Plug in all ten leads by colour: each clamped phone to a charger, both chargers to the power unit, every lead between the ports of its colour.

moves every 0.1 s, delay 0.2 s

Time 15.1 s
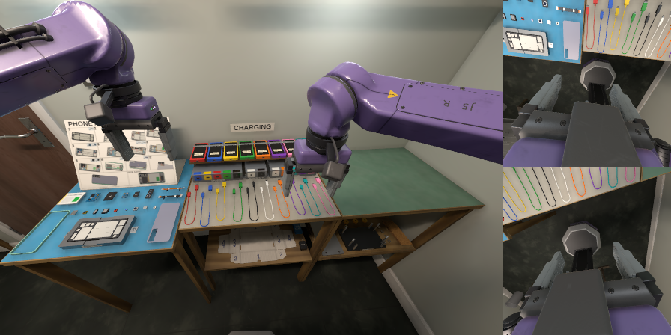C540 R533576317500600500600500501094e602529271 L440560331500600500600500502094e393529265

hold
R500498500 L500498500
R500492500e500492500 L500492500e500492500
R500483500e500483500 L500483500e500483500
R500475499e500475500 L500475500e500475500
R500469499e499472499 L500469499e502471499
R500468499e499472499 L500468499e502471499
R500471500e499473500 L500471500e501473500
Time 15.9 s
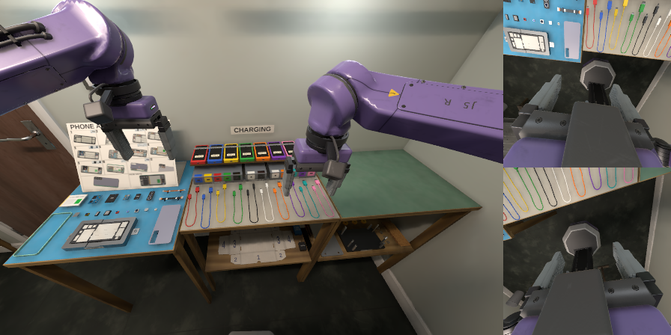C540 R533575317500600500600500501094e602528270 L440559331500600500600500502094e394529265

R500473500e500474500 L500473500e500474500
R500474500e500474500 L500474500e500474500
R500475500e500474500 L500475500e500474500
R500475500e500474500 L500475500e500474500
R500477500e500475501 L500477500e499475500
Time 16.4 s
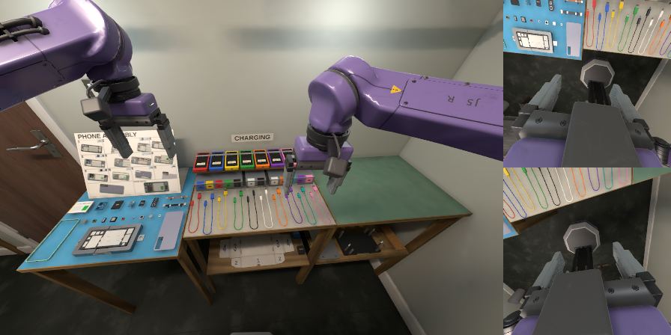C540 R533574317500600500600500501094e602528270 L440558330500600500600500502094e394528264

R500481500e501477502 L500481500e497478501
L500489500
hold
hold
hold
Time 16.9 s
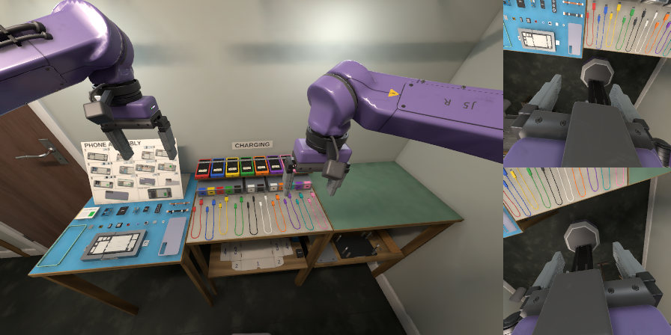C540 R533576317500600500600500501094e602529271 L440560331500600500600500502094e394529265

hold
hold
B503500500
B513500499
B528500498
B542500497
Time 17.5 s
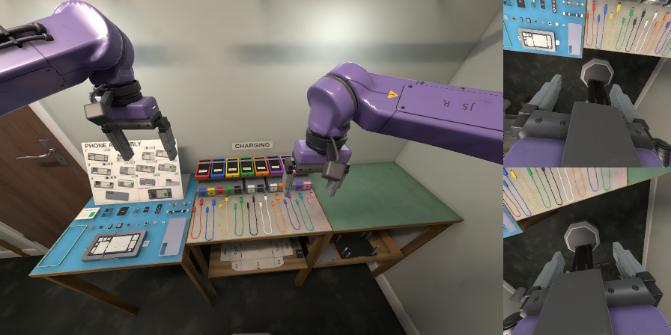C540 R533576318500600500600500501094e602529271 L440560331500600500600500502094e394529265

B552500496
B557500496
B557500496
B552500496
B543500496
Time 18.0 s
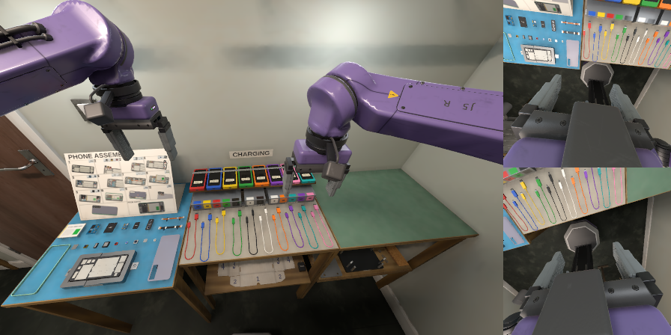C540 R533576317500600500600500501094e602529270 L440560330500600500600500502094e394529264

B531500497
B516500499
R500498496
hold
hold
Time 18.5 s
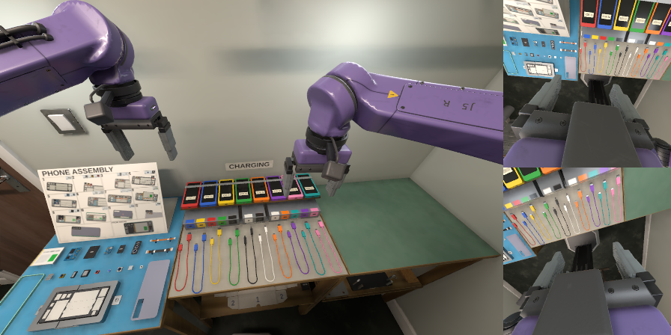C540 R533576317500600499600500501094e602528269 L440560330500600499600500502094e394529263

hold
hold
hold
hold
hold
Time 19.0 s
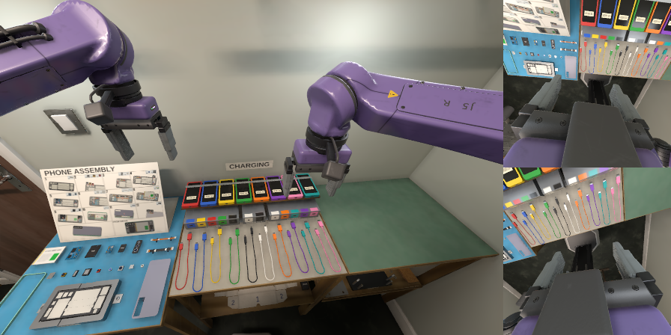C540 R533576317500600500600500501094e602529271 L440560331500600500600500502094e394529265

hold
hold
hold
hold
R500500502501501500500
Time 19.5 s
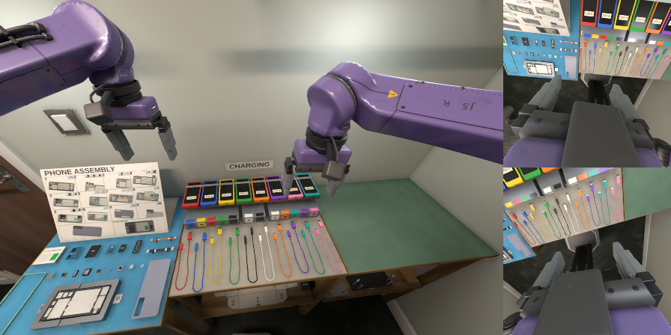C540 R533576318500600500600500501094e602529271 L440560331500600500600500502094e394529265

R501501506503502500500
R501503512507503501500
R502505520510505501500
R502506527514507502500
R502506534517508504500
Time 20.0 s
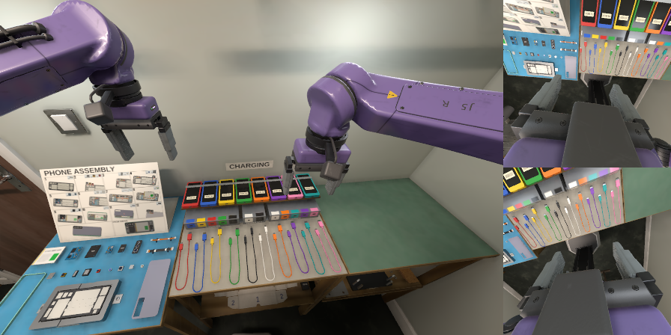C540 R533576320500600503600500499094e602529271 L440560331500600500600500502094e394529265

R501505539521509506500e507505498
R499503543523510508500e508505498
R497499547526510510500e508506498
R494495549528510513500e509508499
R490490550530508516500e510510499
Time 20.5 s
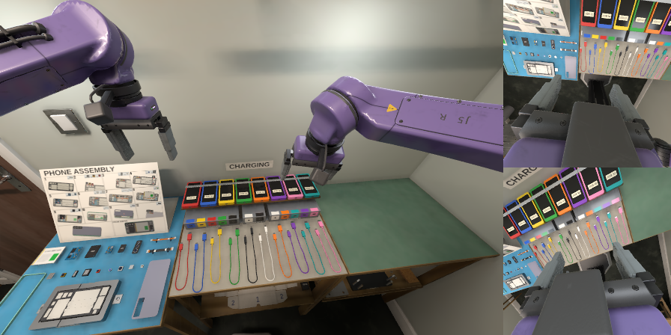C540 R533579334496596529599508488094e605531271 L440560331500600500600500502094e393529265

R486484549530506520500e510510499
R481479547530503523500e509510500
R476473542530500526500e507509501
R469470535529495528500e505509503
R464470527526489528500e503508505
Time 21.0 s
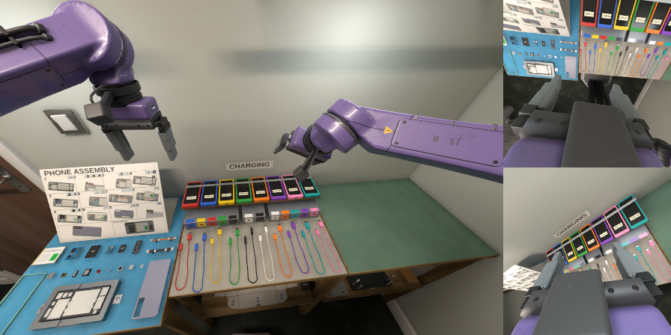C540 R529574356481572567591538486094e608535271 L440560331500600500600500502094e393529265

R459473516522483526500e500507507
R456481505516478523500e498506509
R454492493510473518500e496506510
R455507482504470512500e495506512
R459524473498468506500
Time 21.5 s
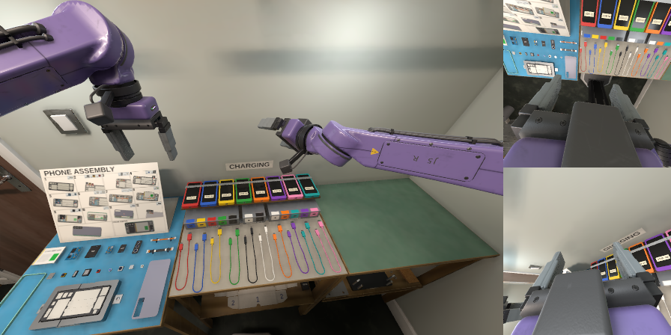C540 R513562367448530580569570518094e609537273 L440560331500600500600500502094e393529265

R467541465491468499500e493506513
R477556461486469491500e492505512
R491570460481472483500e491503512
R505579462478476476500e491504512
R520583466477482471500e491504512
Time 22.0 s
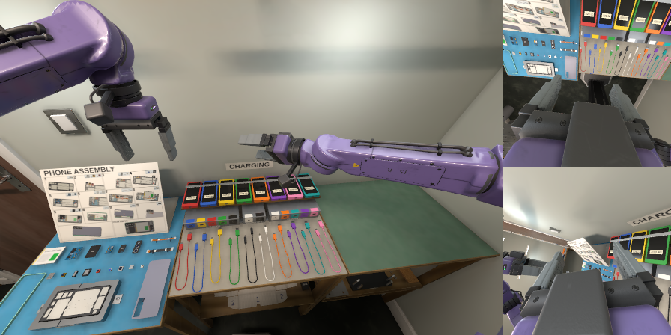C540 R497573356416527547548577542094e606540278 L440560331500600500600500502094e394529265

R534583471478487467500e492504511
R546579477480492464500e492504510
R554572483483497462500e492504510
R560563490487501462500e492504509
R562552496490503463500e493503508
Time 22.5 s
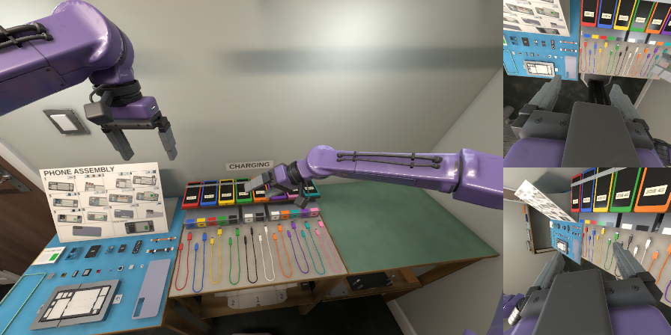C540 R505607341429570509568565533094e603542283 L440560331500600500600500502094e394529265

R561542500493505466500e492502508
R557533503496506469500e494502507
R550525505499506473500e494502506
R543518505500505477500e495502505
R534512505501505482500e495501504
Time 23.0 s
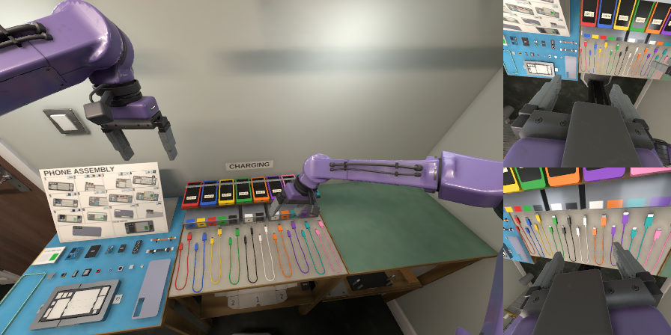C540 R531630339473596498594527522094e601544286 L440560331500600500600500502094e394529265

R525507504501504487500e497501503
R515504503501502492500e498500502
Re498500501
hold
hold
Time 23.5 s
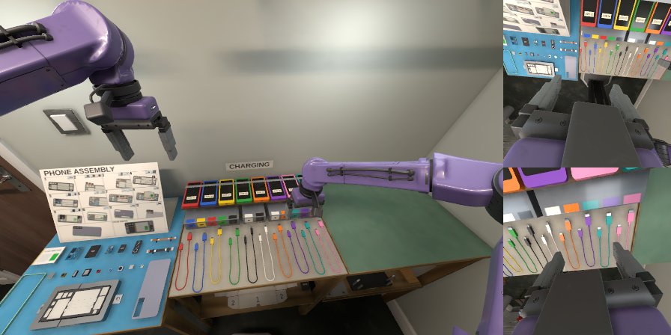C540 R545635341498600500599502515094e600545287 L440560331500600500600500502094e394529265

hold
R500500500500500500460 L500503500500500500460
R500503501500500499460 L499517501500499500460
R500508502500500499460 L498535501500497500460
R499512504500500499470 L497552503500496500460e482522505
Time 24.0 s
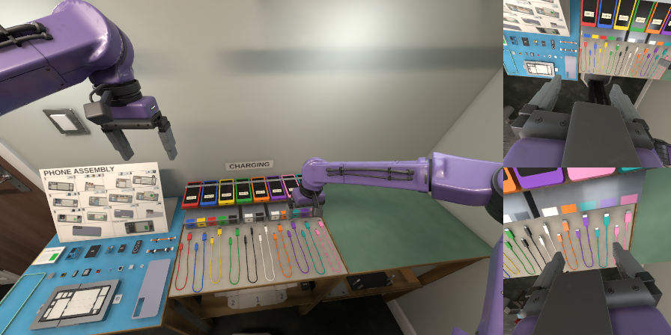C540 R546635341500600500599500515079e599544287 L440560331500600500600500502094e394529265

R499514505 L496561503500496500500e481526507
R499515505 L497566504500497500500e482528508
R500515505 L497567503500497500500e484528507
R500515504 L497567503500496500500e486527507
R500515505 L497566502500496500500e488526507
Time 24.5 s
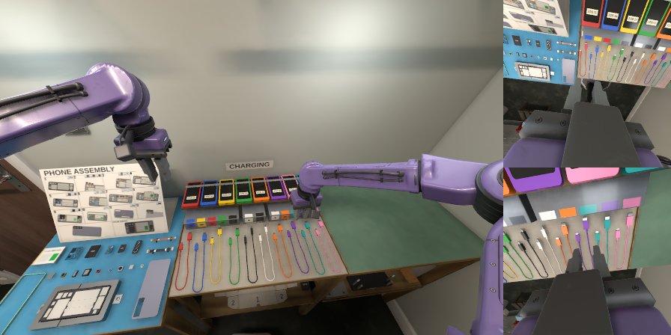C540 R546640343501600500599499515024e598546290 L439581332500600500600500506024e387538267

R499515505 L497567503500496500500e490526508
R499515505 L497567503501497500500
R499515505 L496567503501497499500
R500515505 L496567503501496499500
R500515504 L497567503500496500500e498524512
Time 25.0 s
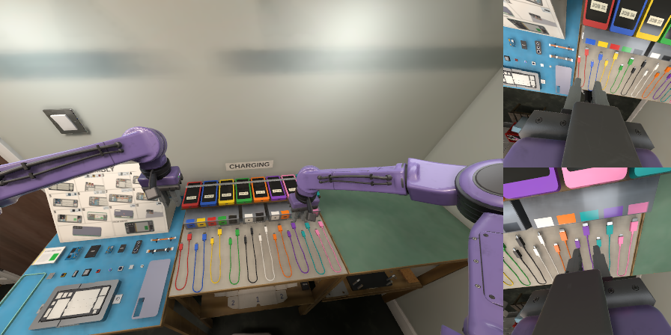C540 R545647345501600500599499515024e596550293 L437610333499600500599501512024e382549271

R499515504e499511506 L497567503500496500500e501525513
R499515505 L497567503500496500500e502525514
R500514505 L497565503e504523514
R500512504 L497555503501498500500e505520513
R500509502 L497542502e504516510
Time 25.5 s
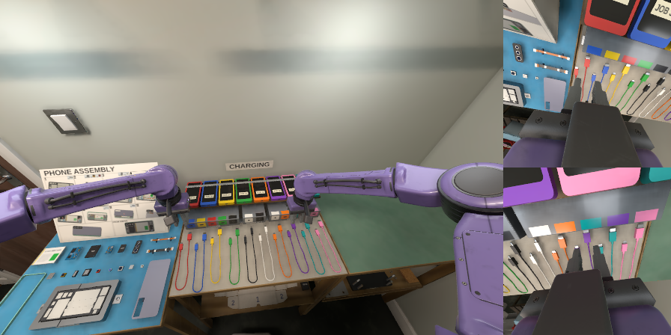C540 R545653347501600500599499515024e594554296 L436640334500600499598500518024e382559276

R500505501 L498525501e503509506
R500502501 Le502504503
hold
hold
hold
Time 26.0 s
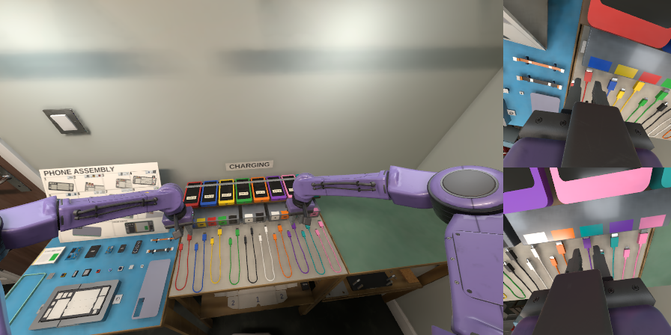C540 R545657348501600500599499515024e593556297 L435657335500600500598500519024e384565280

hold
R500512499500502501500 L501512499
R500524498500504501500 L502523498
R501528498 L503528498
R501524499 L502523499e503513506
R501516500 L500516500e502510504
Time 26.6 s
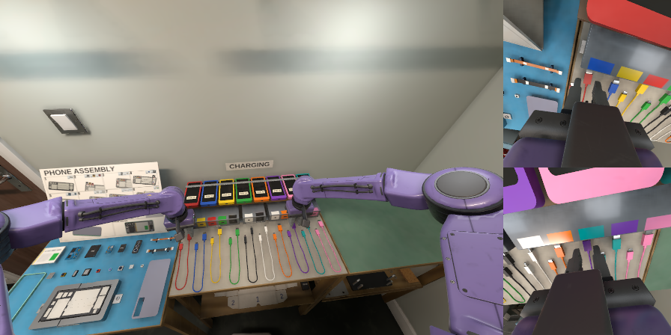C540 R545662348500600500599500513024e593558298 L435662335500600500598500519024e384566281

R500511499 L500511499500499500500
R499506499
hold
R500503500500500500476 L500502500500500500476
hold
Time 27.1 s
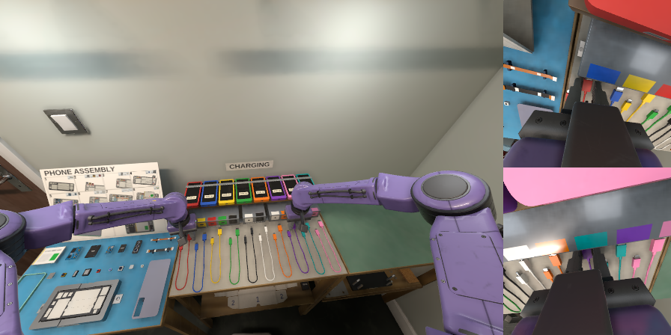C540 R545668348500600500599500512024e591561300 L436668335500600500598500520024e385570283

hold
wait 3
R497499500500494500500 L509496501499502500500
R493496501500489500500 L520489503499503500500
R488493501500484500500 L532482505500505500500
R486492502500484500500 L538480505500505500500e519491516
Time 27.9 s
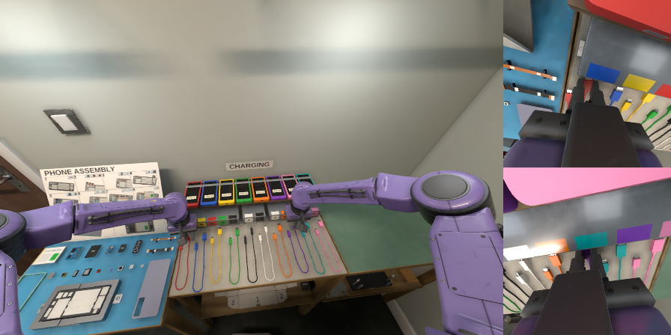C540 R545668348500600500599500513015e591561300 L436667335500600500598500520015e386570284

R486496501500483500500e496505503 L542485505500505500500e523495519
R488501501500484500500 L542492506500504500500
R492506501500489500500 L535498509500503500500
R496507502 L525500511
R499506500 L513500508
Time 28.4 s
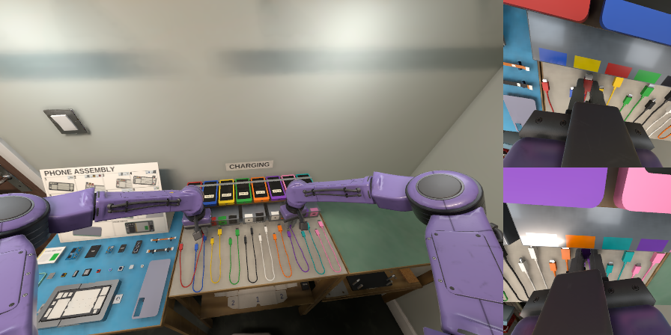C540 R540666349500600500593500537015e589563301 L452661337500600500599501513015e395567291

hold
hold
hold
L499500503
L499500506
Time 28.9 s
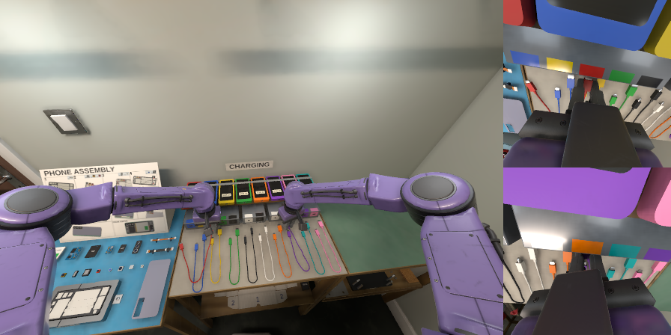C540 R539668349500600500591500541015e588564301 L458661340500600500599500511015e400567295

L499500510
L499500513
L498500514
L498501516
L498501515
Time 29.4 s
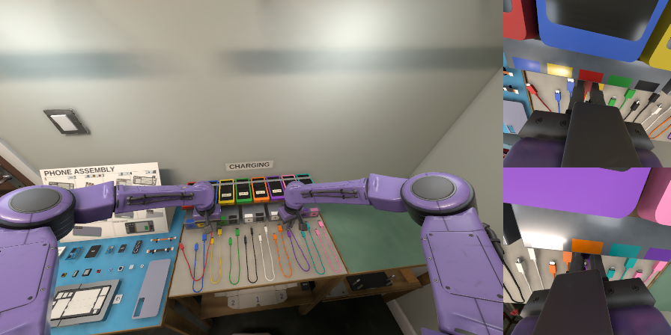C540 R539668349500600500591500541015e588564302 L458661342500600499599500511015e401567296

hold
hold
hold
L499501506e496503498
L499500502e495500497
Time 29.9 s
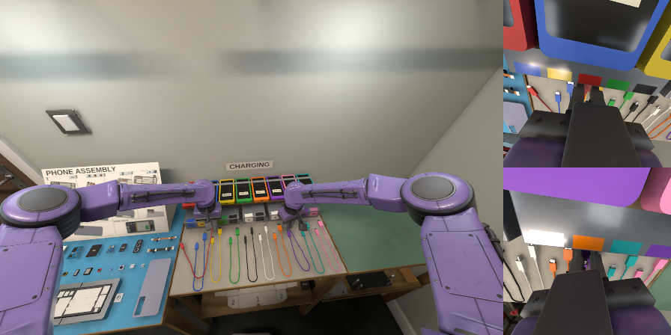C540 R539668349500600501591500541015e588564303 L458661345500600498599500511015e402568298

L499500500
L500500499
L500500499
hold
hold
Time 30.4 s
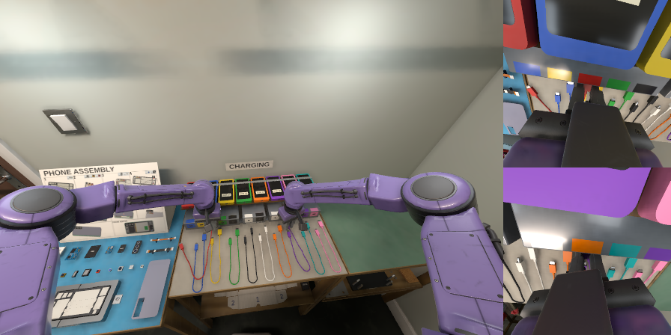C540 R539668349500600500591500541015e588564301 L458661343500600500599500511015e401567295

R500501500500500500510 L500500499500500500510
R500501500500500500509 L500500499500500500509
hold
hold
hold
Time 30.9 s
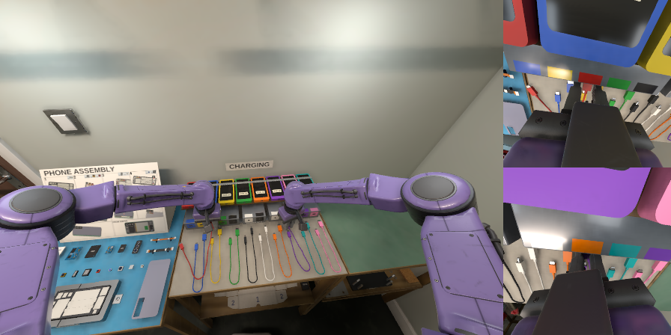C540 R539668349500600500591500541015e588564301 L458661343500600500599500511024e401567295

hold
R500499500500501500500 L500499500
R500488500500506500500 L500491500500499500500
R503475500500511500500 L499483499500498500500
R516470500500515500500 L496476495500497499500
R530473500500517500500e523485485 L492476491500496500500
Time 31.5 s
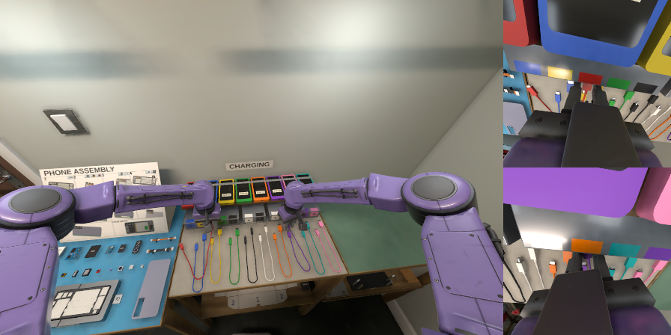C540 R539667349500600500592500539024e588563301 L458660343500600500599500512024e401567295

R543484501500517500500 L486487486500496500500e483494487
R547492501500516500500 L483500483500497500500
R543498502500511500500 L484510484
R533499501500506500500 L488512488
R519500501 L493509493
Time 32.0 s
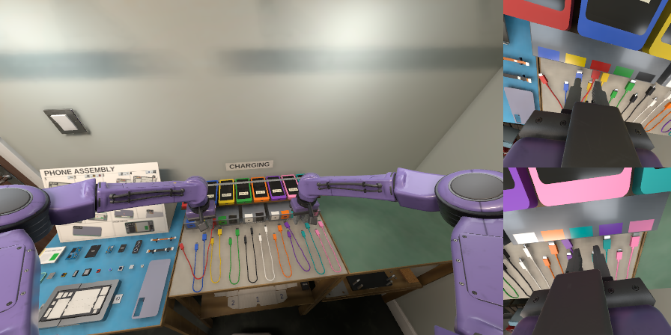C540 R551657349500600500599500516024e597557295 L454653339500600500599500517024e395563290

R509500500
hold
hold
hold
R500513497500501500500 L500513498500499500500
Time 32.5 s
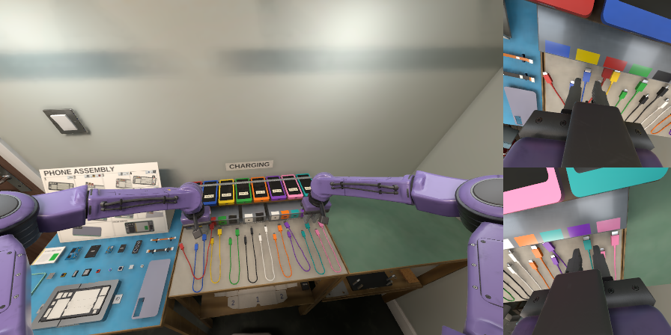C540 R560657349500600500599500511024e602557292 L451656336500600500599500517024e392564288

R500525495 L500526496
R501529496 L500530496e504515506
R500523499 L500524498e502513504
R500516499 L501516500500500500500
R500511499 L500510499
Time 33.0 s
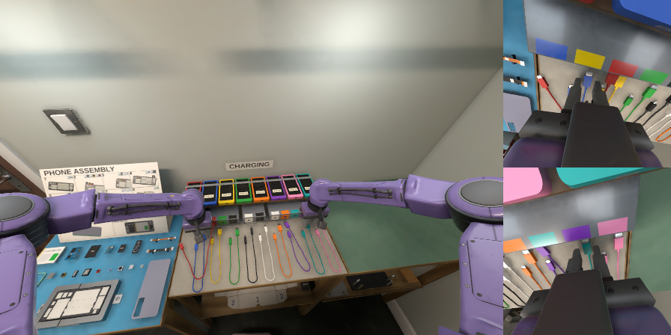C540 R560664348500600500600500510024e601559293 L451664335500600500598500518024e393566290

R500506499500500500500 L500505499
R500503500
hold
R500503500500500500476 L500501500500500500476
hold
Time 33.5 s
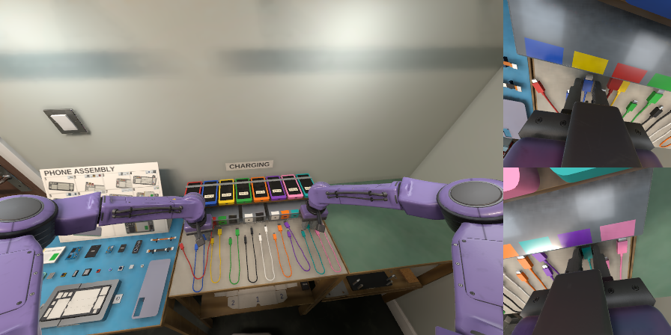C540 R560668348500600500599500510024e600561295 L451667335500600500598500518024e394569291

hold
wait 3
R494494500 L492493501500502500500
R486486499e497495501 L483485502500504500500
R475480500500499500500 L471480503500505500500
R469481499 L465483502499505500500e477498479
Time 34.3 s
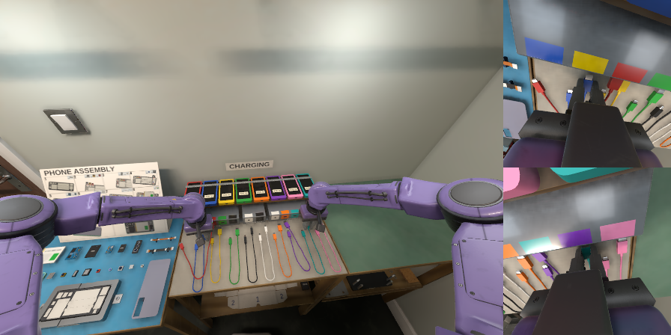C540 R560667348500600500599500510015e600561295 L450667334500600500598500517015e393569290

R472487503 L468490505e482501483
R479494506 L476495508
R489499507 L487499508
hold
hold
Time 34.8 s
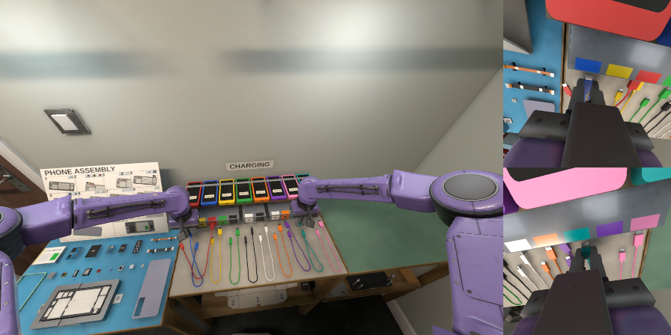C540 R550661349500600500599500511015e595558297 L438661337501600500599499512015e386567283

hold
hold
R499500502 L499500503
R499500506 L499500506501500500500
R499500510 L499500510
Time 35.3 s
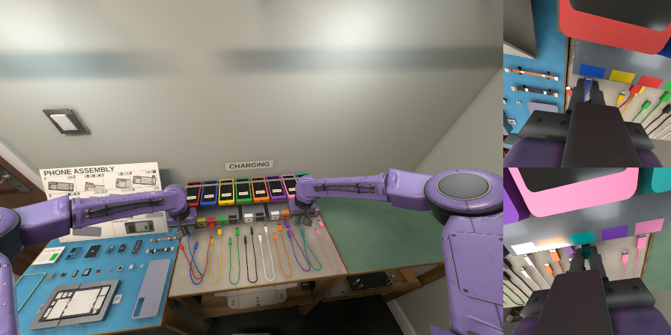C540 R548661350500600500599500511015e594559298 L436661337500600500599500512015e386567283

R499500512 L499500512
R498500514 L499500514
R498501516 L498501517
R498501516 L498501516
hold
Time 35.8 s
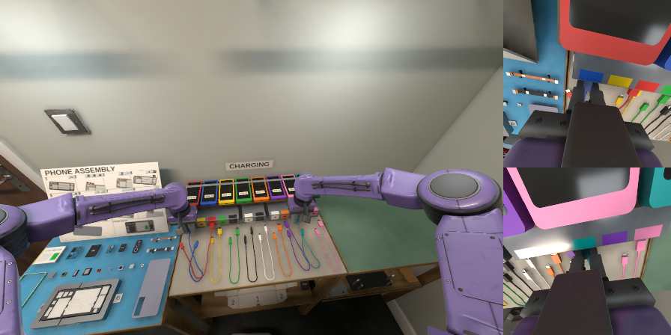C540 R548661353500600499599500511015e591560300 L436661341500600499599500511015e387568286

R498501514
hold
hold
R499501506 L499501506
R499500501 L500500502
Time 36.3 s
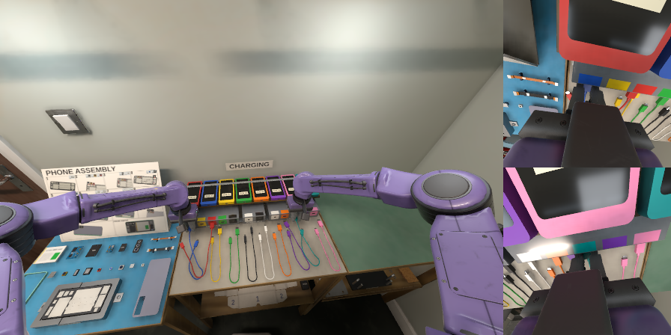C540 R547661355500600499599500511015e590561302 L436661343500600499599500511015e388568288

R499500499 L500500499
R500500498 L500500498
hold
hold
hold
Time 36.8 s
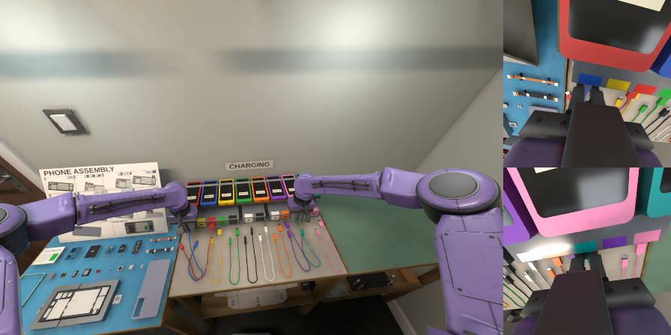C540 R548661353500600500599500511015e591559299 L436661340500600500599500512015e387567284

R500500498500500500510 L500500498500500500510
R500500498499500500509 L500500498500500500509
hold
hold
hold
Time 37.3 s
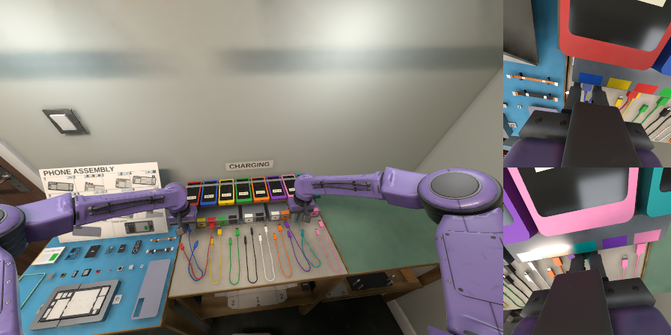C540 R548661353500600500599500511015e592559298 L436661340500600501599500512024e387567284

R500500499500500500500
R499496500500498500500 L500492500
R498489500500494500500 L501480500e497495496
R496481499500491500500e505494496 L509470500
R495475498500489500500e506491494 L522469500
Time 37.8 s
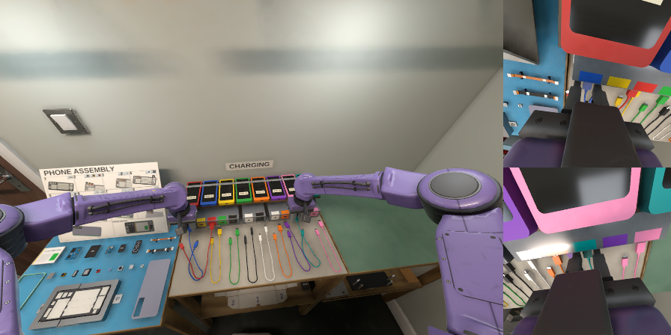C540 R547660353500600500599500512024e592559298 L436660340500600501599500512024e387567284

R491475497500489500500e503492496 L536477501499499500500
R487481496500488500500 L547488502499499500500
R483493496500488500500 L551501503
R482507496500488500500 L551512502500499500500
R484516496500491500500 L545517501e532506523
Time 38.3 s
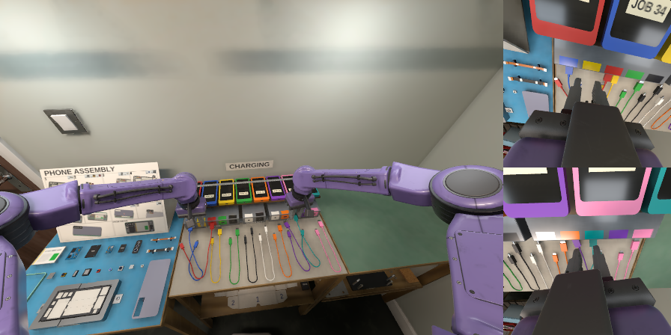C540 R544651352500600500596500528024e593556297 L449650341500600500599500512024e391562287

R488517497 L535517500e526509518
R492512498500498500500 L523513500e516509511
R496507498 L512507500
hold
R500500500
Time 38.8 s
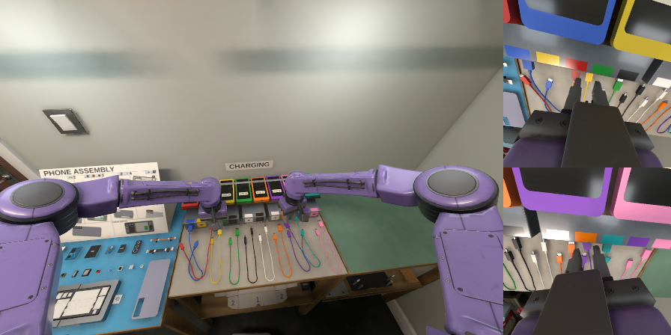C540 R538657350500600500593500538024e589558299 L465656341500600500599500513024e404564296

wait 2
R500500500
hold
R501507498 L500508497
R502518496500499500500 L501521493500499500500
R502526495 L501529491
R502526496 L501527494
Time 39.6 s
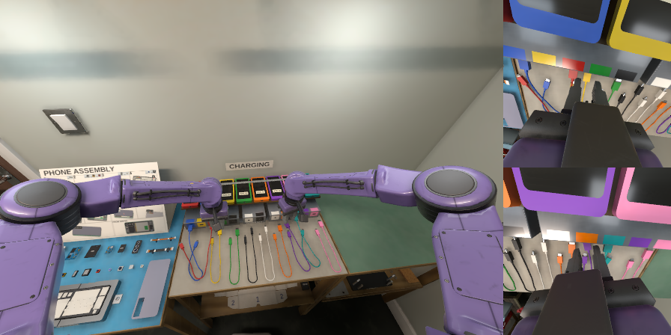C540 R538657350500600500593500538024e589559300 L466657341500600500599500513024e405564297

R501520499 L501526497
R500514500 L500517500e500513502
R499507500e501507501 L500508500e499508501
Re502504500
hold
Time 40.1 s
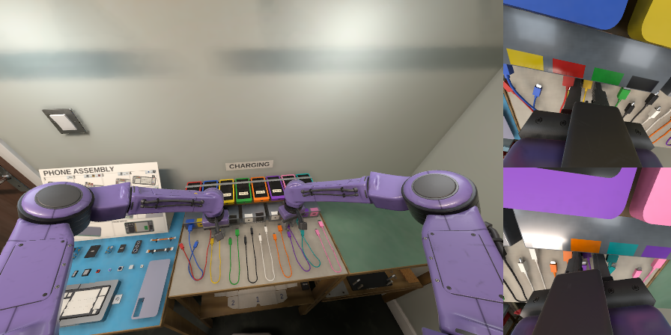C540 R539667349500600500592500539024e588563301 L466667339500600500599500514024e407568298

hold
R500501500500499500476 L500501500500500500476
hold
hold
hold
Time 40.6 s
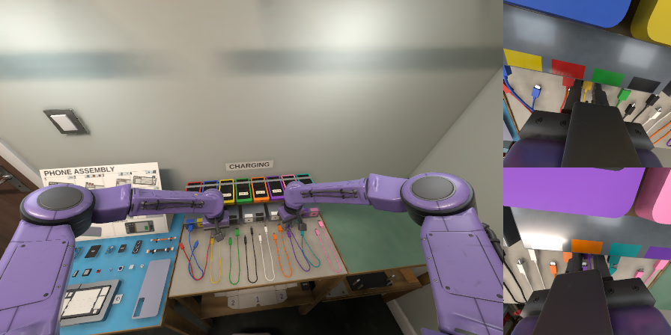C540 R539668349500600500592500539024e588564301 L466668339500600500599500514016e406570298

hold
hold
hold
hold
R501485499500506500500 L500487500
R505469498500511500500 L497472500500501500500
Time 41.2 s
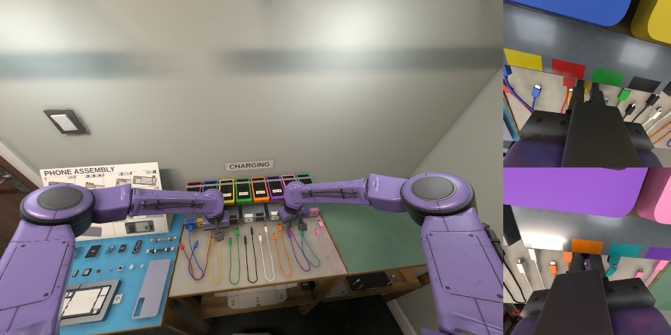C540 R539668349500600500592500539015e588564302 L466668339500600500599500514015e406570299

R519460499500515500500 L487462498e482480487
R536465500500516500500 L474464494500502500500e474484482
R550482502500516500500e532492480 L462483491499502500500e467494478
R554500504499515500500e530503483 L456503492499502500500e468503478
R540515506499511500500 L462517497
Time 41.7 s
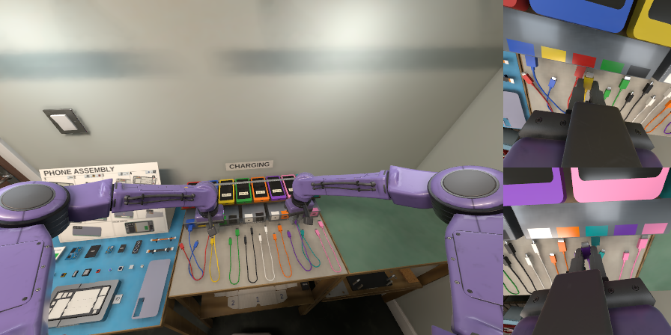C540 R546656349500600501597500523015e593556297 L461656338500600501599500512015e401564295

R521521508 L473518503
R506516506 L485512504
hold
hold
hold
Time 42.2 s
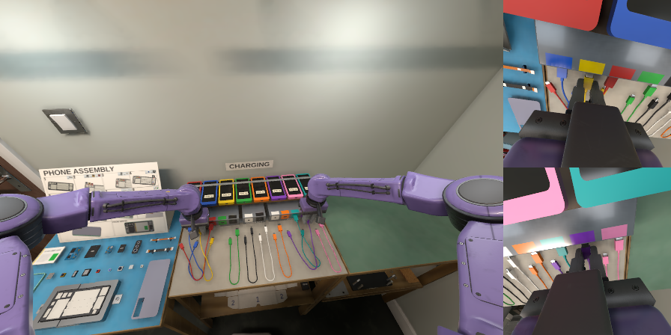C540 R559661351500600499599500511015e600559294 L448661337500600500599500511015e392566288

hold
R500500503 L501500503
R499500506 L500500506
R498500510 L500500510
R498501512 L499500512
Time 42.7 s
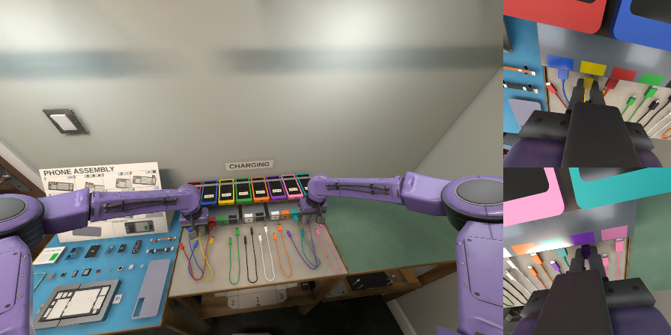C540 R559661351500600500599500511015e600559294 L447661338500600500599500511015e392566289

R498501514 L498501514
R498501516 L498501516
R498501515 L498501516
hold
hold
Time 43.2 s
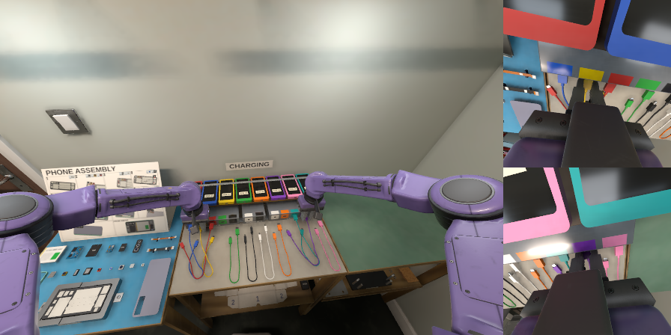C540 R558661356500600499599500511015e596561298 L447661342500600498599500511015e394567292

hold
R499501506 L500501506
R500501501 L500501502
R500500499 L500501500e495499496
R500500498 L500500498e494502496
Re504501498 Le496502498
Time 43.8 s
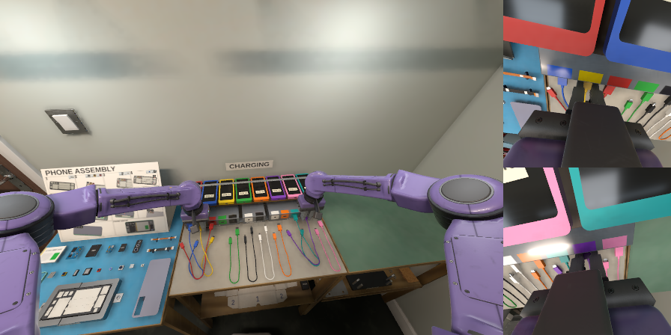C540 R559661356500600499599500511015e597561298 L447661342500600499599500511015e394566292

hold
hold
hold
hold
R500500498500500500510 L500500498500500500510
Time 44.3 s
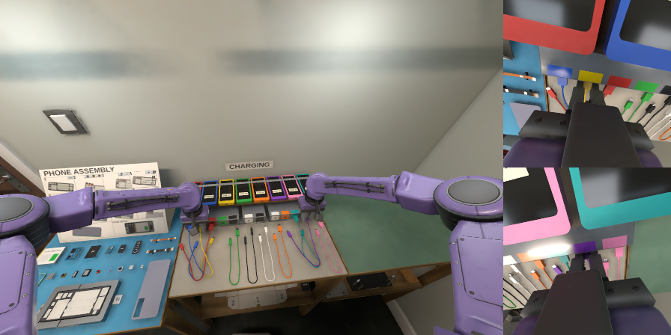C540 R559661354500600500599500511015e598561295 L447661340500600500599500511015e393567289

R500500498500500500509 L500500498500500500509
hold
hold
R500499500 L500497500
R500492500 L501484500
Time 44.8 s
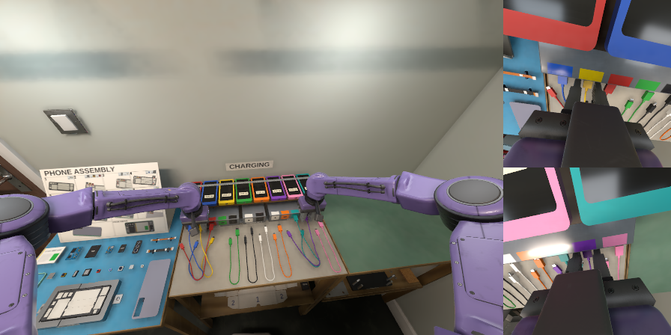C540 R559661354500600500599500511024e598561296 L447661340500600500599500511024e393567290

R501483500 L505469500
R507477499 L521463499
R514477497 L539468498e520484511
R523485496 L554482498e533490520
R529495495 L562494498e540496524
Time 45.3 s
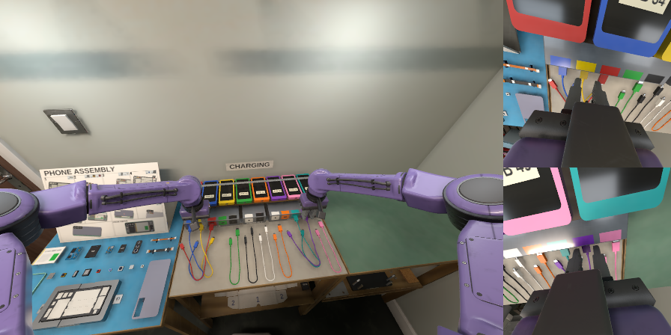C540 R560656354500600500599500511024e600558294 L451652340500600500599500511024e394563289

R532504496 L564507498e547502526
R530509495500501500500 L561514498e547507524
R524511496 L550518498e541510519
R517510496 L538516498e531510513
R510507498 L522511499
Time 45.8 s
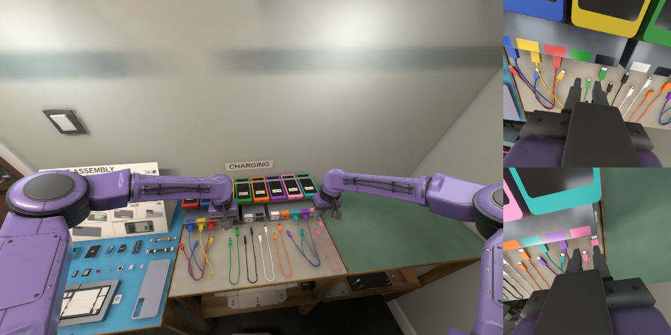C540 R572655352500600500599500510024e606558288 L477651339499600500599501511024e410561298

hold
L502502500
hold
hold
hold
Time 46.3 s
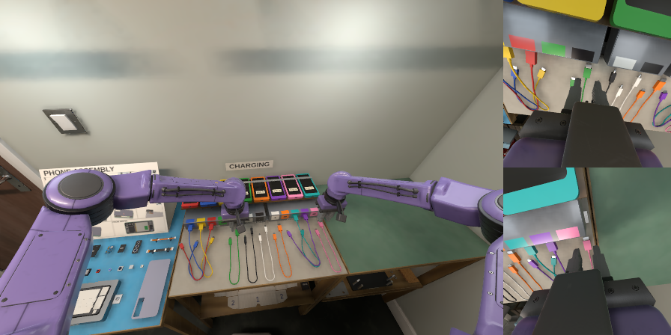C540 R575657351500600500600500510024e609559287 L485655339500600500599500511024e419563302

R501512497500499500500
R501524495
R501528495
R500523498
R500516500
R499510500
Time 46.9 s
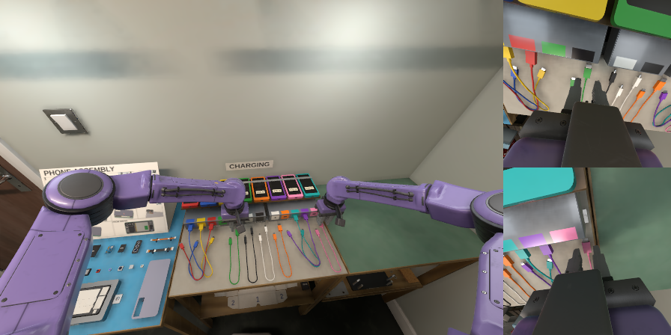C540 R576663350500600500599500511024e608561288 L485655339500600500599500511024e419563302

R500505500
hold
hold
R500501500500500500476
hold
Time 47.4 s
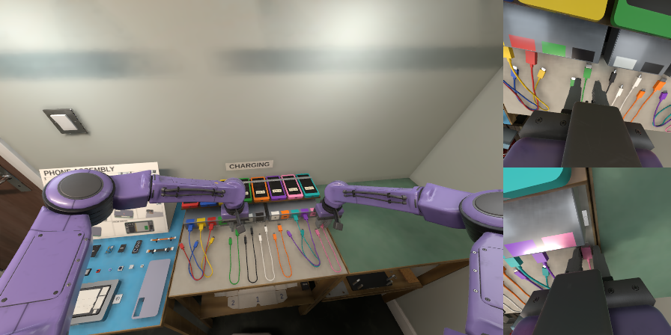C540 R576667350500600500599500511024e607563290 L485655339500600500599500511024e419563302

hold
hold
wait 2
R494488500e501497499
R487477502e500491498
R484477506
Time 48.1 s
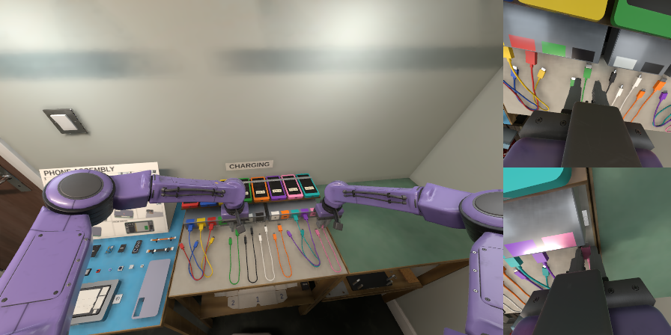C540 R576667350500600500599500511015e607563290 L485655339500600500599500511024e419563302

R485487508
R490496507
hold
hold
hold
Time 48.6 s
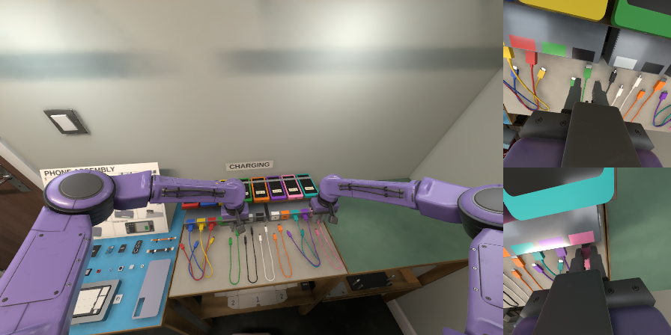C540 R570661352500600500599500511015e606561290 L485655339500600500599500511024e419563302

hold
R499500502
R499500505
R498500509
R498500512
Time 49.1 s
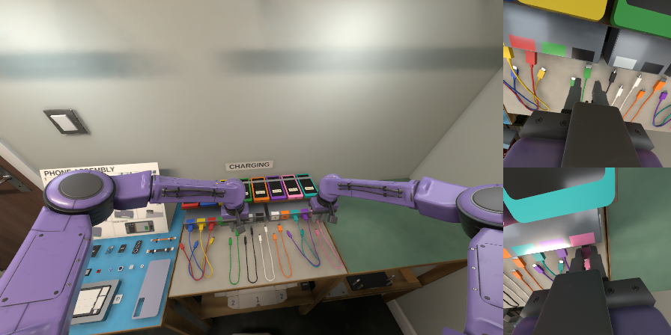C540 R570661353500600500599500511015e605561291 L485655339500600500599500511024e419563302

R498500514
R498501515
R498501513
R499501510
R498501510
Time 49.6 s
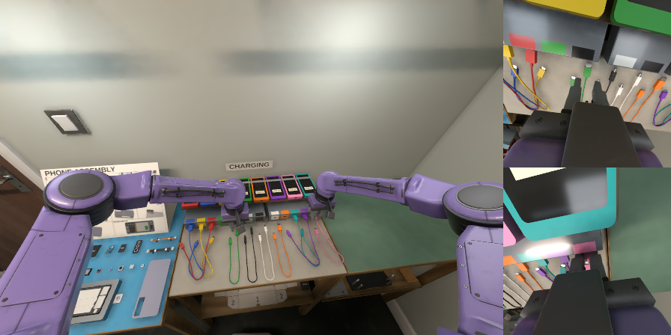C540 R569661357500600499599500511015e602563294 L485655340500600500599500511024e419563303

hold
L499502503
hold
R499501506
R499500501
R499500499
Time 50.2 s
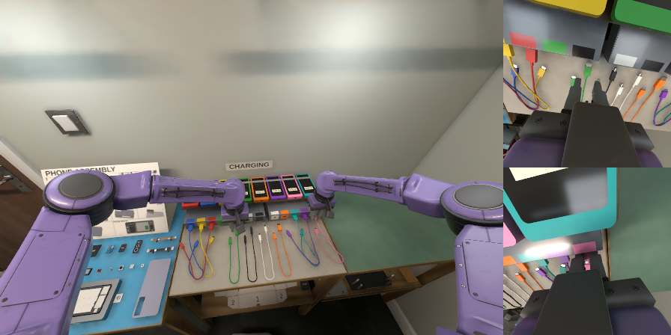C540 R569661357501600499599500511015e601563295 L484655340500600501599500511024e419564304

R500500498 L500501502
hold
R499500498
R500500498 L501500499
hold
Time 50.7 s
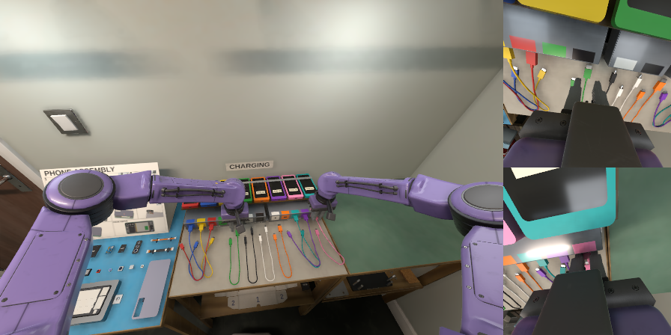C540 R570661355500600500599500511015e603561292 L484655339500600500599500511024e419563302

hold
R500499499500500500500 L500499500
hold
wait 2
R500499499500500500510
R500499499500500500509
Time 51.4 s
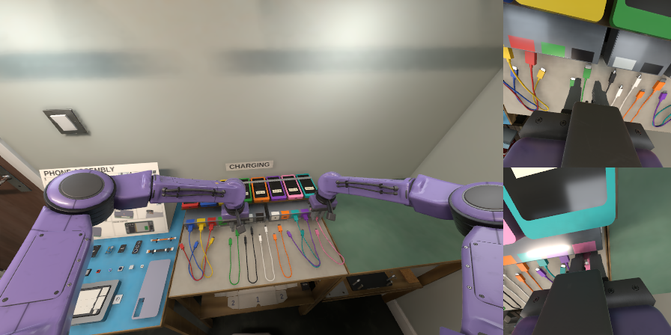C540 R570661355500600501599500511015e603561292 L485655339500600500599500511024e419563302

L499500499
R498487499499500500500 L499501500
R494472497 L499502501
R478467494 L499502501
R459473489e487482503 L499502501
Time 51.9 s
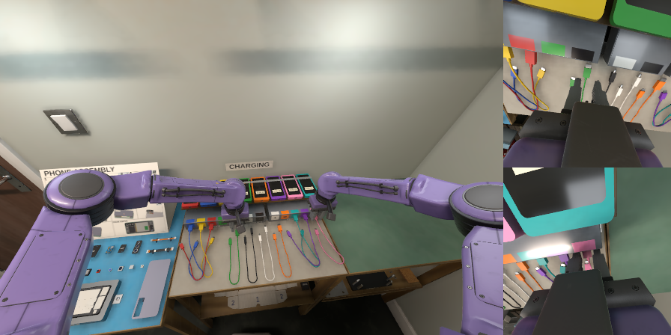C540 R569660355500600501599500511024e603561292 L485655339500600500599500511024e419563302

R443486486e477487511 L499502502
R436496485e471491515 L499503503
R435507486e466496518 L499503503
R438514485e463500519 L500503503
R447517487e466504517
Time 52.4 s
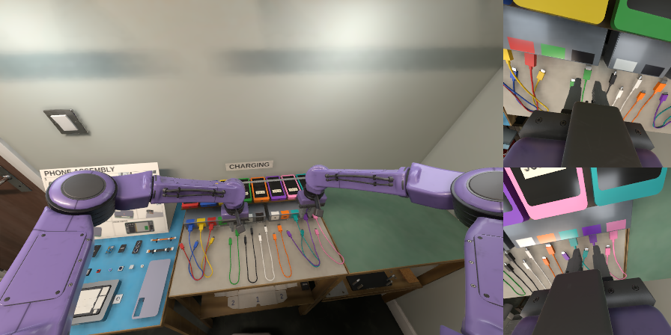C540 R552651351500600500599500511024e597554294 L484656340500600500599500511024e419564302

R459516490 L500501501
R474512494
R488506497
hold
L501500500
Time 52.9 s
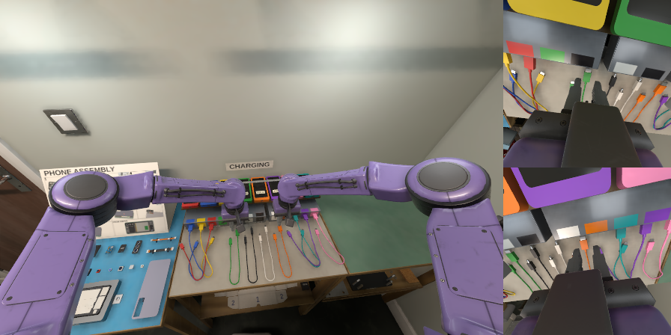C540 R531657346500600500599500511024e583555301 L484657341500600500599500511024e420565302

hold
hold
hold
R500512497 L500513497
R501524495 L500524495
R501528495 L500529495
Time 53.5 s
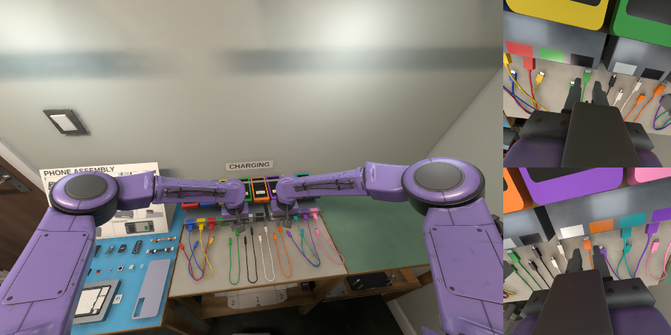C540 R530657346500600500599500511024e583555301 L484657341500600500599500511024e420565302

R500523498500499500500 L500523498e504514503
R500516500 L500516499e502511502
R500510500e500509502 L500510499e500508502
R500505500 L500505500
L500502500
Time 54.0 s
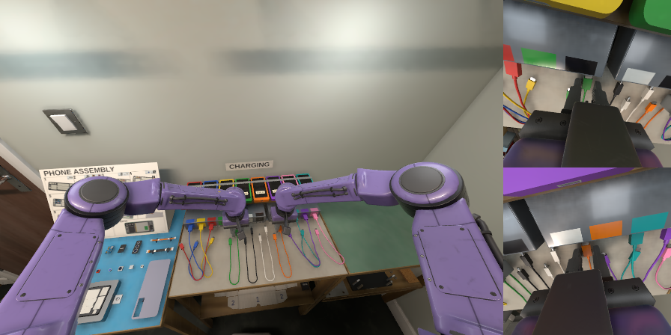C540 R530667344500600500599500511024e581559303 L484667339500600500599500511024e421570303

hold
R501501500500500500476 L500501500500500500476
hold
hold
hold
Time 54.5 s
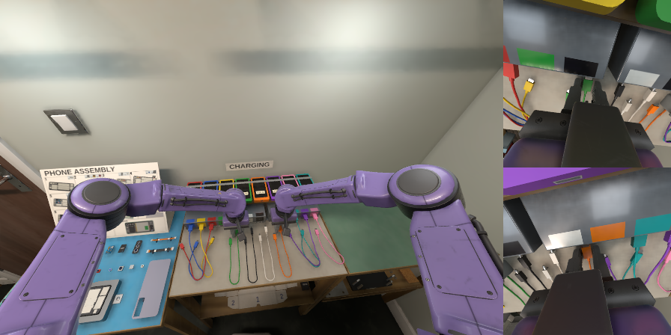C540 R530668345500600500599500512015e581561303 L484668340500600500599500511022e421571304

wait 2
R503494501 L492493500
R508487502 L482485499
R514481504 L470480499
R518481505 L463483498e468490488
R516487507 L466489502
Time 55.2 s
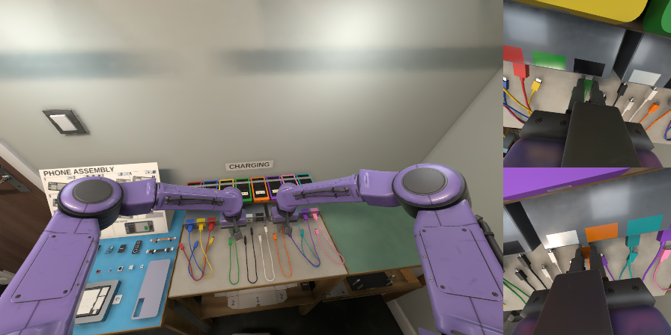C540 R532665345500600500599500512015e582559302 L481665339500600500599500511015e419569303

R511494510 L475495506
L486499506
hold
R501500501
hold
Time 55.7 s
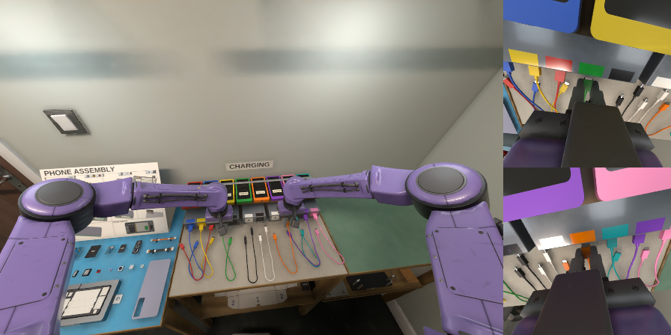C540 R537661348500600500599500512015e586557300 L469661341500600500599500511015e409566299

hold
R499500503 L500500503
R499500506 L500500506
R498501510 L500500510
R498500513 L499500512
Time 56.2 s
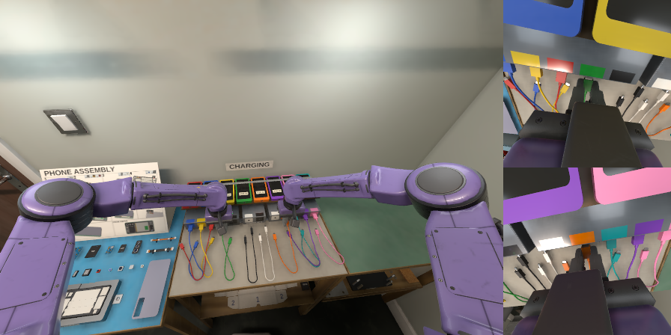C540 R537661349500600500599500512015e586558301 L469661341500600500599500511015e409566299

R498500514 L499500514
R498501516 L498501516
R498501515 L498501516
hold
L499501511
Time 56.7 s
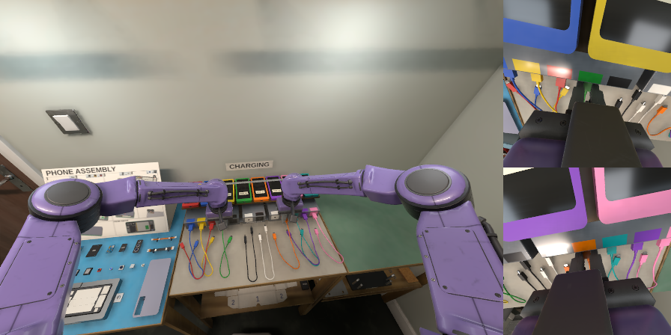C540 R537661354500600499599500512015e583560304 L469661346500600499599500511015e410567302

hold
hold
R499501506e504500499 L499501506
R500501501e507498497 L500500502
R500500499 L500500499
R500500498501500500500 L500500498
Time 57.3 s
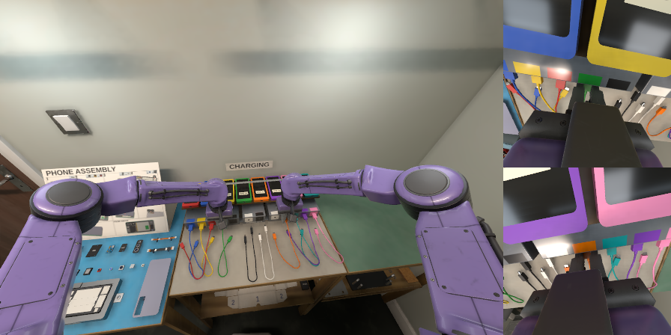C540 R537661353500600499599500511015e583560304 L469661346500600499599500511015e411568302

L500500498
R500500498
hold
L501500498
hold
R501500498499500500510 L501500498499500500510
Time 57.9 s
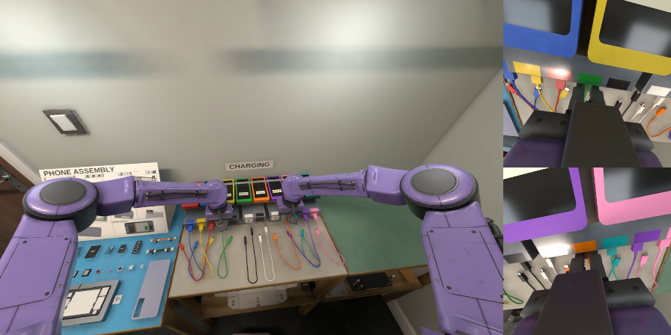C540 R537661351500600500599500511015e585559301 L469661344500600500599500511015e410566299

R501500498499500500509 L501500498499500500509
hold
R499500499
R499498500 L499498500
R498485500 L499489500e494498497
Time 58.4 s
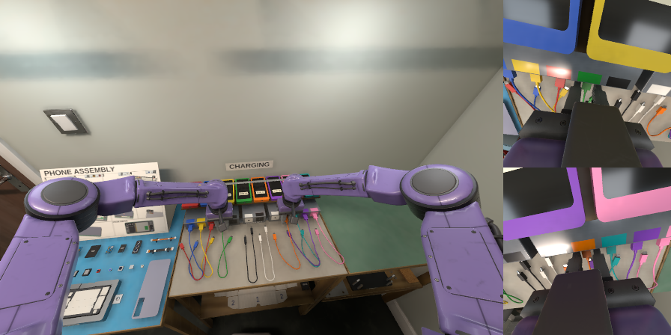C540 R537661351500600500599500511024e585559302 L469661344500600500599500511024e410566300

R495472499500501500500 L500478498e493490495
R481468494 L503472491e493485494
R466475489 L507473481
R454491485500501500500 L511485472
R451506484e468500509 L512498468500500500500
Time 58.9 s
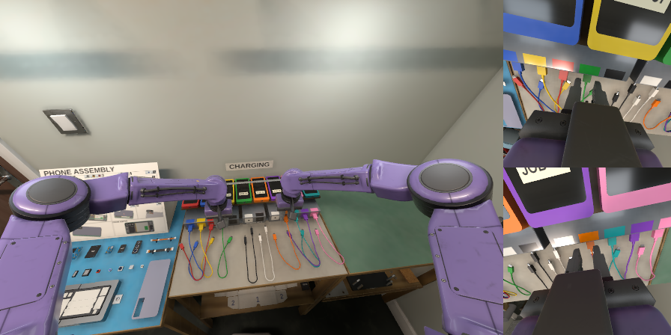C540 R533653350500600500599500510024e585555300 L470654342500600500599500511024e408564298

R458516487500501500500e471507509 L511509471
R469519490e477510508 L509512478
R483514494e486508505 L506509487
hold
hold
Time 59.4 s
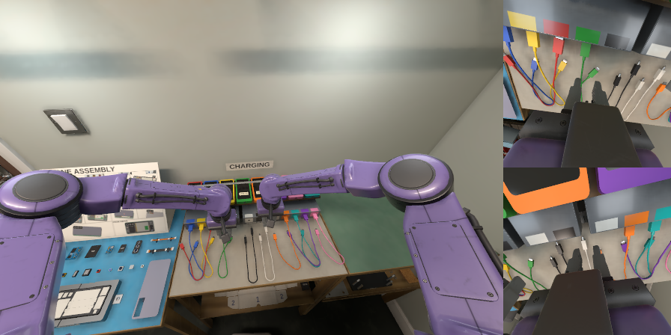C540 R516656345501600500600499509024e573555303 L474654331500600500599500511024e408559297

hold
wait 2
R500512498500498500494
R500524495500497500500
R501528495
R500523498
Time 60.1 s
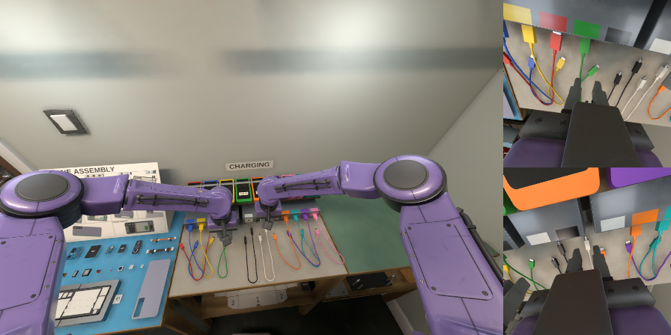C540 R515658344500600500600500510022e571556304 L475655330500600500599500511024e409560297

R500516500
R500510499 L500500500
R501505499
R500502500
hold
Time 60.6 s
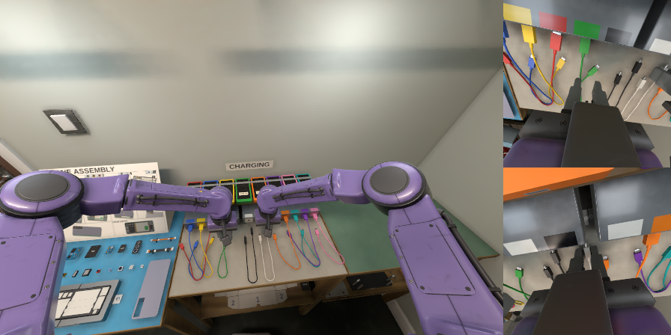C540 R515668343500600500599500512018e569561305 L475655330500600500599500511024e409560297

R500501500500500500482
hold
hold
hold
hold
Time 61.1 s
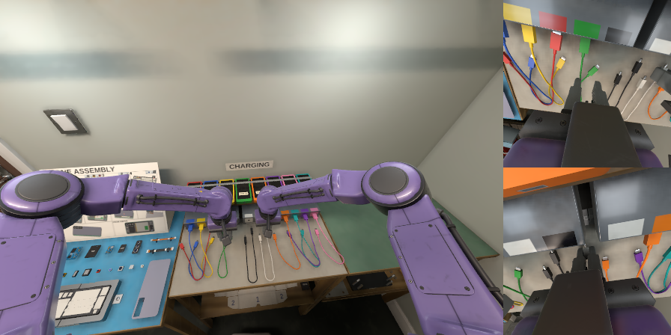C540 R515668343500600500599500512009e569561306 L475655330500600500599500511024e409560298

hold
R507493501e509499499
R514486503
R524481505
R529483505500501500500
R526489508
R518495510
R509499509
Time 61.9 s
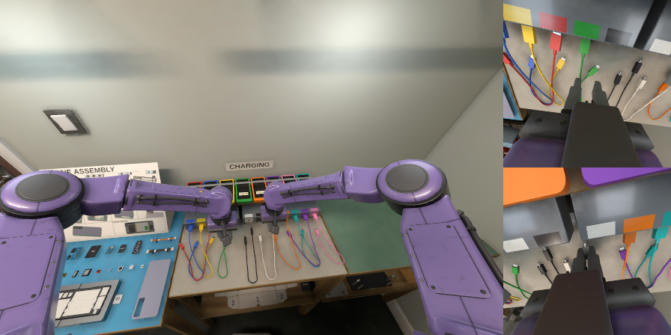C540 R521663344500600500599500511009e575558304 L475655330500600500599500511024e409560297

hold
R501500501
hold
hold
R499500502
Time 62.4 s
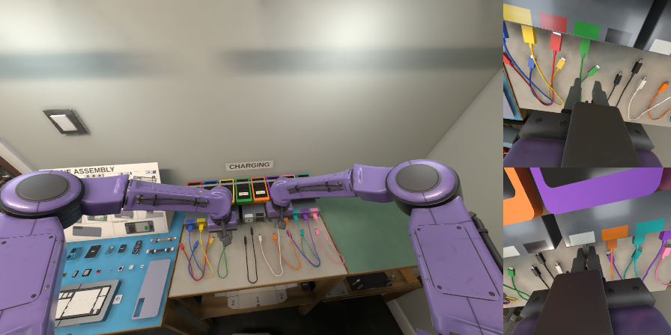C540 R526662347500600500599500511009e578558303 L475655330500600500599500511024e409560297

R499500506
R498500510
R498500513
R498500514
R498500515
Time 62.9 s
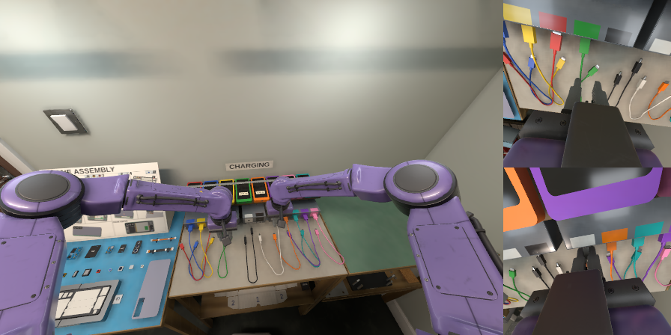C540 R526661349500600500599500511009e577558303 L475655330500600500599500511024e409560297

R498501514
hold
hold
hold
R499500506e505501499
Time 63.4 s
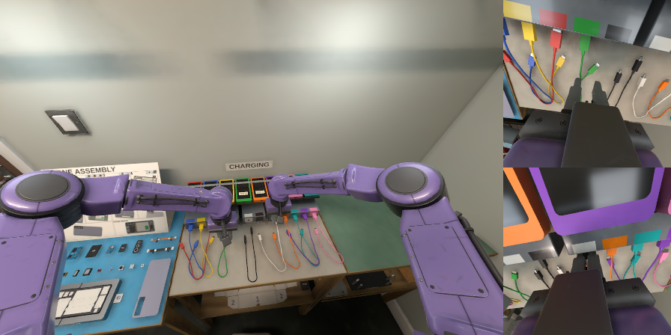C540 R525662352501600498599500511009e575560306 L475655330500600500599500511024e408560299

R499500501e506498498
R500500499
R500500498
hold
R500500498
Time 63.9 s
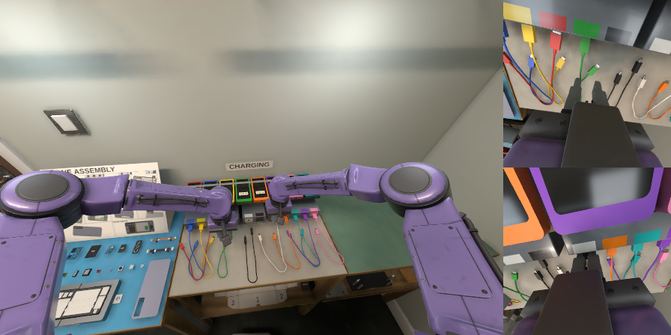C540 R526661351501600499599499511009e577560304 L475655330500600500599500511024e408560298

L501500500
hold
hold
R500500498500500500510
R500500498500500500509
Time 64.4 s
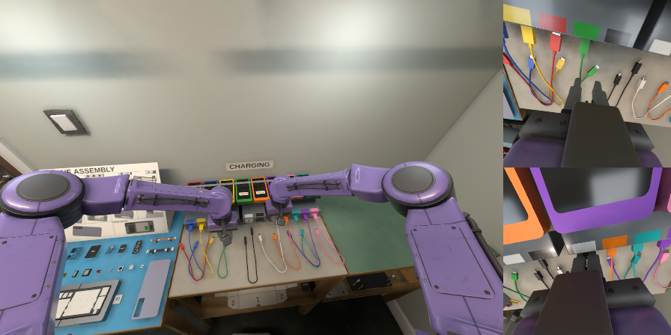C540 R526662350500600500599500511009e577559303 L475655330500600500599500511024e409560297

R501497499
R501485499500501500500 L505500500
R503471499500501500506 L510501501
R514464497500502500500 L515502502
R529465493500502500500e529479483 L518502503e514505507
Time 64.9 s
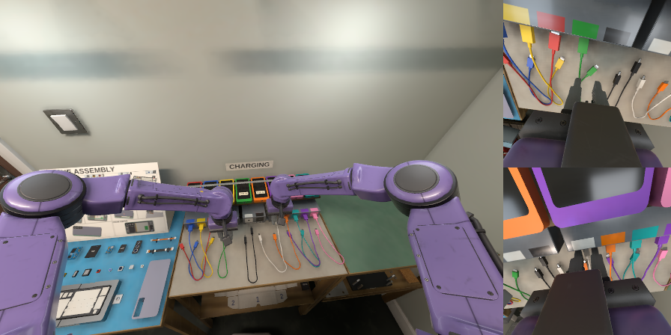C540 R526659350500600500599500510020e578558303 L476655330500600500599500511024e409560298

R544476489499503500500e539485480 L520502503e515506507
R552488487e543492478 L521501503
R556499487499503500500 L520502503
R557505487 L520502503
R556511487500503500500 L520502503
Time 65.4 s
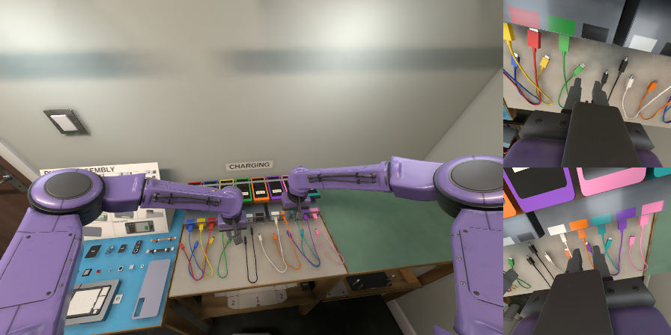C540 R541648347500600500600500507024e590550296 L483656331500600500599500511024e415561301

R553516487e535509478 L519502503
R544517489e529512482 L516502503
R534515491 L513501502
R520509495 L508501501
hold
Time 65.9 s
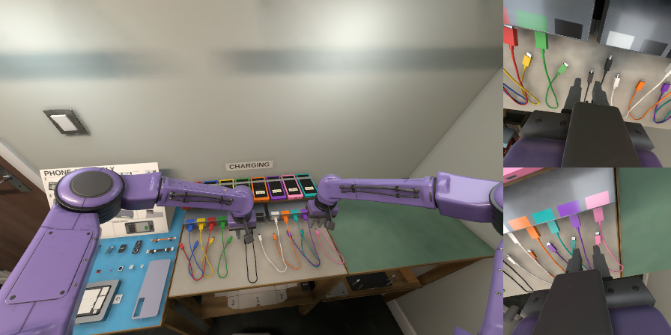C540 R564653341499600500600501504024e606552286 L491657333500600500599500511024e423563303

hold
hold
hold
R500500500500501500500
hold
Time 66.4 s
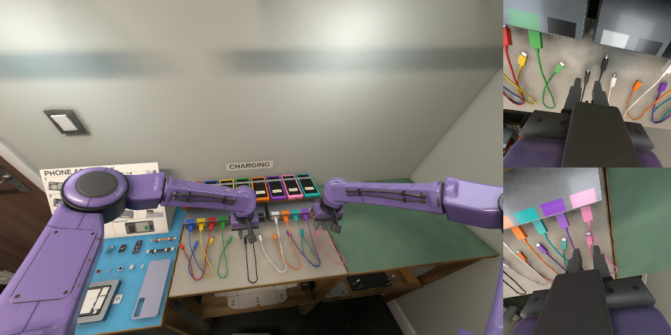C540 R567655340500600500600500504024e609553284 L493657333500600500599500511024e425563303

hold
R499501496500501500483 L500512497500500500494
R498505493500502500500 L500523495e503514503
R498518493500503500500 L500528495e502517503
R499530496500504500500 L500523498
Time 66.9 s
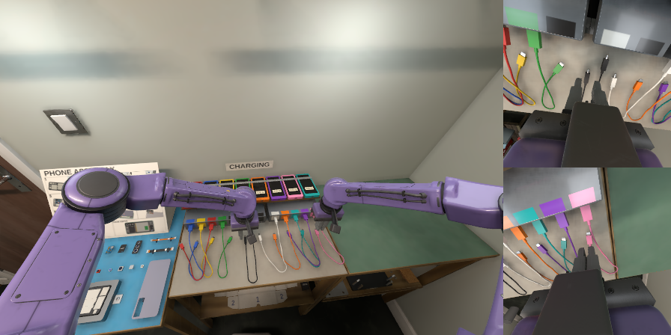C540 R567655340500600500600500503003e609553284 L493659332500600500599500511018e425563304

R500529499 L500516500
R500518501 L500511500
R502507503
R505502503500500500521 L500502499
R504500503
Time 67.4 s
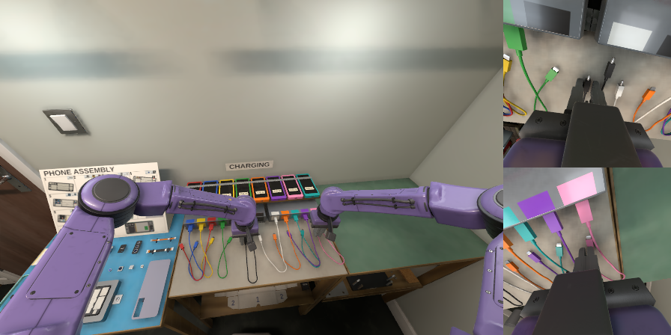C540 R567664338500600500600500499003e607556287 L493668331500600500599500511018e427569304

hold
hold
R500500501
R500504500
R500508500
R500510500
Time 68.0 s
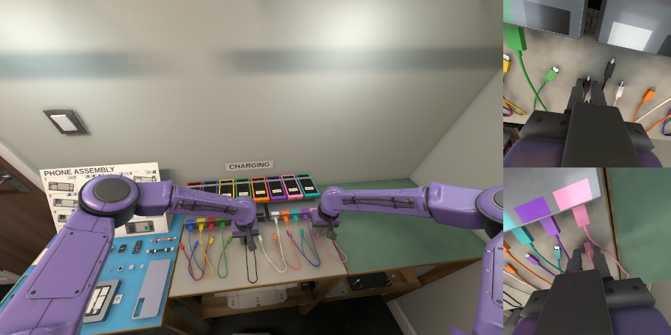C540 R568665340500600500600500499024e607557287 L493668332500600500599500511018e427569305

R500508500
R500505500
hold
hold
R500501500500500500476 L500501499500500500482
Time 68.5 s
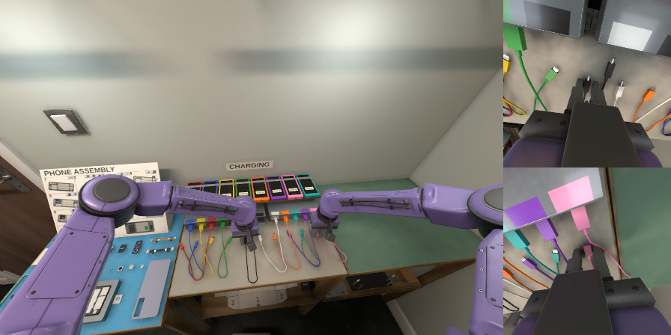C540 R568668340500600500600500499024e607558289 L493668332500600500599500511018e427569305

hold
hold
hold
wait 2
R496494496e503498497 L496497503
R492486494e503494495 L492492506
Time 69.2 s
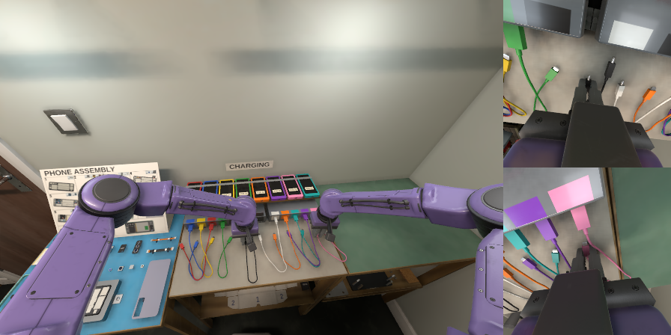C540 R568668340500600500600500499011e607558289 L493668332500600500599500511009e427569305

R487474502500498500500e500489496 L487486509
R484464512500495500500 L484484510
R480456524500494500500 L482486512
R476454532500493500500 L480490513
R471463541500494500500e471494519 L479494515
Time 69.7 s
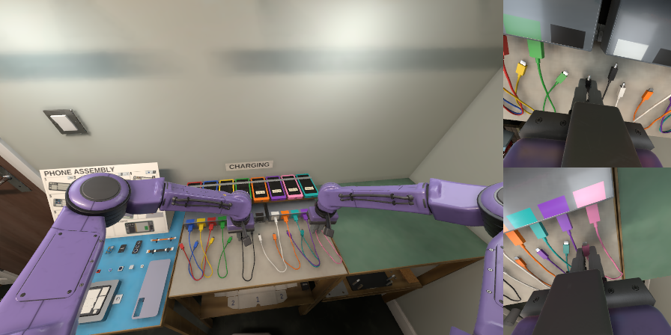C540 R564659341500600500600500502011e606555288 L489663335500600500599500511009e423567304

R467475546500494500500e465504525 L479497515
R470488543500496500500e465511526 L485500514
R477495535 L491501513
R487499522 L497500508
hold
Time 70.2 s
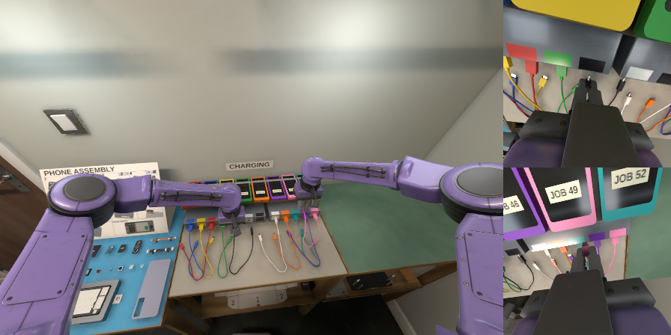C540 R551646358500600499599500510011e595553295 L481661341500600500599500511009e418566302

hold
hold
L499500500
hold
hold
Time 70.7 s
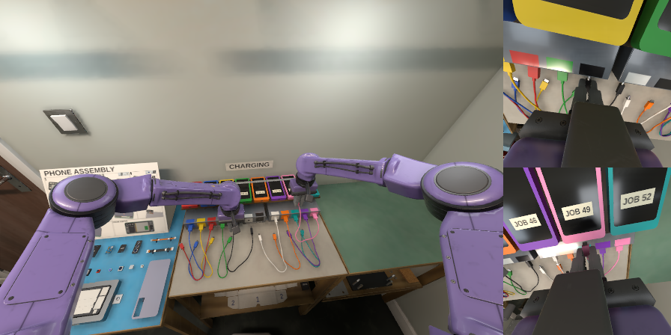C540 R549646363500600500599500511011e590555298 L480661342500600500599500511009e418566302

R500500502 L500500503
R500500505 L500500506
R499501508 L499500510e501506501
R499501510 L498500513
R498500512 L498501515
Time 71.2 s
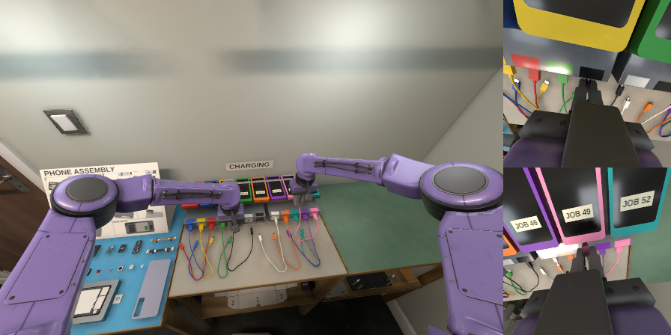C540 R549646363500600500599500511011e589556299 L480661344500600500599500511009e418567303

R498501515 L498501517
R498501515 L498501516
L498501515
hold
hold
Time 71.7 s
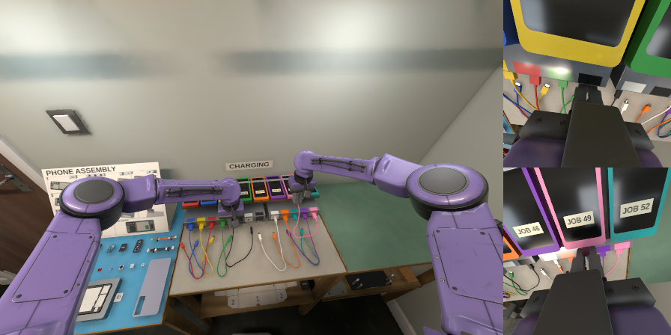C540 R549646367500600499599500511011e586558302 L480661348500600498599500511009e419569305

R499501506 L499501506
R500500501 L499501502
R500500499 L500500500
R500500498 L500500499
R500500498 L500500499
hold
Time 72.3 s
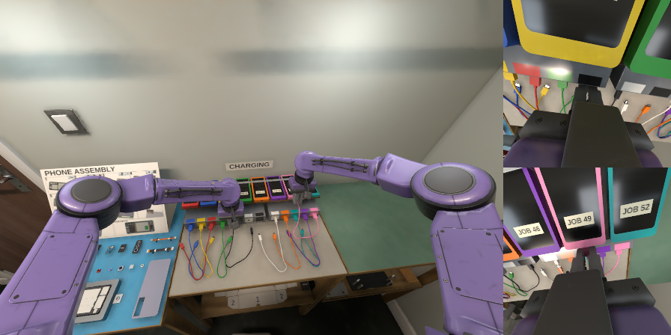C540 R549646366500600500599500511011e587556300 L480661346500600500599500511009e419568303

R501500498 L500500499
hold
hold
R500499499500500500500
hold
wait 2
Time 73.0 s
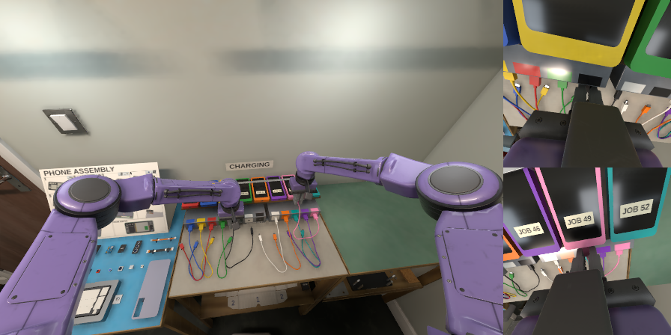C540 R549646365500600501599500510011e588556299 L480661345500600500599500511009e419567302

R500499499
hold
hold
hold
R500499499500500500510 L501500498500500500510
R500499499500500500509 L501500498500500500509
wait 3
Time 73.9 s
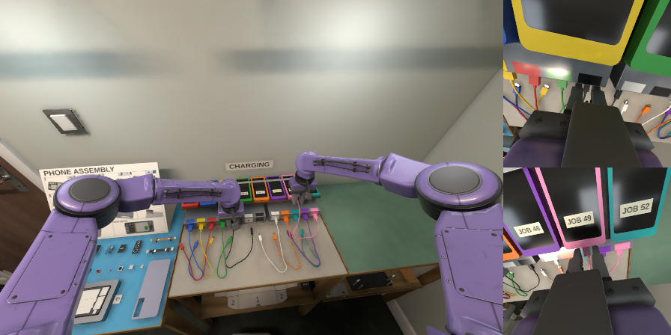C540 R549646365500600501599500511020e588556299 L480661345500600500599500511018e419567303

R499493499 L499494501499503500500
R497483496499499500504 L499485500500507500506
R491477487 L498474499500511500500
R481480476 L497467496500513500500
R474488468500500499500 L493469490500514500500e484486492
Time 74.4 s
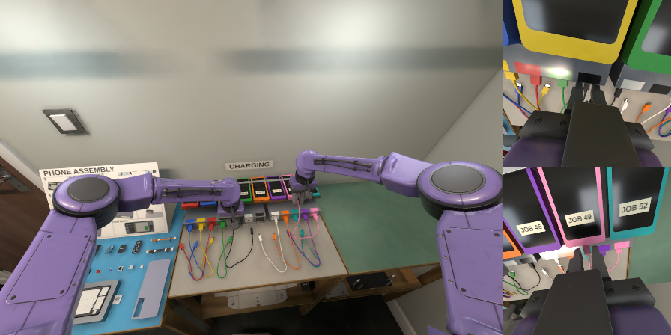C540 R548643364500600500599500511024e588554298 L480660345500600500600500508020e418567302

R470495464 L486476483500514500500e476489489
R469500463 L481487476500514500500
R468502463e495489497 L478496473500513500500
R469505464 L478506472499513500500
R469509464 L480514473499513500500
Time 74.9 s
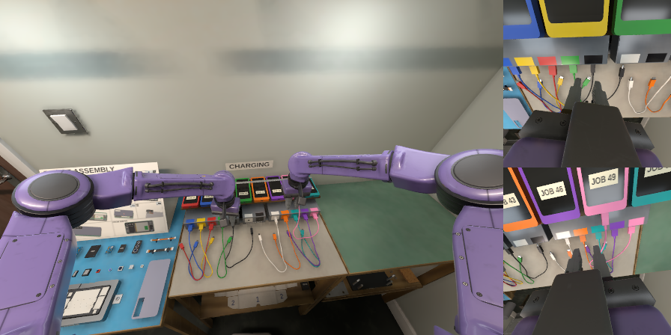C540 R538638352501600500599499511024e587546295 L476648340500600501599500487024e410561299

R473510468 L483517478499511500500
R478510474 L486517483
R485507483 L491511489e491507496
L496506494
R498501497
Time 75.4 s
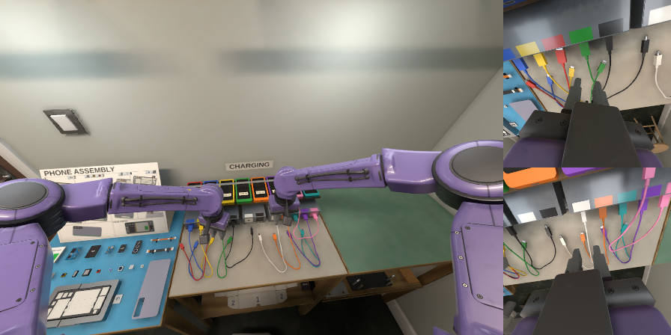C540 R526642338501600500599499511024e583542295 L468653330501600500596499471024e401562294

hold
hold
hold
L499500497500500500483
L493501485
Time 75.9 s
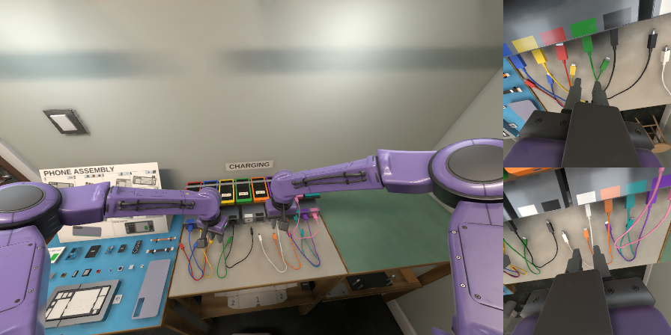C540 R524643335500600500599500511024e581542295 L466655328500600500595500470024e399563293

L487505473
L488518475e488508493
L492530487e497516501
L493529504500500501500e502517505
L492519518
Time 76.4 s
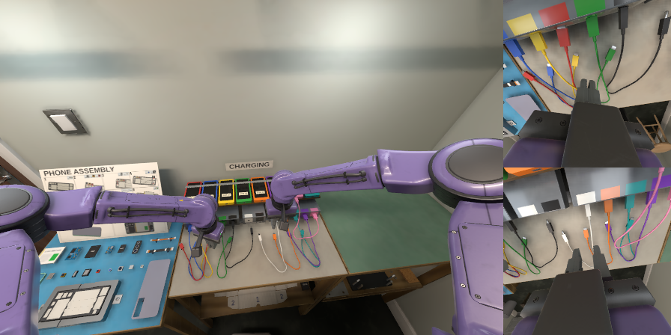C540 R524643335500600500599500511024e582542295 L463657322501600500595500470004e395563291

L489507524
L489502524500500500521
L491500517
hold
hold
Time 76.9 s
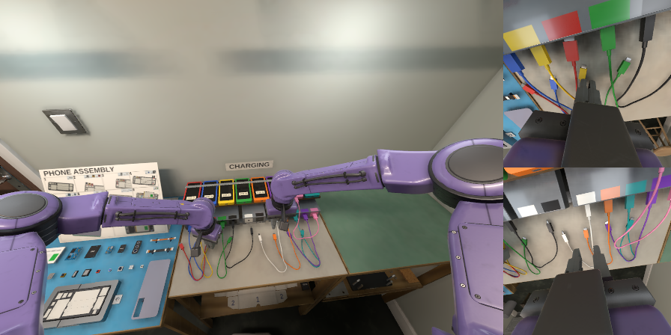C540 R524643335500600500599500511024e581542295 L459665327500600500595500470018e396568292

hold
L500504500
L500508500
L500510500
L500508501
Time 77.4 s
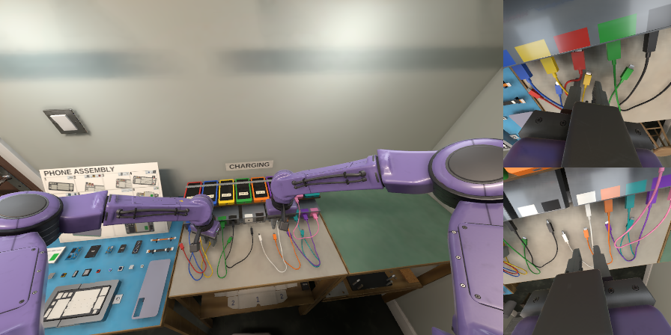C540 R524643335500600500599500511024e582542295 L458665330500600500596500470025e396568292

L500505500
hold
L500501499500500500476
hold
hold
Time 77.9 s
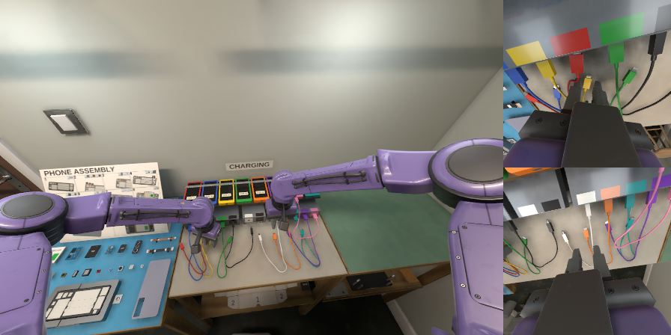C540 R524643335500600500599500511024e582542296 L458668330500600500595500470024e397569293

L500501500
hold
hold
L510495480e497499498
L518488466500499500500e499492498
L520482477500495500500
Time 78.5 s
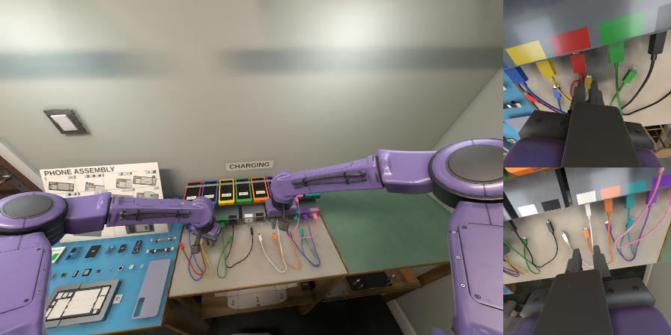C540 R524643335500600500599500511024e582542296 L458668330500600500596500470011e397569293

L517479504500489500500
L514477528500485500500
L514476541500483500500e519491510
L514475545500483500500e522493511
L515474546500483499500e524493511
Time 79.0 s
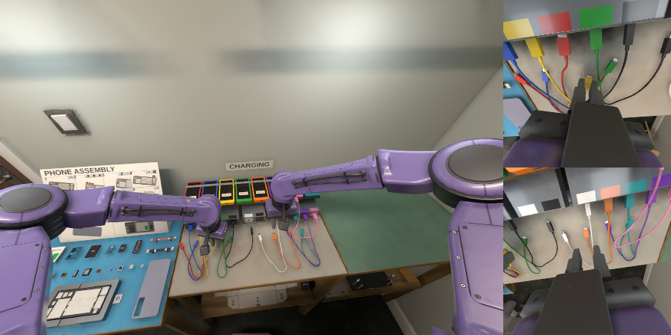C540 R524642335500600500599500511024e582542296 L466660328500600500599501483011e400565294

L515473546501483499500e526493511
L514474545501484500500e526494510
L511479538500489500500e523499509
L507486530
L504493518
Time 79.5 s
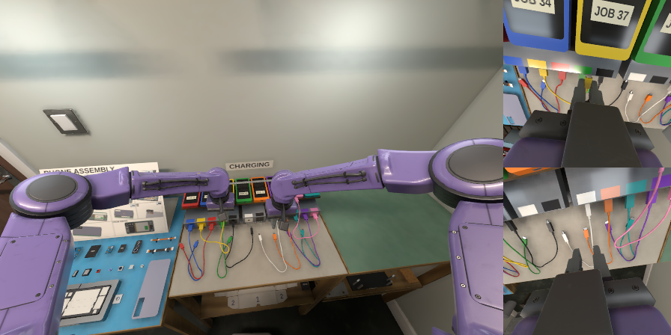C540 R524643335500600500599500511024e582542295 L472648348500600500600500508011e410562299

L501497509
L500499502501500500500
hold
hold
L500500503
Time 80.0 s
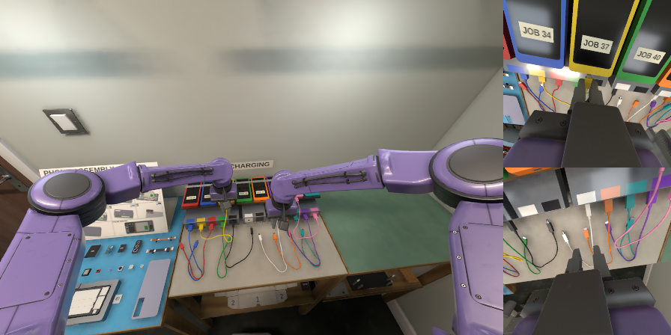C540 R524642335500600500599500511024e582542295 L473646354500600500599500511011e415562301

L499500505
L499500508
L499500510
L498500513
L498500515
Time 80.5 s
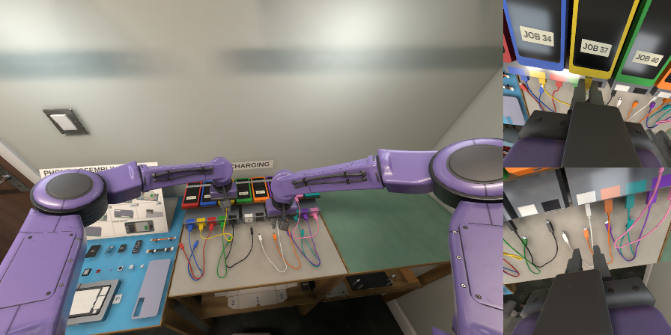C540 R524642335500600500599500511024e582542296 L473645356500600500599500511011e416562301

L498501513
hold
L498501512
hold
hold
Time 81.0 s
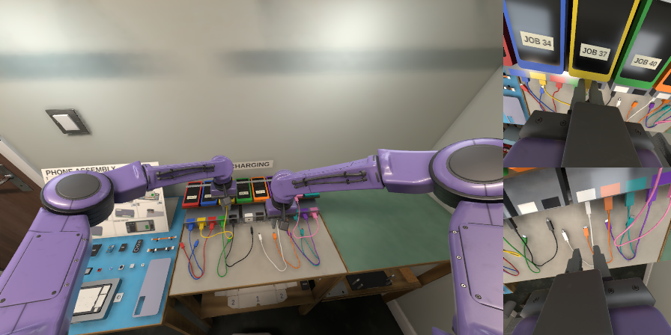C540 R524642336500600501599500511024e582542297 L473646358500600498599500510011e418564304

L499500507
L499500502
L500500500
L500500498
hold
hold
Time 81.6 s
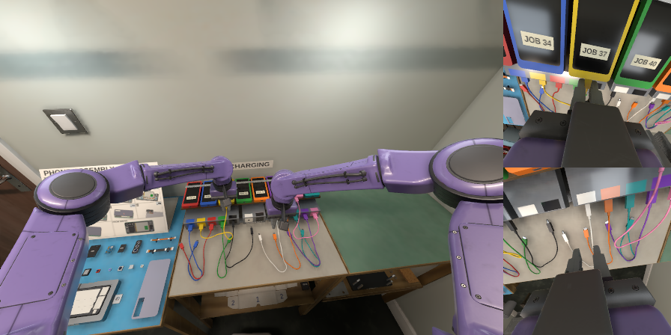C540 R524642335500600500599500511024e582542295 L473645356500600500599500511011e417562301

hold
L500500498500500500510
L499498498500499500509e497502500
R499502499 L495488495500494500500e492496497
R498506499 L489479491500489500503
R497509499 L476479483500486500500
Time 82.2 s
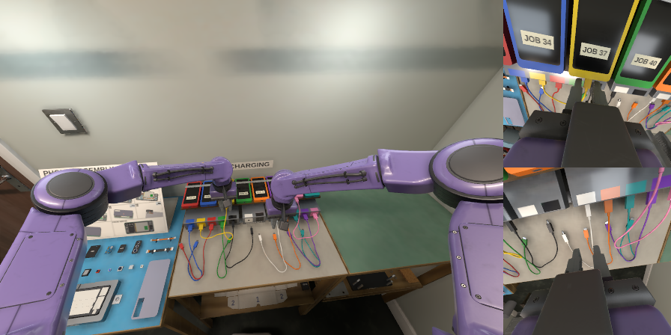C540 R524642335500600500599500511024e582542295 L473646356500600500599500511021e416562301

R496510499 L464486475499485500500
R496510499 L455494469499485500500
R495510499 L452499467499484500500e456491471
R495511499 L452505467499484500500e456497469
R496511499500499501500 L454510468499484500500e459502469
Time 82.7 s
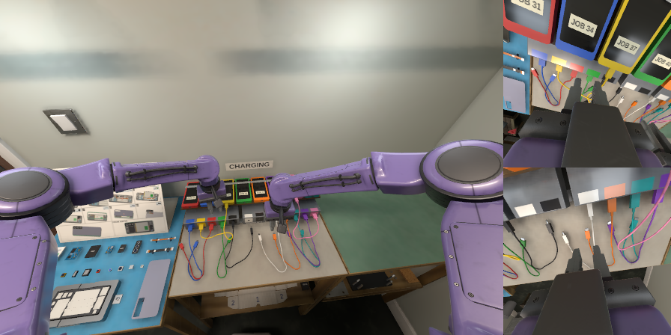C540 R522646335500600500599500511024e580543297 L462639349500600501595500530024e404555294

R496511500 L456518469499484500500e463506470
R497510500 L458525470500485500500e468510472
R496511499 L461532472500485501500e472514475
R496511499 L464535475500485500500e477515478
R496509499 L471532480499489500500e482516483
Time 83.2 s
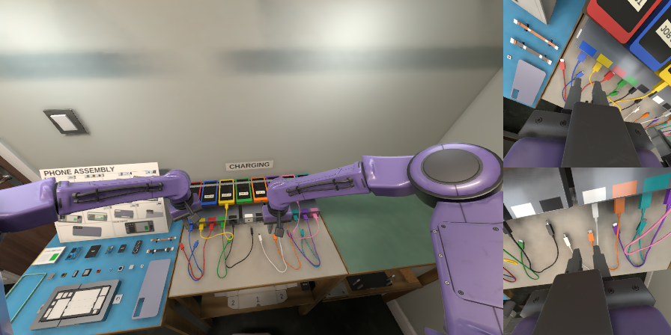C540 R521651335500600500599500512024e578546299 L442644335500600500586499551024e387556281

R498507500 L478526485
L488515490
hold
L499502498
L500500500
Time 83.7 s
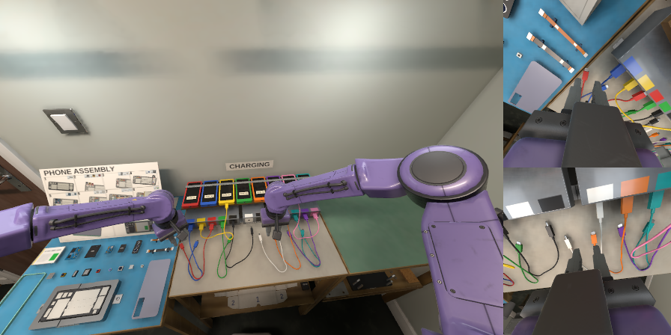C540 R520654335500600500599500512024e576548300 L431656327501600500578500563024e379562273

hold
hold
R498517498e496511506 L502512497500500500496
R497531497e492520510 L504524495
R498532497 L504529495
R501520499 L503524498
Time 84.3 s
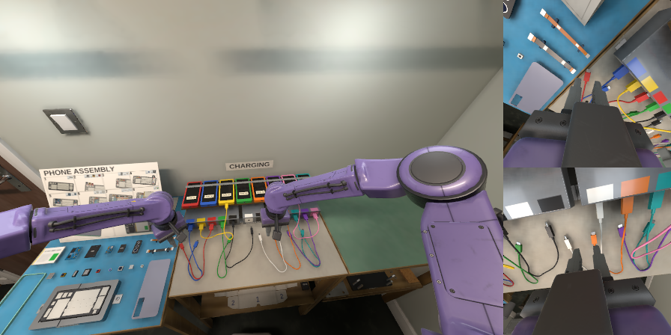C540 R519656335500600500599500512024e576549300 L430658326500600500578500563020e379562273

R509508501 L501516499
R515503501 L500510499
R514502501
R508504500
R503506500
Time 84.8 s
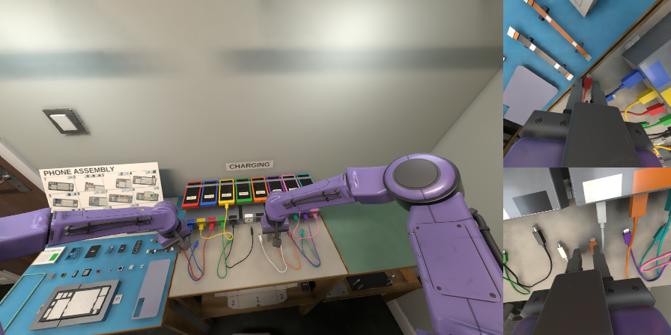C540 R521665334500600500599500512024e576554302 L431667325500600500578500563020e381565277

R500507500
R500507500
R500506500
R500504501
R500502501
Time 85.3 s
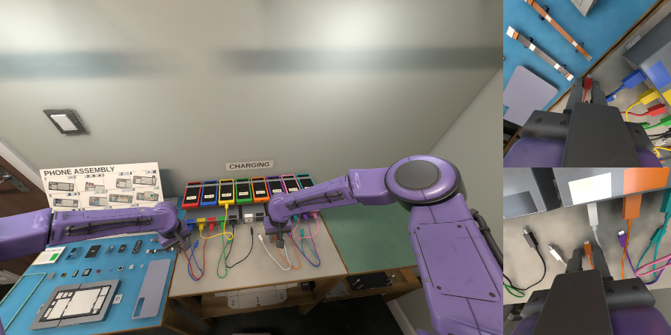C540 R523667334500600500599500512024e576555303 L431668325500600500578500563020e381565277

R500501501500500500476 L500501500500500500480
hold
hold
hold
hold
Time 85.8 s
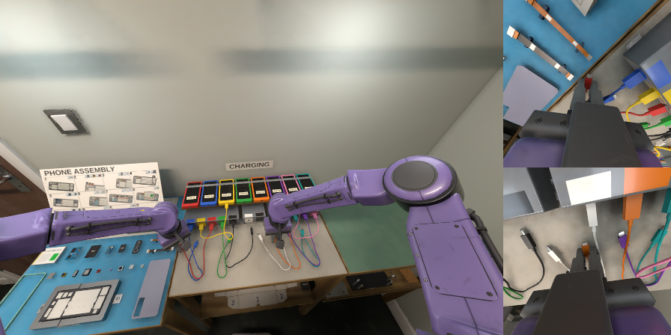C540 R523668334500600500599500512011e576555303 L431668325500600500578500563011e381565277

hold
R489495499 L502490506500508500500
R480487500 L503477512500516500500e499496498
R480478510e491494500 L503464518500522500500
R487472521e495497500 L503458520500523500500
R493467532500501500500e498499500 L505457524500524500500
R495464540e497499500 L507460529500524500500
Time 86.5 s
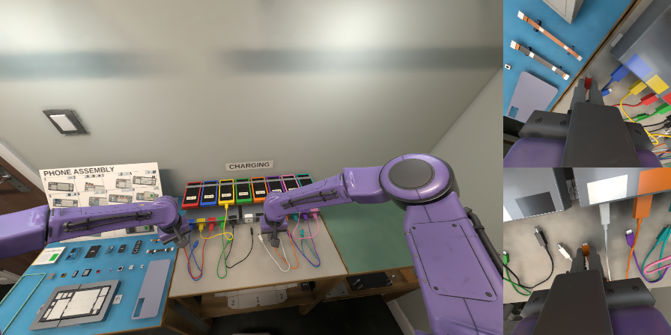C540 R519664335500600500599500512011e573554303 L432662328500600500586500551011e381564276

R492463542e491499501 L508471537500523500500
R487465540e486502503 L508483542500522500500
R485476534e484507504 L506493539500515500500
R487488527 L504497531
R493497517 L502499519
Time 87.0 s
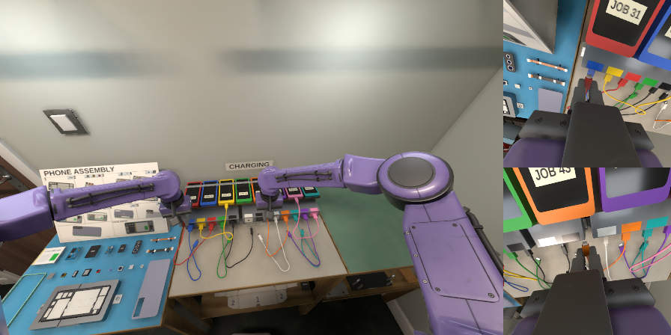C540 R515649351500600500599500511011e570553303 L434646342500600500598500518011e385561281

R497499508
hold
hold
hold
hold
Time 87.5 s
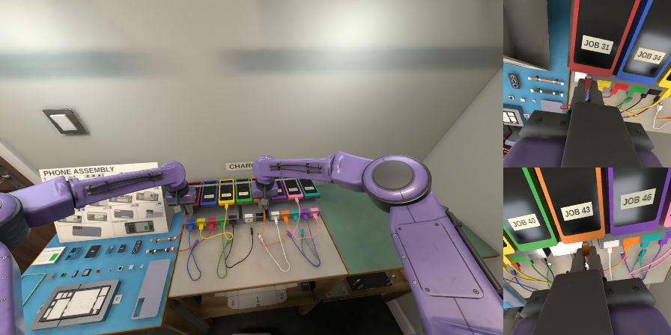C540 R511646358500600500599500511011e566556304 L436646350500600500599500511011e390561286

R500500503 L500500502
R500500505 L500500505
R499500508 L500500508
R499500510 L499500510
R499501512 L498500512
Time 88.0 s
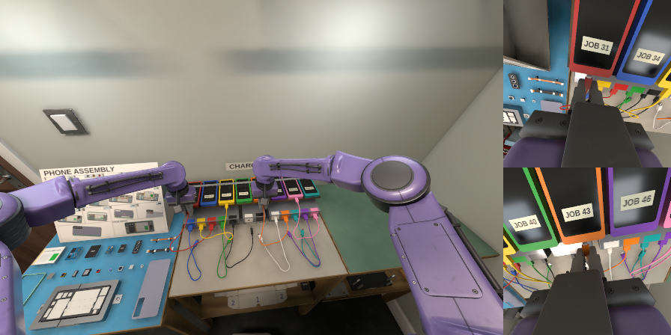C540 R511646359500600500599500511011e566557305 L436646351500600500599500511011e391561286

R499501515 L498501515
R498501515 L498501515
hold
hold
hold
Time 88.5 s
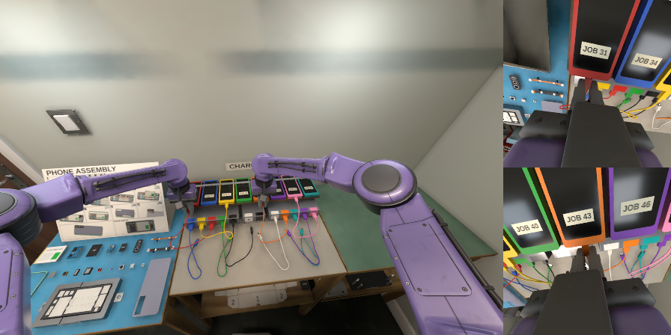C540 R511646363501600498599500511011e562560308 L435646355500600498599500511011e393562291

hold
R499501506 L499501506
R500501502 L500500502
R500501499 L500500499
R500501498 L500500498
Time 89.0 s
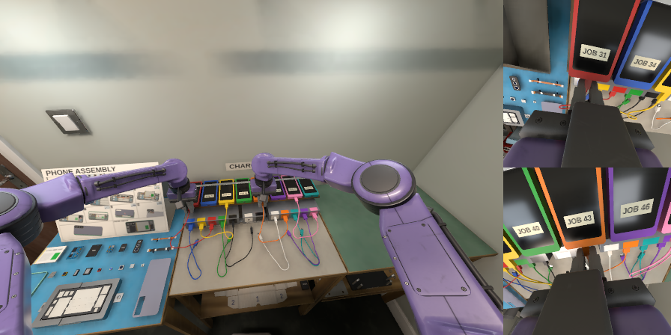C540 R511646363500600499599500511011e562560307 L435646354500600499599500511011e393562290

hold
hold
hold
R500500498500500500510 L500500498500501500510
R500500498499500500509 L500500498500501500509
hold
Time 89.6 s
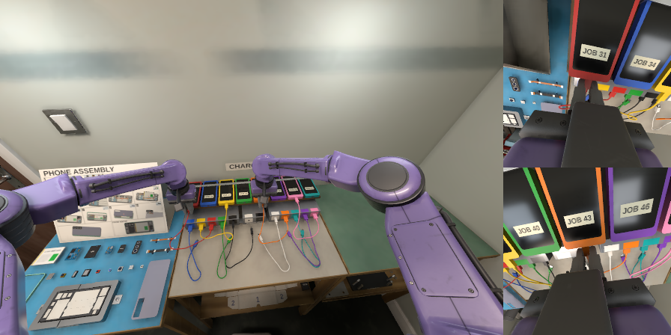C540 R511646361500600500599500511011e564557305 L435646352500600500599500511011e392561287

hold
R501494500 L501494497500499500500
R503484499 L501483492500498500500
R509478493501500500504 L503477479500498500504e489489486
R519479484 L505481462500498501500e482491479
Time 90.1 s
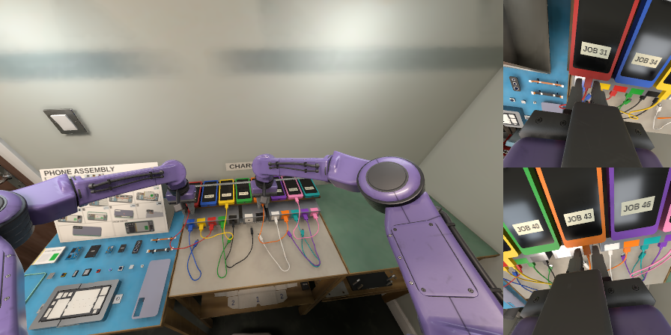C540 R511645360500600500599500511020e564557305 L435645352500600500599500511020e391561286

R527486476e533480488 L507491449500498501500
R533493473e537483487 L507500444499497500500
R534499472e537487486 L507509445499497500500
R534502472 L507519447499497500500
R534505472 L506529451
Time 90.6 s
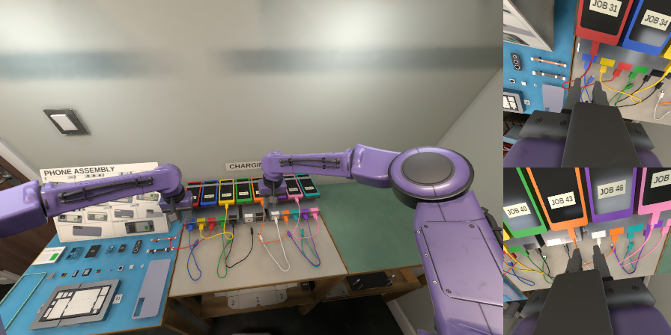C540 R519638354500600501599500511024e575549301 L437639336499600501599500514024e384557278

R534508472 L506536455499498500500
R530510475 L505537463
R524510480 L504532471
R516507487 L502522482500499499500
R508504493 L501512490
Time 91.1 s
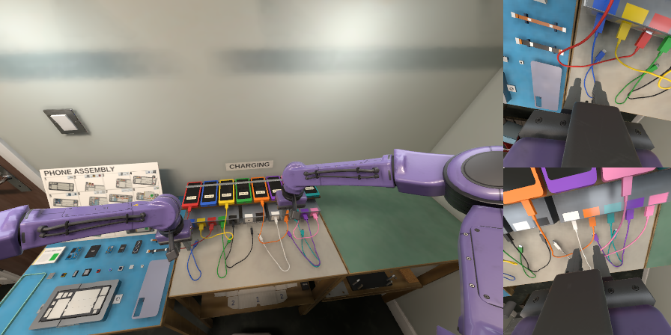C540 R534641342500600501599500511024e589544294 L440651316499600500598501518024e378561272

hold
L500501499500500500500
hold
hold
L500513498500499500493e500507503
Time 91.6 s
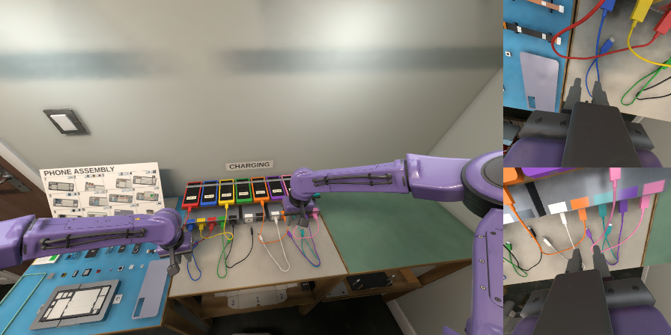C540 R538643338500600500599500511024e593544292 L441657311500600500598500519024e378563271

L500524496e501512506
R500500500 L500528496500499500500
L500523498
L500516499
L500511499
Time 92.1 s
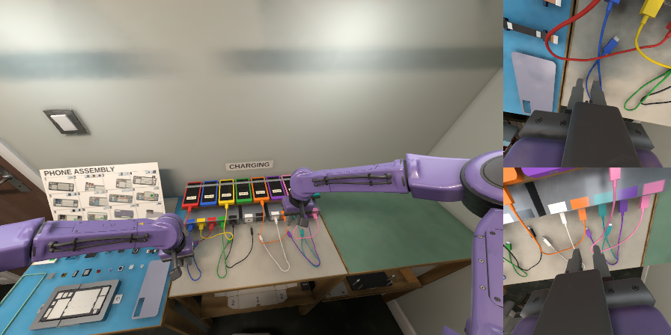C540 R538643338500600500599500511024e593544292 L441663310500600500598500519017e378566273

hold
hold
hold
L500502500500500500483
hold
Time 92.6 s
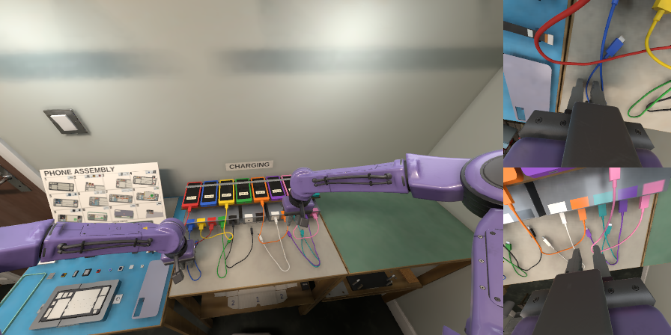C540 R538643338500600500599500511024e593544292 L441668310500600500598500520017e379567275

hold
hold
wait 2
L496500493
L492500486
L486499476
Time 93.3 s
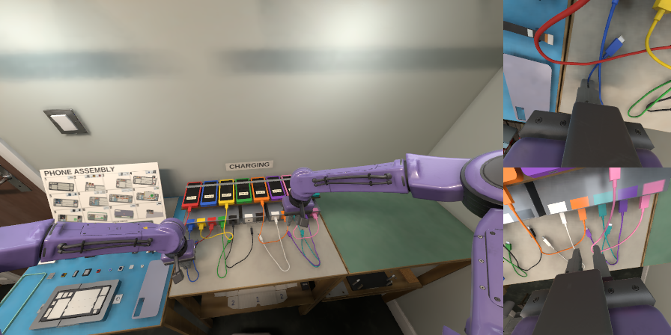C540 R538643338500600500599500511024e593544292 L441668310500600500598500520002e379567275

L484499472
L485499473
L489500479
L494500488
hold
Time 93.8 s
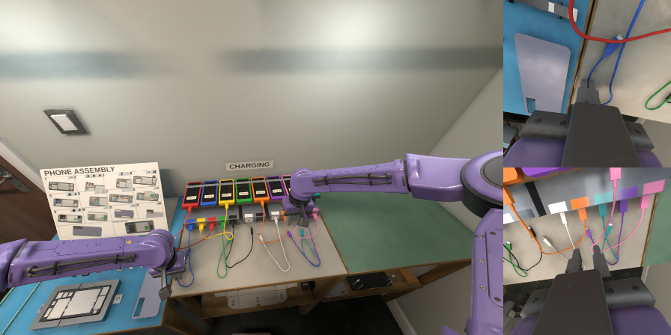C540 R538643338500600500599500511024e593544292 L435667300500600501598500520002e373569265

hold
hold
L500500499500500500510
R500500499 L500498500500501500500e499502498
R499502497499494500500e503505501 L500486504500506500500e498500494
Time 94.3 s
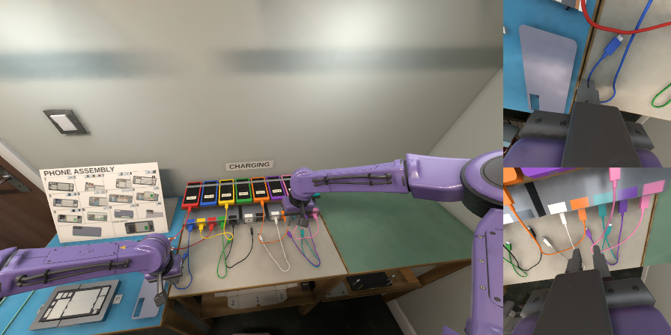C540 R538643338500600500599500511024e593544292 L434667298500600500598500520002e371570261

R497505495499489500500 L501471508500512500512e497497490
R496507492500484500500 L501456513500517500500
R495509490500483500500 L501448517500519500500
R494509490500483500500 L502447522500520500500
R494509490500484500500 L502452527500520501500
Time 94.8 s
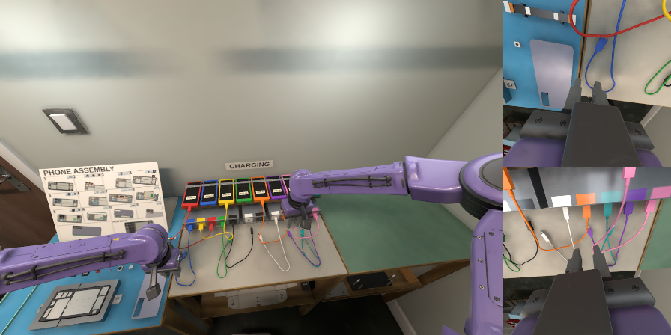C540 R537644336500600500597500524024e593545292 L434656301500600500600500505024e370569258

R495507492500489500500 L503468531499520501500
R497506493500494500500 L503484530499519500500
L502495521500513500500
R499502498
hold
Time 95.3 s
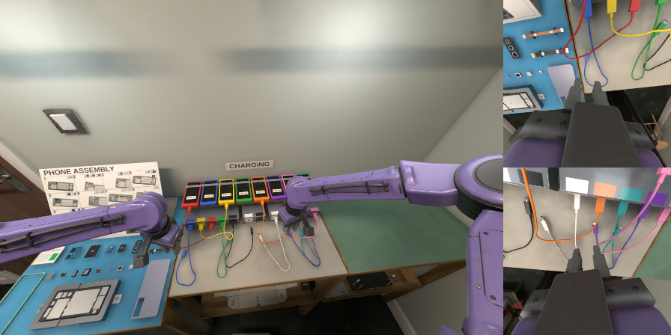C540 R535647333500600500591500541024e593547293 L435641312500600500597500476024e373561261

hold
hold
hold
R503501494500500500482 L500522502500498500483e502507508
R506505488 L499544503499497500500e503513515
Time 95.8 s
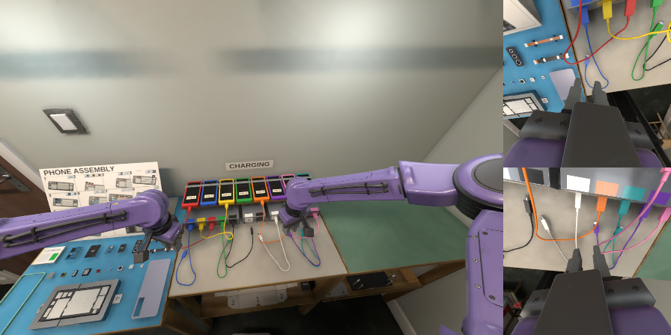C540 R535647333500600500591500541024e593547293 L435641314500600500596500473024e374560263

R505516489e507507500 L499560502499497500500e506518522
R503529495 L499561501
R501539498 L500545500
R501541501 L500526500
R504531508 L499510502
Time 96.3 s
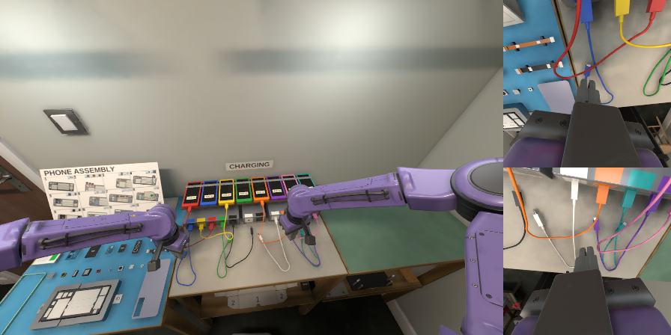C540 R536654330500600500591500541002e595549293 L435661315500600499597500476003e376565270

R507517516e500516506 L499503504501500500517
R510506522 L499500504
R510502523500500501518 L500500503
R507501516 L500503501
L500506500
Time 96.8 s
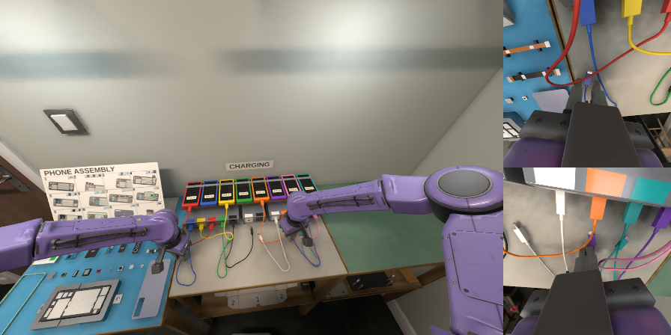C540 R539664335500600500591500541002e592557298 L435665316500600500597500476020e377567272

R501504502 L500508499
R500508500 L500507500
R500510500
R500508500 L500502500
R500505500
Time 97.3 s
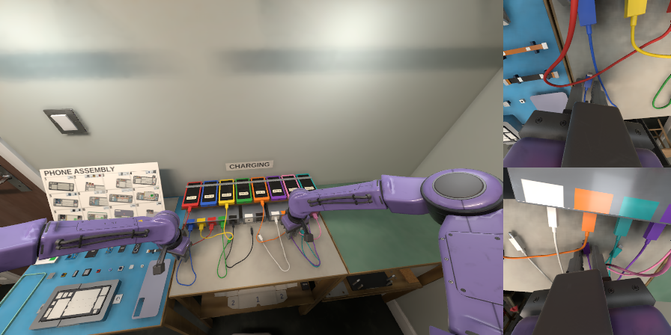C540 R540666338500600499591500541020e593559298 L435668316500600500597500476020e378568273

hold
hold
R500501500500500500480 L500501500500500500480
hold
hold
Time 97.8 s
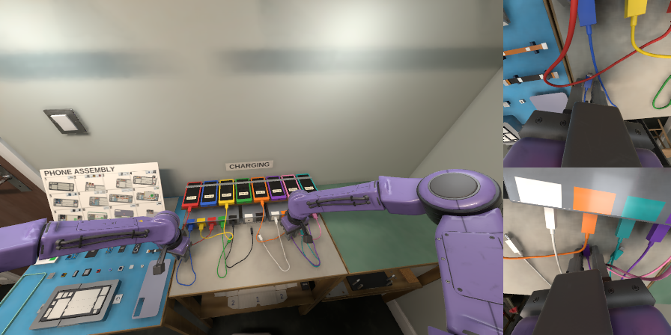C540 R540668338500600500591500541019e592560299 L435668316500600500597500476020e378568274

hold
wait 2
R492495482 L500496496
R485487466500501500500e502484494 L502489492500499500500
R486475468500504500500 L503478492500496500500
R492466482500507500500 L504469496500493500500
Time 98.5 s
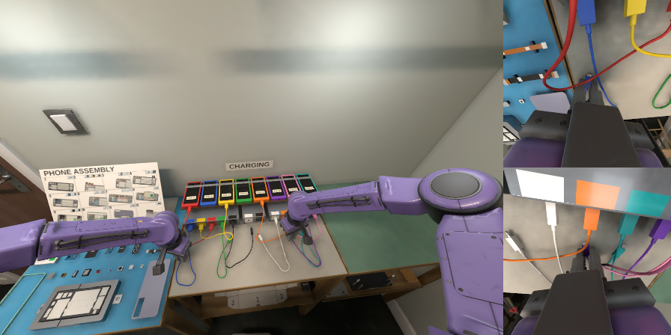C540 R539667335500600500591500541011e592559298 L435667315500600500597500476011e378568273

R498460498499509500500 L508460508500490500500e501486497
R498458510499510500500 L514457521499489500500e508482507
R496464523499510500500 L519462535499488500500
R494472535500510500500 L524471543500488500500
R493484544500510500500e483504510 L527482549500488500500
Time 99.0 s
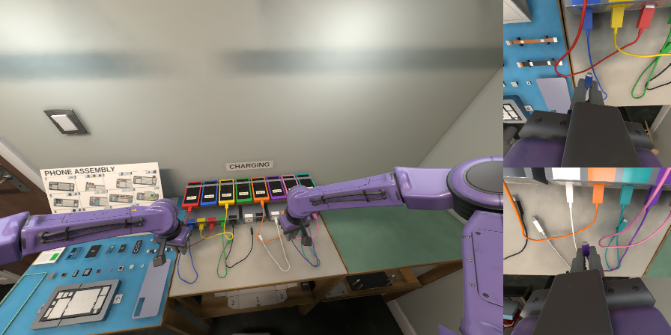C540 R536652331500600500595500531011e593549294 L438652318500600500599500488011e377563271

R492492548500510500500e480512515 L529491553500489500500
R491498550500511500500e476516517 L529497554501489500500
R491500549501510500500e474517517 L528499553501489499500
R493500542501507500500 L522500545
R494500532 L515500535
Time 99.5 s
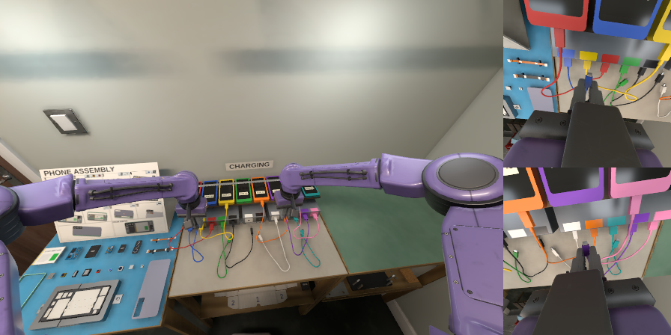C540 R532646350500600499599500515011e586550298 L450646340499600499600501506011e392557286

R497500519 L507500521501499500500
R499500508
hold
L500500500
hold
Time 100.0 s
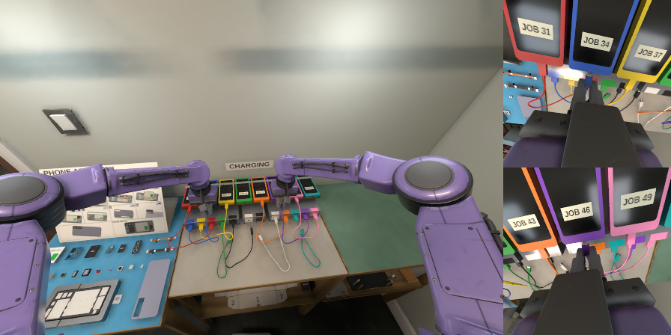C540 R530646360500600500599500511011e579555302 L455646351500600500599500511011e403558294

hold
R500500503 L499500503
R499499505 L499500505
R499500508 L499500508
R499500510 L499501510
R498501513 L498501513
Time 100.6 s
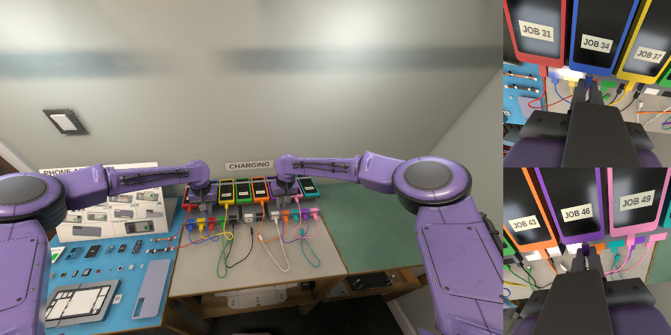C540 R530646361500600500599500511011e578555302 L455646352500600500599500511011e403558294

R498501516 L498501516e503507504
L498501516
hold
R499501511
hold
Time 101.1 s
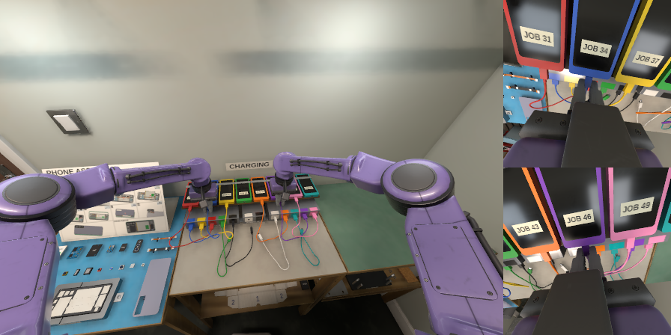C540 R530646365500600498599500511011e575558306 L454646356500600498599501511011e405561298

hold
R499501506 L499501506
R500501502 L500501502
R500501500 L500501500
R500501498 L500501498
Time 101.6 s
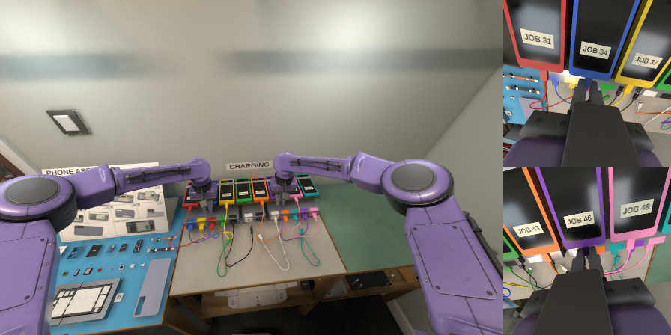C540 R530646365500600499599500511011e575558305 L454646356500600499599501511011e405561298

hold
hold
hold
R501500499499500500510 L500501499500500500516
R501500498499500500509
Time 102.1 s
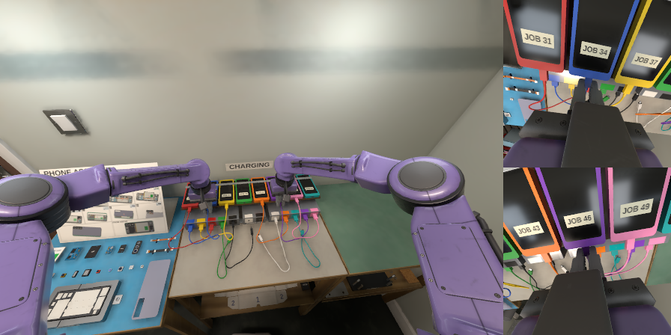C540 R530646363500600500599500511011e577556303 L454646354500600500599500511011e403559295

R500500499
Re502503500
R500499500 L501500497
R500492499 L503503485
R500485498 L506508472
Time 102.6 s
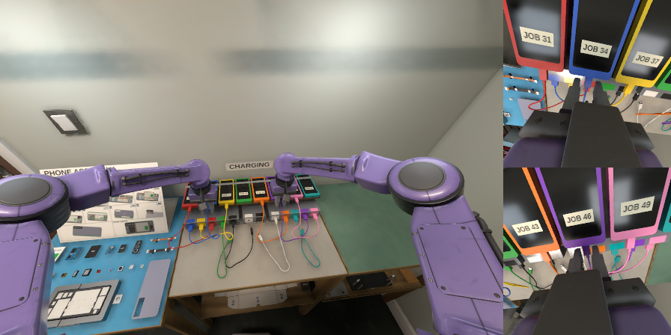C540 R530646362500600500599500511020e577556303 L454646354500600500599500511027e403559295

R500486498 L508518469
L508526474e497509501
L506532484
L504531492
L502525498
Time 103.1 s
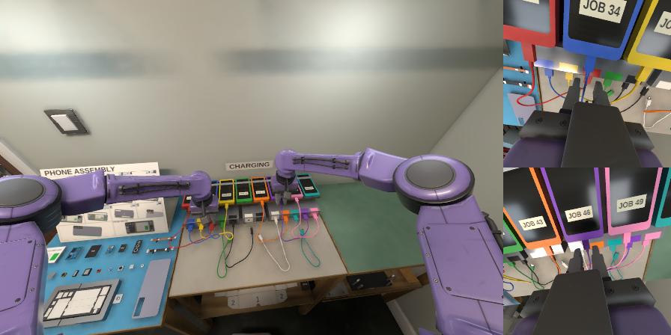C540 R530642362500600500599500511020e578554302 L457653344500600501599500511027e401559294

L501517499
R500499499 L501509499
hold
hold
L500500501500500500473
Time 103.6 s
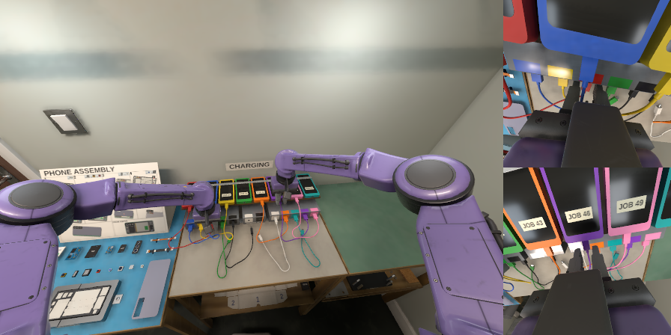C540 R530642362500600500599500511020e578554302 L458662342500600500599500511027e403564296

hold
hold
L500499500
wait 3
L500499500500500500500
hold
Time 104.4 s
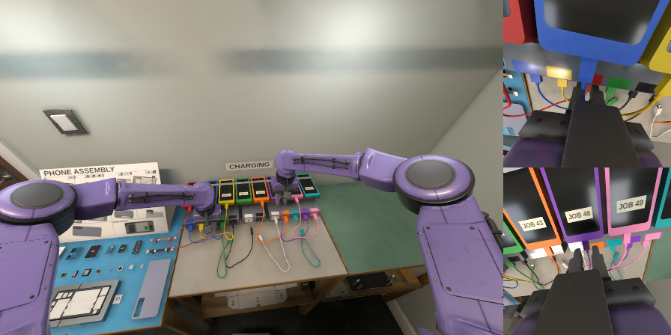C540 R530642362500600499599500511020e578554302 L458662342500600500599500511015e403564296

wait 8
L500499503
L499499506
L499499510
L498499514
hold
hold
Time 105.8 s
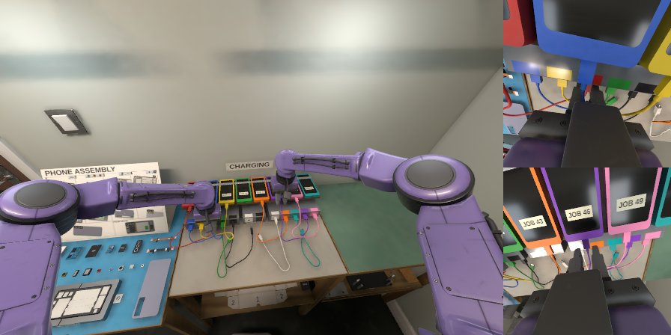C540 R530642362500600500599500511020e578554303 L458662344500600499599500511015e404564297

hold
hold
L499499506
L499499502
L500499499
L500499498
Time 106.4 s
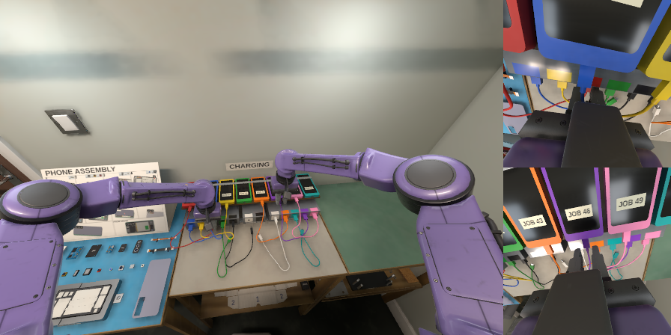C540 R530642362500600500599500511020e578554303 L458662344500600498599500511015e404565297

hold
hold
hold
L500499498500500500510
R501499498501500500500 L500496498500501500509e496502498
R506499488 L500483498500503500500
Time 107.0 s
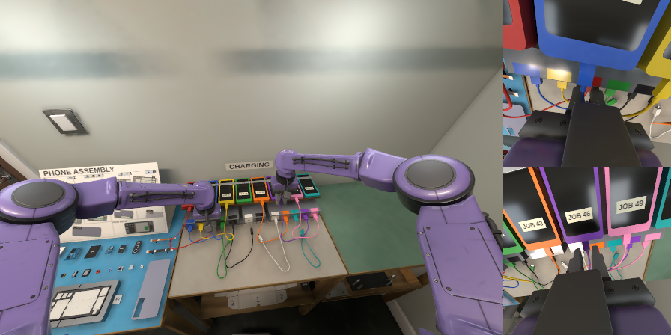C540 R530642362500600499599500511020e578554302 L458662343500600500599500511015e404563296

R512500476500500500504 L500468499500506500500
R518500464e529485484 L502453496500508500500
R522500457e533484480 L505447489500509500500
R523502454500500500500e534485478 L510455474500509500500
R523506453e532488478 L515470459500509500500
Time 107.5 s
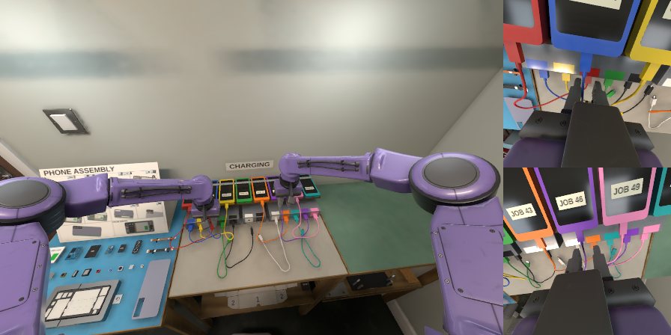C540 R534642355500600500599500511024e584550299 L458652342500600500600500506024e401559293

R522513455e529493480 L518492450500509501500e494489491
R521519457e525498483 L519511448499509501500e498498498
R520527461e521502487 L518529453499509500500
R518531465e516506492 L515539460499509500500
R514529472e512507495 L511540469
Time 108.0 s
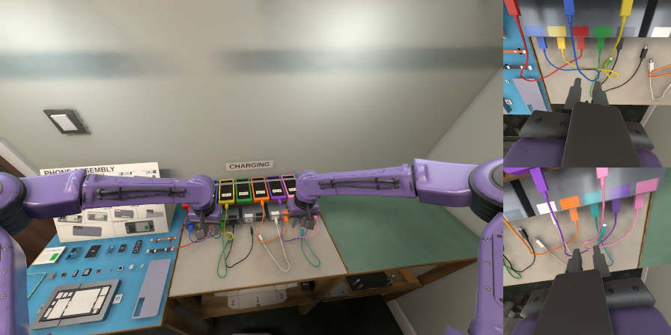C540 R543646336500600501599500511024e598546290 L464642327500600501600500492024e398552289

R510523478e508506497 L508533477
R506513487e504504499 L505520487
R503506494
hold
hold
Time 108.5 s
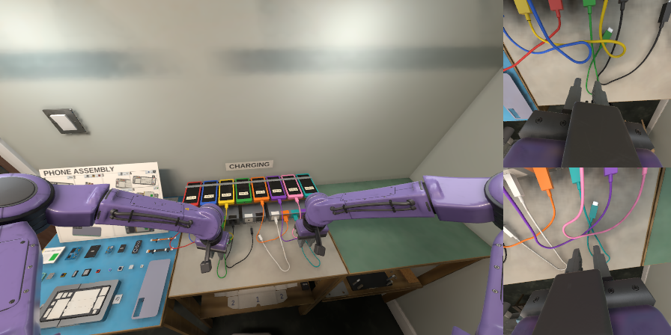C540 R549657324500600500599500511024e603548287 L469656313499600500599501484024e401557293

hold
hold
hold
R500512497500500500493 L499512496500499500494
R500524495 L499524493
R500528495 L498529493500499500500
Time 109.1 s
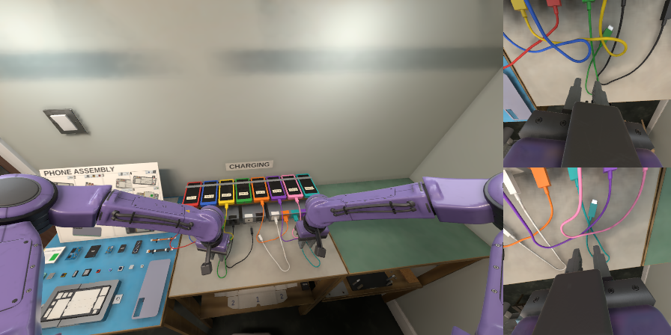C540 R549657324500600500599500511022e603549287 L469657313500600500599500484024e401558293

R500523498e495512509 L499523497
R499516499e498510506 L500516499
R500510499 L500510499
R500505500 L500505499
hold
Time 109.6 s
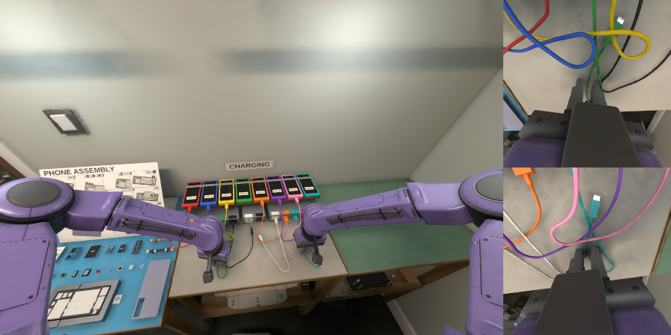C540 R549667322500600500599500511017e601553291 L469667311500600500599500485018e403562295

hold
R500501500500500500483 L500501500500500500482
hold
hold
hold
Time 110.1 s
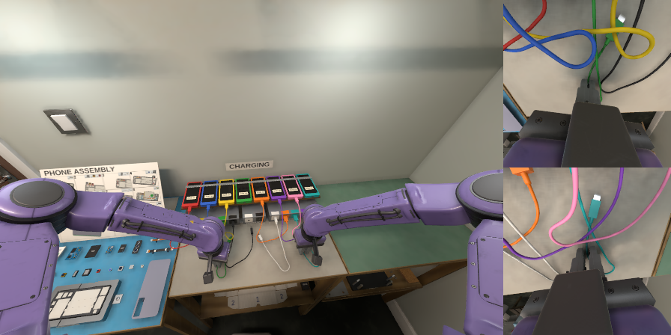C540 R549668323500600500599500511002e600554292 L469668311500600500599500485002e403563296

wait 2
R497500493 L495500495
R495499486 L489499489e486500492
R492499476 L482499482
R490499471 L479499477
R489499469e496494500 L478499475
R490500469e496495501 L478500475
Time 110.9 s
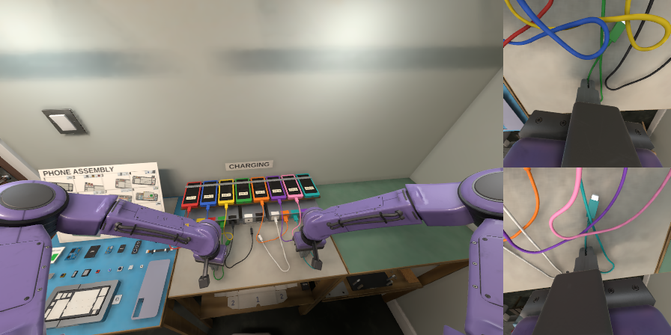C540 R548667318500600500599500511002e600552291 L466667308500600500599500485002e399563293

R492500474e497496501 L481500480
R494500480 L486500484
R496500488 L492500490
hold
L499500499
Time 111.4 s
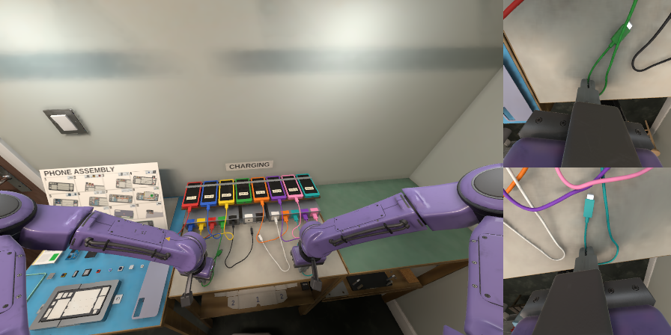C540 R544668307500600500599500511002e598550291 L457667298500600500599500485002e391562287

hold
hold
hold
hold
hold
L500501499
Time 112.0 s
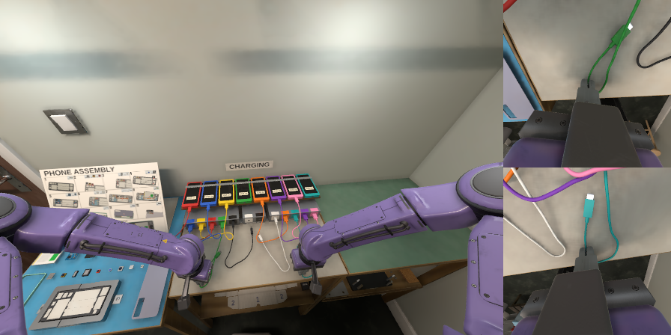C540 R544668305500600500599500511002e598550292 L456667297500600500599500485002e390562286

hold
hold
L500500500
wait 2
R500500500500498500500 L500500500500492500500
R500500500500495500500 L500500500500483500500e498501499
R500500500500492500500 L500500500500478500500
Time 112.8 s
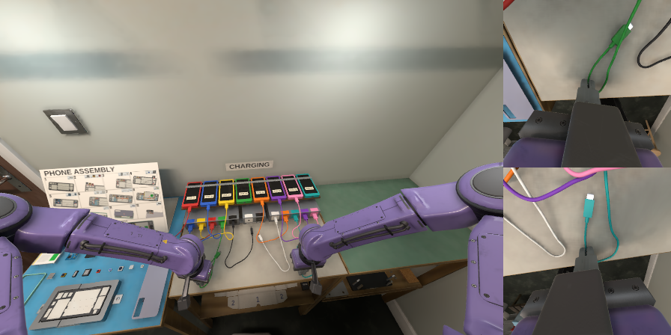C540 R544668305500600500599500511002e598550292 L456668297500600500599500486002e390562286

R500500500500491500500 L500500500500476500500
R500499500500491500500 L500500500500476500500
R500500500500492500500 L500500500500477500500
L500500500500484500500
hold
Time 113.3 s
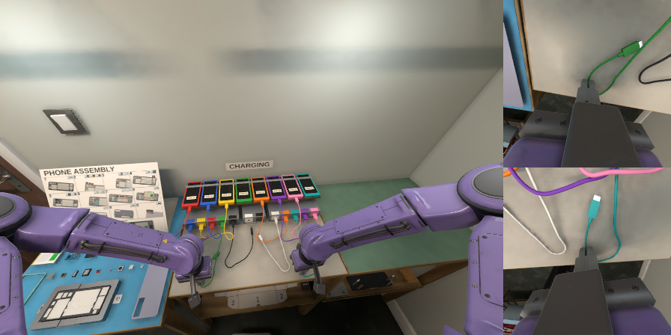C540 R544667305500600500597500523002e598550291 L456667297500600500598500519002e390562286

R500500500500499500500
hold
hold
hold
R500499500500500500510 L500500500500500500510
hold
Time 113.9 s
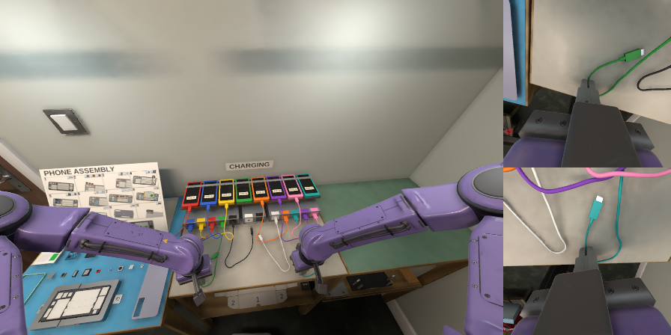C540 R544667305500600500597500526002e598550291 L456667297500600500596500529002e391561286

R500500500
hold
R500497500500502500500 L500495500500504500500e497501497
R500492499500504500500 L500488499500511500500
R500486500500507500512 L500480499500517500512
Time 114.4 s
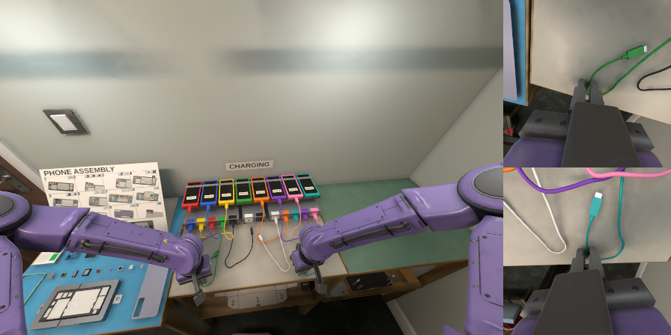C540 R544667305500600500597500526012e598550291 L456667297500600500596500529012e391561286

R500482500500508500500 L500474500500520500500
R500481503500509500500e504489491 L500470500500521500500
R500481506500509500500e505491491 L500469501500521500500
R501485511500509500500e504494493 L501469503500521500500
R501489516500509500500e501496497 L502471506500521500500
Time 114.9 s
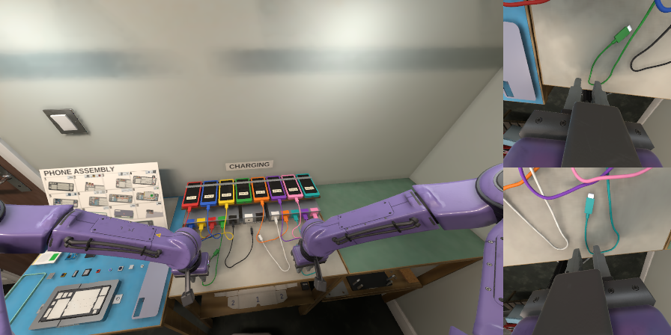C540 R544661306500600500599500516024e599546289 L456658297500600500600500503024e388557283

R501494519500509500500e499499500 L503473511500521500500
R501497521500509500500e497501503 L504477517500521500500
R501499521500508500500e496502504 L505484523499521500500
R501500521500508500500e496503505 L506490527499521500500
R501500521500508500500e496503505 L507496529500522500500
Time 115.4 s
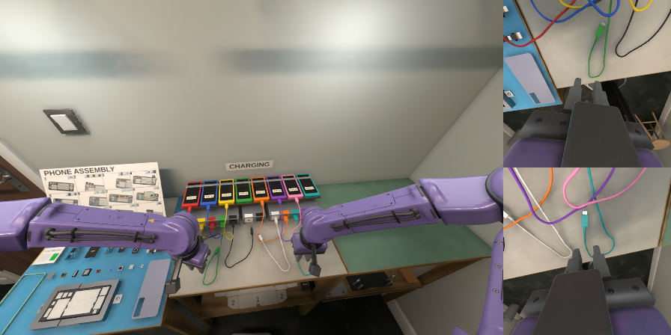C540 R544657313500600500600500502024e600545287 L457646302500600500596500471024e386553278

R501500521500509500500e496503505 L508499530500522500500
R501500519500508500500e496503504 L507500527500521500500
R501500516e497503504 L506500523500521500500
R501500511e498502502 L504500515501517500500
Re499501501 L502500508
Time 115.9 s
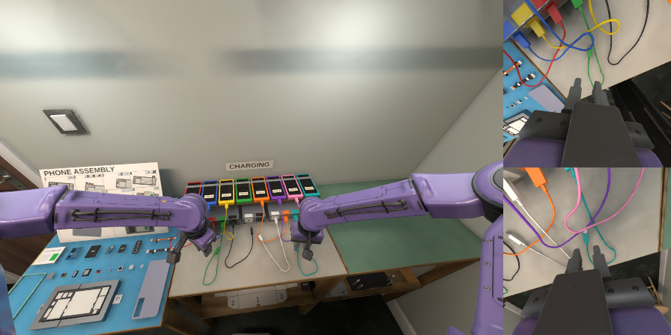C540 R544657322500600500599500489024e598546289 L460644314500600499581500442024e390554283

L500500503501504500500
hold
hold
hold
R500513498500505500496 L499501510500493500500
R499524496500509500500 L498505519500486500500
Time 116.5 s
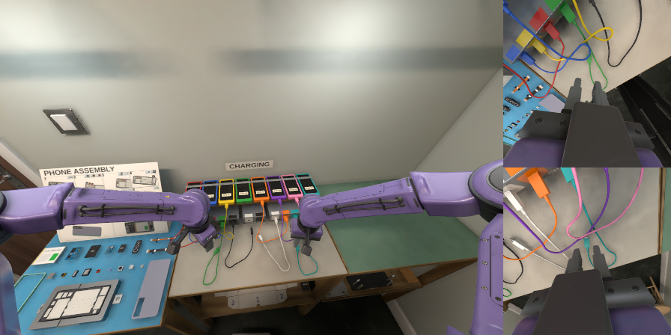C540 R545657324500600500599500489024e598546290 L461644317500600500574500432024e391555285

R499528496500508500500e490512512 L498520519500481500500e508508511
R499523498e494512510 L498537511500481500500e509516513
R500516499 L499550503500486500500e509523515
R500510500 L500552500e509523514
R500505499 L500539499e507518510
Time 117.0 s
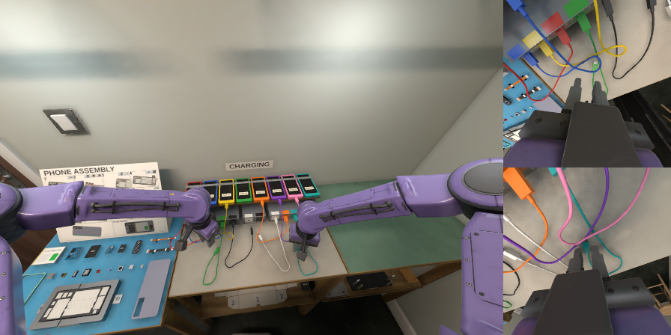C540 R544665323500600500598500481020e595550293 L460650322500600500585500447024e394557287

R500502500 L501523499e504512506
L507509496
L514503493
L513501493
L508501496
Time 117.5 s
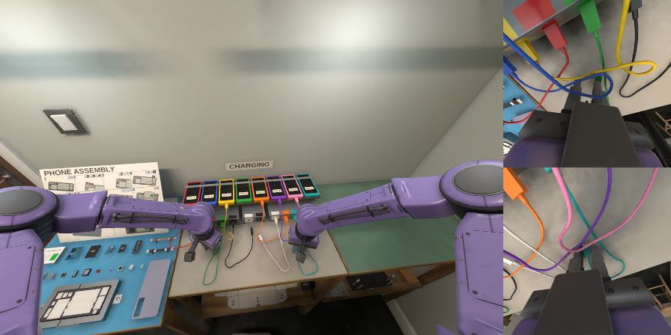C540 R545668323500600500598500481020e594551295 L461665322500600500588500453024e397565292

L502503499
L500505500
L500506500
L500506500
L500505500
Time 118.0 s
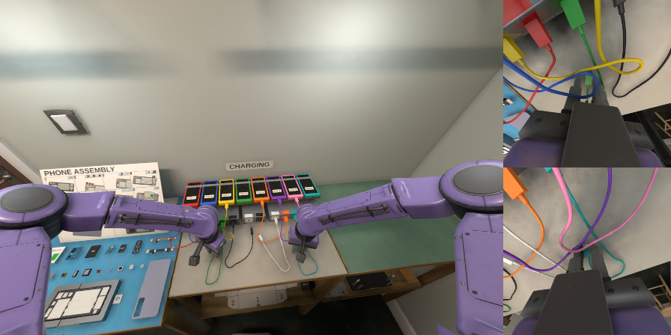C540 R544668323500600500598500481020e594551295 L464666320500600500588500453024e400565294

hold
R500501500500500500480 L500501500500500500477
hold
hold
hold
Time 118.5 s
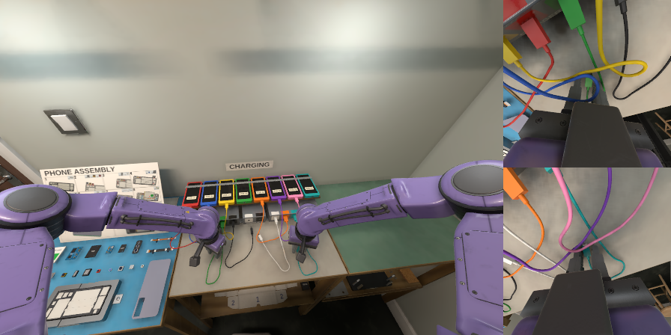C540 R544668323500600500598500481015e594551295 L464668320500600500588500453012e400566294

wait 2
R501492498500498500500 L491496505
R502481497500496500500 L482490507500499500500
R504469502500494500500 L477484498500495500500e478493483
R506463508500494500500 L479479483500491500500
R509463515500494500500e516489483 L486466480500487500500
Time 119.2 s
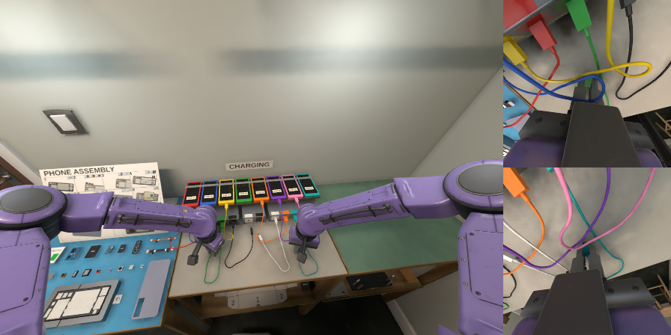C540 R545665322500600500598500483011e595550293 L461667321500600500588500453011e398565292

R513466521500494500500e514494486 L494452488500486500500
R516472527500494500500e513500490 L505444502499486500500
R519479531500493500500e509503494 L515446514499486501500
R520485535500494500500e506507499 L528458527499486501500
R522491536500494499500e504509502 L537473537500486500500
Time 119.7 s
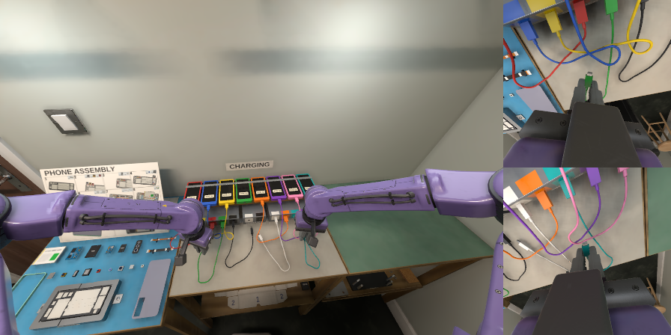C540 R549650329500600500600500492011e602545287 L456651317501600501595500469011e390556284

R522494538500494500500 L543487543500486500500
R522497538500494500500 L545496545500486499500
R522499538500494500500 L545503545500486499500
R521500537501493500500 L545507545501486499500e552514527
R521500537501493500500 L544513545501486500500e552521524
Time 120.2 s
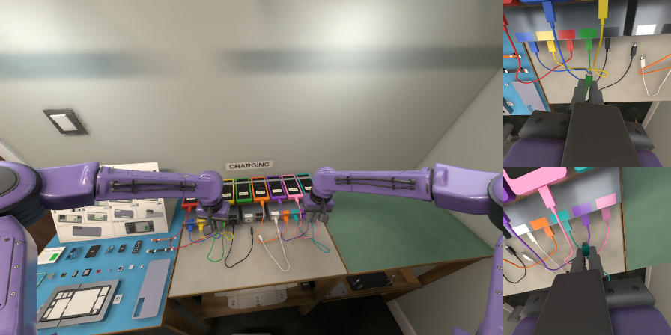C540 R558646345500600500600500501011e603549287 L471639332499600499599501490011e406550292

R521500537501494500500 L542516544501487500500
R516500532 L533516538501490499500
R510500525 L523513531
R503499514 L512507519
hold
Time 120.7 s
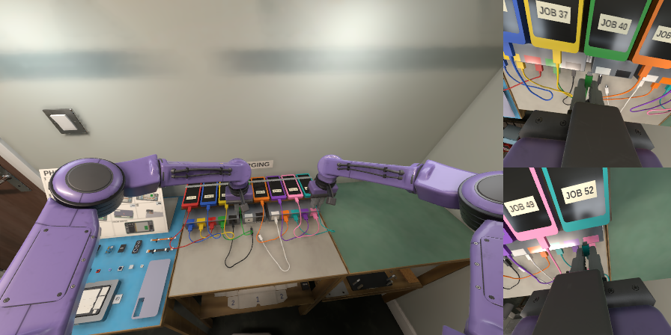C540 R567646361500600500599500510011e600555292 L489644351499600499600501510011e429557302

R499499501
hold
R501500500
hold
hold
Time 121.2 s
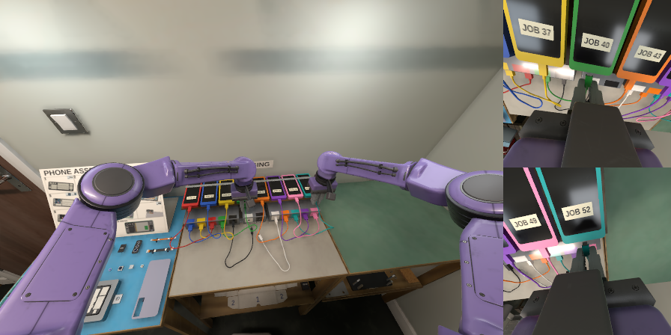C540 R568645365500600500599500511011e599556294 L493645356501600500599499511011e433561304

R499500502 L499500503
R499500505 L498500506
R499500508 L498500509
R499500511 L498501512501500501500
R498500513 L498501515
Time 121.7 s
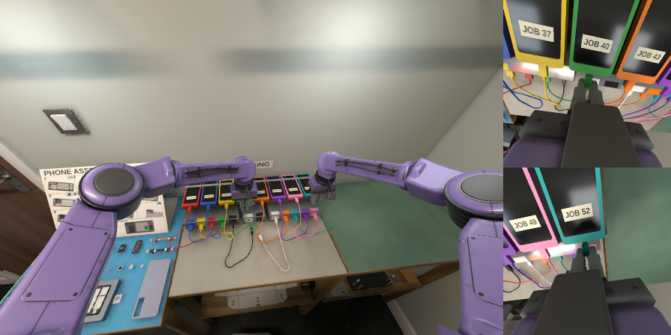C540 R568646365500600500599500511011e598557294 L492645356501600500599500511011e434561304

R498501516 L498501517
R498501515501500500500 L498501516501500500500
hold
hold
R498501512
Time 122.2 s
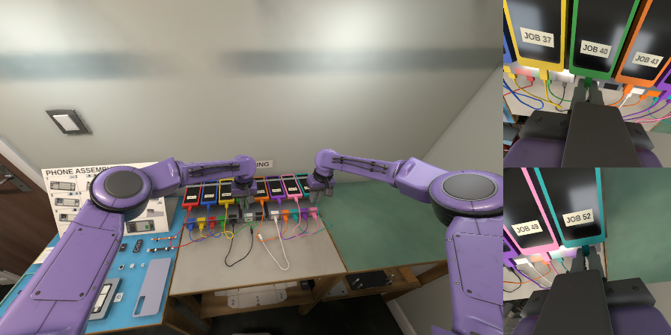C540 R568646369500600498599500511011e595559299 L492646360500600498599501511011e436564307

R499501511
Re503502499 L498501514
R499501506 L499501509
R500500502 L499501503e492495499
R500500499 L500501500
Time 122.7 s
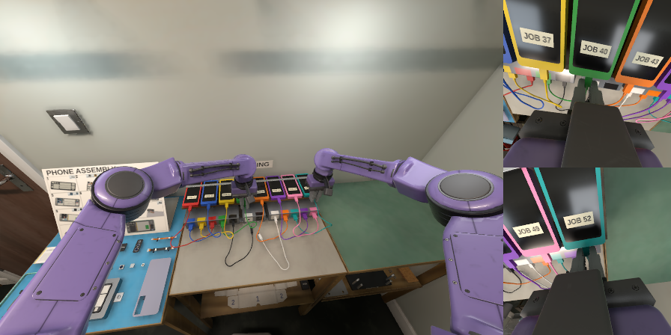C540 R568646370501600499599500511011e594559300 L492646360500600498599501511011e436564307

R500500498 L500501498
R500500498
hold
hold
R500500498500500500510 L499500498500500500510
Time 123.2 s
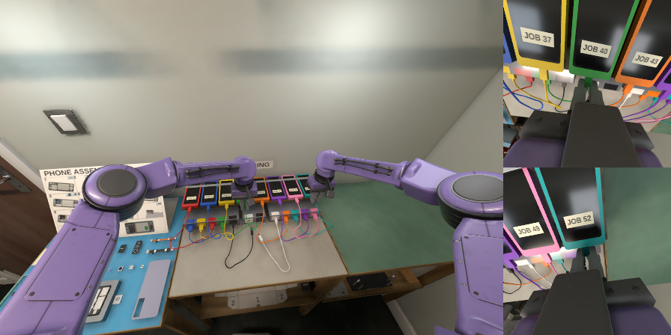C540 R568646367500600500599500511011e597558295 L492646357500600500599500511011e434562304

R500500498499500500509 L499500498500500500509
hold
hold
R500498500 L501498500
R500487500 L501490500
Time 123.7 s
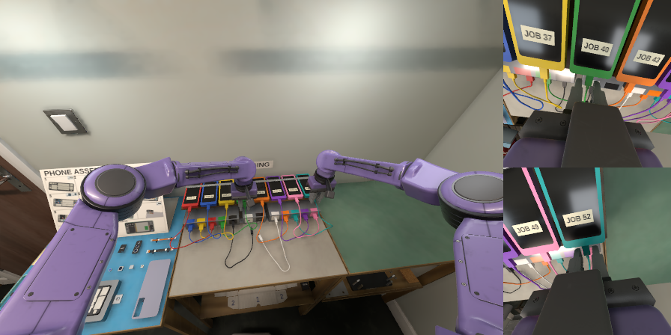C540 R568646367500600500599500511020e597558295 L492646357500600500599500511020e434562304

R500472499 L501480497500500500504
R500460493 L504477487
R501456485500500500540e513479482 L507480476
R503464472500500500540e521480475 L510488467
R505476460500500500540e528483469 L512495463
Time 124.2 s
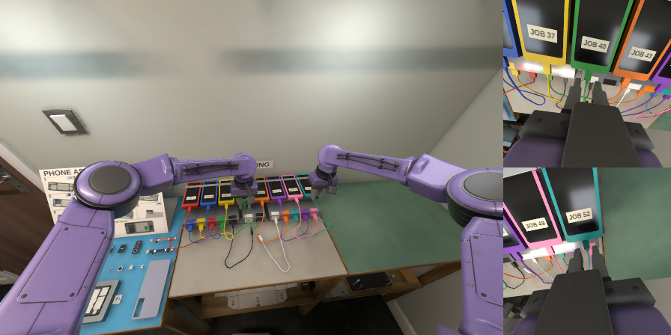C540 R568638366500600500599500511020e598554293 L492641356500600500599500511024e433558303

R506488451500500500534e531486465 L513501461e496489496
R505495449e530491465 L513504461
R504499455e525496470 L510505468
R503500464e518499477 L507506475
R502501479e511500486 L504504486
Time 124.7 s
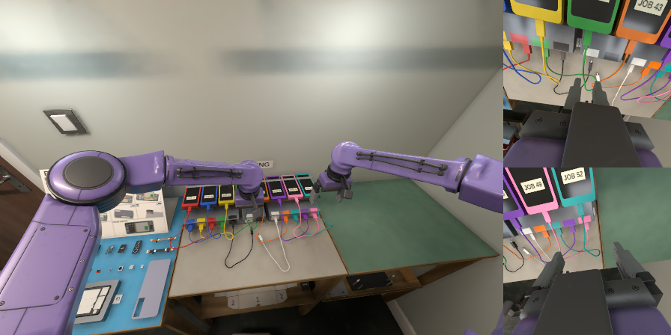C540 R570628350500600501599500511094e609547280 L498639341500600501599500511024e431551301

R501501490e505501494
hold
hold
hold
hold
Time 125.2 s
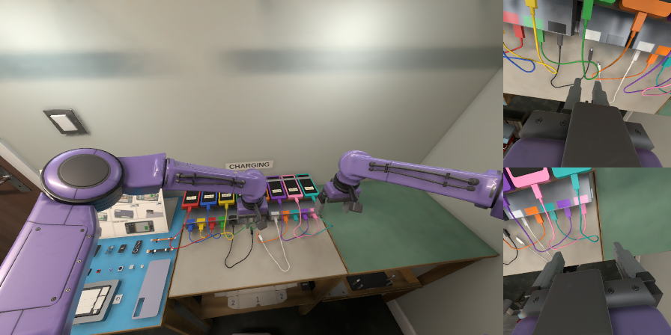C540 R571628340500600500599500510094e615547274 L500640334500600500599500511024e431550300

L500501487500501500482
L499506477
L499524478500502500500
L499543488e505520508
L500558496e510532512
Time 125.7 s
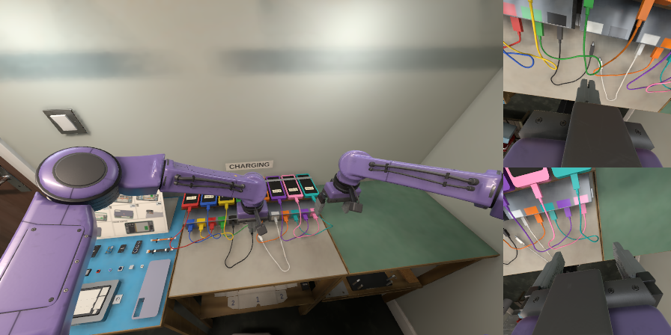C540 R571628340500600500599500511094e614547274 L500641329500600500599500510002e431549300

L500562500e511536512
L500546500
L500526501
L499509513
L500502525
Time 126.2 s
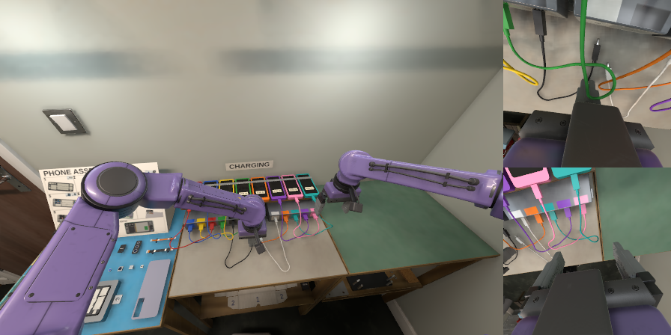C540 R571628340500600500599500511094e614546273 L500663327499600500600501509002e435560303

L500500535
L501500537500500500516e505517503
L500500526e502513502
Le500507501
hold
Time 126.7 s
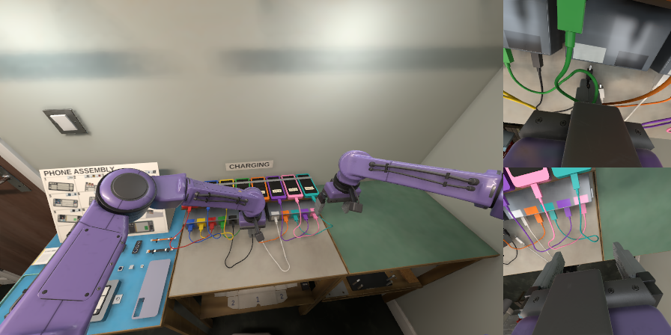C540 R571628340500600500599500511094e614546274 L500664339500600500600500509018e437565305

L500500500
L500505500
L500509501
L500510501
L500508500
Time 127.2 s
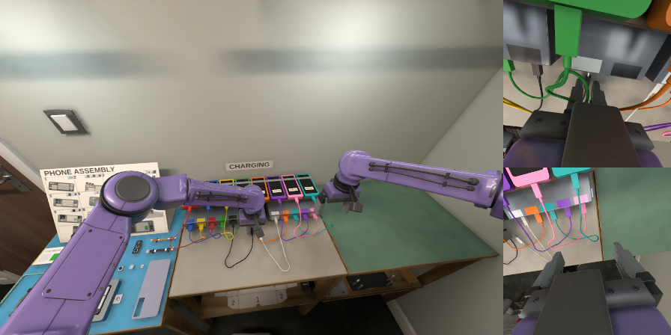C540 R571628340500600500599500511094e615547274 L500665341500600500600500509018e437567305

L500505499
hold
hold
L500502499500501500482
hold
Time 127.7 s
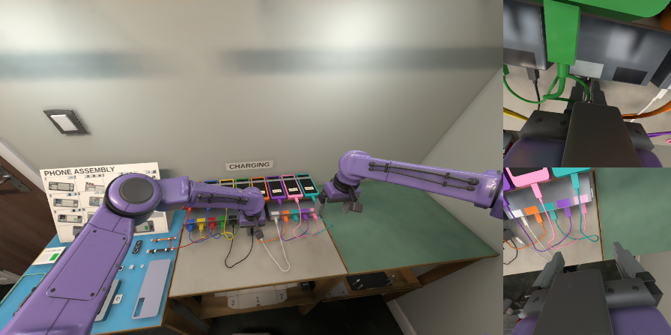C540 R571628340500600500599500511094e615547274 L500668341500600500600500509018e438569306

hold
hold
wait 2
L499495486
L499489472
L499488461e491477496
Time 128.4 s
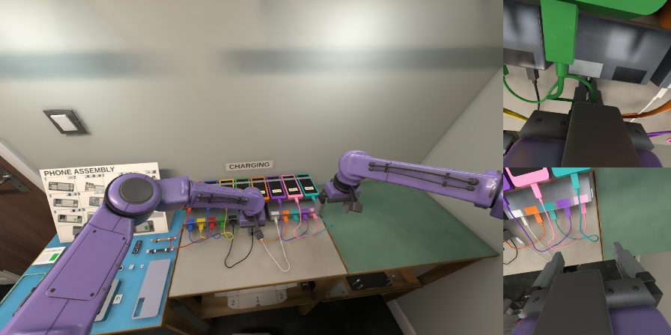C540 R571628340500600500599500511094e614547274 L500668341500600500600500508009e438569306

L499490459e492481496
L500486467499499500500
L501476478
L501462489
L501452497e490474491
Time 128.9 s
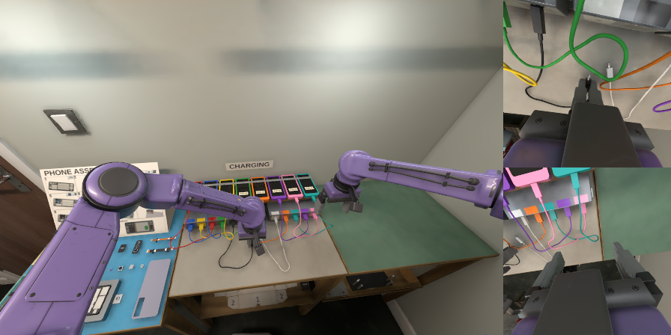C540 R571628340500600500599500511094e615547274 L500662326500600501600500509009e435560304

L505450507
L510455518
L516470532500499500500
L520487541e522513506
L521509541500499500500
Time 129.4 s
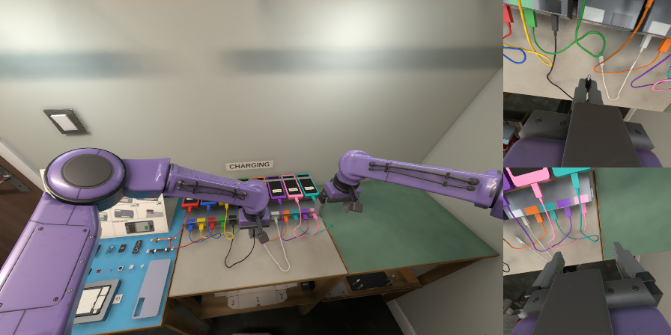C540 R571628341500600500599500511094e615547274 L502643328500600500600500509009e432550301

L518527535
L511542522
L505549512e515534507
L501544507
L499533507
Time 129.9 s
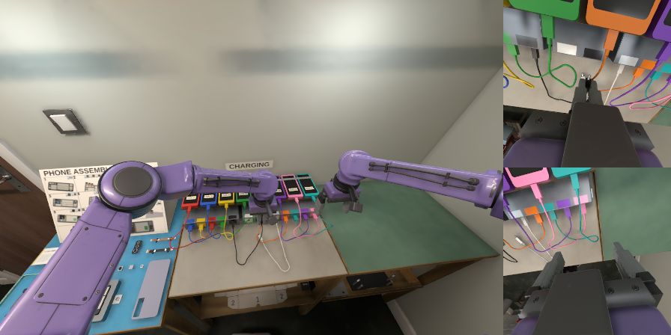C540 R571628340500600500599500511094e614546274 L509650342499600499599501510009e443559303

L499519506
hold
hold
hold
L499500502500499500500
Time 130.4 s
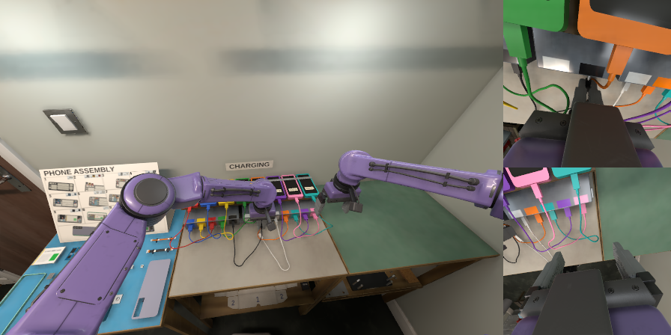C540 R571628340500600500599500511094e614547274 L509661345500600500599500510009e446568305

L499500506
L498500510
L498500513
L498500515
L498501516
L498501515
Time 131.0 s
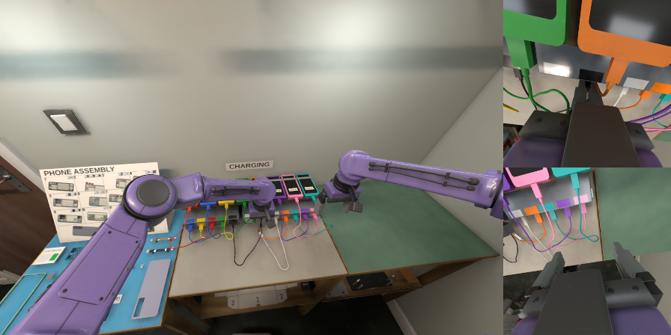C540 R571628340500600500599500511094e614547274 L509661347500600499599500511009e447569305

hold
hold
hold
L499501506
L499501501
L499501499
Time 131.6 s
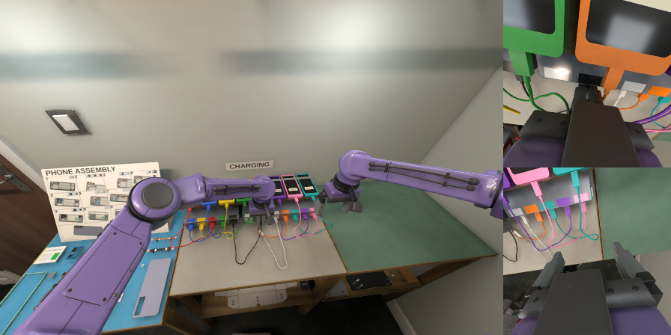C540 R571628341500600500599500511094e615547275 L509661350500600498599500511009e448571306

L500500498e496498500
L500500498
hold
L500500498
hold
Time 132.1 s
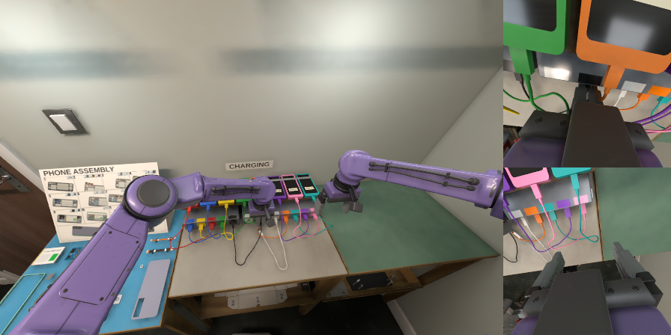C540 R571628340500600500599500511094e614546273 L509661348500600500599500511009e446569305

hold
L500500498499500500510
L500500498499500500509
hold
L500500499
L500491499500497500500
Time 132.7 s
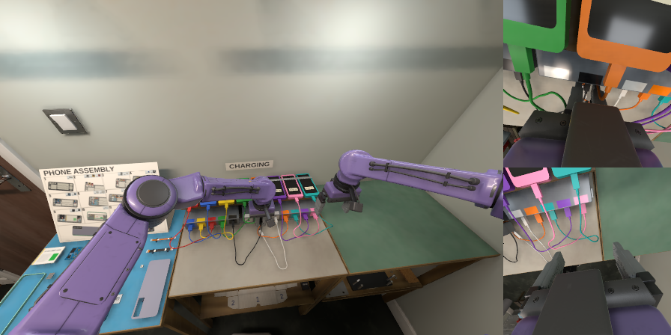C540 R571628340500600500599500511094e615546274 L509661348500600500599500511019e447570305

L500475500500493500500
L500457498500488500506
L502445494500486500500e492465494
L506450482500485500500
L512469465500485500500
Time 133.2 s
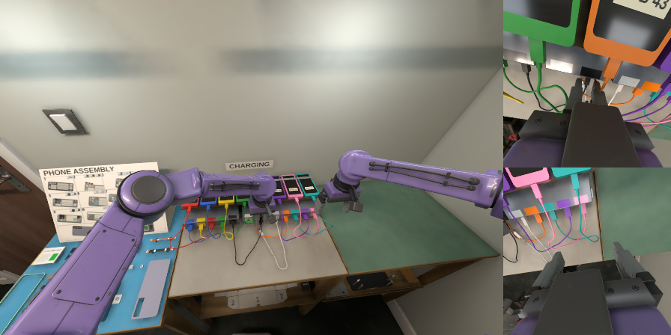C540 R571628340500600500599500511094e614546273 L509654348500600500598500518024e446564304

L514499456500486500500
L514527458499486500500e511495497
L510541467499488500500e514508501
L507541477e513514503
L504530486500497500500e509511502
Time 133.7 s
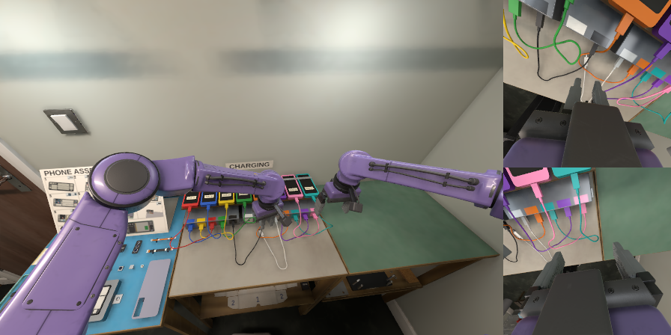C540 R571628340500600500599500511094e614547274 L513645335500600500592500539024e446552301

L502516493
L501506497
hold
hold
hold
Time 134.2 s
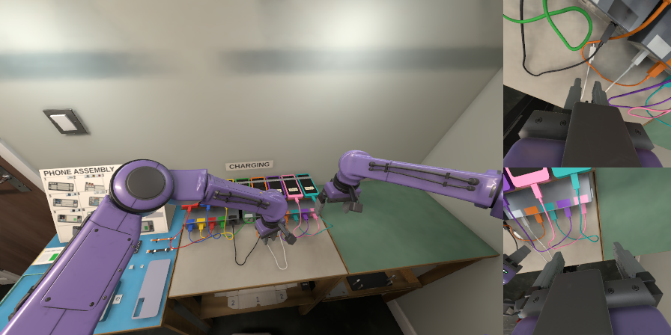C540 R571628340500600500599500511094e614547274 L515657328500600500589500545024e450557302

L502512496500500500494
L503524492
L503528491
L502523495
L501516499e502511502
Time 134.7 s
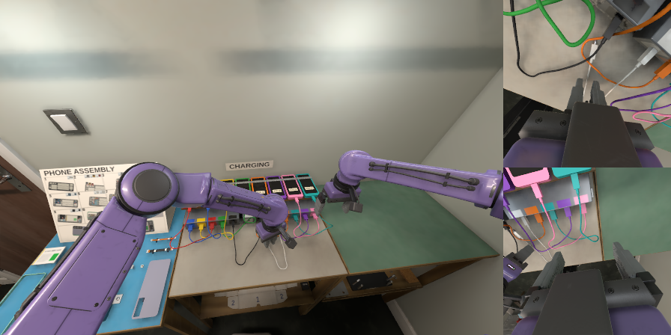C540 R571628340500600500599500511094e615546274 L516662327500600500589500545018e451558302

L500510500
L499506500
hold
hold
L499501500500499500482
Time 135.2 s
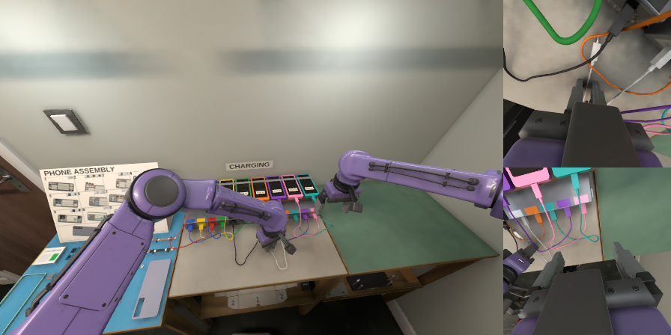C540 R571628340500600500599500511094e615547274 L516668326500600500589500545018e453563303

hold
hold
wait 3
L501500492
L503499484
L506499474
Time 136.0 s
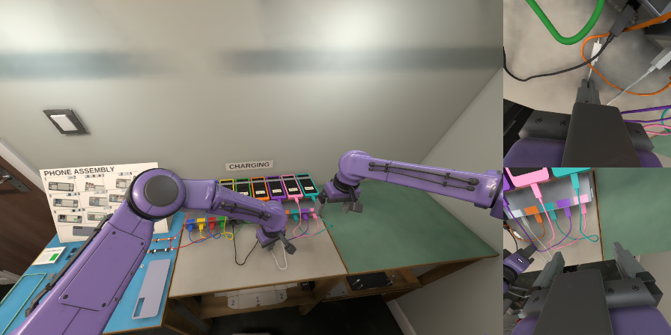C540 R571628340500600500599500511094e614547274 L516668326500600500589500546002e453562303

L508499468e508491496
L508499466
L508500466
L506500471
L505500478
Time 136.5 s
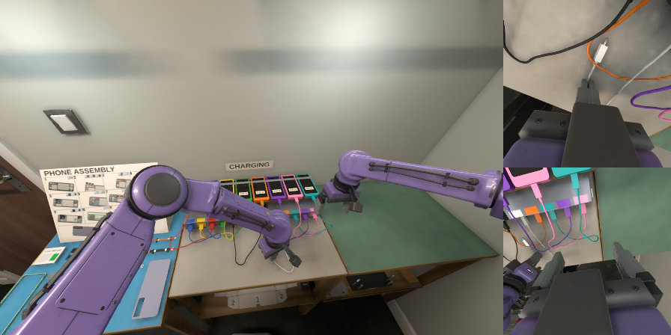C540 R571628340500600500599500511094e614547274 L519667316500600500589500546002e456559301

L503500487
hold
hold
hold
L500500500500500500510
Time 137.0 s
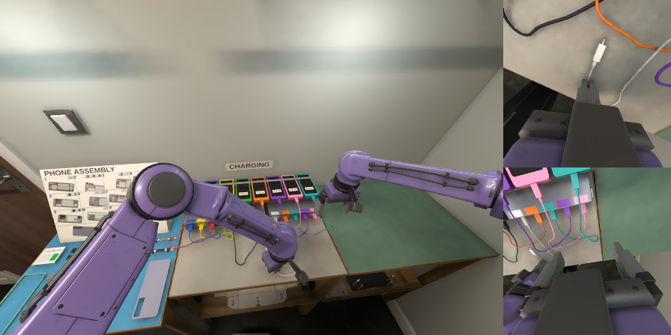C540 R571628340500600500599500511094e614547274 L521668307500600500589500546002e459556299

hold
hold
hold
L500497500500501500500
L500482500500507500500e490492500
L498467503500513500512e482486500
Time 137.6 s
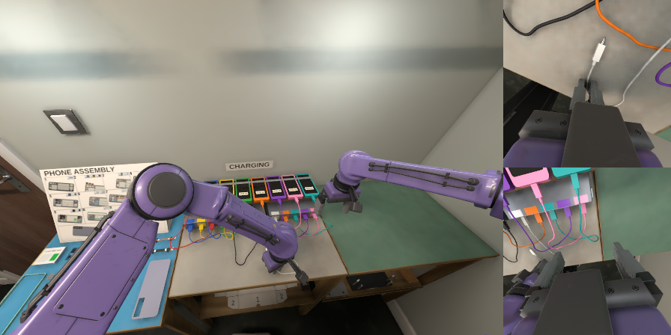C540 R571628340500600500599500511094e614547274 L521668307500600500589500546012e459556299

L493461517500517500500e473489503
L487466532500517500500
L484479539500512500500
L484491536
L490498522
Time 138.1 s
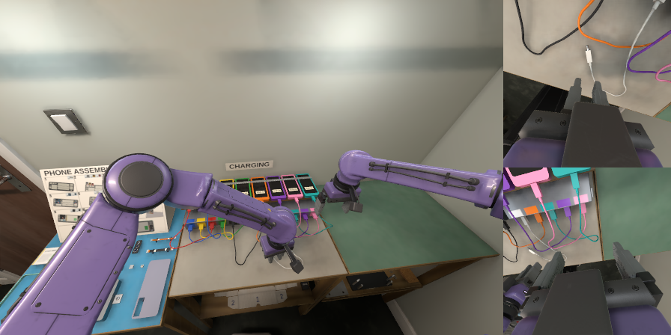C540 R571628341500600500599500511094e614547274 L518655314500600500596500528024e452552300

hold
L499500502
hold
hold
hold
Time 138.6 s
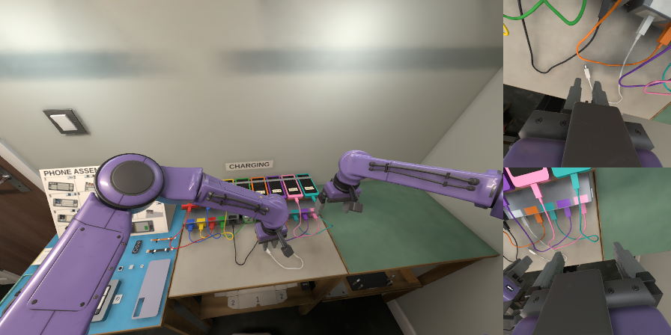C540 R571628340500600500599500511094e614547274 L515653321500600500597500525024e447553301

L501500500500492500494
L501501500500484500500e504498499
L501502499500478500500
L501505499499477500500
L501519499500477500500
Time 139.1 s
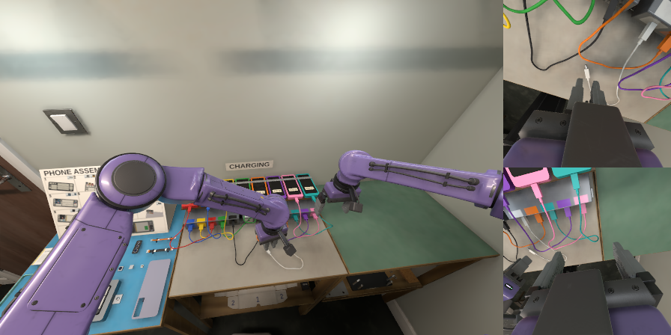C540 R571628340500600500599500511094e614547274 L515654321500600500593500536018e448552301

L500534500500478500500e515515502
L500536500500485500500
L500528500500492500500
L500517500
L500511500
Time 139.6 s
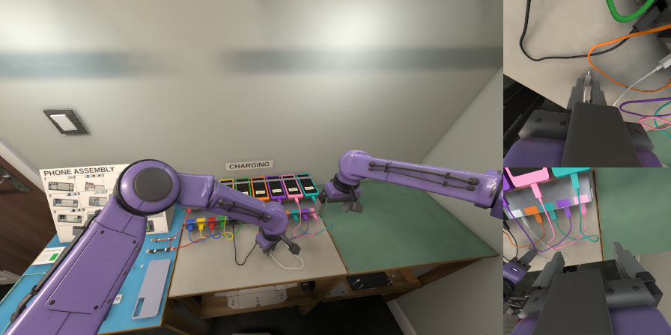C540 R571628340500600500599500511094e614546274 L515664321500600500579500562018e453555301

hold
hold
hold
L500501500500500500482
hold
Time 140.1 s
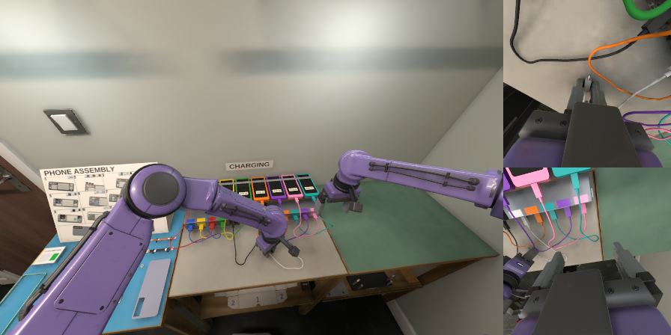C540 R571628340500600500599500511094e615546274 L516667321500600500578500563018e455558302

hold
hold
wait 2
L497489502500508500500
L492478504500516500500
L480473510500522500500e470490503
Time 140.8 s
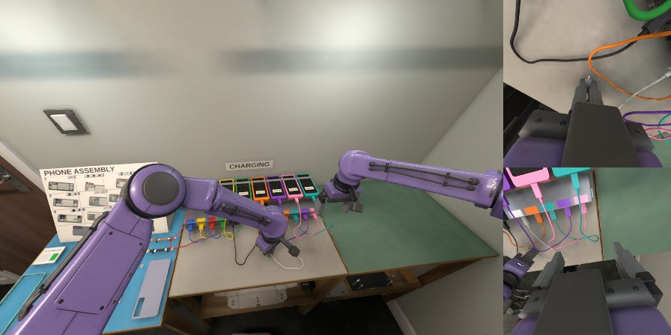C540 R571628340500600500599500511094e615546274 L515667321500600500578500563009e455558302

L469479515500523500500
L461489523499523500500
L461498529499523500500
L470504537500523500500
L480507542500522500500e484524506
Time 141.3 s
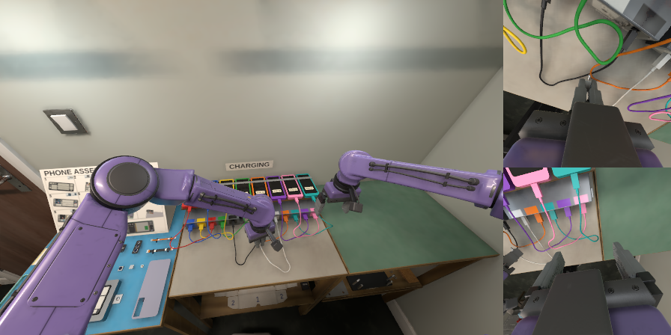C540 R571628340500600500599500511094e615547274 L505659327500600500594500535009e443555303

L489506539501516501500e492524505
L493503532e499519504
L497501519e501510502
Le502504501
hold
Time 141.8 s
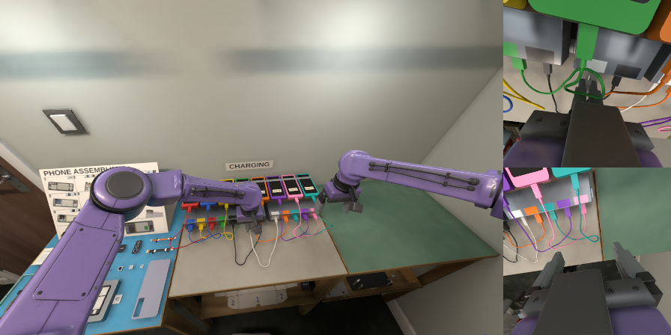C540 R571628340500600500599500511094e615546274 L497661343500600500599500511009e435563304

hold
L500499503
L499500506
L499500510
L498500513
L498500515
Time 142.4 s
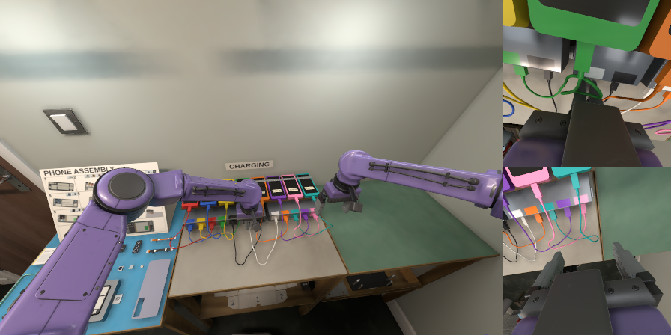C540 R571628340500600500599500511094e614546274 L497661345500600500599500511009e436565305

L498501516
L498501514
hold
hold
hold
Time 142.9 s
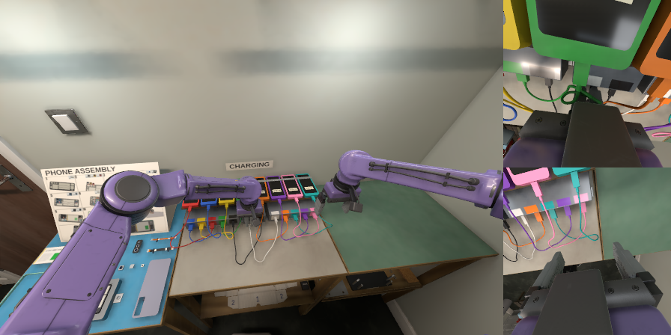C540 R571628341500600500599500511094e615547275 L497661349500600499599500511009e437567307

L499500506
L500500502
L500500500
L500500498
hold
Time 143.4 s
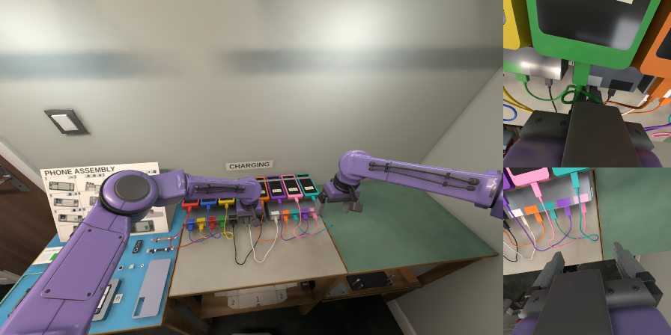C540 R571628341500600500599500511094e615547274 L497661348500600499599500511009e437566306

hold
hold
L500500498499500500510
L500500498499500500509
hold
hold
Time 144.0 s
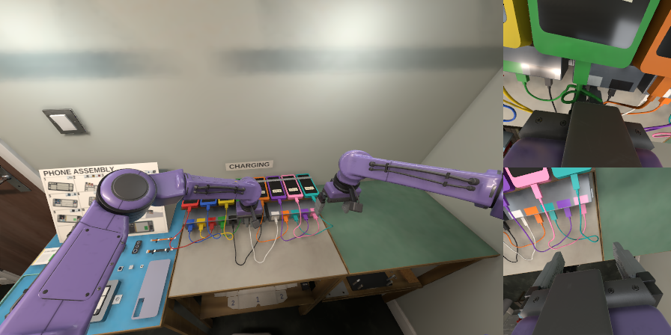C540 R571628340500600500599500511094e615546274 L497661347500600500599500511014e437565305

L500497500
L500485500
L500469500e492483496
L499454500e489476494
L498445499500500500540e487472492
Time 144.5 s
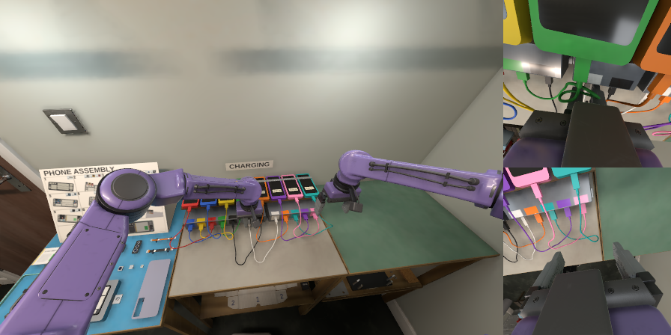C540 R571628340500600500599500511094e615546274 L497660347500600500599500511018e437564305

L493442497500500500540
L487444493500500500540
L474453486500500500536
L463464479e459474481
L453478475e451481479
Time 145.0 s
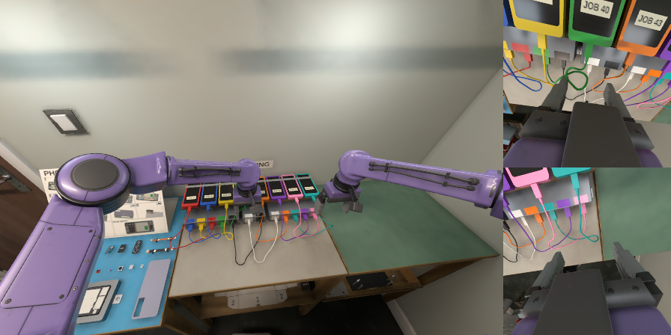C540 R571628340500600500599500511094e614546274 L495638346500600500599500511070e430552301

L448489472e448488477
L446496472e449491474
L447500472e451496473
L456500475
L466501480
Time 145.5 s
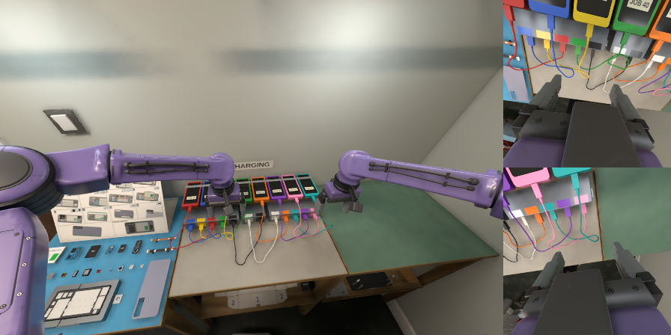C540 R571628340500600500599500511094e615547274 L476628336500600501599499511094e410543292

L479501488
hold
hold
hold
hold
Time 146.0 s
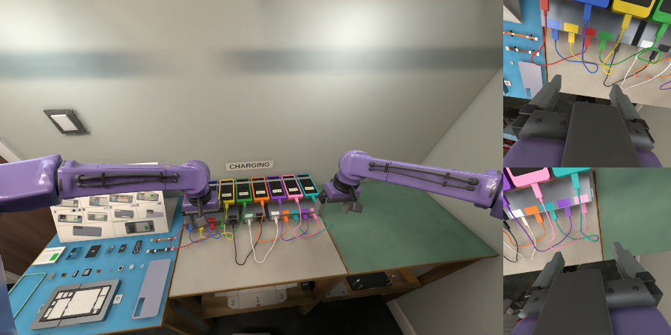C540 R571628340500600500599500511094e615547274 L462628329500600501599499511094e398543284

hold
hold
hold
hold
hold
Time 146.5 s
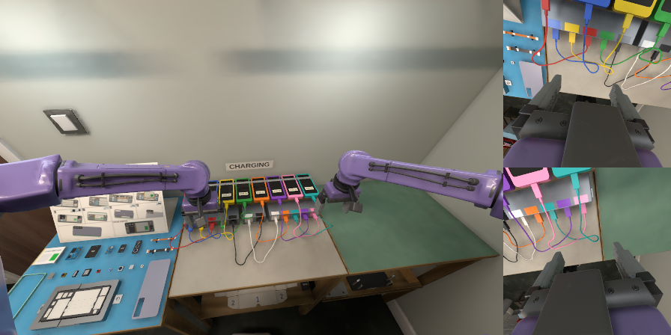C540 R571628340500600500599500511094e615547274 L462628329500600500599500511094e398543283

hold
hold
hold
hold
hold
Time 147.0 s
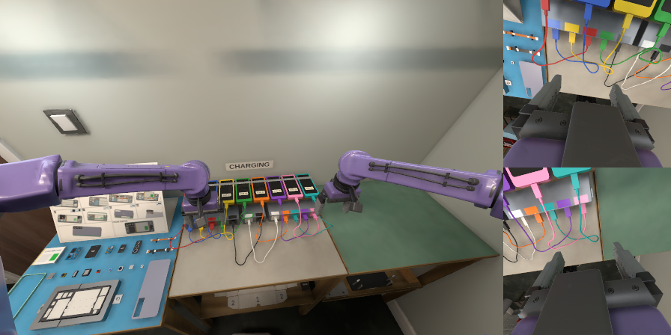C540 R571628340500600500599500511094e614547274 L462628329500600500599500511094e398543283

done
